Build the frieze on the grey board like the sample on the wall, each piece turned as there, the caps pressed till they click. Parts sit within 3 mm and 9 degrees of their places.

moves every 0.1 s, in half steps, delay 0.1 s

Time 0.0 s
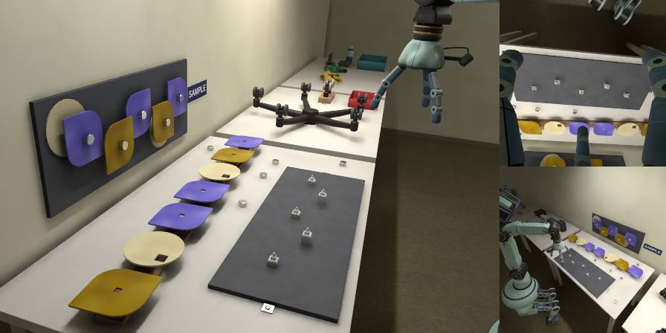C523 R594555486500600500431500427142t500418647i571541647m429541647e636493409

hold
B504499505
B513497517
B526494532
B539492546
B549490558
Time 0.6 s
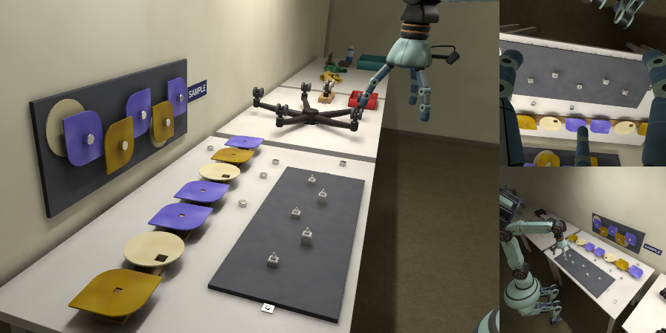C523 R581555490500600501438500421142t500418647i571541647m429541647e630493418

B554489565
B557489569
B554490566
B549491561
B541492551
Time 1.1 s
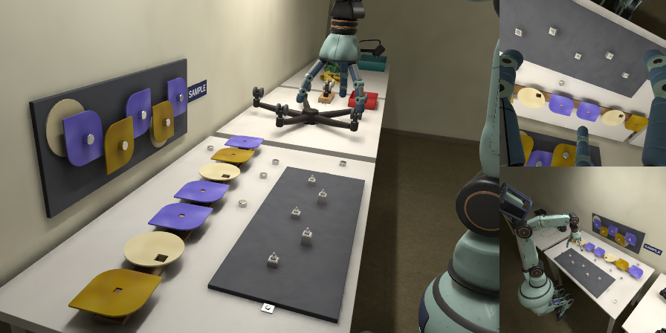C523 R544555497500600500460500409142t500418647i571541647m429541647e610493439

B531493539
B519496523
hold
hold
hold
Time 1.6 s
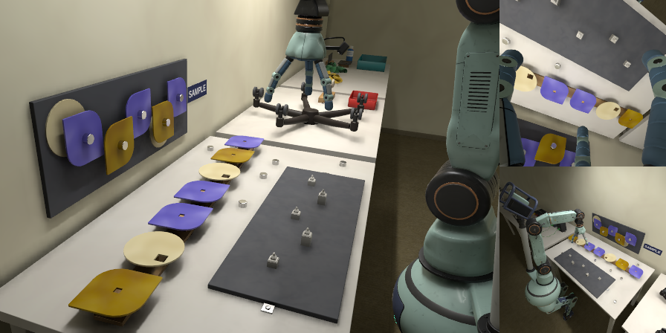C523 R532555496500600500467500406142t500418647i571541647m429541647e602493444

hold
hold
hold
hold
R491510504500506500500t500501500i499499500m501499500
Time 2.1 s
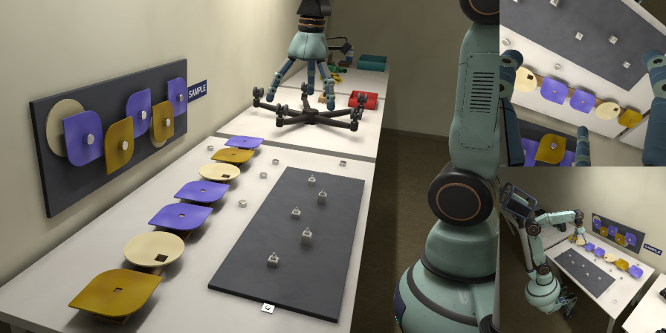C523 R532555496500600500467500406142t500418647i571541647m429541647e602493444

R477522508500512500500t500508503i490494504m510494504
R458540514500522500500t500503500i498499500m502499500
R442556522500532500500t500508502i489494503m511494503
R427572528500540500500t500498498i503502498m497502498
R419582530500546500500t500506501i492495502m508495502
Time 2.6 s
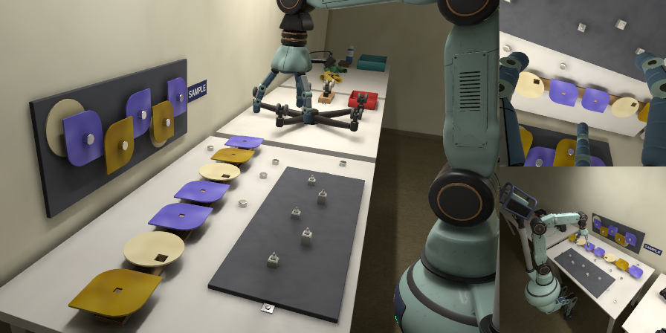C523 R520568501501600500445500417130t500425648i563536649m437536649e591495452

R417582530501546502500t500496498i506503497m494503497
R415582531501546502500i505503498m495503498
R416584533501548502500
R414584532501548502500
R414584532501548502500t500499500
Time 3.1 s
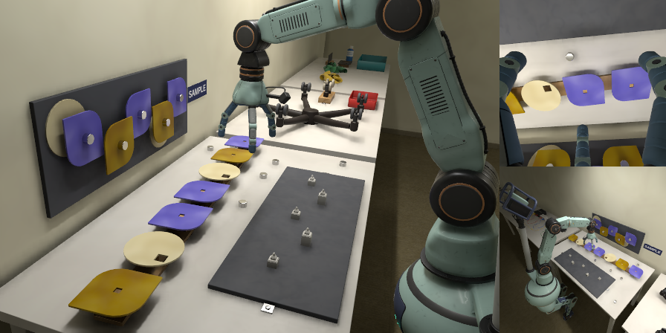C523 R497591509501600500414501449141t500421646i568539647m432539647e569506466

R415584531501548502500
R415584531501546502500
R415582531501546502500
R424576530501542502500
R438568523502534504500
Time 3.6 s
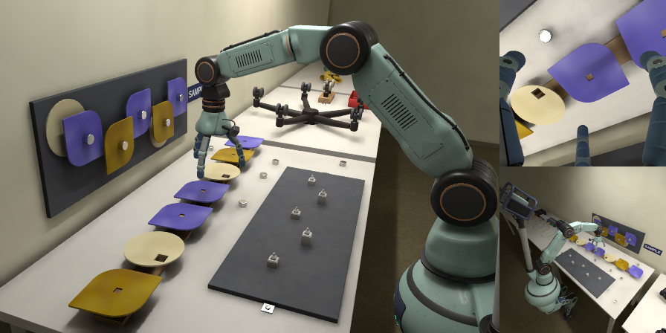C523 R474613517501600499401501489142t500421646i568539647m432539647e547527477

R463552515502520504500
R487534506501508502500
R498518501
R500506500
hold
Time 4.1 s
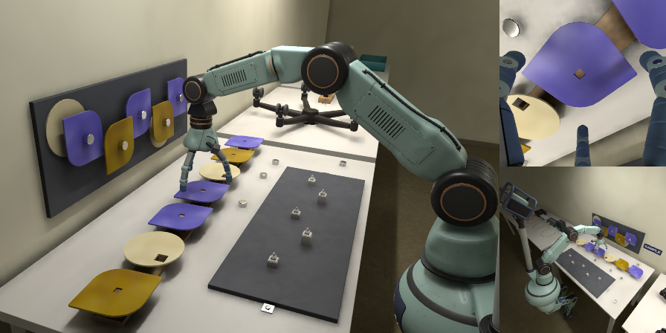C523 R469622519500600500400500499142t500421646i568539647m432539647e543534479

hold
R503508501
R504520500500502500500
R506532499
R506538499500502500500
R504532500
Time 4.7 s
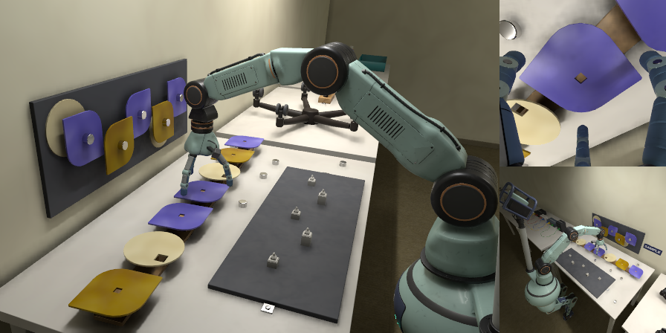C523 R471627519500600500400500500142t500421646i568539647m432539647e542535480

R502522499
R500514500
hold
hold
hold
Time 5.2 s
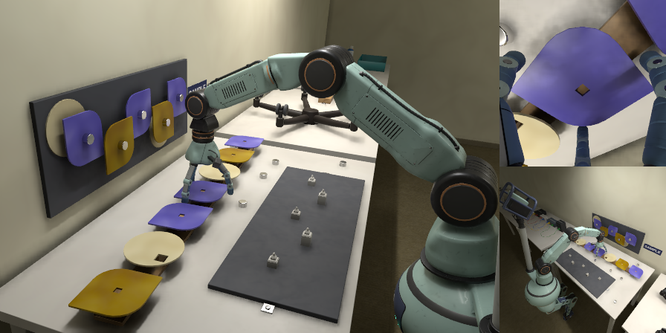C523 R471631519500600500400500500142t500421646i568539647m432539647e542536480

Rt500506500i496498500m504498500
hold
Rt500505500i496498500m504498500
Rt500503500i496498500m504498500
Ri496498500m504498500
Rt500499500i500499500m501500500
Rt500502502i495497502m505497502
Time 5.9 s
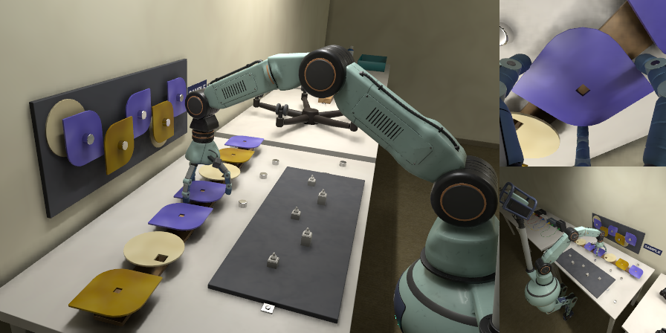C523 R471631519500600500400500500131t500426646i564537646m436537646e542536480

Ri494497502m506497502
R500494500t500505501i492496502m507496502
R500484500
R504464498500504500500
R512442497500508500500m507496501
R536442488500524500500
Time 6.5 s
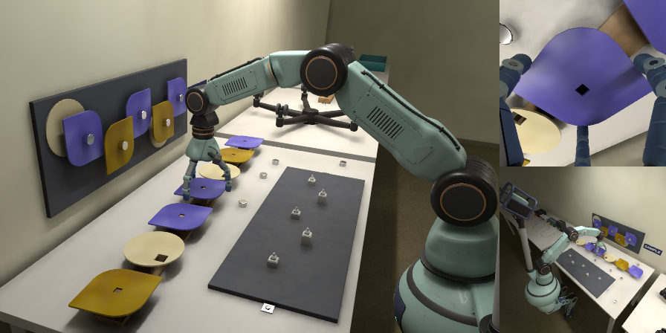C523 R471626519500600500400500502129t500427647i563536647m437536647e544532479

R569462478500550500500
R593482472500568500500
R604494469499576498500
R606498468499578498500
R608500467499578498500
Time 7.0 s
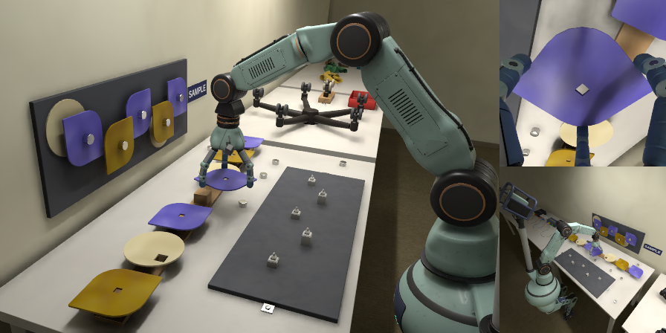C523 R493618512500600500416499554129t500427647i563536647m437536647e561512471

R606500468499578498500
R603500467499576498500
R605500466499578498500
R606500468499578498500
R591514473499566498500
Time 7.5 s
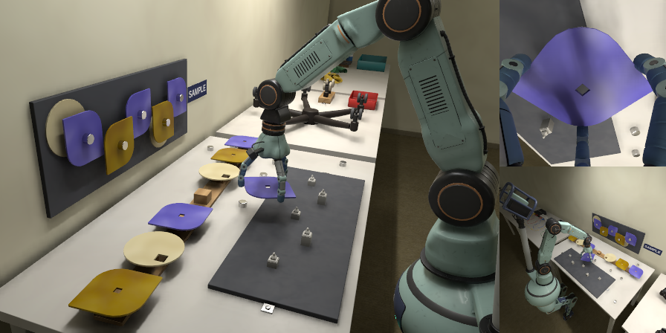C523 R522618503499600500475499597129t500427647i563536647m437536647e579500461

R564538480499546498500
R534546489499526498500
R512538497499510498500
R502522499
R500508500500500500500
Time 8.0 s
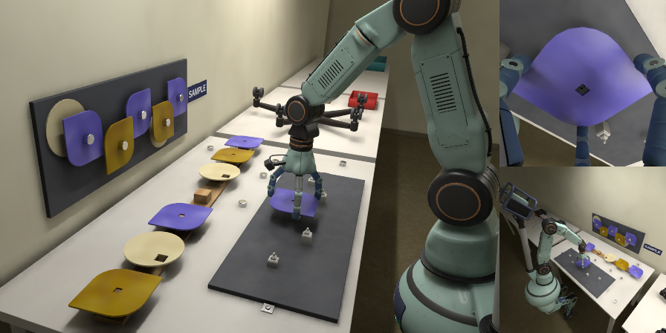C523 R535627499500600500506500600129t500427647i563536647m437536647e579500462

hold
hold
R505504502
R512512503500502500500
R511516504i494497501m508497502
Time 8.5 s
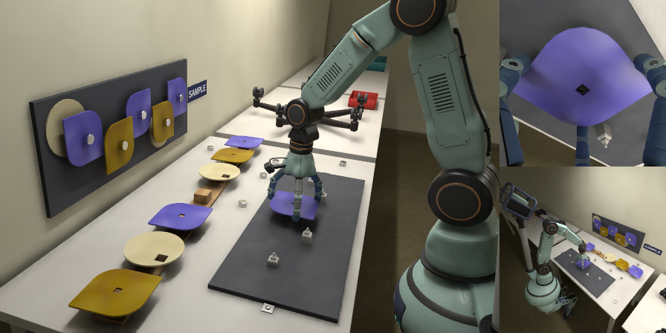C523 R536629500500600500506500600129t500427647i563536647m437536647e579500462

R506518504
R503518503
R500516500
R500510500
hold
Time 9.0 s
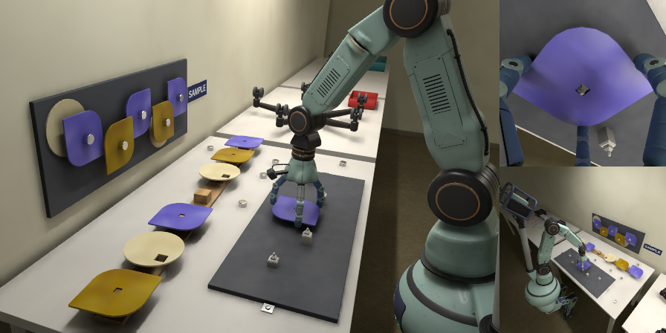C523 R537633500500600500507500600129t500427647i563536647m437536647e577502464

hold
Rt500503500i495498501m505497501
Rt500501500i498499500m502499500
Rt500499500i501501500m499501500
Rt500497500i503502500m497502500
Rt500495500i504503500m496503500
Rt500495500i504502500m496502500
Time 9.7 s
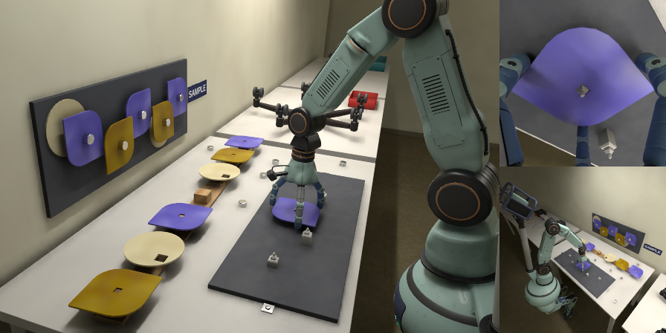C523 R537633500500600500507500600136t500424647i566538647m434538647e577502464

hold
Ri501501500
R500498500
R500488500
R499472498
R494450496500498500500
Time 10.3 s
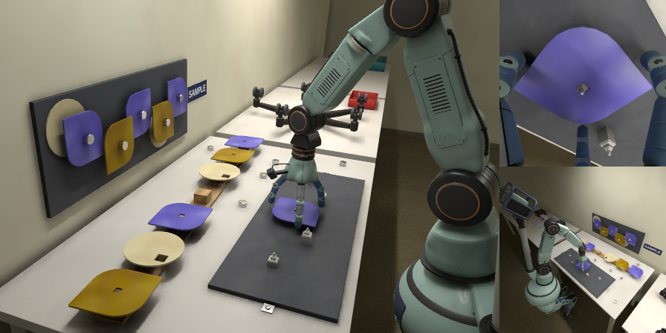C523 R537630500500600500507500600142t500421647i569540646m432540646e579500463

R484434489500492500500
R455444472500478500500
R426464452500466500500
R408484442499458498500
R402496439498454501500
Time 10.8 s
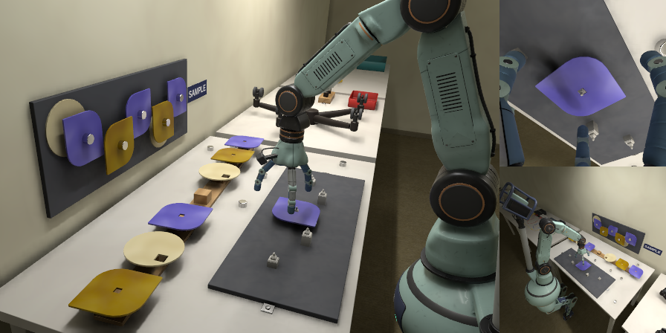C523 R522618491501600501483500599142t500421647i569540646m432540646e580499458

R402500439498454501500
R402500437498456501500
R399502436498454501500
R402502437499454503500
R402500439499454503500
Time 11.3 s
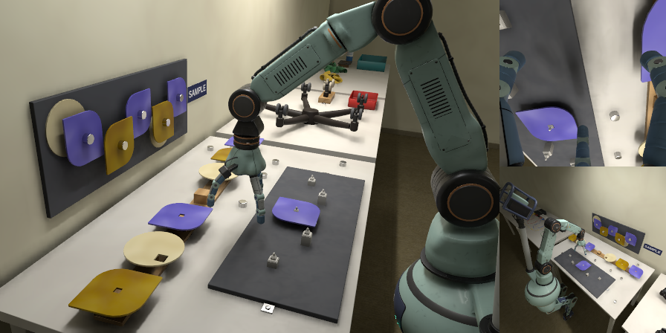C523 R495618473501600500443500582142t500421647i569540646m432540647e565506457

R400500438498454501500
R402502439498454501500
R402502439499454503500
R402500437501454502500
R402500439501456502500
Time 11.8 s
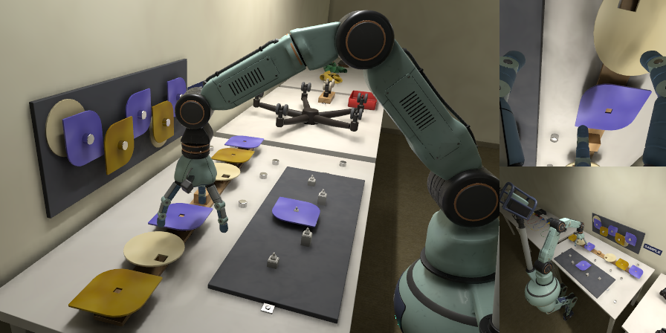C523 R468618456501600501413500549142t500421647i569540646m432540647e547519452

R412504445498460501500
R429508455498468501500
R457516473499480503500
R483522490
R497514499
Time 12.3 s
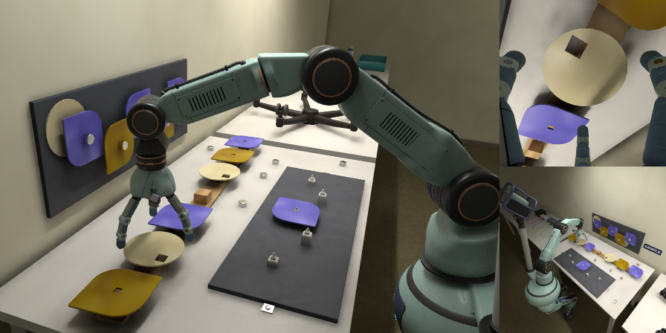C523 R452621446500600500404500527142t500421647i569540646m432540647e535533447

hold
R500500500500500500500
hold
hold
R500510500
R500520500
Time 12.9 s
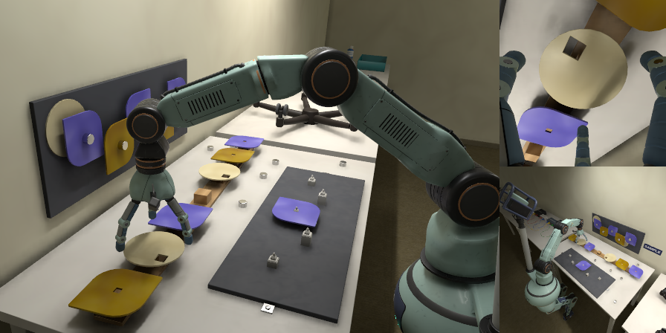C523 R452623446500600500404500527142t500421647i569540646m432540647e535533447

R498530501
R498536501
R500532500
R500522500
R500512500
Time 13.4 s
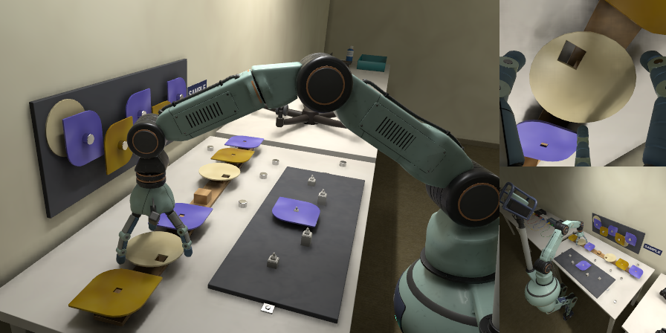C523 R452631446500600500404500527142t500421647i569540646m432540647e533536447

hold
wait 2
Rt500506500i495497500m505497500
hold
Ri495497500
Rt500502500i496498500m504498500
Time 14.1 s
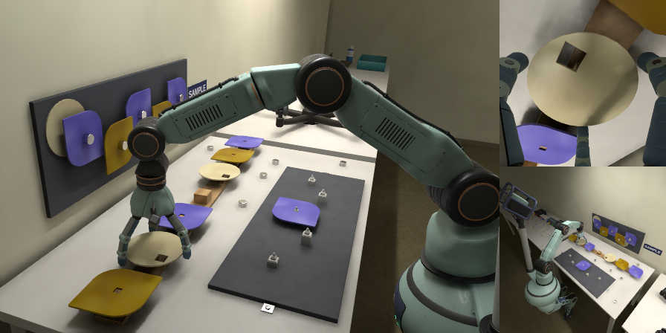C523 R452631446500600500404500527130t500427647i563536646m437537647e533536448

Rt500502500
Rt500501500i499500500m500499500
Rt500501501i495497501m504497501
Rt500503501i493496502m507496502
R500494500t500504501i492495502m509496502
R500482500t500505501m508497501
R504462500500496500500m507497501
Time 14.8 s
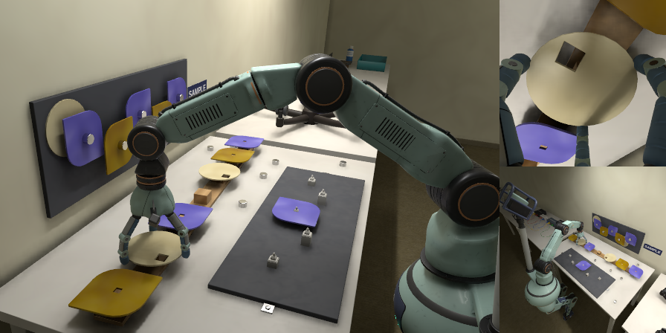C523 R452630446500600500404500527128t500427647i562535647m438535647e533535448

R513440499500490500500
R540440495500470500500
R577462492500442500500
R603482491500424500500
R611494490500416500500
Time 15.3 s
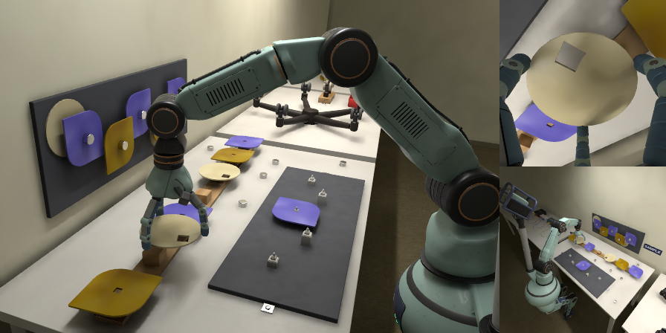C523 R467618445499600500401499487128t500427647i562535647m438535647e547519448

R615498488499414498500
R616500490501414497500
R614500491501414497500
R613500489499414498500
R599514491499424498500
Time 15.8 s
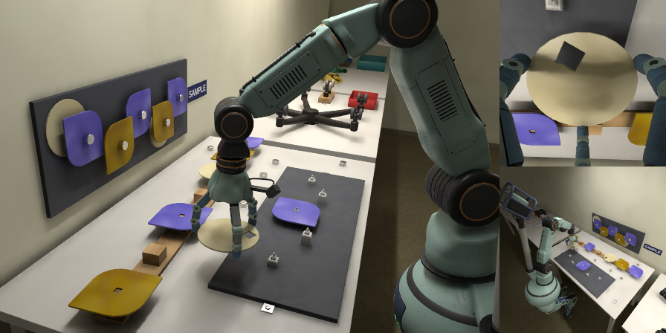C523 R499618442499600500442500418128t500427647i562535647m438535647e569503448

R572536494499446498500
R541546495501468497500
R516538497502486499500m506495501
R504524500500496500500
hold
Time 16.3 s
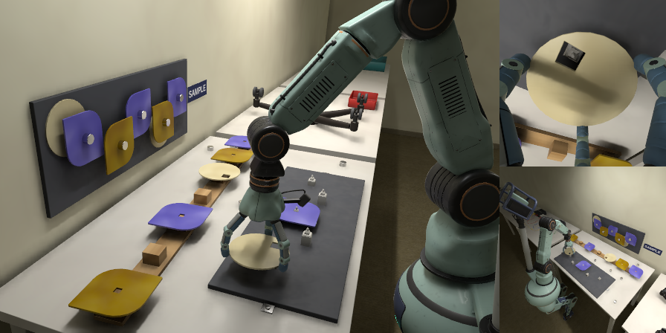C523 R509627441500600500468500405128t500427647i562535647m438535646e571502448

R500502500
hold
hold
R495506498m507497502
R489512496
R492516497
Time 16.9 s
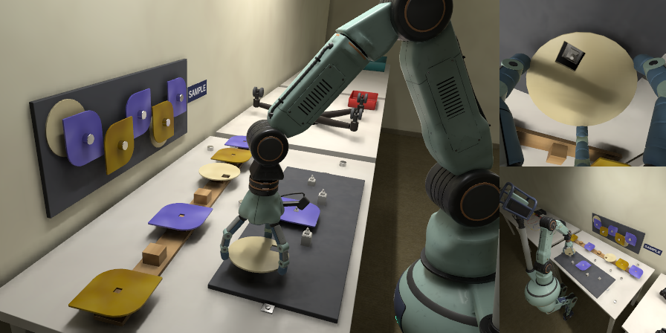C523 R508629440500600500468500405128t500427647i562535647m438535647e569503448

R497520499
R500522500
R500522500
R500524500
R500522500
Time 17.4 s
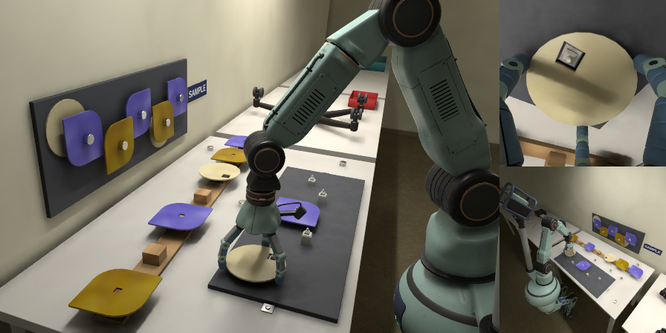C523 R508635440500600500468500405128t500427647i562535647m438535647e564505447

R500512500
R500504500
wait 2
Rt500502501i497498501m504498501
Rt500501500i500500501m500500501
Rt500498500i502501500m498501500
Rt500496500i503502500m496502500
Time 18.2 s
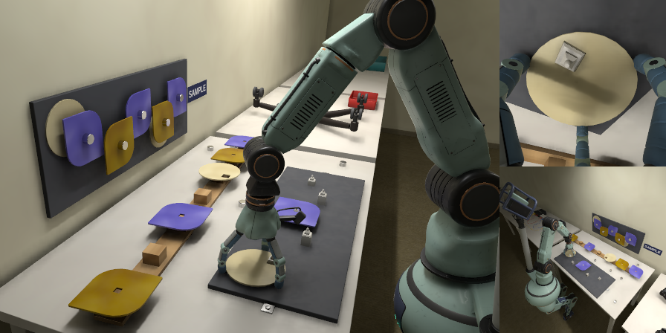C523 R508636440500600500467500405129t500426647i563536647m437536647e563506447

Rt500493500i506504500m494503500
Ri506504500m495504500
Rt500496499m498502500
hold
R500494500
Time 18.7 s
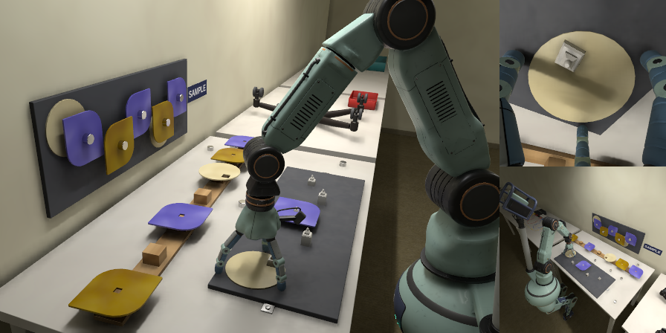C523 R508636440500600500467500405142t500419647i570540647m431539647e563506447

R500480500t500501500
R499458503i499500500
R497434503t500502501
R481426517500504500500
R454438540500506500500t500501500
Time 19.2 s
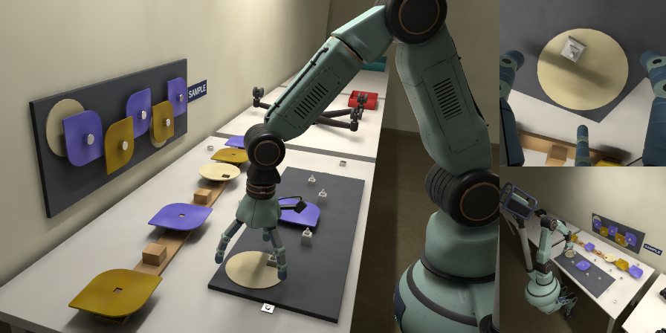C523 R507625441499600500467500406142t500420647i569540647m432539647e571502448

R431460562499508498500
R417484574499510498500
R410496582500510500500
R408500583501512502500
R410502582503512501500
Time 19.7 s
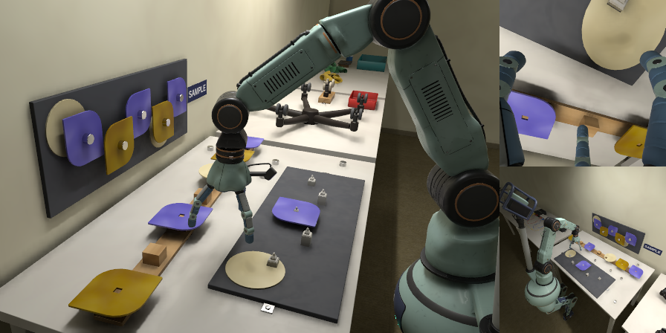C523 R487618459500600499459499409142t500421647i569540647m432539647e558510454

R410502582503510501500
R413502579501510502500
R422504570501510502500
R444510551501506502500
R472522526
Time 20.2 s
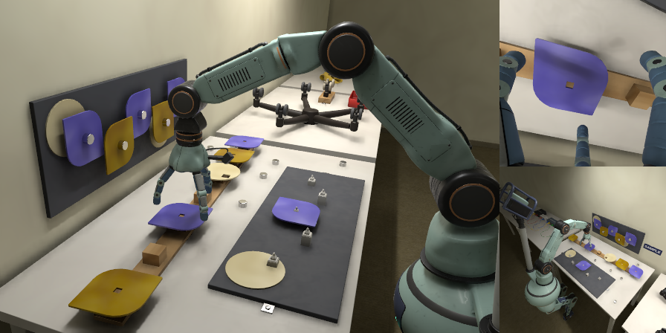C523 R464619480501600499450500413142t500421647i569540647m432539647e542526462

R493522508501502502500
hold
R500502500
hold
hold
R499510498
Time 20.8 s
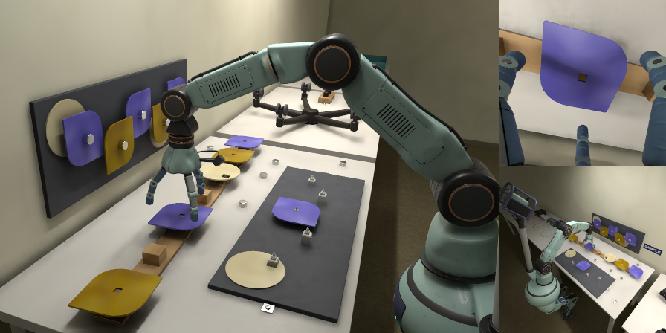C523 R462622482500600500449500414142t500421647i569540647m432539647e541528463

R499520498
R499530498
R499536498
R499532498
R500524500
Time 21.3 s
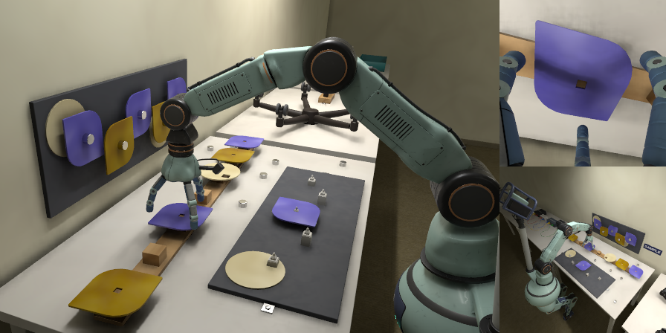C523 R462629482500600500449500414142t500421647i569540647m432539647e539531463

R500512500
R500504500
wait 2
Rt500505500i492495500m504498500
hold
Ri497498500
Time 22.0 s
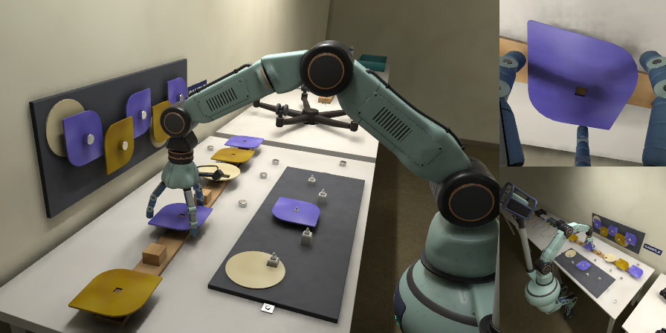C523 R462631482500600500449500414135t500424647i564537647m434538647e539531463

Rt500501500i502501499m503498499
Rt500498500m503498499
Rm504498500
Rt500503501i495497501m503498501
Rt500506501i493496502m504498502
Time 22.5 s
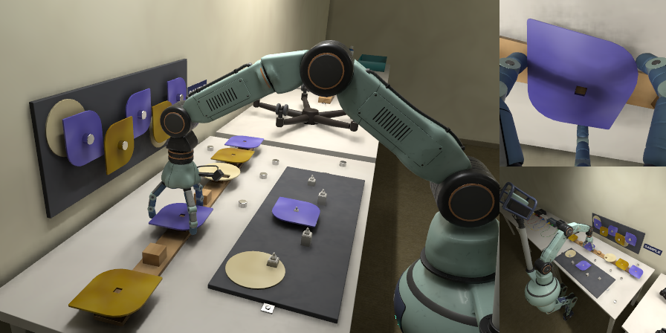C523 R462631482500600500449500414132t500423646i565537646m438535646e539531463

Rt500507501i492495502m505497502
Rm506497502
R500494500m506497501
R500482500
R505464498
R514444492
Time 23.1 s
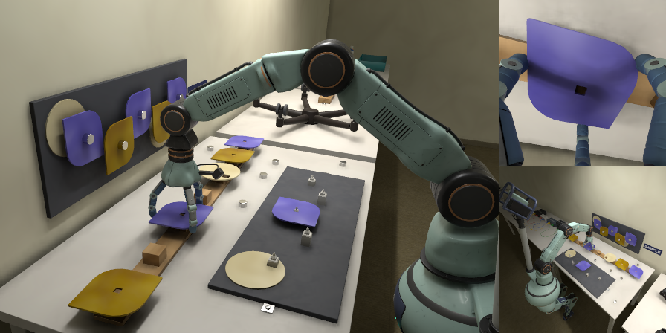C523 R462629482500600500449500414128t500426647i563537647m439535647e540529463

R534440478
R563458459500502500500
R584480447
R595492442499504498500
R597498439
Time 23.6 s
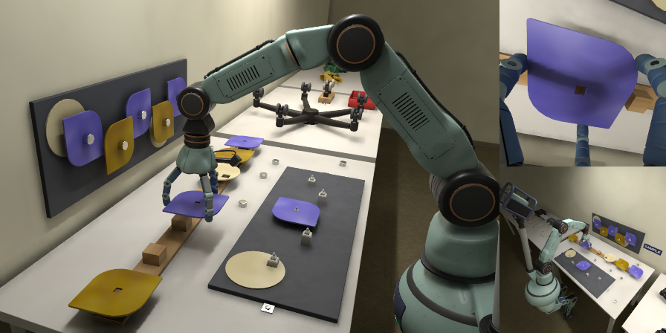C523 R477618472499600500448500414128t500426647i563537647m439535647e555513457

R596500440501502497500
R594500440500504500500
R596500440499504498500
R596500440m505499501
R596502440499502498500
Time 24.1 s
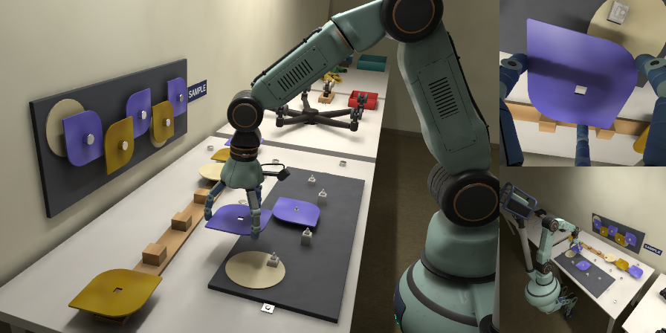C523 R503618455500600500446500416128t500426647i563537647m439535647e575500451

R584516447499504498500
R560536462
R534544478
R516538491
R505524498
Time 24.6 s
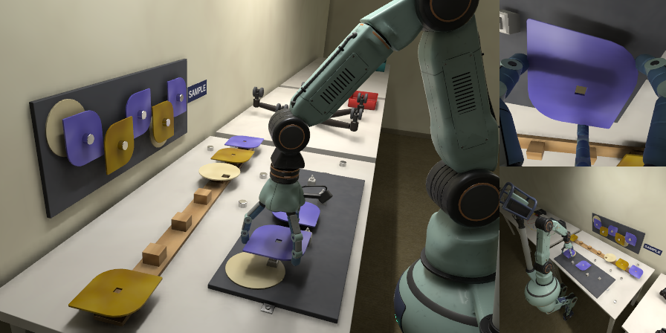C523 R521625445500600500444500417128t500426647i563537647m439535647e579498449

hold
hold
hold
R489506500t500505501i492496502m505498501
R482512499
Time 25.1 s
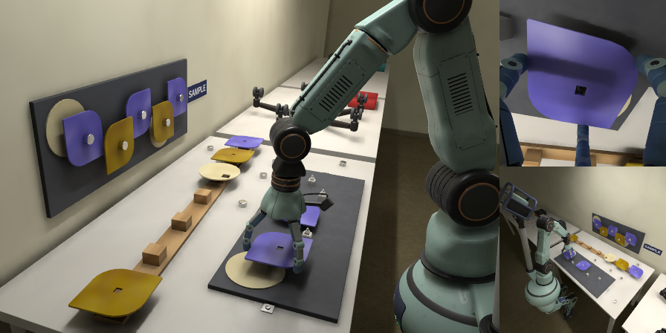C523 R521627445500600500444500417128t500426647i563537647m439535647e577499449

R483518501
R489520500
R494520501501502502500
R498516501
R500510500
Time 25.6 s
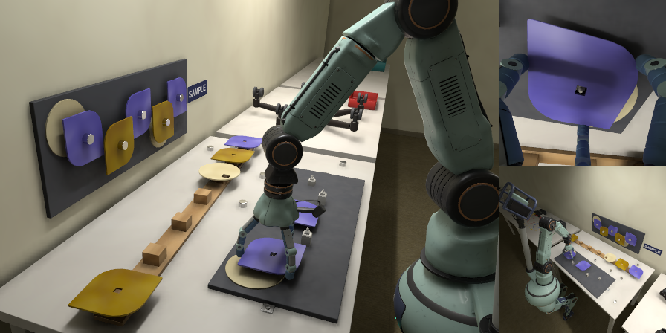C523 R517632445500600500444500417128t500426647i563537647m440535647e572502449

hold
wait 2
Rt500503501i496498501m502499501
Rt500499500i500500501m501500500
Rt500498500i502501500m498501500
Rt500496500i503502500m496502500
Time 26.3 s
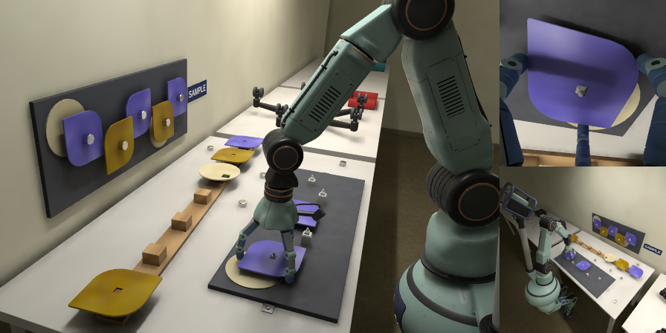C523 R517633445500600500444500417131t500425647i565538647m439536647e571502449

Rt500495500i504503500m493503500
Ri503502500
Rt500499500i501500500
Rm499501499
R502494499
R502484499
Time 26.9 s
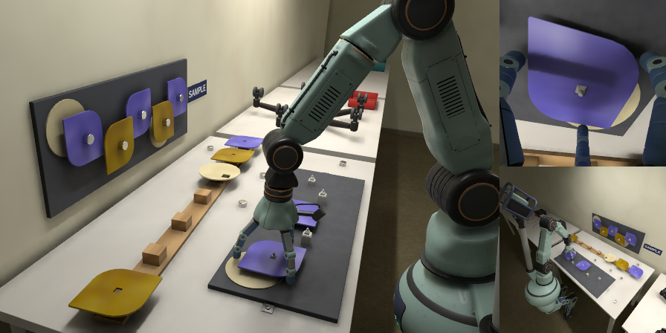C523 R517633445500600500444500417141t500421647i568540647m432539647e572502449

R497464499m499500500
R492440497
R472436486500498500500
R441450472
R415470461499498498500
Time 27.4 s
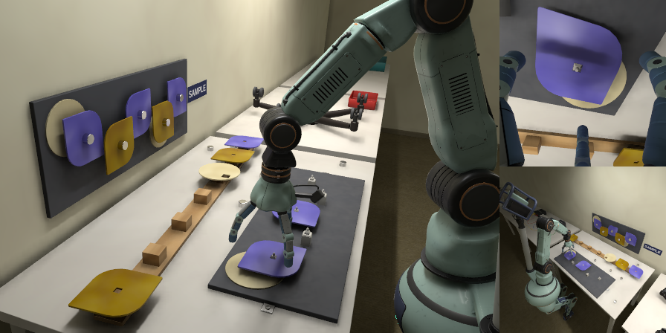C523 R511619441500600500444500417142t500421647i568539647m431539647e576499448

R403490456499496498500
R397498452
R397500452499498503500
R400500453499498503500
R400500453
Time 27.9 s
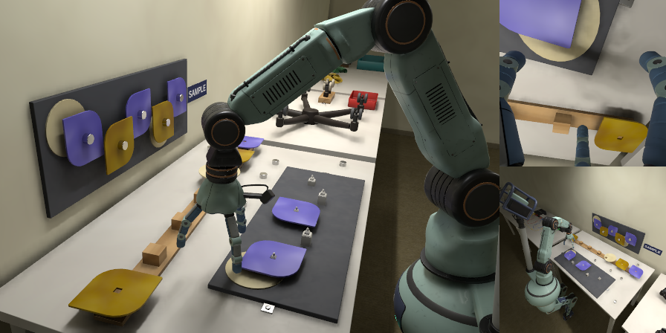C523 R483618429501600500446500416142t500421647i568539647m431539647e557510443

R397502452499496503500
R398502454
R397500452500496500500
R397500452
R403502456499498503500
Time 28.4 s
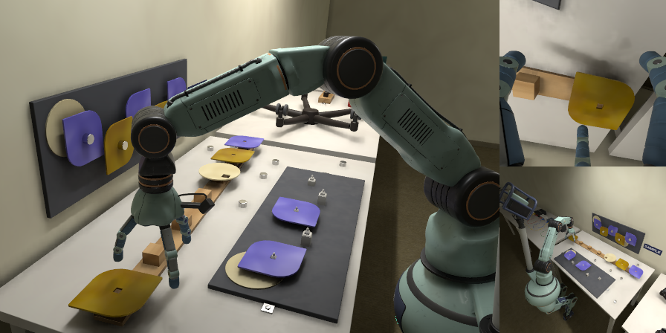C523 R455618415502600500449501414142t500421647i568539647m431539647e536532434

R417506462
R442512473499498503500
R473520488
R492518497
R498508501
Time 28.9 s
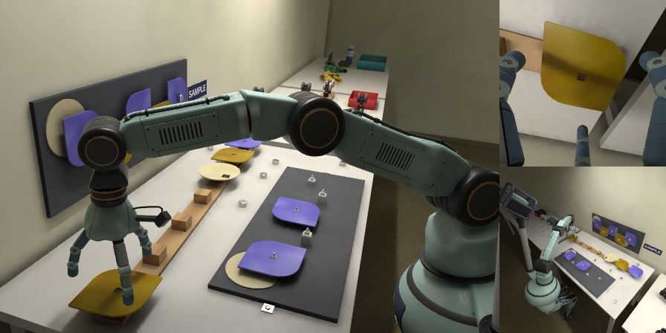C523 R443622409501600500450500413142t500421647i568539647m431539647e527550429

hold
hold
R500508500
R500520500
R498530501
R498536501
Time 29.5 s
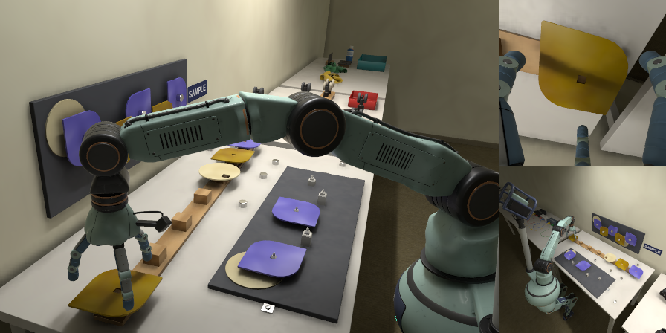C523 R442625409500600500450500413142t500421647i568539647m431539647e526551429

R500534500
R500524500
R500512500
hold
hold
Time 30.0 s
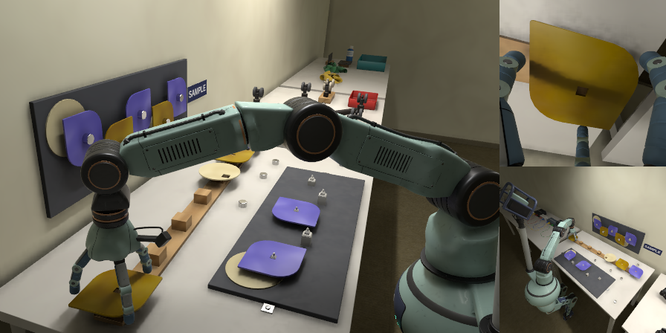C523 R442631409500600500450500413142t500421647i568539647m431539647e526553429

hold
Rt500505500i496497500m504498500
hold
Rt500505500i496498500m504498500
Rt500503500i496498500m504498500
Rm504498500
Rt500500501m502499501
Rt500503502i494496502m505497502
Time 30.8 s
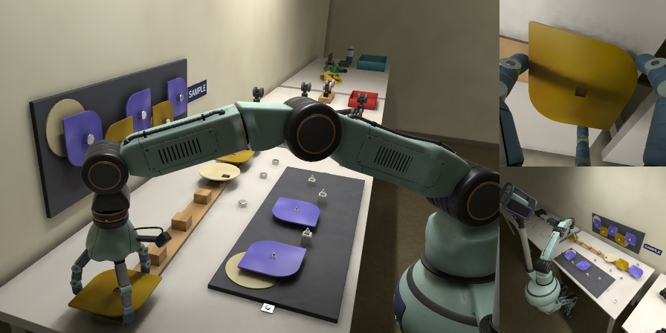C523 R442631409500600500450500413130t500426647i563537646m437536647e526553429

Rt500503501
R500498500t500505501i493496502m507496501
R500488500m506497501
R502472499500502500500
R509450505500506500500
R522436514500512500500
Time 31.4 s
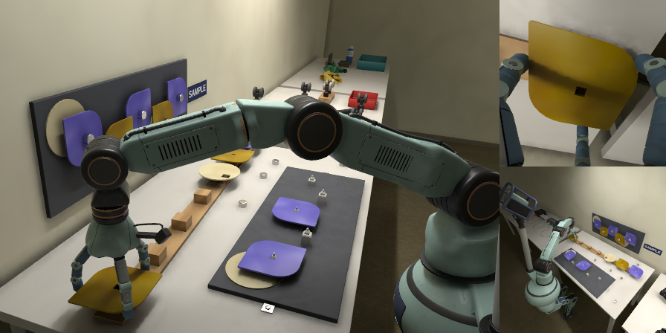C523 R443627409500600500449500414129t500427647i563536647m438535647e527549429

R551448532500524500500
R580472547500538500500
R598488557500546500500
R602498557499548498500
R602502557501548497500
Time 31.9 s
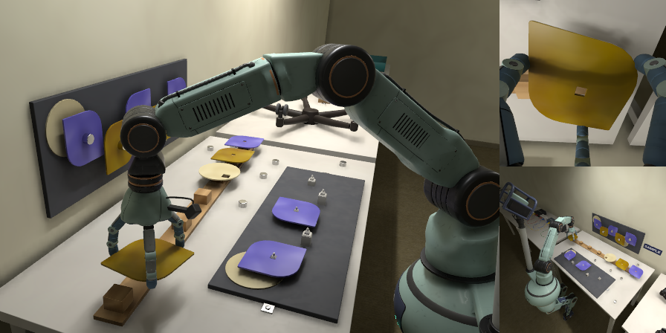C523 R461618420499600500425499434129t500427647i563536647m438536647e544522439

R603500559501550497500i494495501
R600500558501548497500
R600500558501548497500
R600500558501548497500
R600500558499548498500
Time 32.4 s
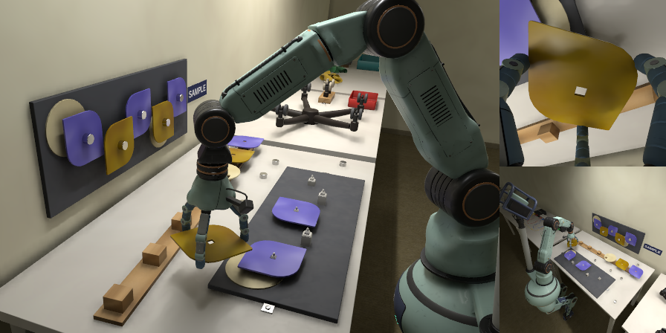C523 R489618436499600500403499475129t500426647i563535647m438536647e564506447

R600500558499548498500
R598500557501548497500
R599500559501548497500
R600500558501548497500
R600500558501548497500
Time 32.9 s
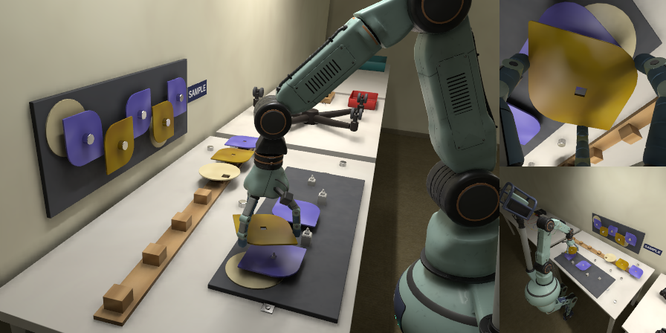C523 R516618453499600500402499521129t500426647i563535647m438536647e585497450

R597502555501546497500
R583512548501540497500
R563524538502530499500
R534530522502516499500
R510526508
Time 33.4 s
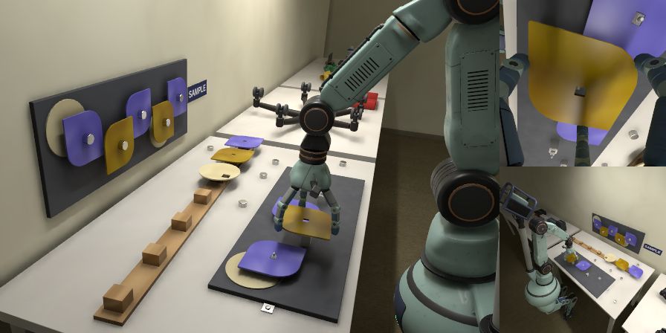C523 R539621466499600500416499555129t500426647i563535647m438536647e595494450

R500516500
R499506498500500500500
R500500500
hold
hold
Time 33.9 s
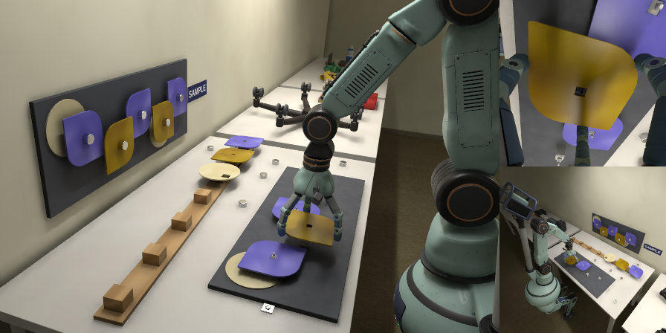C523 R539624466500600500417500556129t500426647i563535647m438536647e593494450

R499506507
R499512513
R499516513
R500520509
R500520504
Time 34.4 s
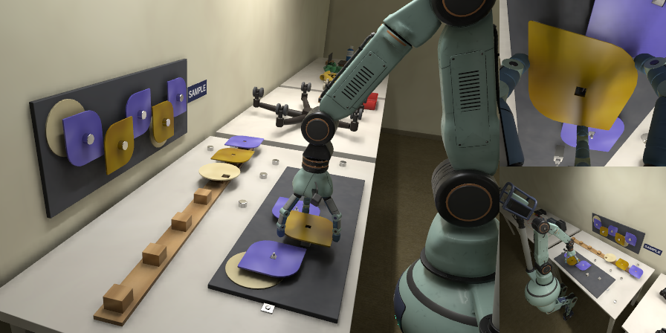C523 R539627468500600500417500556129t500426647i563535647m438536647e589495452

R498516501
R500510500
hold
hold
Rt500503501i495496502m504497501
Rt500501500i498499500m501499500
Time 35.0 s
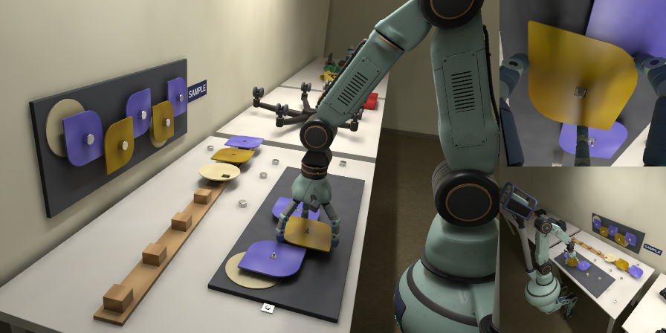C523 R539630469500600500417500556130t500426647i563535647m437535647e587496452

Rt500499500i501501500m499501500
Rt500497500i503502500m497502500
Rt500495500i504502500m496503500
Ri504502500
Rt500498500m498502500
Ri501501500m499501500
R500498500m499501500
R500488500
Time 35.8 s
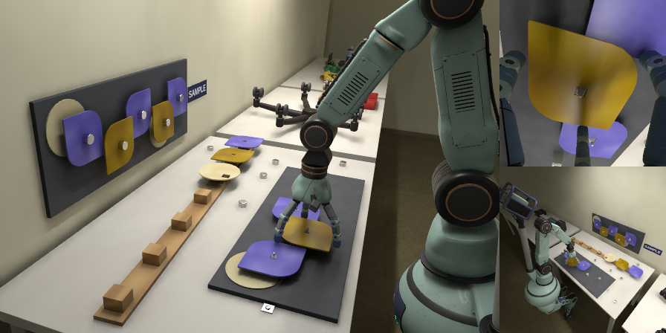C523 R539630469500600500417500556142t500421647i569539646m432539647e587496452

R498474501
R492452512500498500500
R482440528500494500500
R462458557499488498500
R444482584499484498500
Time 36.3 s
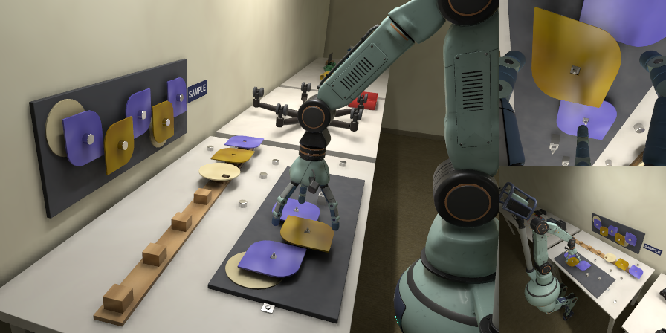C523 R534619475500600500414500551142t500421647i569539646m432540647e591495451

R434496597500482500500
R433500600503480501500
R435500599503480501500
R434500597501480502500
R433502596501482502500
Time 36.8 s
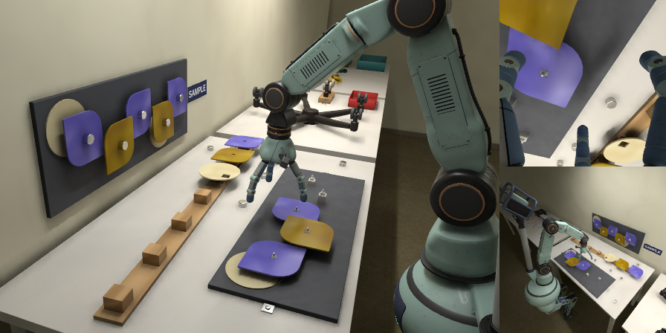C523 R516618502500600499406500535142t500421647i569539646m432540647e574503463

R434502597503482501500
R434500597503480501500
R434500597503480501500
R436500597503482501500
R434500597500482500500
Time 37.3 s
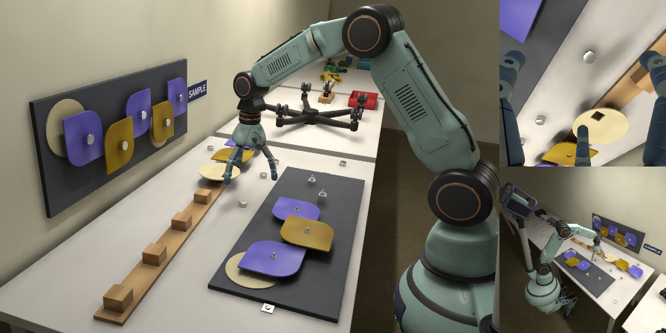C523 R498618529500600500402500518142t500421647i569539646m432540647e559517479

R434500597501480502500
R436502597503480501500
R442504585503484501500
R449508573501486502500
R470516542
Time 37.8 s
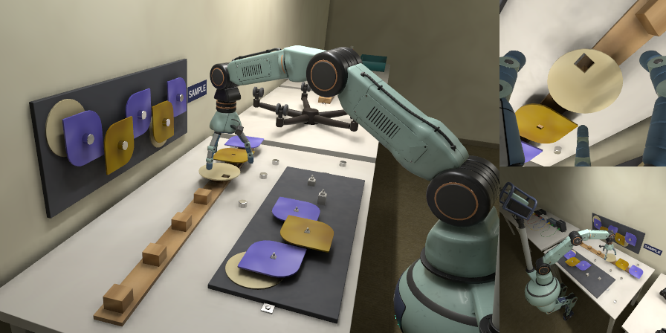C523 R482619553501600499400501501142t500421647i569539646m432540647e547545496

R489524514
R496514502
hold
hold
R500500500
R500502500
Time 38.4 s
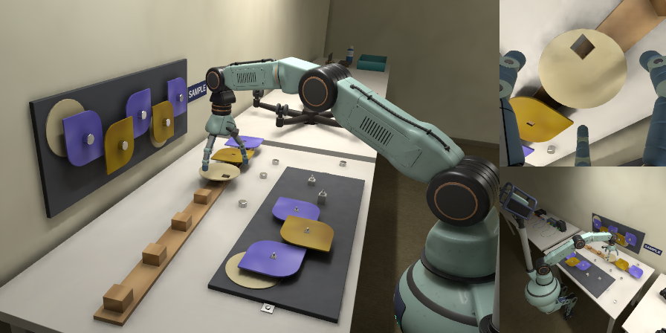C523 R481622555500600500400500500142t500421647i569539646m432540647e546548498

R500508500
R500518500
R500530500
R498538501
R500534500
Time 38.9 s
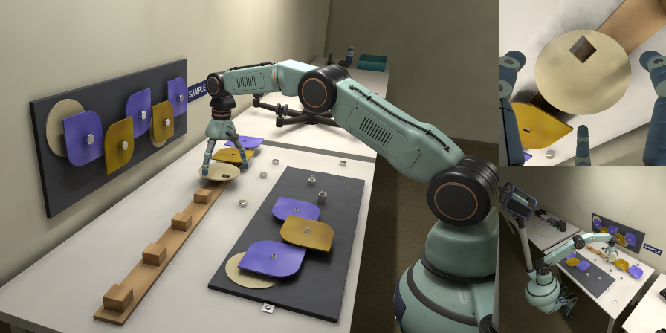C523 R481628555500600500400500501142t500421647i569539646m432540647e545550498

R500522500
R500510500
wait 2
R500500500t500505499i495498500m504498500
hold
Ri495498500
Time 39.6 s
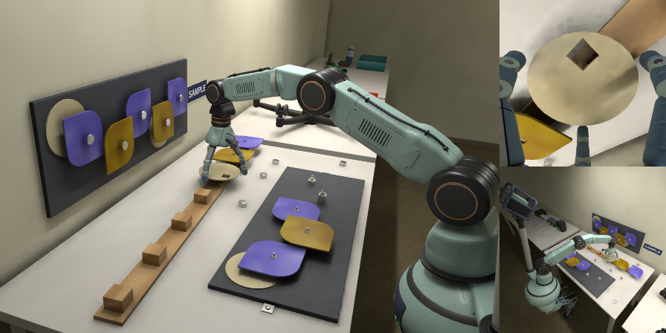C523 R481631555500600500400500501136t500424647i566538647m434538647e545551499

Rt500503500i496498500m503498500
Rt500503500i497498500m504498500
hold
Rt500501501i496497501m503498501
Rt500503502i493496502m505497502
R500498500
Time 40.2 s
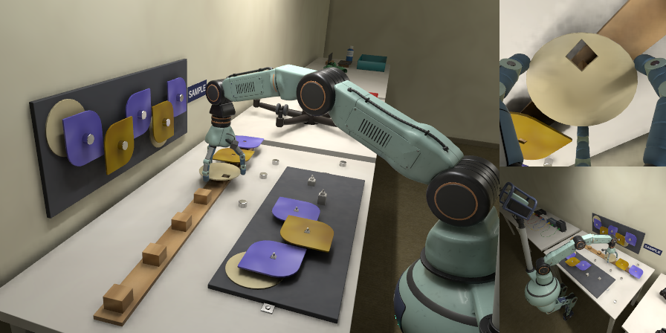C523 R481631555500600500400500501129t500426647i562535646m437536647e545551499

R500488500t500506501i492496501m506496501
R502472499i493496501
R511446495500506500500
R528432490500516500500m507497501
R564448480500534500500t500505501
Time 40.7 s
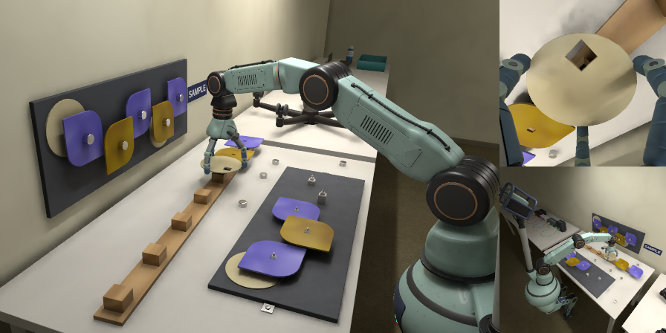C523 R483621554500600500400500506127t500427647i561535647m437536647e548543497

R594474471500550500500
R610490466500558500500
R613498465499562498500
R616500461499564498500
R614500462497562499500
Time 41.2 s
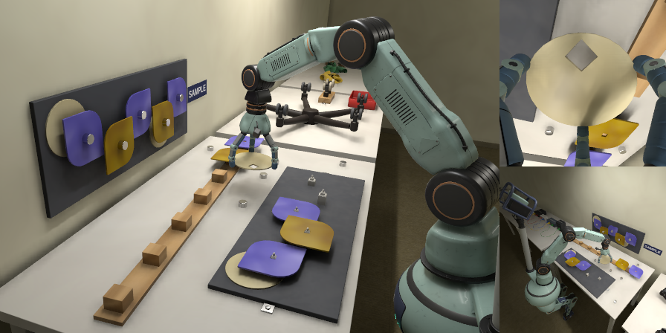C523 R512618545499600501418499557127t500427647i561535646m438536647e565517485

R615500464497562499500
R617502463498562496500
R613502465498560496500
R613500465499562498500
R613500465499562498500
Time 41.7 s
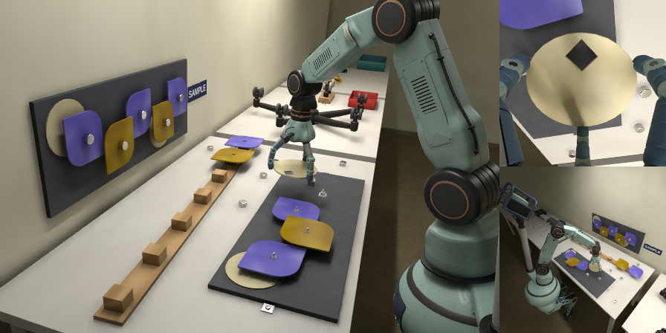C523 R544618535499600501464499593127t500427647i561535646m438536647e580503474

R611502464497560499500
R596512470497552499500i493495502m506495502
R577522476499542498500
R543528487499524498500
R514528496
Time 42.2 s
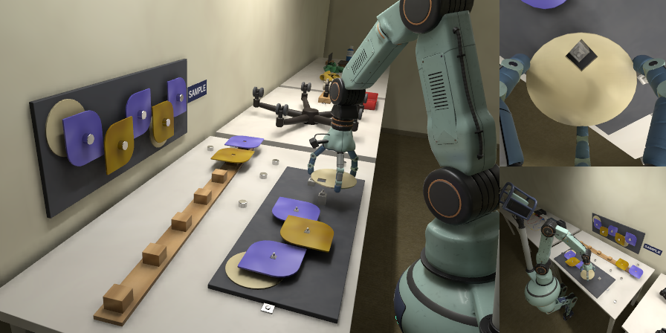C523 R567622528499600500507500600127t500427647i561535647m437535647e587499468

R502518499
hold
R500500500
hold
hold
R501506502
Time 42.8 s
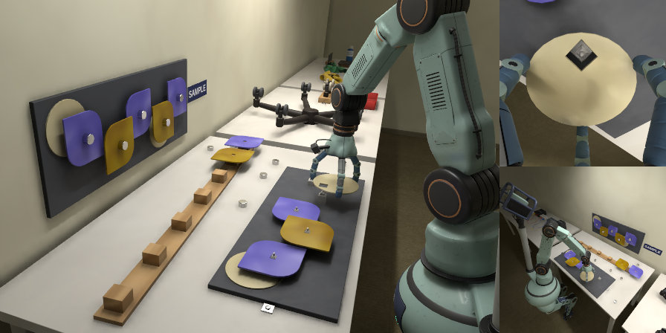C523 R567624528500600500507500600127t500427647i561535647m437535647e586500469

R502514504500498500500
R502518504i494495501m507497501
R501518502
R500518500
R499520498
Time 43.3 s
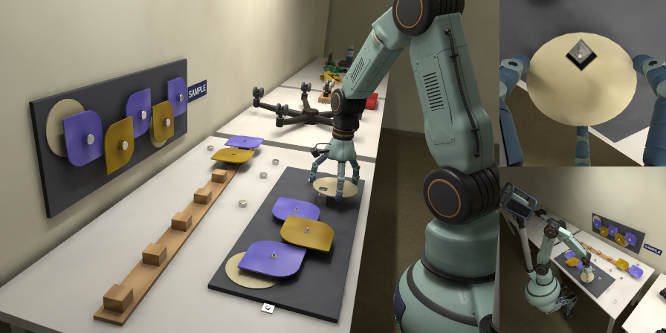C523 R568628529500600500506500600127t500427647i561535647m438536647e585501473

R500526500
R500530500
R500526500
R500520500
R500512500
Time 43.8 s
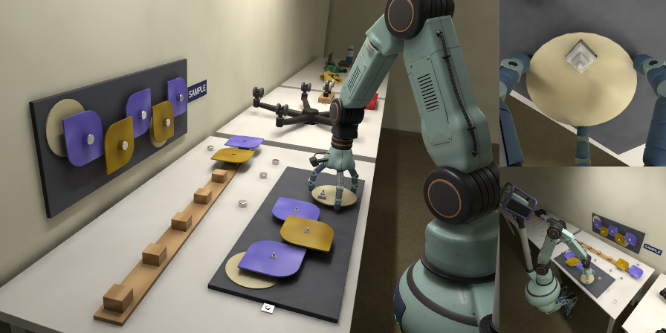C523 R568635528500600500506500600127t500427647i561535647m438536647e583504478

hold
Rt500504501m506495502
hold
Rt500503501i495497501m505496502
Rt500502500i498499500m502499500
R500500500500500500500t500499500i501501500m499501500
Rt500497500i503502500m497502500
Rt500495500i505503500m496503500
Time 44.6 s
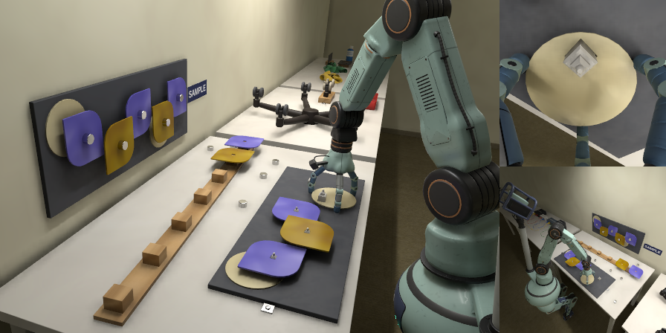C523 R568636528500600500506500600130t500425647i562535646m437536647e583504478

R500500500t500495500i506504500m495503500
Rt500498500m497502500
hold
R500498500
R500488500
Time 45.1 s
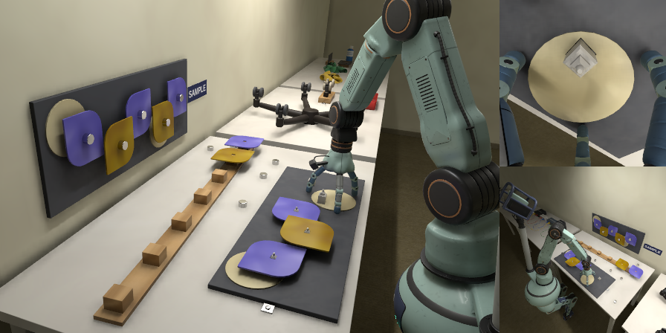C523 R568636528500600500506500600142t500421647i569540646m432539647e583504478

R500474500
R500452500
R496434500
R481426502500496500500
R460428509500492500500
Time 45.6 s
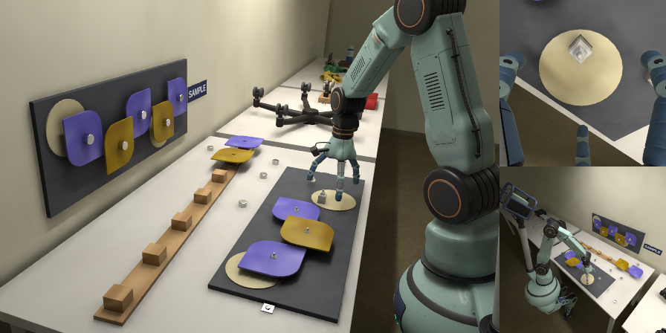C523 R566622529500600500505500600142t500421647i569540646m432539647e587499469

R429452517500488500500
R404476521499482498500
R390490523499480498500
R391494525500480500500
R388496524499478503500
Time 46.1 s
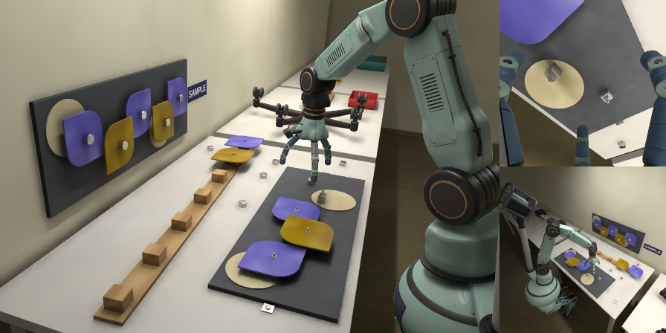C523 R541614534501600500489500599142t500421647i569540646m432539647e579503473

R390496523499478503500
R391496525501480502500
R391494525501480502500
R389494526501480502500
R389496526501480502500
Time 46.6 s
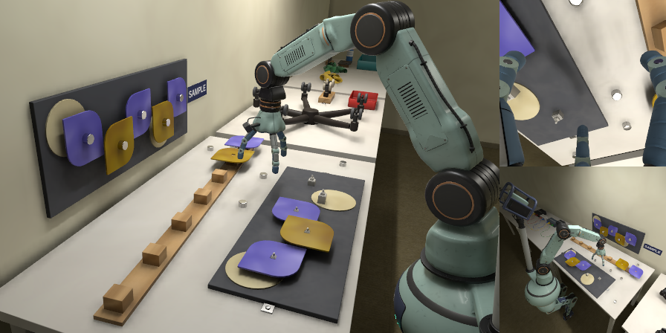C523 R510613541501600500469500595142t500421647i569540646m432539647e565515483

R390496523501480502500
R392494522501480502500
R402494522501482502500
R417496520501484502500
R443498515499488503500
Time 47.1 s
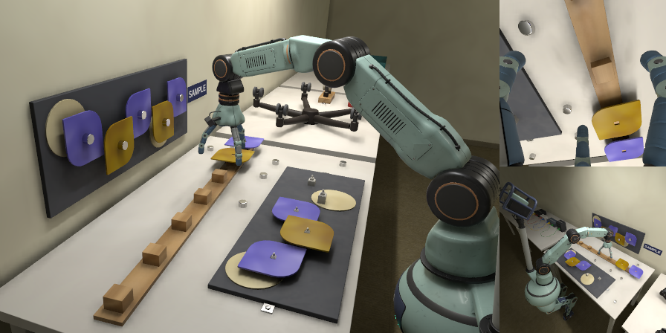C523 R483612547501600500453501588142t500421647i569540646m432539647e549537491

R467498508
R485498505501498502500
hold
R500500500
hold
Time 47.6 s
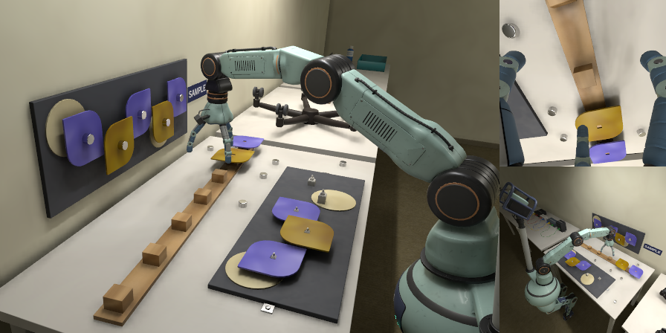C523 R478612548500600500451500587142t500421647i569540646m432539647e546543493

hold
B500498500
B500495500
B500491500
B501487500
B501483500
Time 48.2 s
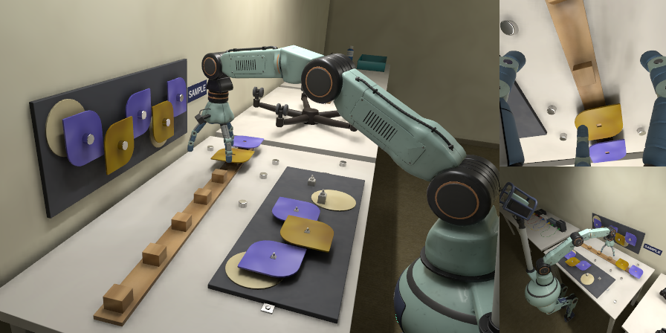C523 R479611550500600500451500587142t500421647i569540646m432539647e547542497

B501480500
B501478501
B501475501
B502471500
B502469500
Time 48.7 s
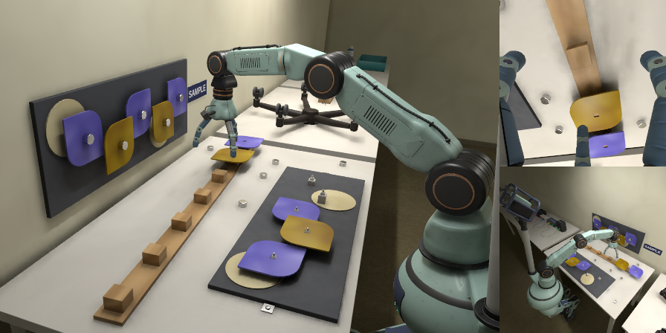C523 R482611562500600500450500587142t500421647i569540646m432539647e550542509

B502467501
B502465501
B502464501
B502463500
B502462500
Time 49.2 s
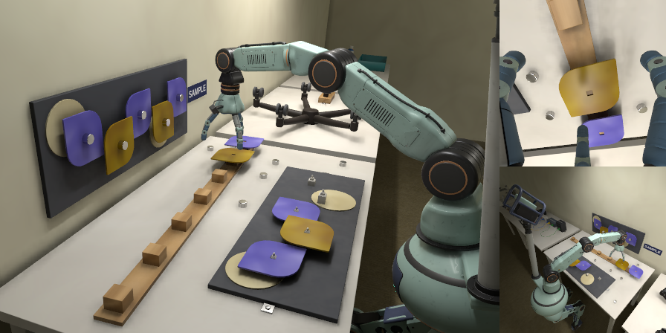C523 R487612580500600500450500587142t500421647i569540646m432539647e556542528

B503462501
B503461501
B502462501
B502463500
B502464500
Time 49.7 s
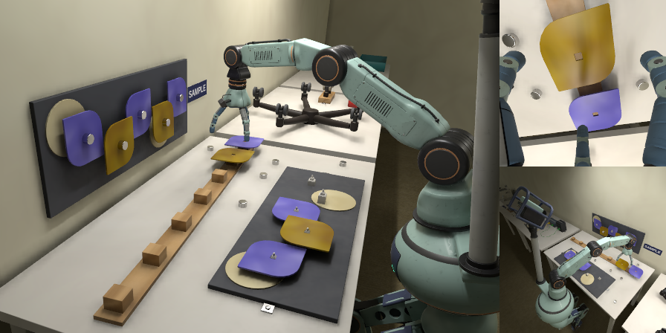C523 R492612600500600500450500587142t500421647i569540646m432539647e561542548

B502466501
B502468501
B502470501
B501472500
B501475500
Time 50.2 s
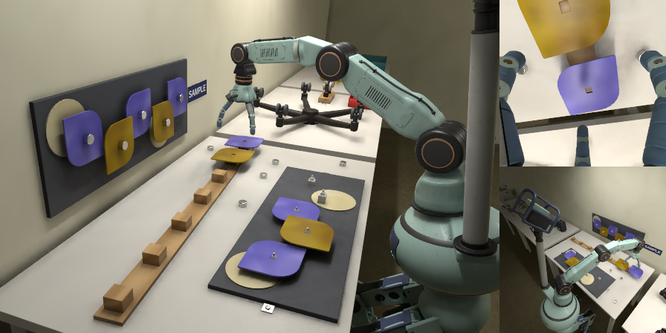C523 R497612617500600500450500587142t500421647i569540646m432539647e566542564

B501479500
B501482501
B501485501
B501488500
B501492500
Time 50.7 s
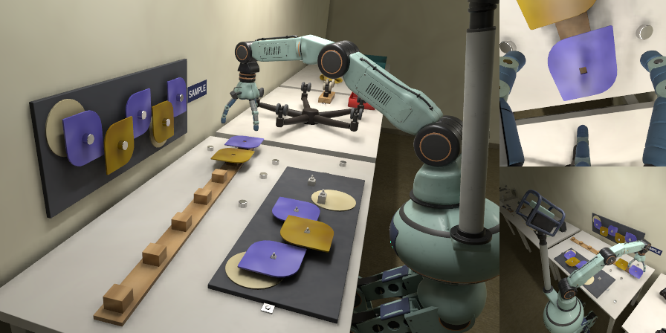C523 R500612627500600500450500586142t500421647i569540646m432539647e568542574

B500496500
hold
hold
hold
hold
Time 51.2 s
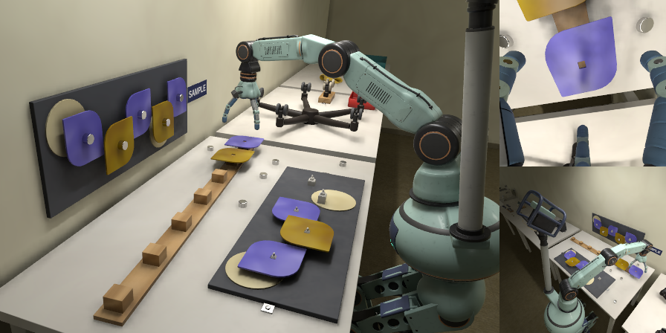C523 R500611628500600500450500586142t500421647i569540646m432539647e568542574

R500512500
R501528497
R501546497
R501558497500502500500
R501562497
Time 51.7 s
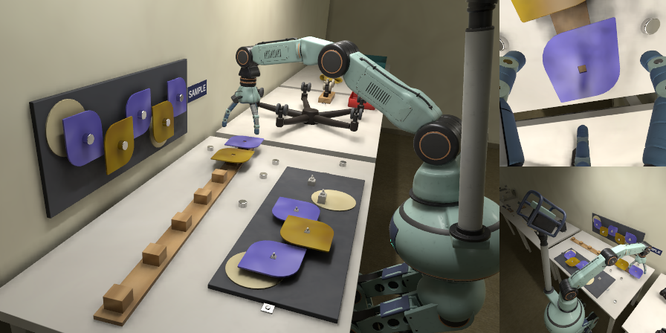C523 R500619628500600500450500587142t500421647i569540646m432539647e568543575

R499558498
R499544498
R500530500
R500514500
hold
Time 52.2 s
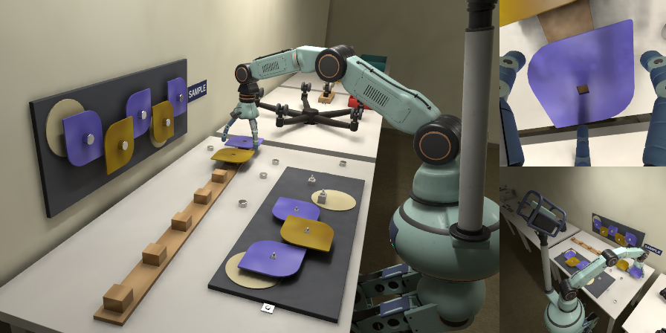C523 R500631627500600500451500587142t500421647i569540646m432539647e566546575

hold
hold
Rt500506500i495497500m504498500
hold
Rm504498500
Rt500503500i496498500m503498500
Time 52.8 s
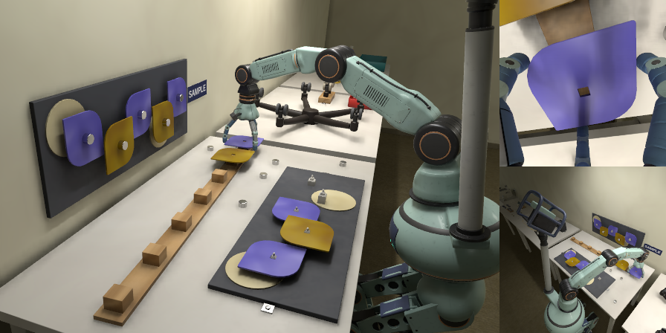C523 R500631627500600500451500587131t500427647i563537646m436537647e566546575

Ri496498500m504498500
Rt500499501i497499501m502499501
Rt500503502i494496502m506497502
Rm505497502
Rt500505500i494496501m506496501
R500488500t500505500
R504470498
R510446489
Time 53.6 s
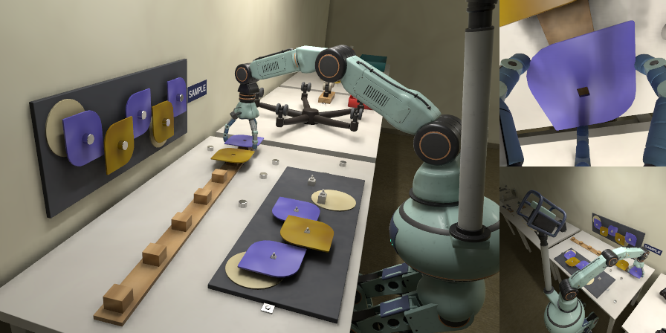C523 R500628627500600500451500587129t500427647i562536647m437536647e567545575

R520434471
R539450441500502500500
R559476417
R569490404500502500500
R571496400499504498500
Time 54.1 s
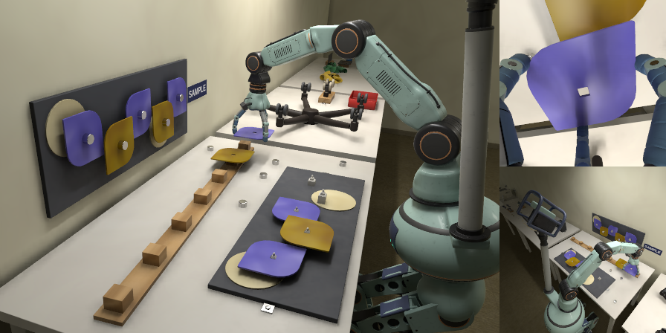C523 R512618610499600501452499588129t500427647i562536646m437536647e578522562

R574500397
R571502398
R571502400497502499500
R572500402497504499500
R571500400
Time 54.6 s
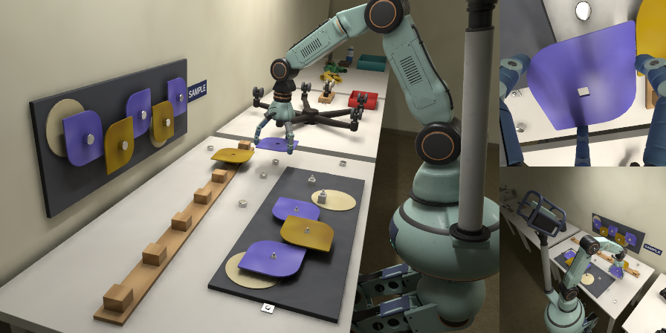C523 R532618582499600500454499589129t500427647i562536646m437536647e594504545

R571500400499502498500
R571500400499502498500
R569504404i495495501m505495501
R556524420497502499500
R541542440
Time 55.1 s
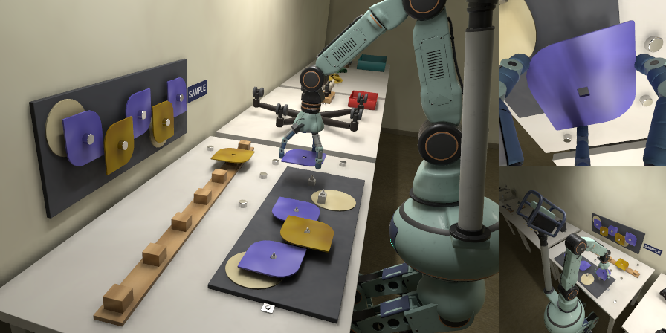C523 R551620556499600501456499590129t500426647i562535646m437535647e610496534

R521542469499502498500
R507534490
R500520500
R500506500
hold
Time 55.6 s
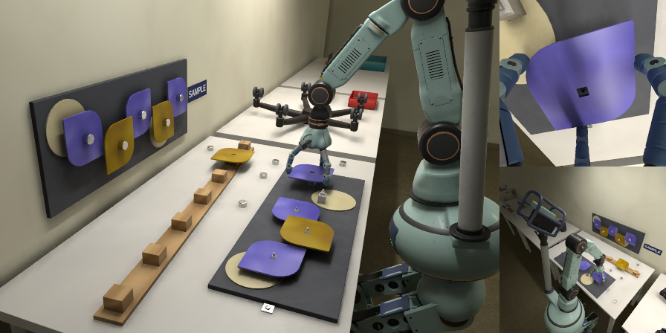C523 R554627552500600500456500590129t500426646i562535646m437535647e607497535

hold
R503506507
R506514513
R504518509
R504520505
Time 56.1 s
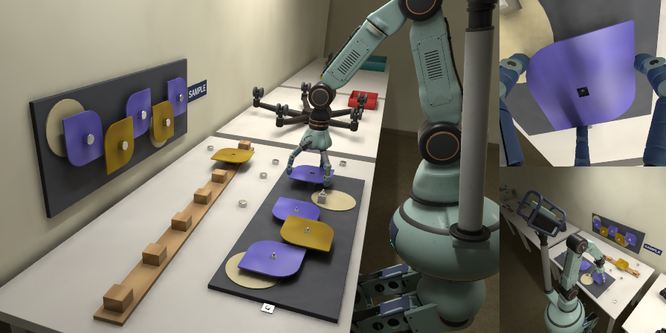C523 R555630554500600500456500590129t500426646i562535646m437535647e605498536

R502520504
R501516502
R500510500
hold
hold
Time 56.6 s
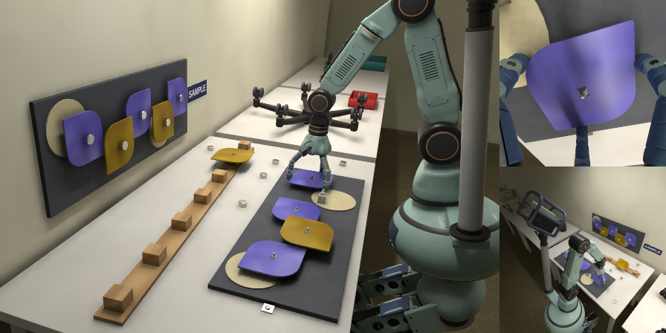C523 R555633554500600500456500590133t500424646i564536646m435536647e602499537

Rt500504501i497498501m503497501
Rt500501500i499499500m501499500
Rt500499500i501501500m499501500
Rt500497500i503501500m497502500
Rt500495500i504502500m496503500
Rt500495500i505504500m496503500
Rt500498500
hold
R500498500
R500488500
R498472501
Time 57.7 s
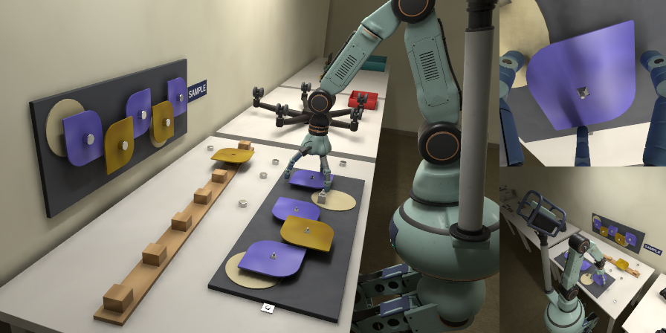C523 R555633554500600500456500590142t500420646i569540646m431539646e603499537

R495450502
R484434509
R455444527
R423464543499498498500
R406484553
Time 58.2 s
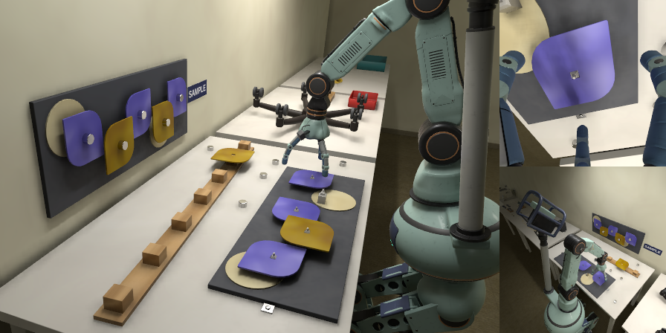C523 R548619558500600500456500590142t500420646i569540646m431539646e605498536

R401496558500496500500
R399500558
R399500558501496502500
R400500556
R400500556501498502500
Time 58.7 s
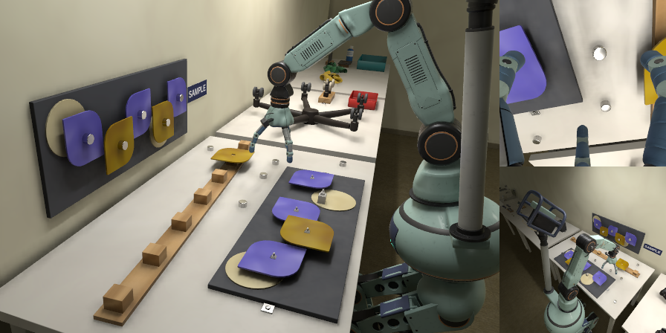C523 R521618574501600500453501588142t500420646i569540646m431539646e585509546

R397500559501498502500
R401502558501496502500
R413504550
R427508542501498502500
R456516524
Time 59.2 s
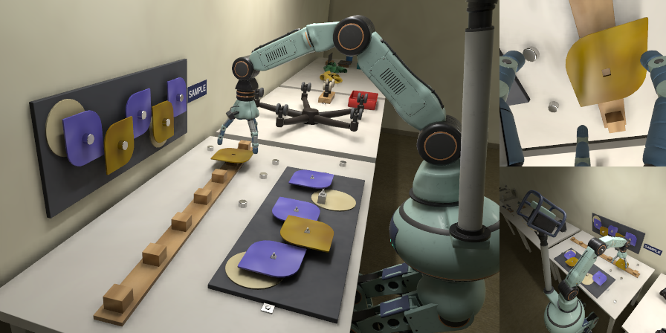C523 R495619589501600499451501587142t500420646i569540646m431539646e568528555

R483522510
R496514502
hold
hold
hold
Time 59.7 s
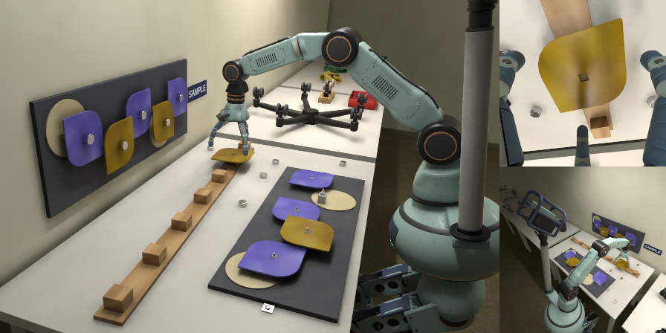C523 R491622591500600500451500587142t500420646i569540646m431539646e566531556

R500508500
R500518500
R500530500500498500500
R499536498
R499532498
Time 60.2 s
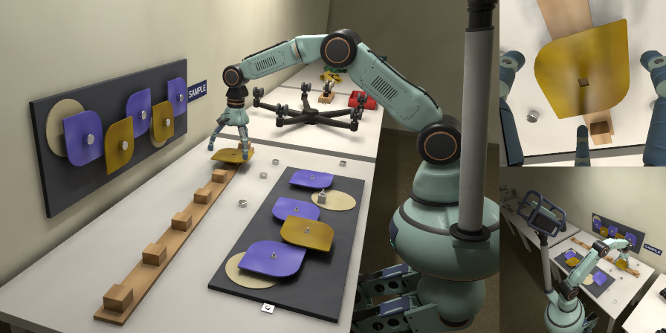C523 R491628591500600500450500587142t500420646i569540646m431539646e564533557

R500522500
R500510500
hold
R500500500
hold
Rt500506500i495497500m505498500
hold
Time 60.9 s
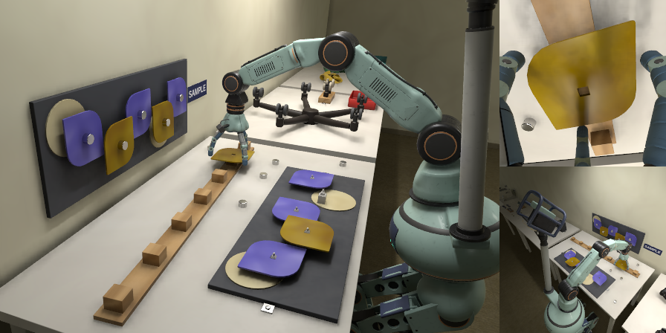C523 R491631591500600500450500587140t500422646i568539646m432539647e564534557

Rt500505500i495497500m504498500
Rt500503500i495498500m504498500
hold
Rt500501501i495497501m504498501
R500498500t500503502i494496502m506496502
R500488500
R502474499
R507452492m505498501
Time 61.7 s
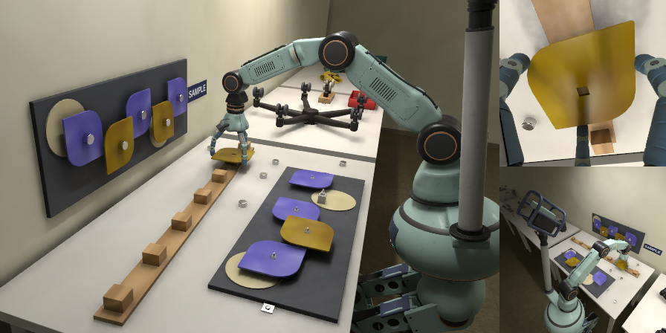C523 R491629591500600500450500587129t500426647i562536647m438536647e564533557

R516438482
R538450459500502500500i495497501
R563472435
R574486421500502500500
R577496417
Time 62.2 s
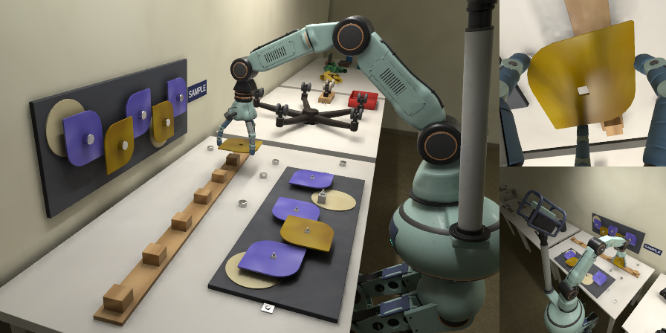C523 R501618580500600500451500587129t500426647i562535647m438536647e576517548

R577500417499502498500m504497501
R578500419499504498500
R578500419
R577500417499502498500
R577500417499502498500i496496501
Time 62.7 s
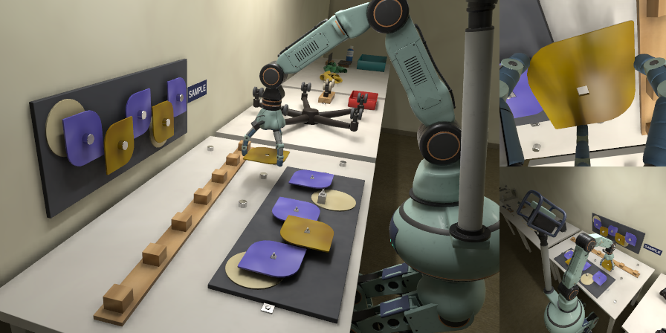C523 R522618557499600501453499588129t500426647i562535647m438535647e593503538

R577500417
R579500417497502499500
R578500419
R576500420499502498500
R573502419499504498500
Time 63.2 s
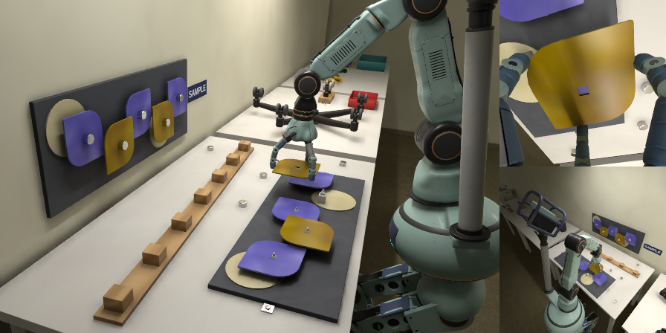C523 R544618535499600500455499589129t500426647i563535647m438535647e610496532

R563512430
R548524450
R525528473
R507526490
R501516497m504496501
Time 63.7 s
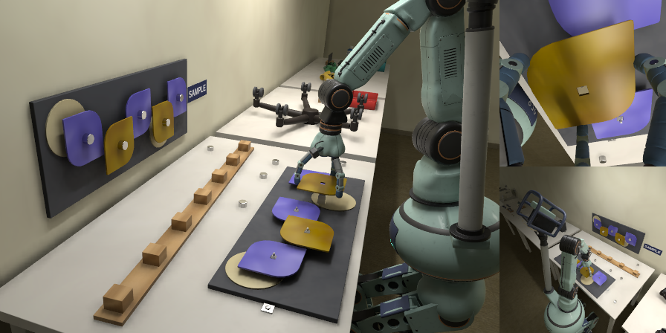C523 R557623521500600500456500590129t500426647i563535647m438535647e613495531

hold
hold
hold
R501504506
R503512512
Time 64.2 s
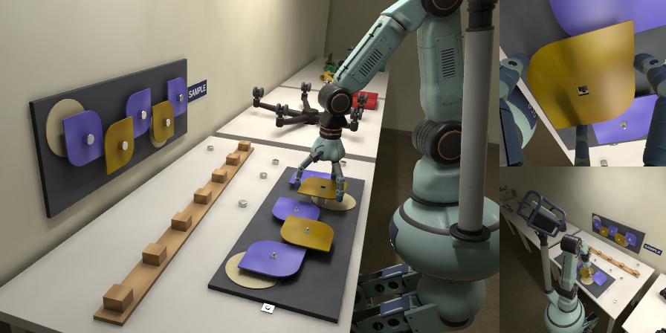C523 R557624521500600500456500590129t500425647i563535647m437535647e613495531

R503516512
R503518507
R501518502
R500516500
R500510500
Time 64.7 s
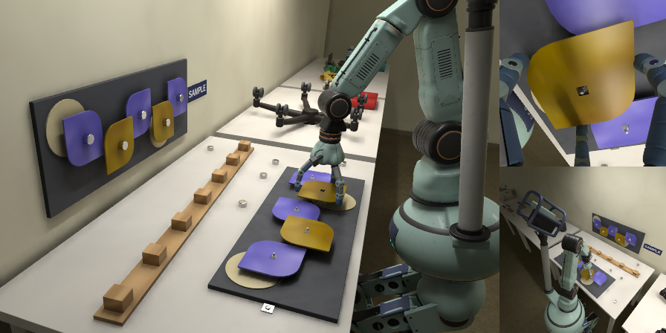C523 R558629523500600500456500590129t500425647i562534647m437534647e609496531

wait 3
Rt500502501i498498501m502499501
Rt500499500i500500501m500500501
Rt500498500i502501500m498501500
Rt500496500i504502500m497502500
Rt500495500i506504500m495503500
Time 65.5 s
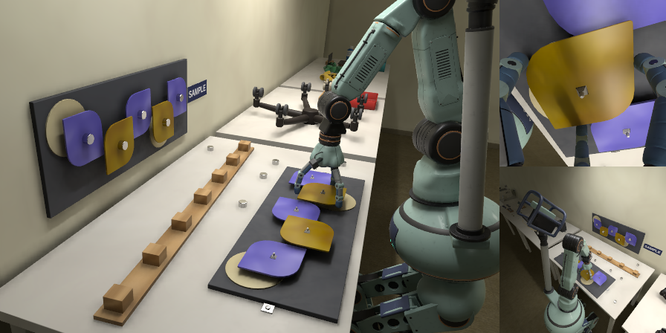C523 R558630523500600500456500590132t500423647i564535647m436535647e608496531

Rt500498500m496503500
Ri502502500m498502500
Ri500501500
R500492500m500501500
R500478500
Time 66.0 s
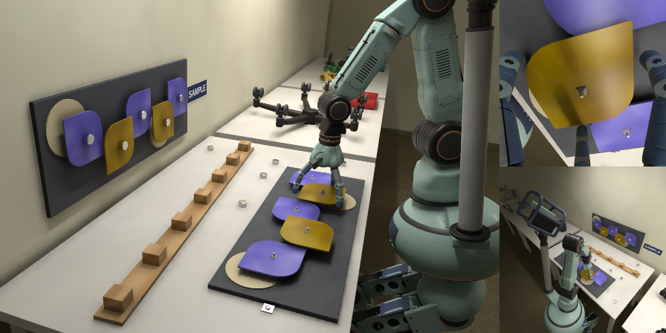C523 R558629523500600500456500590142t500420647i569539647m431539647e609496531

R500468500t500501500
R500466500
R500476500
R500490500
hold
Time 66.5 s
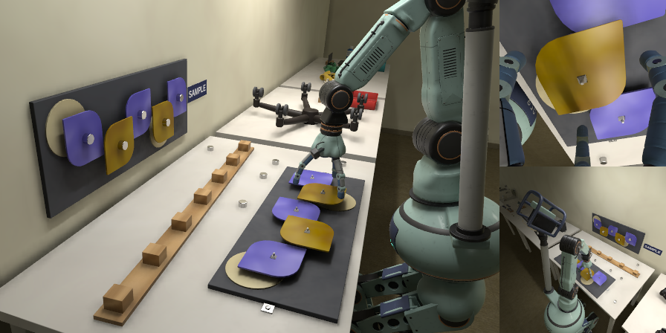C523 R558622523500600500456500590142t500421647i569539647m431539647e615494531

R500500500
hold
R499492503t500511500i490495500m510495500
R498480505
R490478526t500510499i491495499m509495499
R479484560500498500500t500506499i492495499m508495499
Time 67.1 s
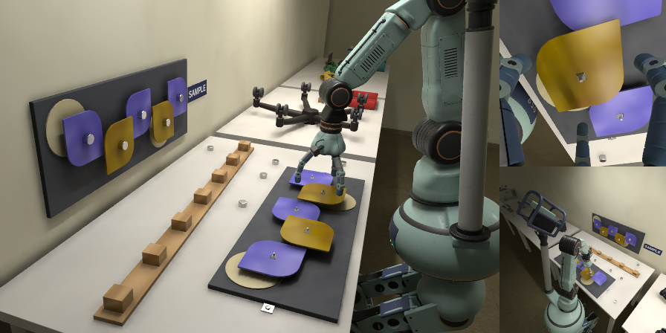C523 R557619524500600500456500590122t500431647i560535647m440535647e618494531

R468492589t500505500i491495500m509495500
R460498606500496500500t500505500i490494500m510494500
R458500613t500506500i489494500m510494500
R457500615503496501500t500507500i490494500m510494500
R457500615503496501500t500508500i490494500m510494500
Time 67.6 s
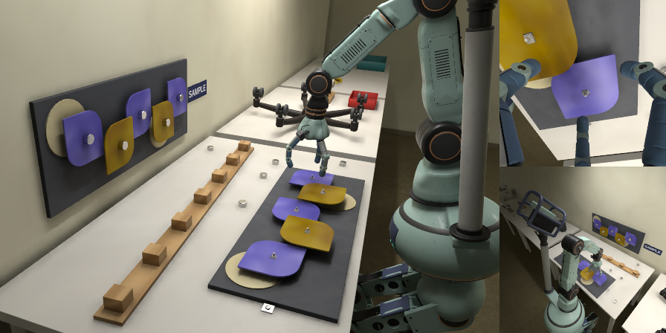C523 R548618550500600499454501589095t500440647i546527647m453527647e608497534

R456500618503496501500t500508500i490494500m510494500
R457502615502496499500t500508500i490494500m510494500
R457502615502496499500t500508500i489494500m511494500
R458502617t500511500i489494500m511494500
R457506615503496501500t500512500i490494500m510494500
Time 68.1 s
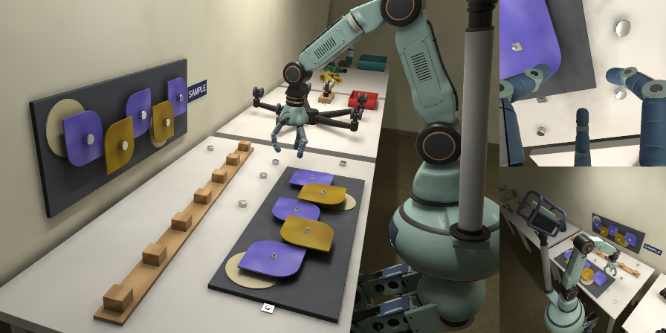C523 R536618582501600499450501587064t500452647i531518647m468518647e594505547

R465522597t500512500i495497500m505497500
R477550565t500512500i496498500m504498500
R486560537t500503499i498499499m502499499
R493546514t500509497i487493495m514492495
R498528501t500505500i499500500m501500500
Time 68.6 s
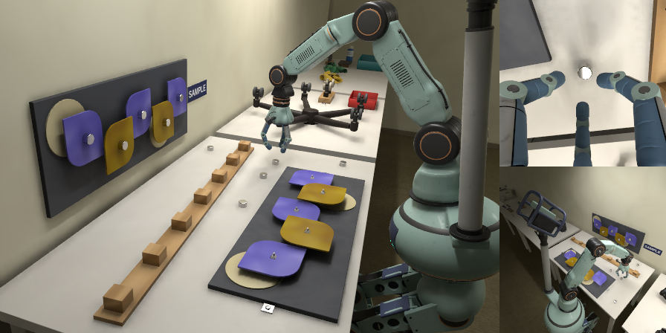C523 R529628601501600499449501586041t500467646i523513646m476513646e584515558

Rt500509498i491495496m509495496
Rt500501501i506503502m494503502
R500500500
hold
R500504500t500499501m497502501
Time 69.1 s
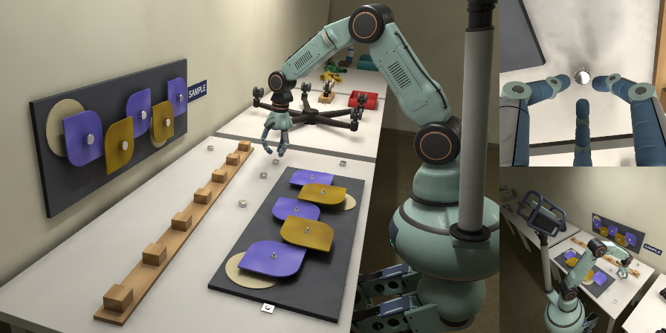C523 R529630601500600500449500586035t500474646i521512646m478512646e584515558

R500512500
R499524498
R499534498
R499532498
R500526500
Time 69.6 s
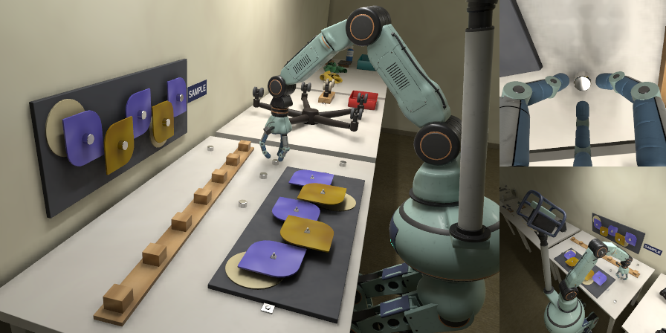C523 R529636601500600500449500586037t500473647i523513646m477513646e581518560

R500516500
hold
hold
hold
Rt500505500i496498500m504498500
hold
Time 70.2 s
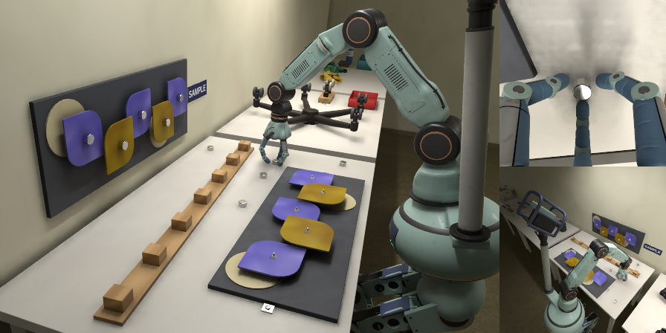C523 R529639601500600500449500586036t500474647i523513646m477513646e580518560

Rt500505500m504498500
Rt500505500i496498500m504498500
Rt500504500i496498500m504498500
Rt500501500i499499500m501499500
Rt500504498i496497498m505497498
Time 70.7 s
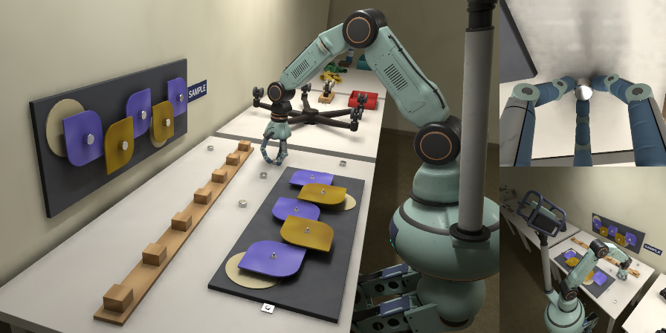C523 R529639601500600500449500586023t500481647i517510646m483510647e580518560

Rt500507497i492495496m509495496
Rt500509496i489494495m511494495
hold
R500494500
R500482500i491495496
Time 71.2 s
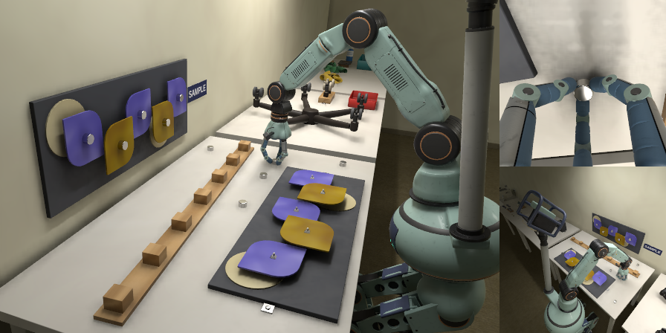C523 R529638601500600500449500586019t500483646i516509645m485509646e580518560

R500462500
R500440500
R505426491
R514422476
R527438453
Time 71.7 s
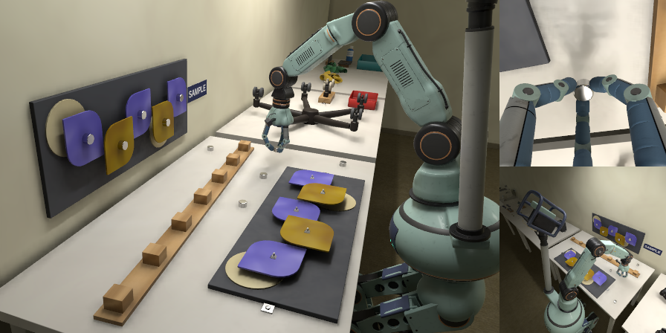C523 R530622599500600500449500586019t500483646i516509645m485509646e588510554

R543466424
R552488406
R556498400
R556502400
R557502398
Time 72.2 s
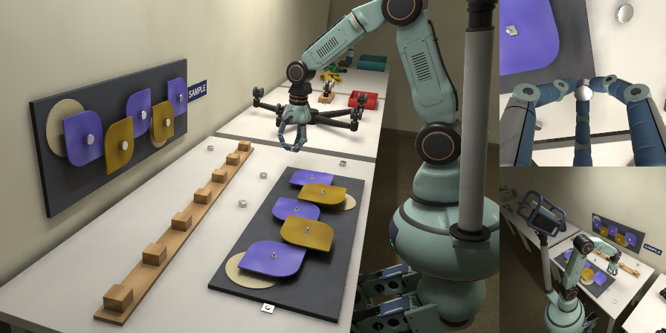C523 R544618574500600501449499586019t500483646i516509645m485509646e602499540

R552500406
R546500418
R534504439
R519512465
R507514486
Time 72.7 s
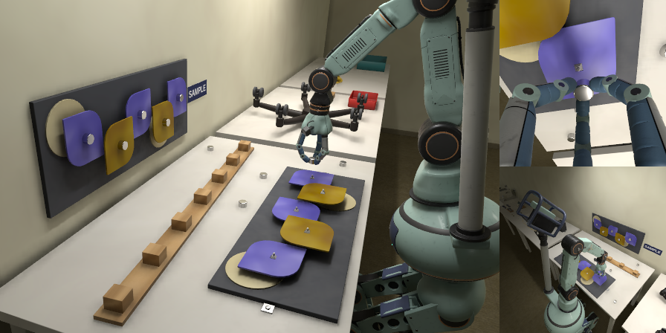C523 R555619555500600501449499586019t500483646i516509645m485509646e613495533

R502508495
hold
hold
hold
R500510500
R500520500
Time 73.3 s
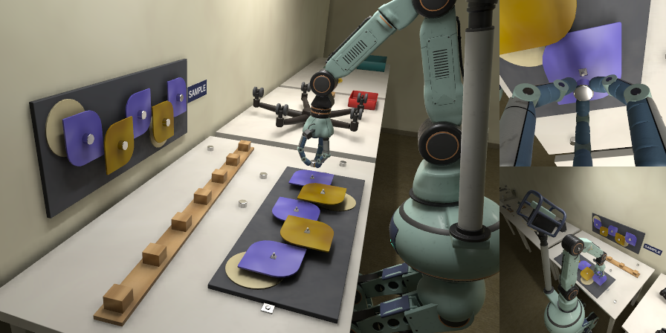C523 R555620555500600500449500586019t500483646i516509645m485509646e612495533

R500530500
R500538500
R500532500
R500522500
R500516500
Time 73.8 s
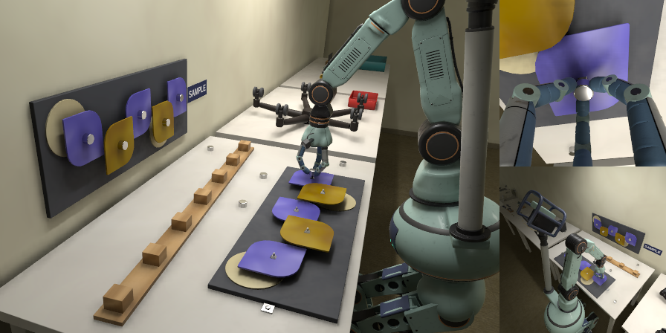C523 R555628554500600500449500586019t500483646i516509645m485509646e606497536

R500512500
R500506500
R500502500
hold
hold
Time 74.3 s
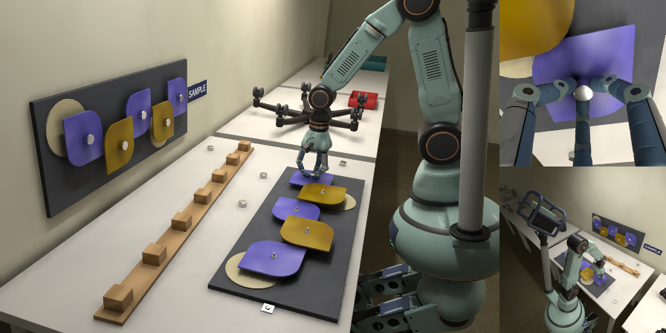C523 R555630554500600500449500586019t500483646i516509646m485509646e605498536

Rt500504499i495497498m505497498
Rt500500501i499500500m501500500
Rt500498500i502501500m498501500
Rt500497500i503502500m497502500
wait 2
Rt500498500m498501500
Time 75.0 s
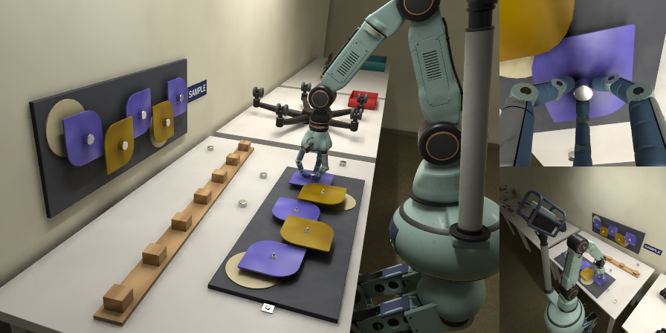C523 R555630554500600500449500586027t500479646i519511646m481511646e605498536

Rt500498500
R498494501t500498500i501501500
R498482501i501501501m499501501
R500474500
R501472502
R499476503t500499500
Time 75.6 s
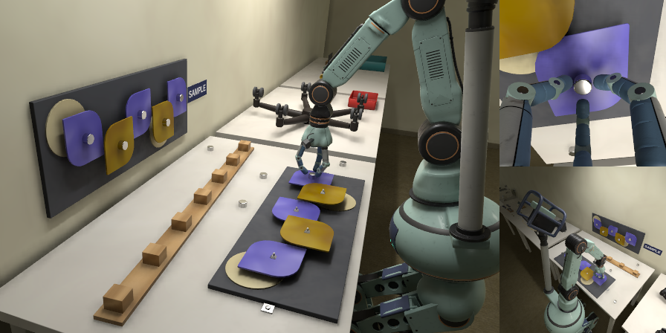C523 R555625555500600500449500586030t500477646i520512647m480512647e609496535

hold
hold
hold
R500502500t500511501i489494500m511494500
R500504500
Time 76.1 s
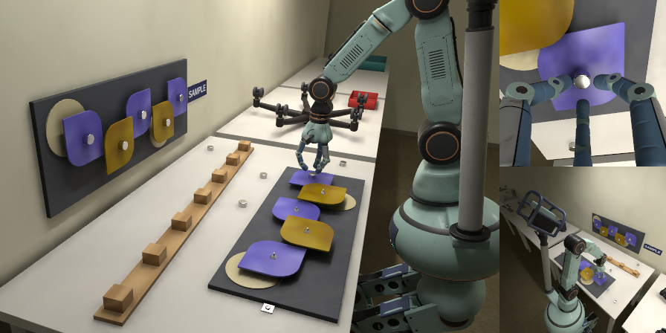C523 R555624555500600500449500586027t500478647i519511647m481511647e609496534

R500506500t500509500i493496499m507495499
R500506500t500510495i487492493m513492493
R500506500t500502499i498499499m502499499
R500508500t500508496i490494494m510494494
R500514500t500513493i484491489m516491489
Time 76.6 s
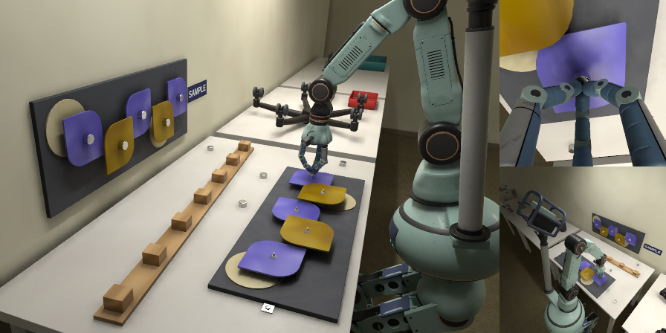C523 R555626555500600500449500586001t500491645i507504644m493504644e608497535

R500516500t500516490i480489485m520489485
R502518499t500509495i488493492m512493492
R500524500t500508496
R500530500t500510495i486492490m514492490
R498536501t500511494i484491489m516491489
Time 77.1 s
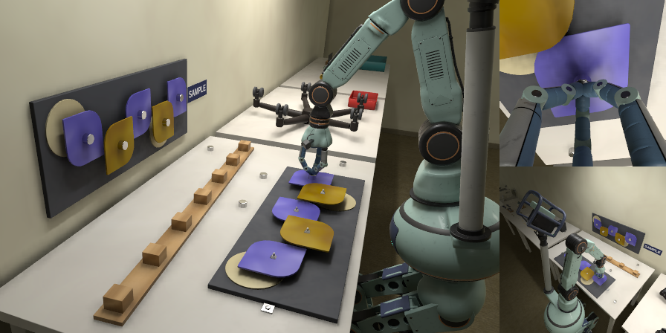C523 R555628554500600500449500586000t500494643i505503643m494503643e606497536

R499536503t500513493i481489487m519489487
R499536503t500516491i478487483m522487483
Rt500519489i475485480m525485480
Rt500520488i474485478m526485478
R499534503
R499524503t500511494i483490487m517490487
R499508503t500493501i502501499m498501499
R500480504t500481504i516509504m484509504
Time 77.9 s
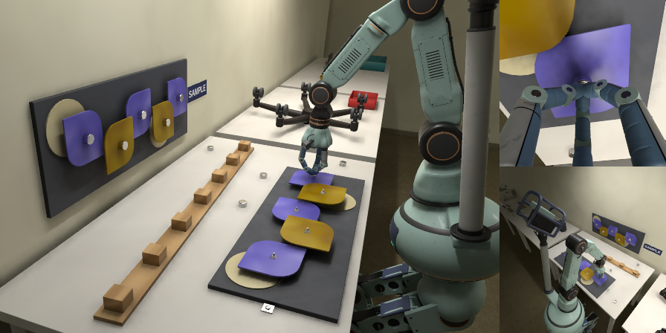C523 R555628554500600500449500586000t500494642i505503642m495503642e607497535

R507452510t500480504i518510504m483510504
R528446533i515509504m485509504
R546460563
R556480582
R564494590
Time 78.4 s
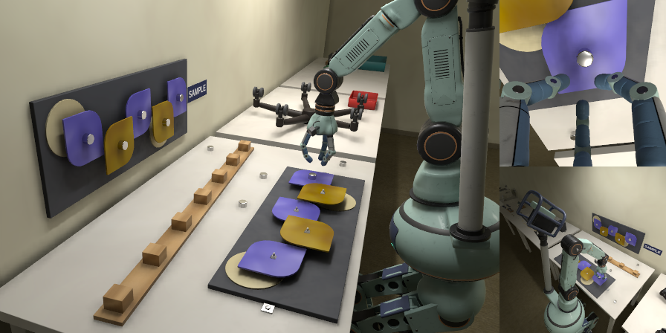C523 R562618565500600500449500586037t500473646i523513646m477513646e616494532

R565500591
R565502591
R565502591
R566502593
R564508590
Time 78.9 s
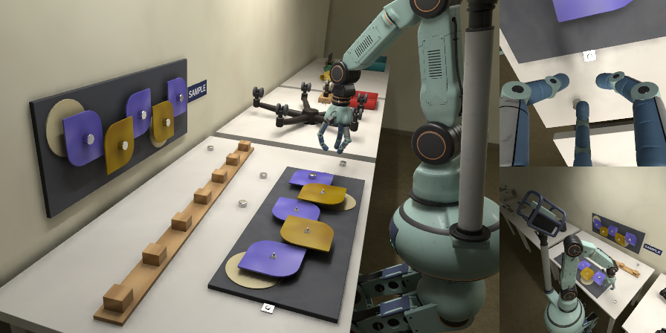C523 R580618589500600499449500586038t500473646i523513646m477513646e614495537

R558518581
R541538558
R524556535
R510550517
R502534505
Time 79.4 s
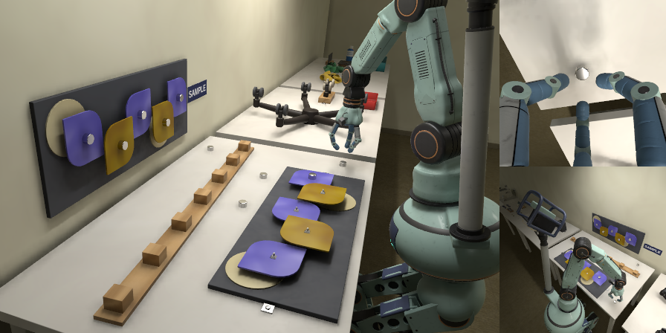C523 R591627605500600499449501586038t500473646i523513646m477513646e609500551

R499516498
hold
R500500500
hold
R500502500
R502508499
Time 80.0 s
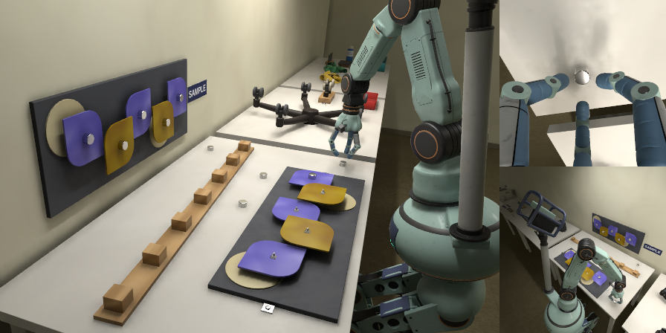C523 R591630606500600500449500586038t500473646i523513646m477513646e608500552

R501516497
R499528498
R500536500
R500530500
R500522500
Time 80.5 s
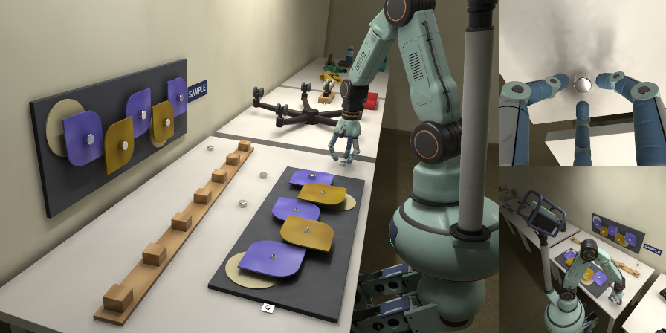C523 R591636605500600500449500586038t500473646i523513646m477513646e606503557

hold
hold
hold
Rt500509500i496498500m504498500
hold
Rt500504500i496498500m504498500
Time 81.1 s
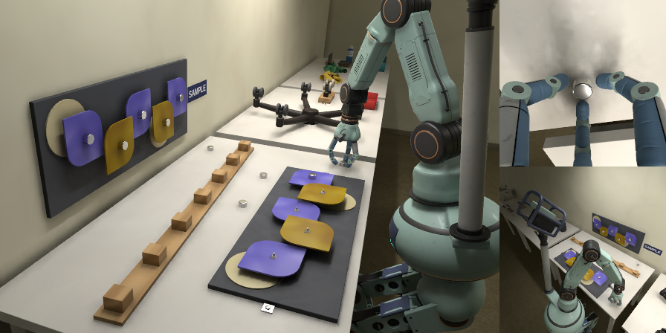C523 R591638605500600500449500586033t500477646i522513647m478513647e605503558

Rt500503500i496497500m504498500
Ri496498500m504498500
Ri497498499m503498499
Rt500506498i493496497m507496497
Rt500509496i489494494m511494494
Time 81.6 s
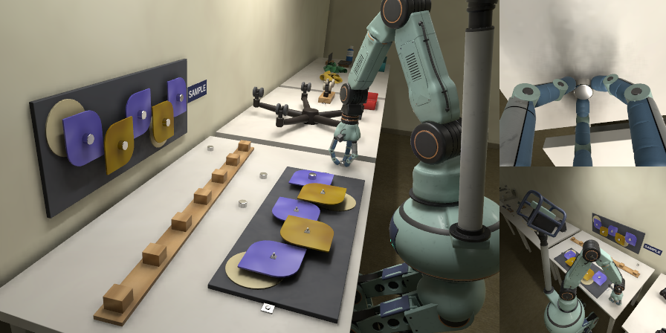C523 R591638605500600500449500586022t500482646i517510646m483510646e605503558

R500494500i490494495m510494495
R500484500
R500464500i491495496m509495496
R500440500
R499424494
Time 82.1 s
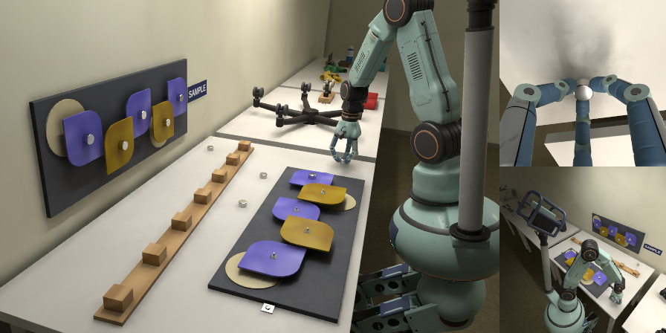C523 R591633605500600500449500586019t500484646i516509646m484509645e608500552

R495418485
R485430461
R471456430
R463478407
R458492396
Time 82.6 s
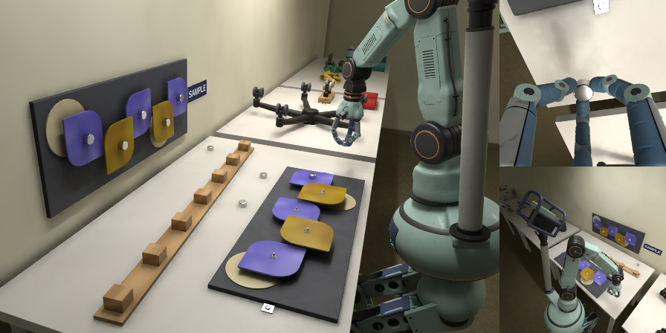C523 R587615594500600501449500586019t500484646i516509646m484509646e617494533

R456500392
R455502395
R454500393
R456500392
R457500394
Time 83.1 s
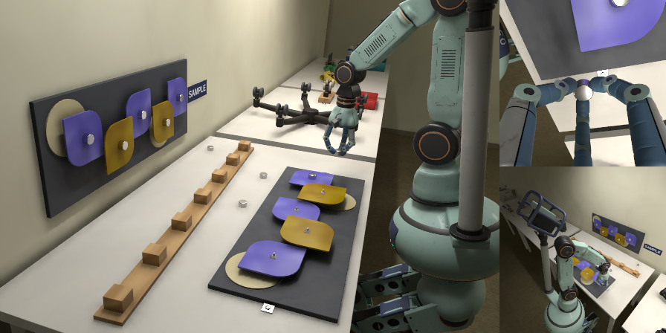C523 R575615565501600501449499586019t500484646i516509646m484509646e627492526

R456502392
R455502391
R456500392
R459500398
R461500408
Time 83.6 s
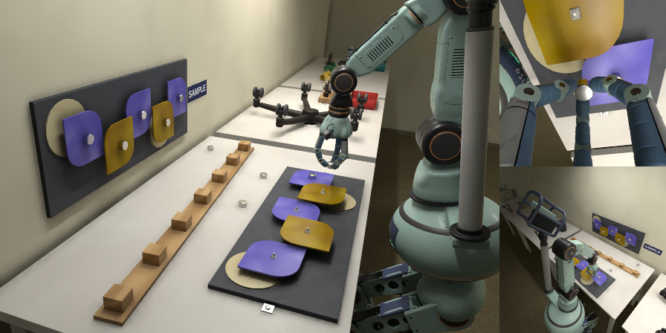C523 R563615536500600501449499586019t500484646i516509646m484509646e626493531

R472506432
R482514460
R493514484
R498508495
R499502498
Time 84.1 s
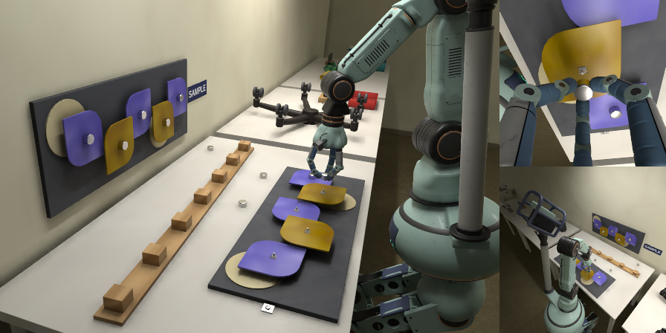C523 R558617523500600500449500586019t500484646i516509646m484509646e620493531

hold
hold
R500508500
R500518500
R499530498
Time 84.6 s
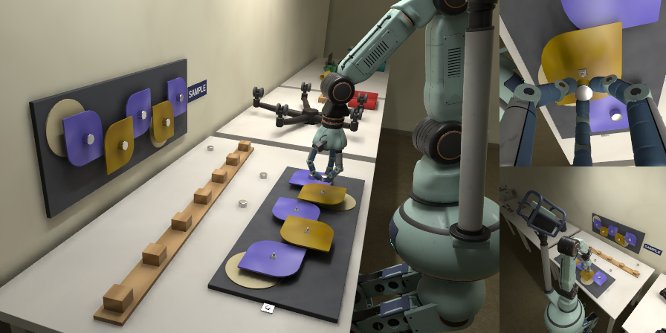C523 R558619523500600500449500586019t500484646i516509646m484509646e619494531

R499538498
R499532498
R502520499
R502514499
R500512500
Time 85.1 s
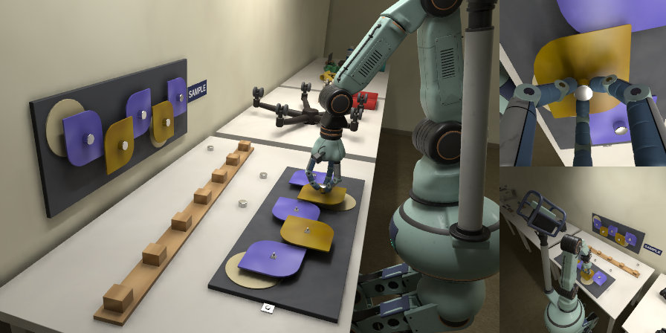C523 R558626523500600500449500586019t500484646i516509646m484509646e612495531

hold
R500502500
hold
hold
Rt500505498i494497497m507497497
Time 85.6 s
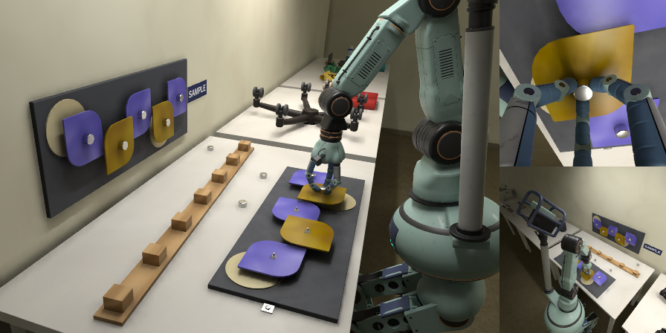C523 R558627523500600500449500586019t500484646i516509646m484509646e611495531

Rt500502499i498499499m502499499
Rt500499500i501501500m499500500
Rt500497500i503501500m497501500
Rt500497500i502501500m498501500
Ri502501500
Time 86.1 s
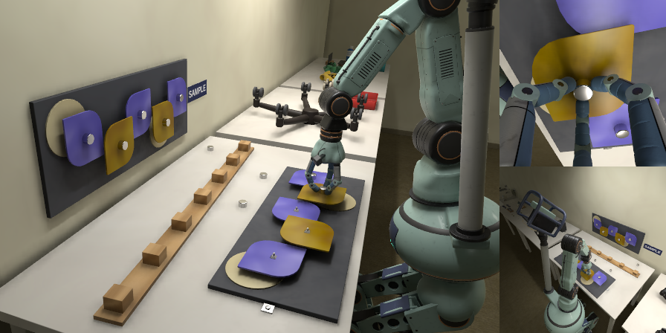C523 R558627523500600500449500586025t500480646i518510646m481510646e611495531

R500498500t500497500
R500488500m499501500
R501478502t500497501i501501501m499501501
R501472502
R501474502
R498484501
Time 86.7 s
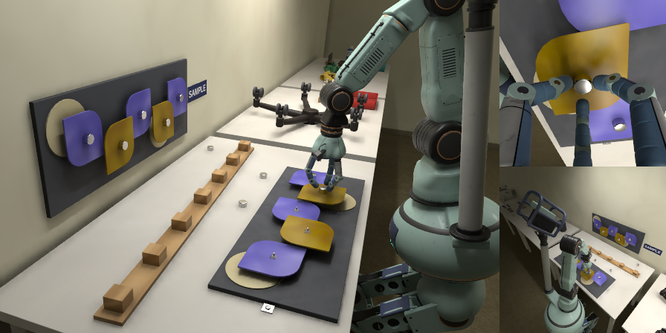C523 R558622523500600500449500586030t500477647i520512647m480511647e617494531

hold
hold
hold
R500502500t500506500i495497500m506497500
R500504500t500506499i495497498m505497498
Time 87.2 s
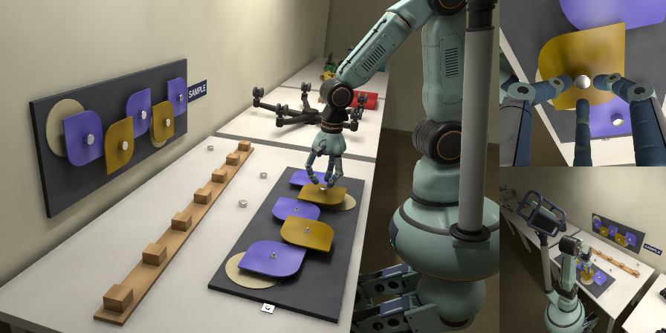C523 R558621523500600500449500586028t500478647i519511647m481511647e617494531

R500506500t500514494i482490491m518490491
R500506500t500505500i496498500m504498500
R500508500
R500510500t500499503i503502504m497502504
R500512500t500502501i499499502m501499502
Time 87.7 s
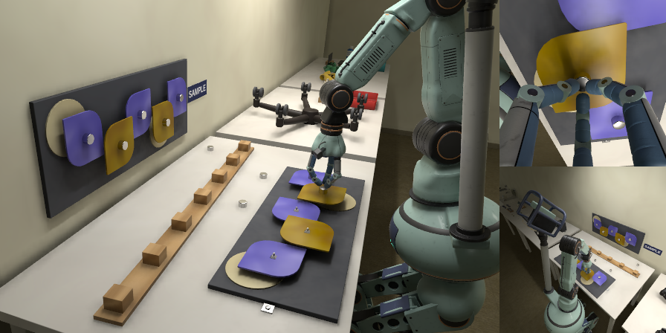C523 R558623523500600500449500586011t500486646i512507646m488507646e615494531

R500514500t500511494i487492492m513492492
R500518500t500522486i473484479m527484479
R502524499t500517490i478487484m520489485
R503530501t500518490i477486484m512493491
R502534504t500521488i474483480m514491489
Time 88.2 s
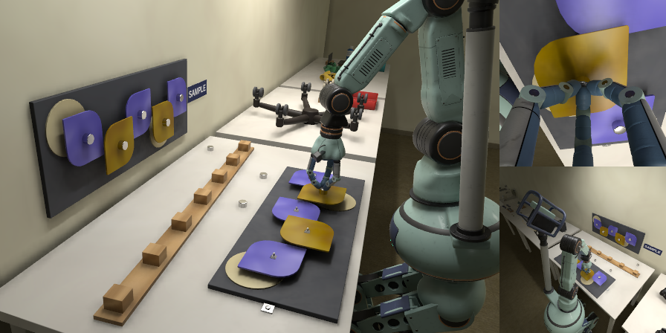C523 R558624522499600499449500586001t500489644i510508645m501500639e613495531

R502536504t500523486i471481477m516490486
Rt500524485i470480475m517489484
Rm515490485
Rt500523486i472480476m505496495
R503532507t500522487i473480478m498501504
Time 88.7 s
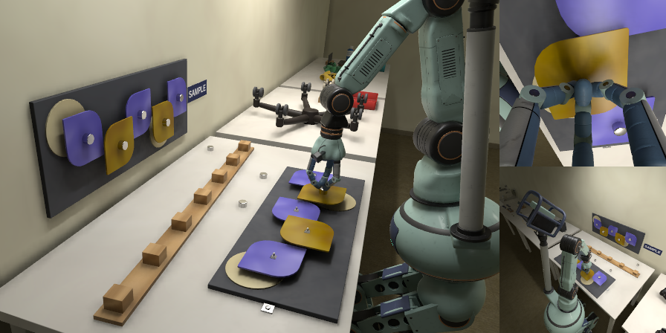C523 R557625522498600499449500586012t500490644i508510644m517490625e613495531

R503520507t500513492i481485486m488506511
R502504510t500496499i499496497m473515516
R494480520t500485502i513504502m464520517
R480456533t500485501i516505502m469518512
R454462558
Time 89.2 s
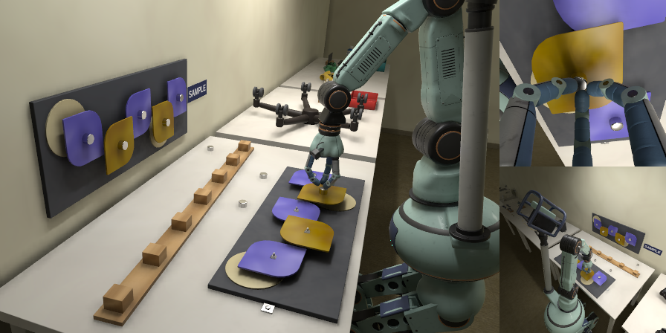C523 R555620526500600499449500586023t500478646i516511645m485508645e616494531

R430486579t500496501i507502502m492505502
R418498591t500499501i502501501
R419500593
R421500592
R419502593
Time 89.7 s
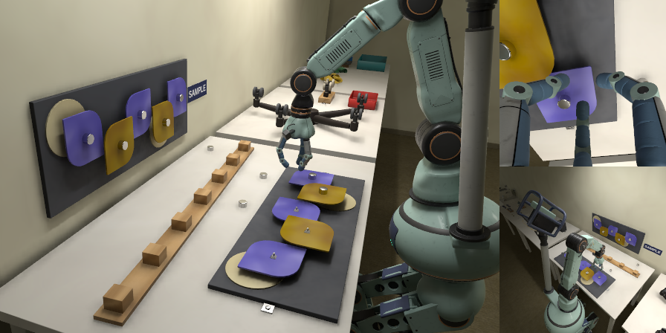C523 R535618550500600499449501586037t500473647i523514647m477513647e600500535

R420504591
R425512586
R442536566
R463558541
R480554520
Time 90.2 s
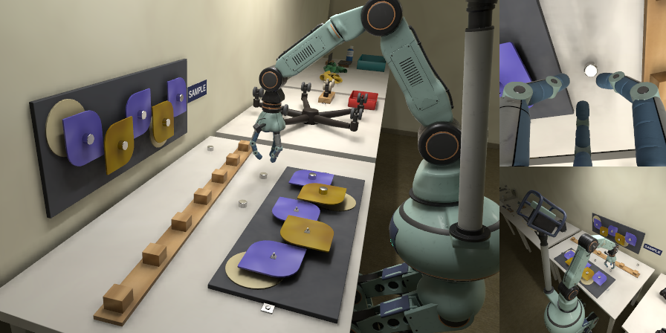C523 R518625569501600499449501586037t500473647i523514647m477513647e583511545

R494536505
R500520500
R502506499
hold
hold
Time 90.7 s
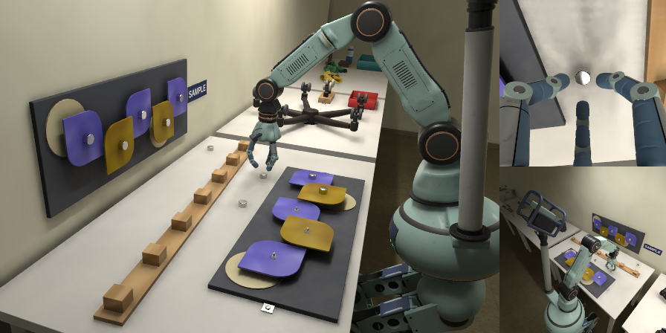C523 R517630570500600500449500586037t500473647i523514647m477513647e580513546

R499508498
R499518498
R499528498
R499536498
R499532498
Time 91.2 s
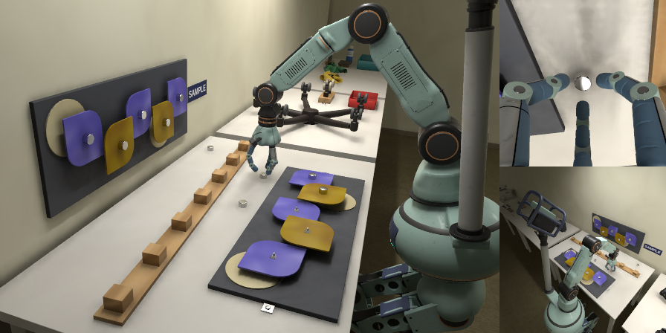C523 R517636570500600500449500586037t500473647i523514647m477513647e578515547

R502520499
R502510499
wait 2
R500500500
Rt500505500i495497500m505497500
hold
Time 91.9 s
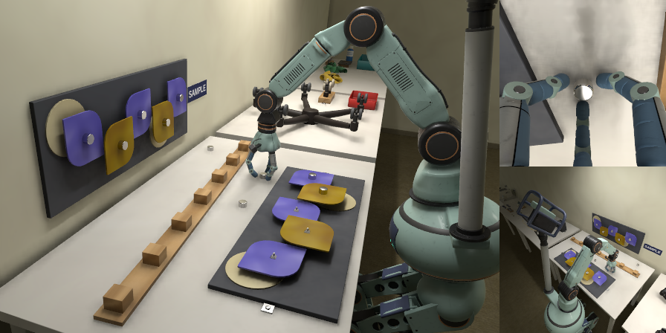C523 R517639570500600500449500586037t500474647i523514647m477513647e576516547

Rt500505500i494497500m505497500
Rt500503500i497498499
Rt500504499i494497498m505497498
Rt500503500i498499500m502499500
Rt500503499i495497498m504498498
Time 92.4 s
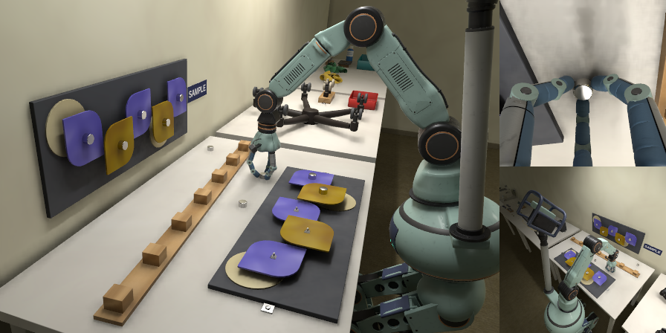C523 R517639570500600500449500586022t500480646i516510646m483509646e576516547

Rt500505497i492495496m508496496
R500498500t500507496i489493494m511494494
R500486500i490494495
R500470500
R500446500i489495495m509495496
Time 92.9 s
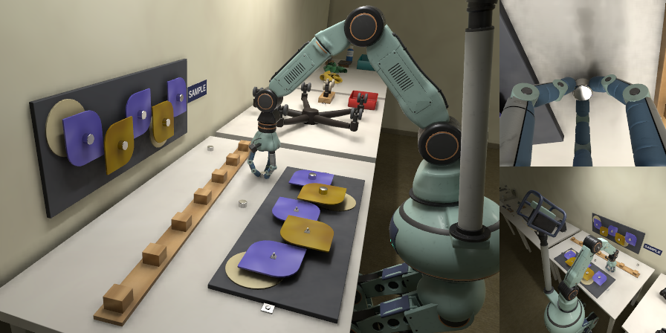C523 R517637570500600500449500586019t500482645i516508646m485509645e578515546

R502428495
R508422474
R514428448
R522456418
R530484395
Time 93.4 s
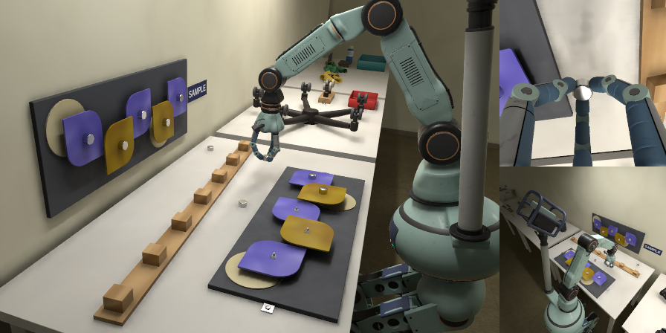C523 R519618562500600500449500586019t500482645i515509646m484509646e589505539

R532498385
R532500385
R532502385
R533502382
R531500383
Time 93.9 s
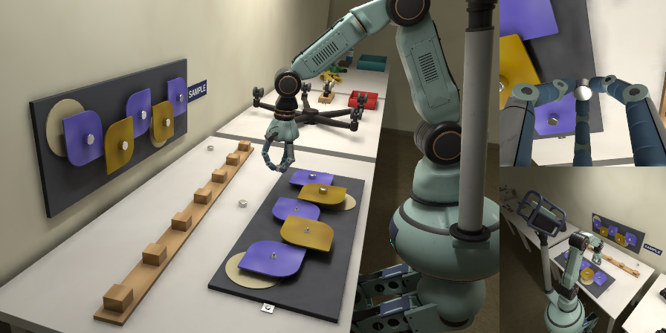C523 R528618530500600501449499586019t500482645i515509646m484509646e597500531

R530500386
R530500395
R525502410
R517510440
R507514471
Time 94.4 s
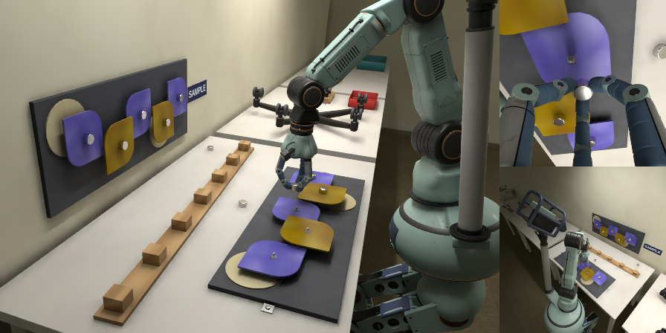C523 R536618502500600501449499586019t500482645i515509646m484509646e599499525

R501510488
hold
hold
hold
R498510501
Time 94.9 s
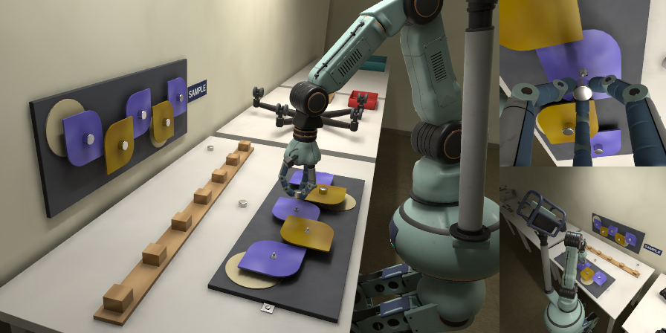C523 R537620500500600500449500586019t500482645i515509646m484509646e598500525

R498520501
R499532498
R499538498
R500530500
R500520500
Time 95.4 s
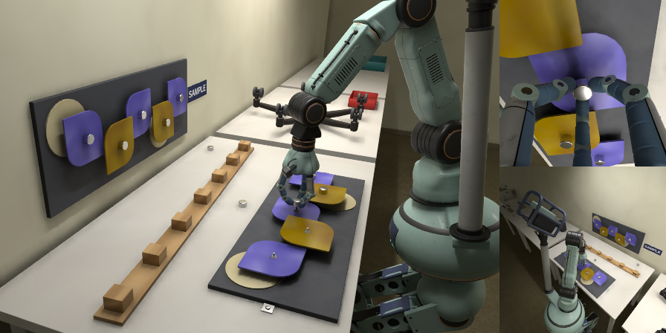C523 R536627499500600500449500586019t500482645i515509646m484509646e593502523

R500516500
R500512500
R498506501
hold
hold
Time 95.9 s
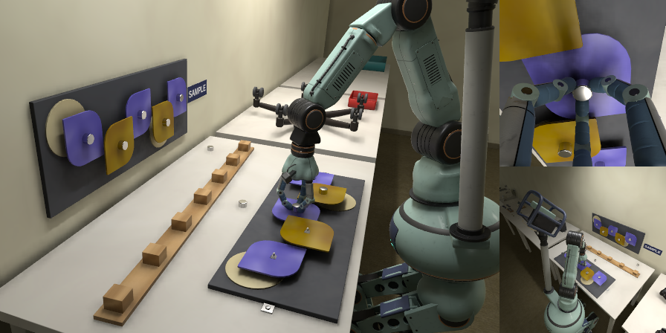C523 R536630500500600500449500586019t500482645i514509646m484508646e591503523

hold
Rt500503499i495498498m506498498
Rt500501500i500499500m501500500
Rt500498500i502501500m498501500
Rt500497500i503501500m498501500
hold
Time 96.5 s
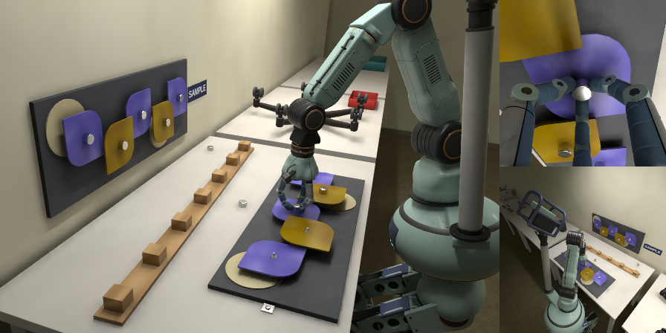C523 R536630500500600500449500586023t500480646i516509646m482509646e591503523

Ri501501500
R502494499t500501500
R503484501
R502476504
R501472502t500499500i502501500m499501500
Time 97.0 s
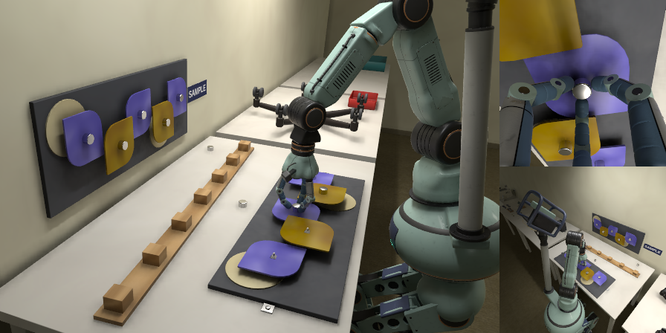C523 R536628500500600500449500586025t500480646i517510646m481510646e593502523

R500478500t500498500
Ri503501500m499502500
Rt500498500
Rt500499500
Rt500499501
Rt500510501i491495500m510494500
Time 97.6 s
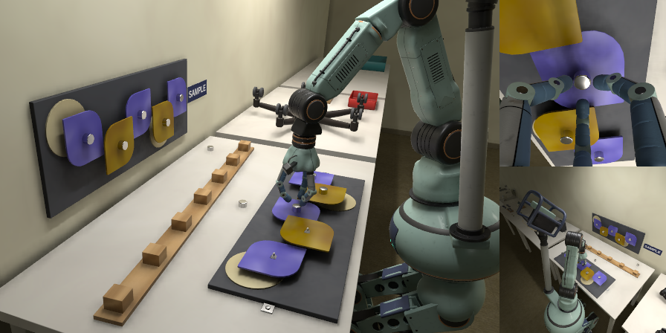C523 R536624500500600500449500586030t500477646i520511646m480512646e595501524

R500502500
R500504500t500510500i490495500m509495500
R501506502t500509496i489494495m511494494
R501508502t500502500i497498500m502499500
R500508500t500508496i491495494m510494494
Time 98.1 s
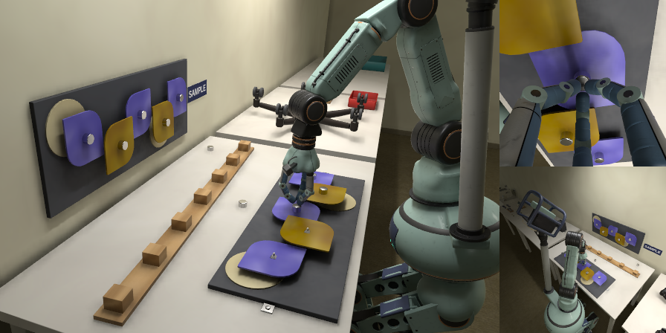C523 R537625500500600500449500586001t500491645i508504644m493504644e594502524

R500510500t500498501i502501502m498501502
R500514500t500505497i493496496m507496496
R500516500t500497501i504502502m497502502
R500522500t500502499i497498498m503498498
R498530501t500506498i492496496m508495496
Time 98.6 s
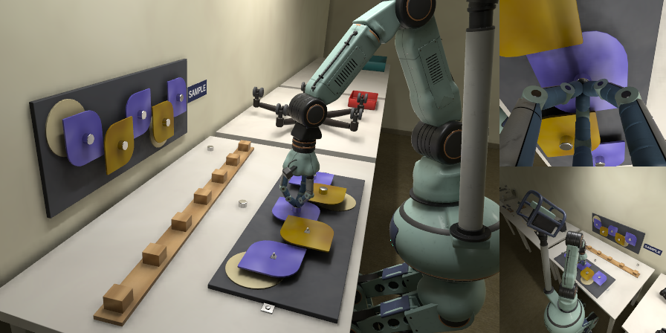C523 R537627500500600500449500586000t500492644i507504644m494504644e593502523

R498536501t500511495i486492491m514492491
R498538501t500515492i481489486m519489486
R496538502t500516492i480488485m520488485
Rt500517491i479487484m521487484
Rt500519489i476486481m524486481
Ri476486480m525486480
R495530504t500516491i479488483m521487483
R497518503t500502499i493496495m507496495
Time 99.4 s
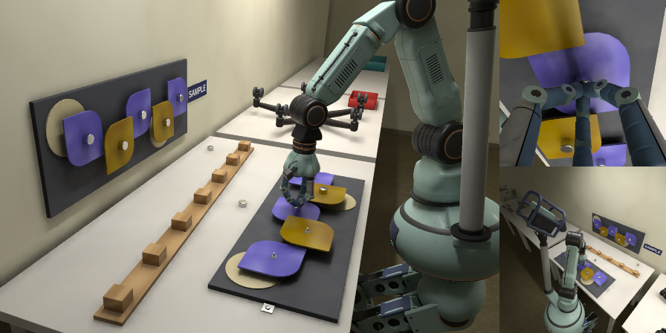C523 R537628499500600499449501586000t500494642i505503642m495503642e593502523

R495494504t500486504i511507503m489507503
R494460507t500480504i518510504m482511504
R492436526i516510504
R484440558501500502500m489506502
R470462586
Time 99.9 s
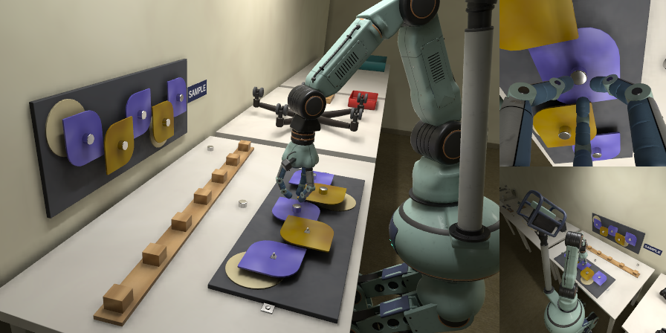C523 R535619504500600500449500586032t500475646i521512646m480512646e599499527

R463482602503500501500
R461492609503500503500
R463496609
R461498609503500503500
R461498609
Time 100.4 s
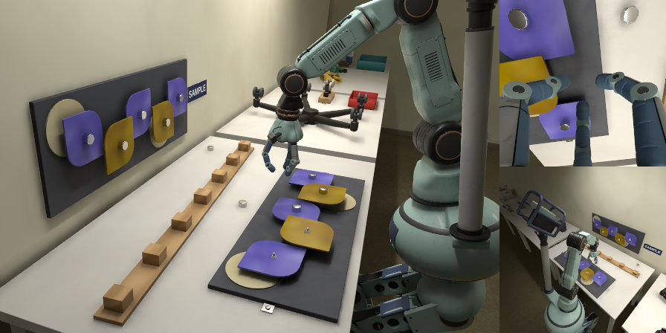C523 R525614533498600501449499586037t500473646i523513647m477513646e596501532

R462496611503500503500
R460496612
R462496611503498503500
R460498612504500505500
R460496612
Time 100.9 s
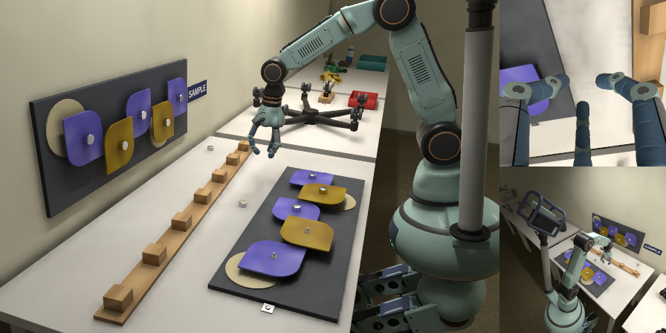C523 R514613563496600502449496586037t500473646i523513647m477513646e588507541

R462496611503500503500
R462496611503500503500
R461498608503500503500
R461498609503500503500
R460496612503500503500
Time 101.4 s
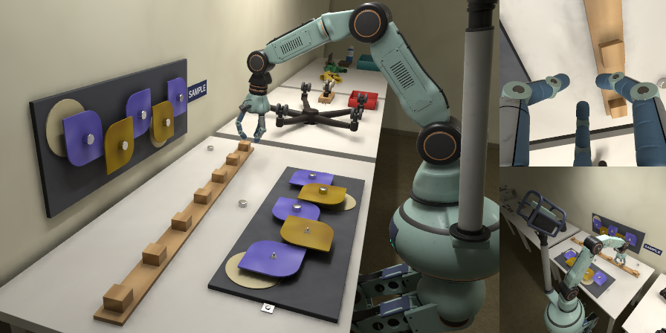C523 R504612594494600504449493586037t500473646i523513647m477513646e578518554

R463496604503500503500
R468498591502500504500
R475498572502500504500
R484498547
R491498524
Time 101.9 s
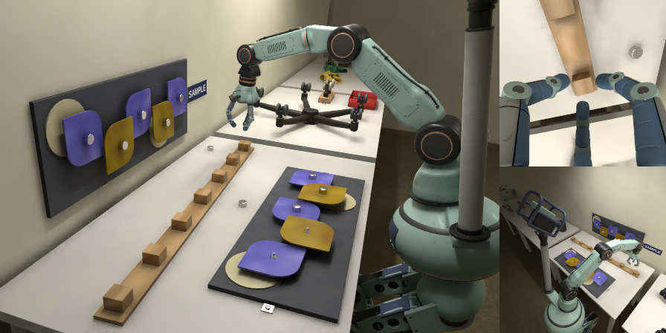C523 R495612618492600505449492586037t500473646i523513647m477513646e570532567

hold
hold
hold
hold
hold
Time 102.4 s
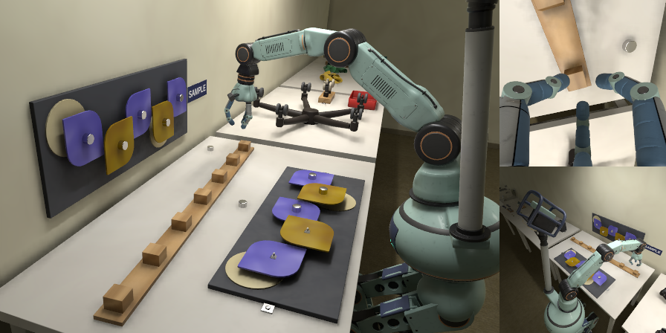C523 R495611620492599505449491586037t500473646i523513647m477513646e570533567

B504501499
B517502498
B531502497
B538503496
B533503496
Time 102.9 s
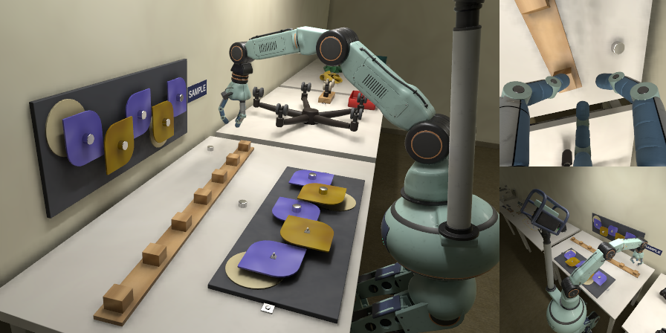C523 R484612624492599505450491586037t500473646i523513647m477513646e560533570

B519502498
hold
hold
hold
R498502501
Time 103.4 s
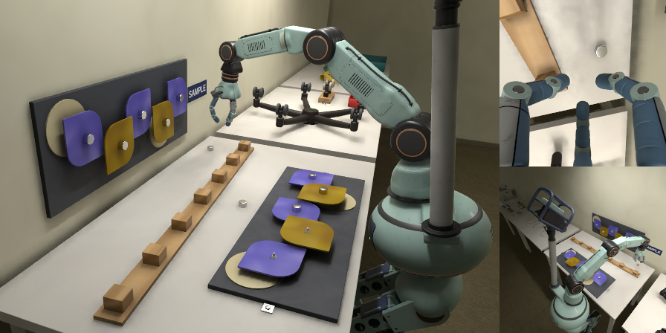C523 R481611625492599506450491586037t500473646i523513647m477513646e555533572

hold
hold
R496510500
R487524499
R472544502500498500500
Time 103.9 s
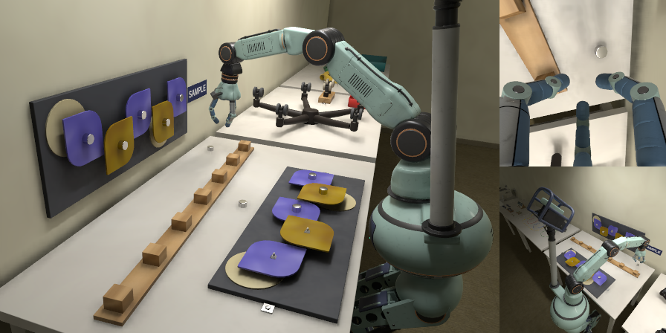C523 R479614625492600505450491586037t500473646i523513647m477513646e554535572

R462558504
R459562507
R463558510
R473544508
R481528506
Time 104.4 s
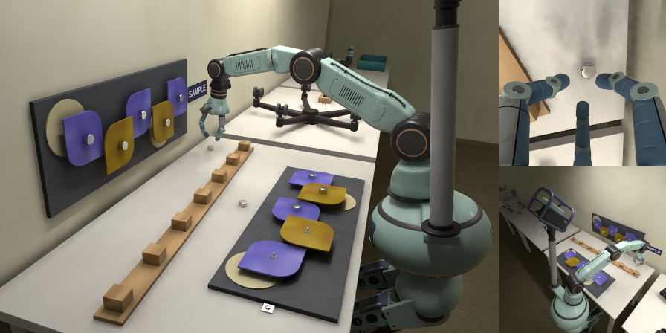C523 R470629627492600505449491586037t500473646i523513647m477513646e546552576

R491514504
hold
hold
hold
R498508501
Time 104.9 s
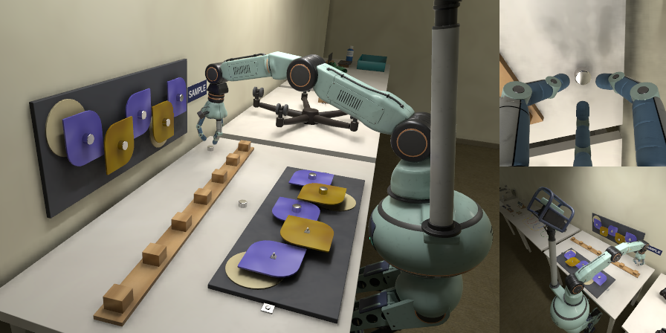C523 R468631627492599505449491586037t500473646i523513647m477513646e545554576

R496518500
R496528500
R496532502
R498530501
R498522501
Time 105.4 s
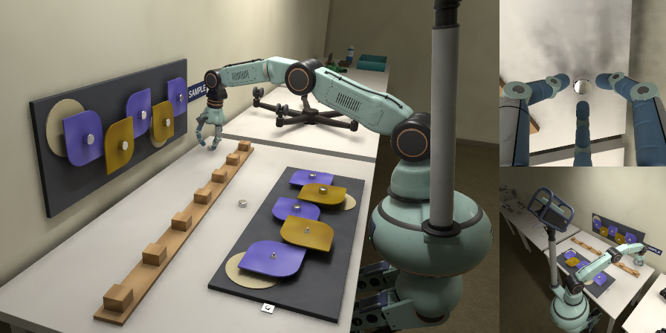C523 R468638628492600505449491586037t500473646i523513647m477513646e544558577

hold
hold
hold
Rt500504500i496497500m504498500
hold
Rt500504500i495497500m504498500
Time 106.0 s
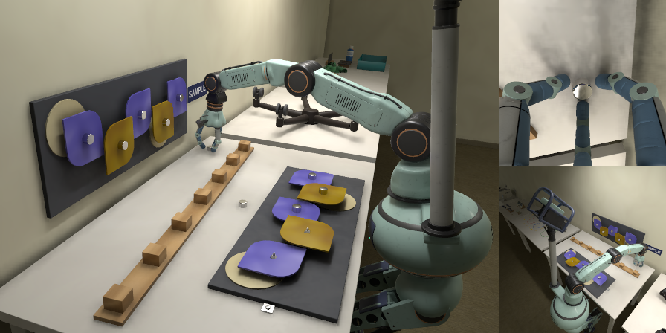C523 R467639628492599505449491586031t500476646i520512647m479512647e544559577

Rt500504501i495497500m504497500
Rt500504501m504497500
Rt500501500i499499500m501499500
R500502500t500504498i494497497m506497498
Rt500507497i490494495m509495496
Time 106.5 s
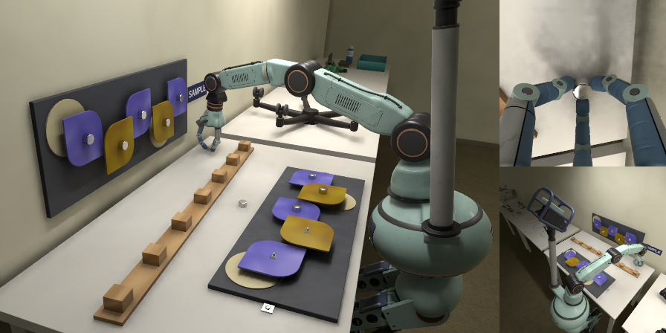C523 R467639628492599505449491586022t500480646i516509647m483510646e544559577

R500498500t500509496i488493494m511494494
R504488498m510494495
R510474498i490495495
R519452494
R526432490
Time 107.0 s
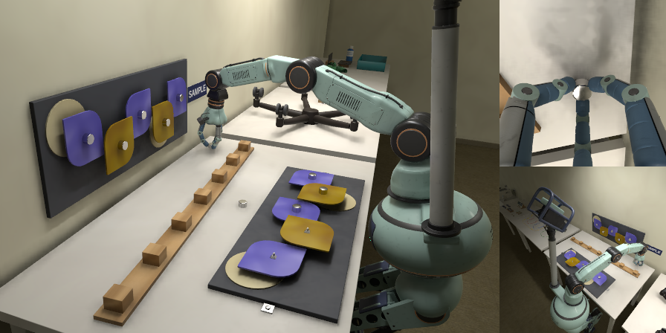C523 R470633627491599506449491586019t500482646i515508646m485509646e546552576

R532422483
R536422473
R540440447
R544462421
R547480400
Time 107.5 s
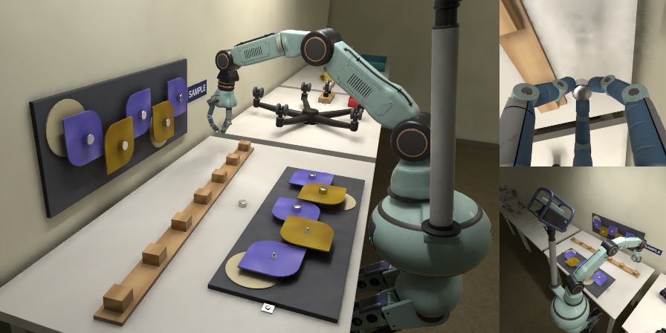C523 R480616615491599506450490586019t500482646i515508646m484509646e556528566

R547494394
R545500390
R544500388
R544500388
R545500390
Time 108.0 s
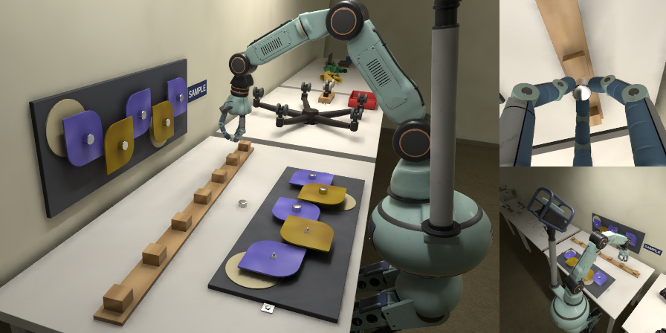C523 R492615585491599506449490586019t500482646i515508646m484509646e568511550

R545500390
R545500390
R543500391
R544500393
R545500390
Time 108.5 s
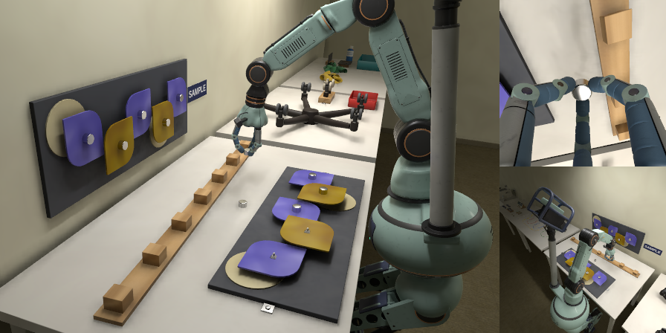C523 R505615555491599506449490586019t500482646i515508646m484509646e580501539

R545500390
R543500391
R545500390499500498500
R545500390
R543500391
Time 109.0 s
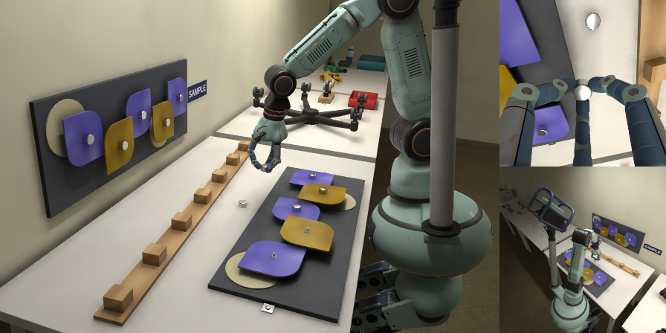C523 R517615524491599507449490586019t500482646i515508646m484509646e590497533

R542500389
R542500389
R544500388
R544500388i490496496m509493496
R541500392
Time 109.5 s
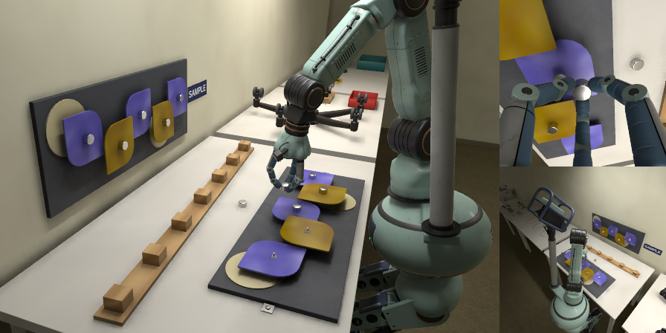C523 R530615494491599506449490586019t500482646i515508646m484509646e591497528

R540500390
R537500398
R532502415
R518504448
R507506477i491495495m511494494
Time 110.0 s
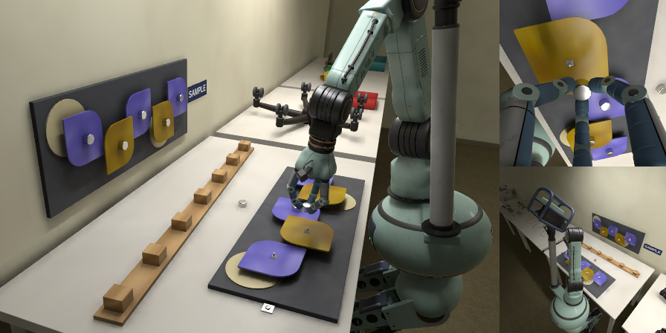C523 R539615470491599506449490586019t500482646i514509646m484508646e588498520

hold
hold
hold
R501510497
R499520494
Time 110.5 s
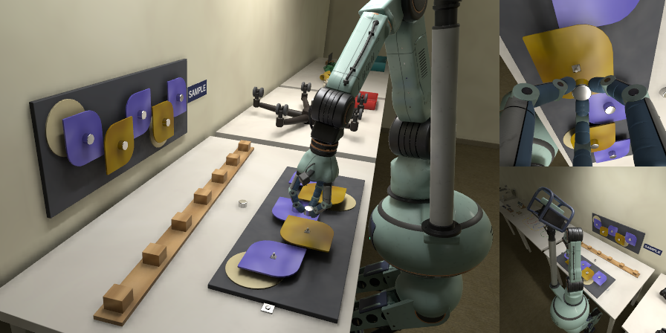C523 R539616470491599505449491586019t500481646i514508646m484508646e587499519

R499532492
R500540491
R502534495
R501522497
R500516500
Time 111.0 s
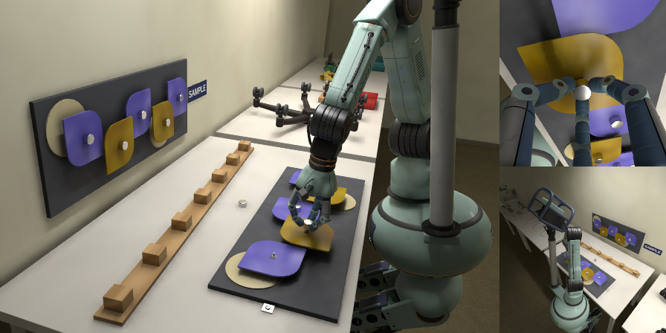C523 R540625468492599506449491586019t500481646i514508646m484508646e582501514

R497512499
R498506501
R500502500
R500502500
hold
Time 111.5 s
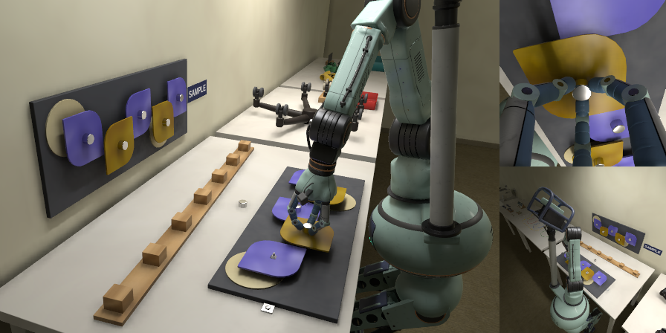C523 R540626468492599506449491586019t500482646i514508646m484508646e581502513

Rt500506498i493496497m508495496
Rt500502499i498499499m503498499
Rt500499500i501501500m499500500
Rt500497500i503502500m498502500
Rt500497500m498502500
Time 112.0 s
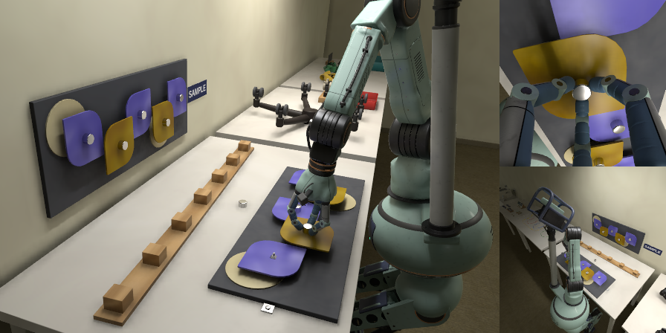C523 R540626468492599505449491586023t500480646i516509646m482509646e581502514

hold
Rt500500499
Rt500499500i502501500m499501500
R500498500i503502500
R501490502498500495500m499501500
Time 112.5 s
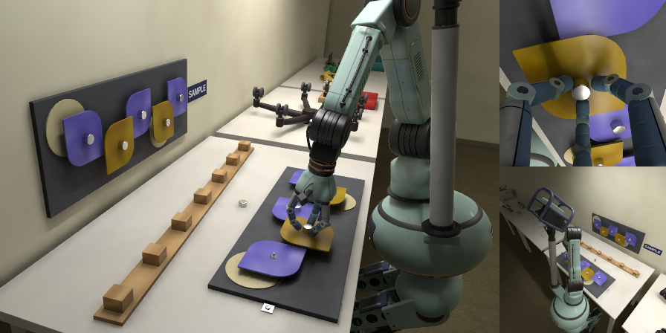C523 R539626468492599505449491586028t500477646i518511646m481511646e582502514

R501480502494500492500
R499476503493500490500
R501476502492500488500
R503486501
R500494500
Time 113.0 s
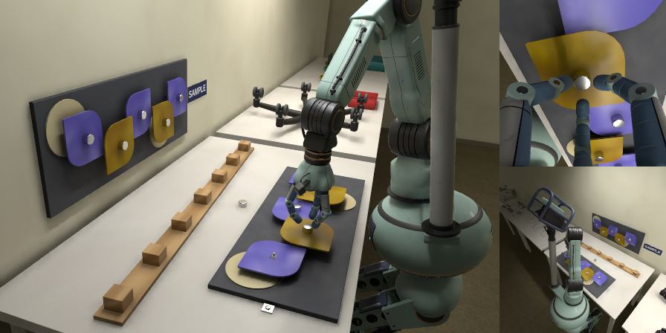C523 R540621468500600500449500586030t500477646i520512646m480512646e583500517

hold
hold
R500502500t500505500i496498500m505497500
R500504500t500511500i491495500m510494500
R500506500t500511500
R500506500t500502499i497498499m504498498
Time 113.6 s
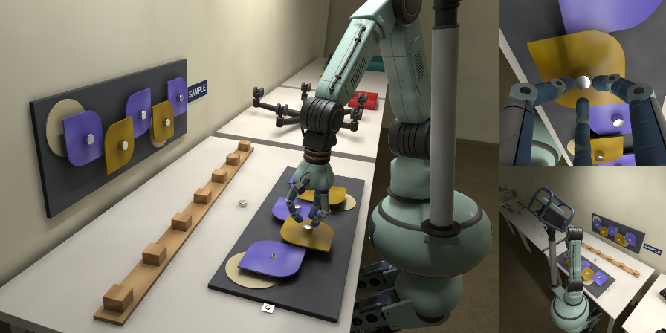C523 R540621468500600500449500586018t500484646i515509646m486508647e583501517

R500508500t500512494i484490491m517490490
R500510500t500503499i497498498m504498498
R500512500t500513494i484491491m516491491
R500516500t500514492i483491488m517490488
R500518500t500508496i490495494m511494494
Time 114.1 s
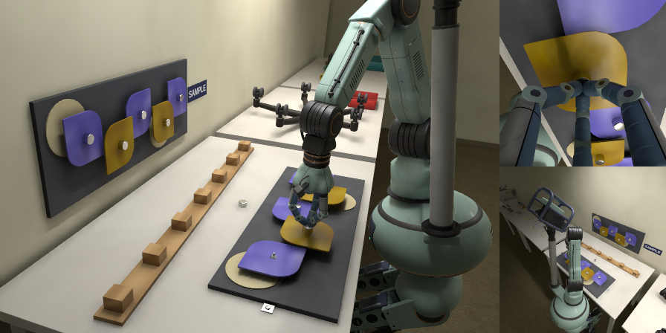C523 R540624468500600500449500586000t500492644i507503643m495503643e581501516

R500522500t500494503i505504503m495503503
R499528503t500500501i498500500m502499500
R498534501t500508496i487493492m513492492
R498536501t500517490i477487482m523486482
Rt500521486i472484476m528483475
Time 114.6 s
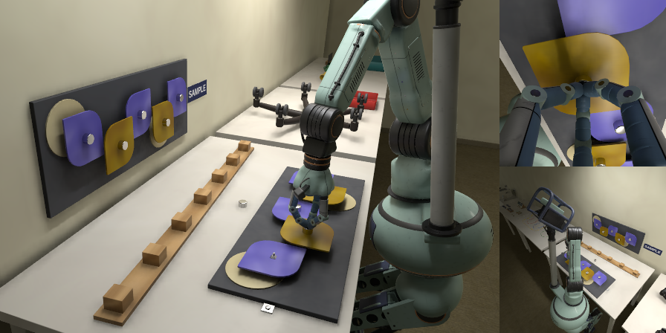C523 R540625468500600499449500586000t500493642i506504642m495504642e581502515

Rt500522485i471483474m529483473
Rt500523485i471483473m529482472
R497532503t500522485
R497522503t500513492i480489484m520488484
R497508503t500495501i500501499m499500499
R494480507t500481505i515510505m483509505
R488456516500500500500t500480505i517511505m482510505
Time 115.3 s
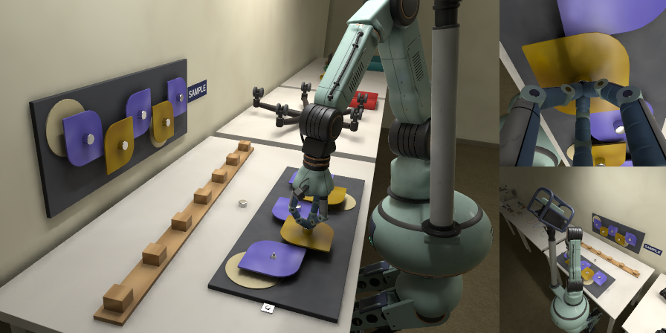C523 R539623469500600500449500586004t500488643i509504642m492504642e582501516

R467458543
R444480571
R433496585
R430500588
R434500587
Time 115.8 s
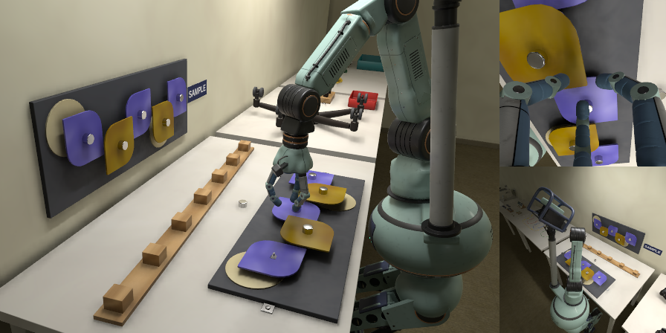C523 R525618487500600499449501586037t500473646i523513647m478513647e582500524

R434500587
R430500588501498502500
R431502586
R434508582
R439520575
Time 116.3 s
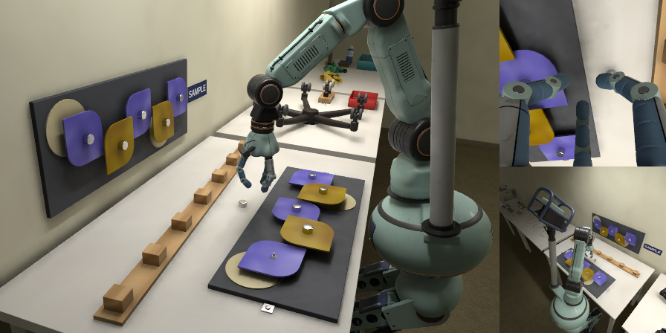C523 R507619510500600499448501586037t500473646i523514647m478513647e574504529

R456540555
R476554530
R492546510
R499532503
R500516500
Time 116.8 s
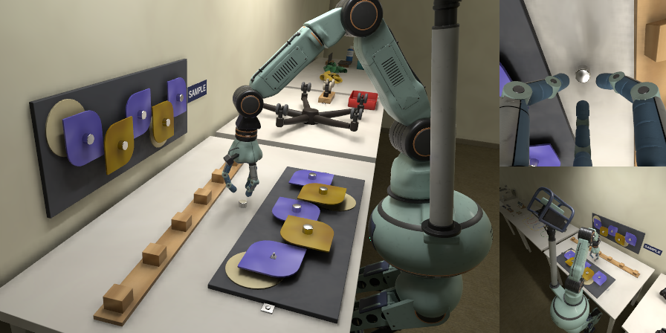C523 R500630518500600500448500586037t500473646i523514647m477513647e565510530

hold
hold
hold
R500508500
R499518498
R499528498
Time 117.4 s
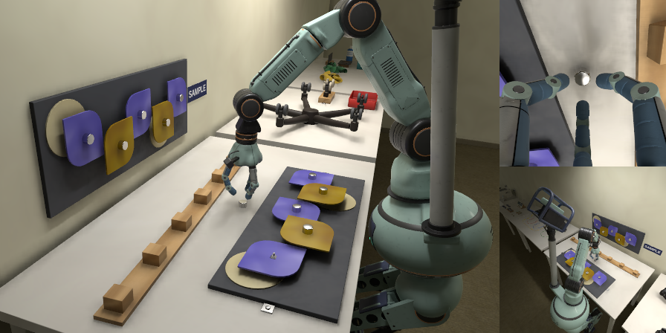C523 R500631518500600500448500586037t500473646i523514647m477513647e564511530

R500534500
R500532500
R500522500
R500512500
hold
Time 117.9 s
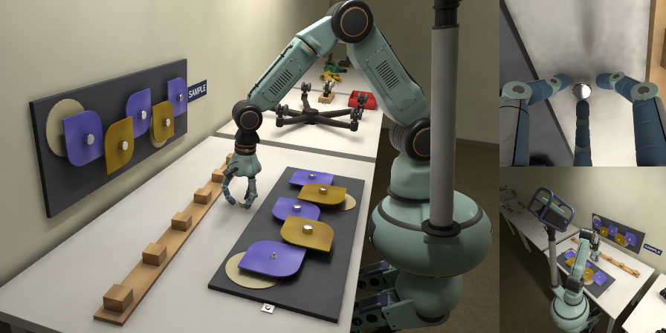C523 R500639518500600500448500586037t500473646i523514647m477513647e560514529

hold
hold
Rt500505500i496497500m505497500
hold
Rt500505500i495497500
Rt500505500i495497500m504498500
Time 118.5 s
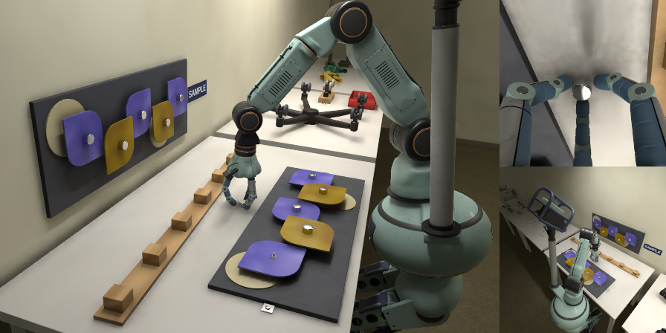C523 R500639518500600500448500586028t500478646i520511647m482510647e560514529

Rt500501500i498499499m503499499
Rt500505498i493496497m507496497
Rt500502499i498499499m502498499
Rt500505499i494497498m506496498
R500492500t500505498i494497497m507496497
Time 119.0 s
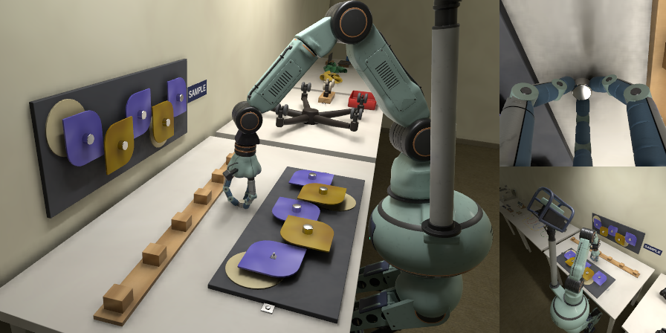C523 R500639518500600500448500586021t500481646i516509646m484509646e560514529

R500478500t500506498i493496497
R500456500m507496496
R502434499
R505422482
R511424456i493495497m507495497
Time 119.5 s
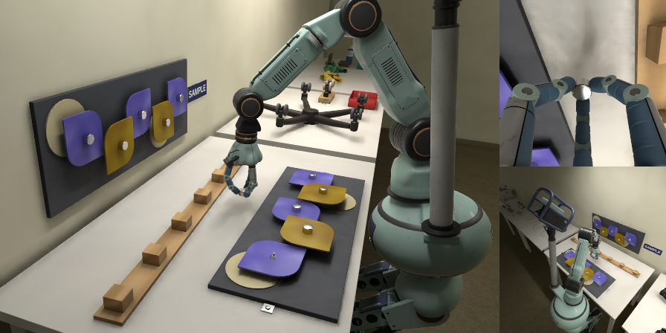C523 R500625517500600500448500586019t500481646i515509646m485509646e568508530

R517444426t500506497m508495496
R525474399t500507497i491495496m509495496
R529494384t500508496m510494495
R528502382t500508497i491494496
R529502379
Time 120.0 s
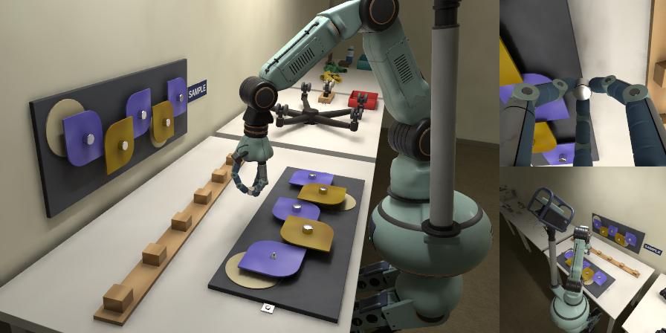C523 R507618490500600500448499586019t500482646i515509646m485509646e572506522

R529502379
R530500381
R530500381
R526500387
R525500395
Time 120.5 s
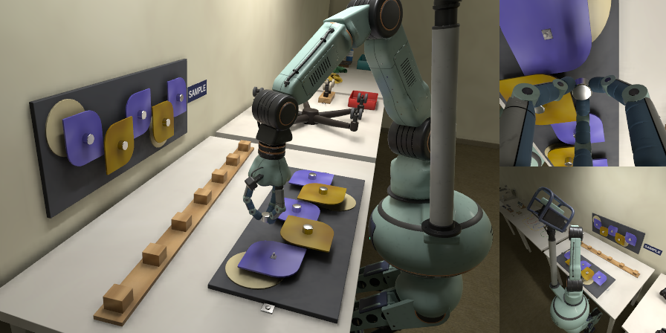C523 R515618457500600501448499586019t500481646i515508646m486509646e570509508

R519504421
R512512453
R504514480
hold
R500502500
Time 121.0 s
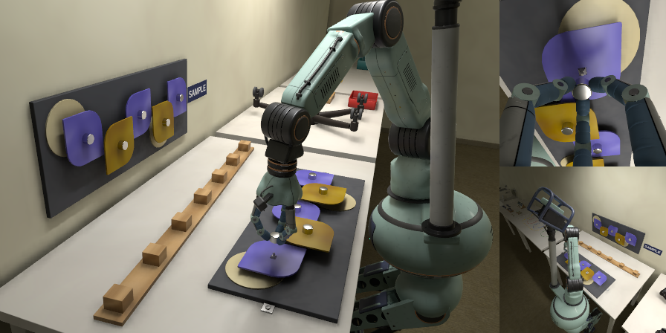C523 R518620445500600500448500586019t500481646i515508646m486509646e569512501

hold
hold
R500508500
R500520500m509494496
R497532499
R497536499
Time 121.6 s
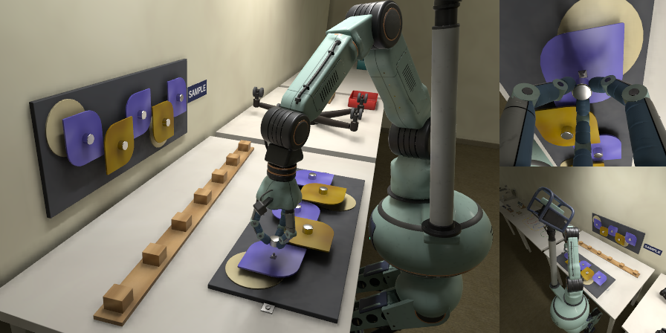C523 R518624445500600500448500586019t500481646i515508646m485509646e568514500

R498530501t500506497i494495496m507495496
R500522500t500504498i496496497m505497497
R500516500
R500512500t500505498i495496498
Rt500506498m505496498
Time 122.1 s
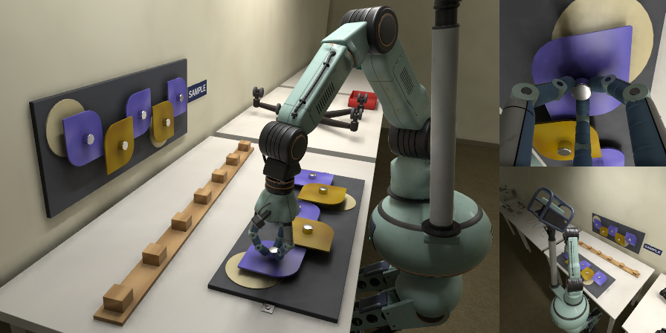C523 R518630445500600499448500586019t500481646i515508645m486508645e566516498

Rt500507498i493496497m506496498
Rt500508497i491495496m507495497
Ri490494495m508495496
Rt500508496i491494495
R501502502
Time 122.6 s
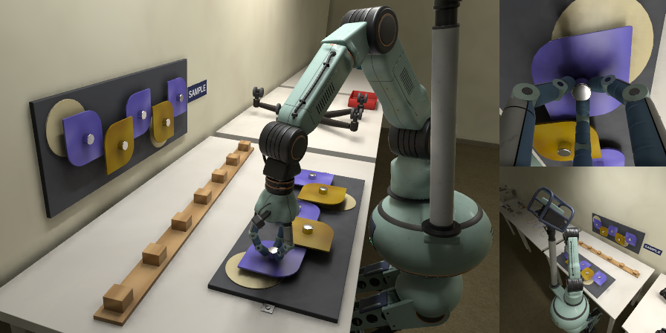C523 R518630445500600499448500586018t500481646i515508645m486508645e566516498

R502500504
hold
R500502500t500507497i493495496m506495497
Rt500506498i495496498m504496498
R500504500
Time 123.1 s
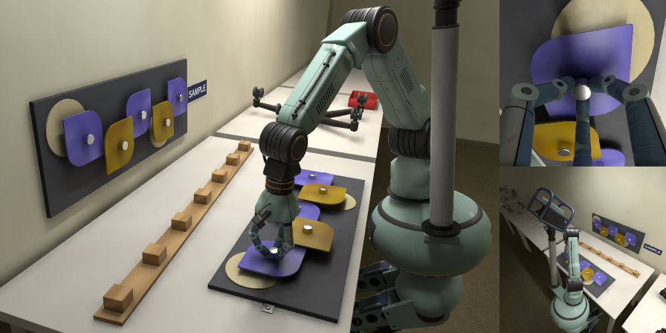C523 R518630445500600500448500586019t500481646i515508645m485508646e566516498

Rm505496498
hold
hold
Rt500503499i497498499m503498499
Rt500499500i500499500m500500499
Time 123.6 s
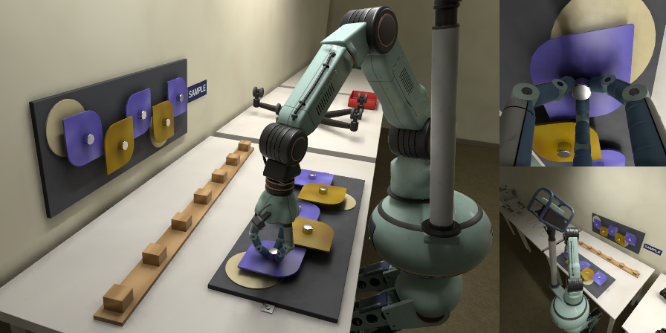C523 R518630445500600500448500586020t500481646i515508646m485508646e565516498

Rt500498500i502501500m498501500
Rt500496500i503502500m497502500
hold
Rt500499500i503502500m497502500
hold
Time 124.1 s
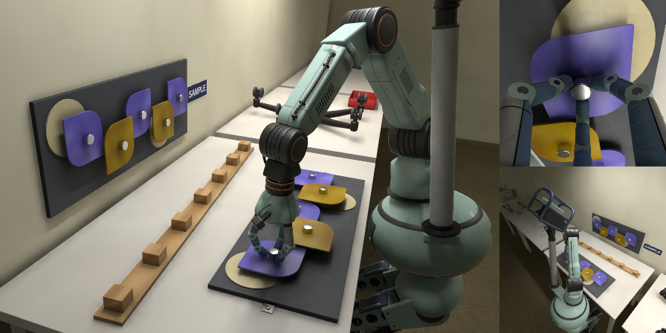C523 R518630445500600500448500586028t500477646i519510646m481511646e565516498

Ri502501500
R500494500t500499500
R502482499t500499500
R502472499
R501472497
R499480498
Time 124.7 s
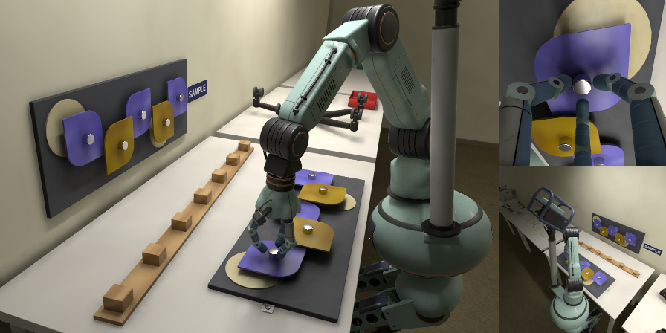C523 R518626445500600500448500586030t500476646i520511646m480511646e567514499

R500490500
hold
hold
hold
R499502498t500511500i490495500m510495500
R499504498
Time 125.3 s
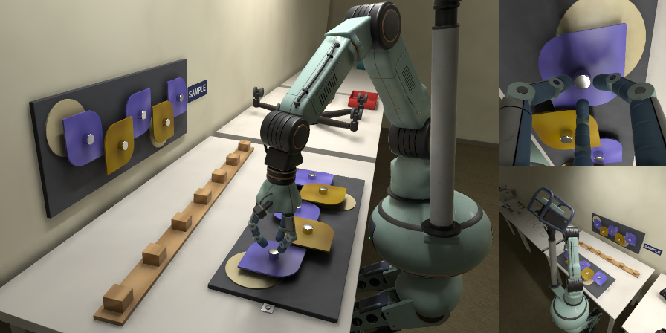C523 R518624445500600500448500586030t500477646i520511646m480511646e568514500

R500506500i493496500m507496500
R500506500t500509496i489493494m511493494
R500506500t500503500i498498500m502498500
R500508500t500509495i488493493m512493493
R500514500t500515491i480489486m520489486
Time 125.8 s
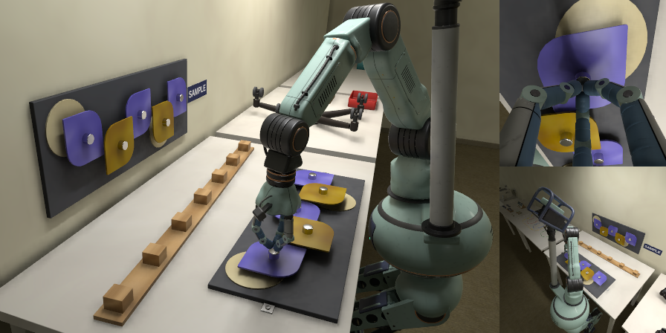C523 R518626445500600500448500586002t500490645i508504645m492504645e567514499

R500516500t500502499i497499498m503498498
R500518500t500499501i501501501m499501501
R501524502t500497502
R501530502t500502499i494497497m506497497
R498536501t500508496i486492492m514492492
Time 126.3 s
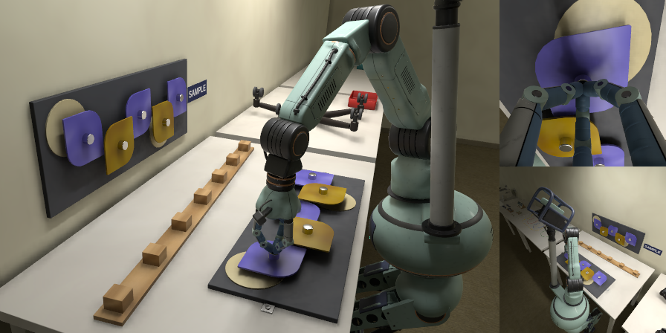C523 R518628445499600499448501586000t500493643i506504643m494504643e566515499

Rt500513493i481489487m519489487
R498536501t500515491i478487483m522487483
Rt500516490i477487482m523487482
hold
R499532503t500516491
R499524503t500497503i494497498m506496498
R499510503t500457511i534520511m466519511
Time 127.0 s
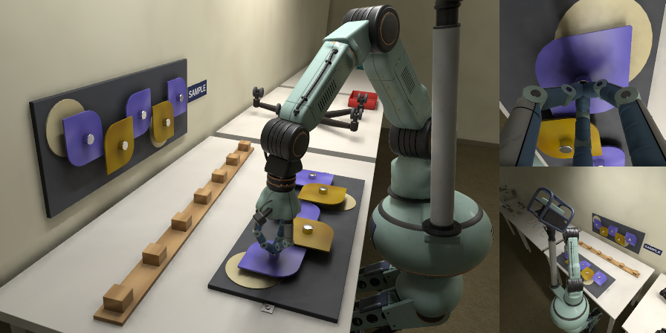C523 R519628445499600499448501586000t500494642i505503642m495503642e566515499

R498482501t500430507i557533507m443533507
R502454499t500425502i565539502m435538502
R505430496t500460494i546527493m452528493
R508416494t500486495i520512494m479512494
R512414488i506503497m494504497
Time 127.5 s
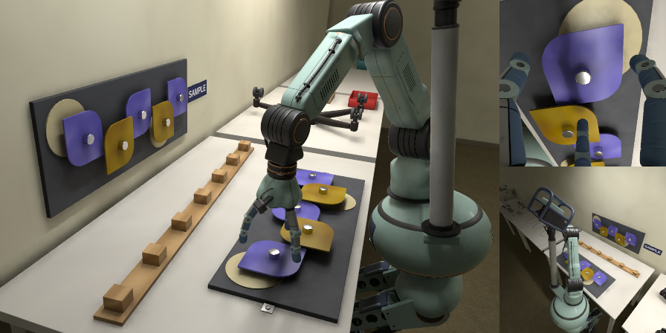C523 R519616444500600500448500586142t500420648i569540648m431540648e571510502

R517416484
R520420480m501500500
R519430483
R512450488
R507470492
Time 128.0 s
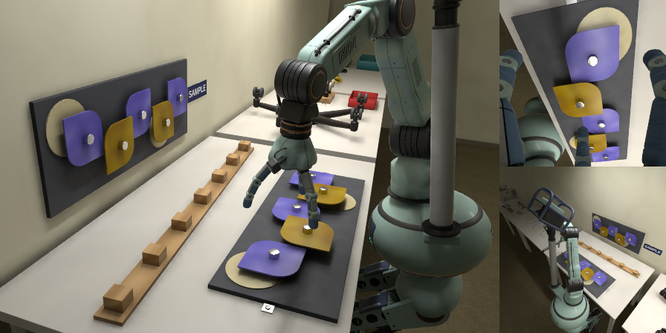C523 R523595440499600500448500586142t500418647i571541646m429541647e577506505

R502486495i499500500
R501496497
hold
hold
hold
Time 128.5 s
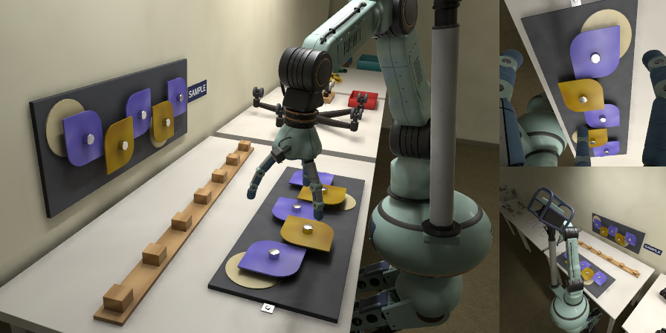C523 R524592439500600500448500586142t500418647i570541646m429541647e578506505

hold
hold
hold
hold
hold
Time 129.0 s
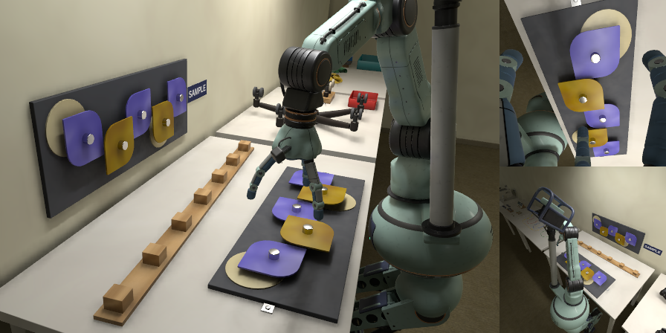C523 R524592439500600500448500586142t500418647i570541646m429541647e578506504

done
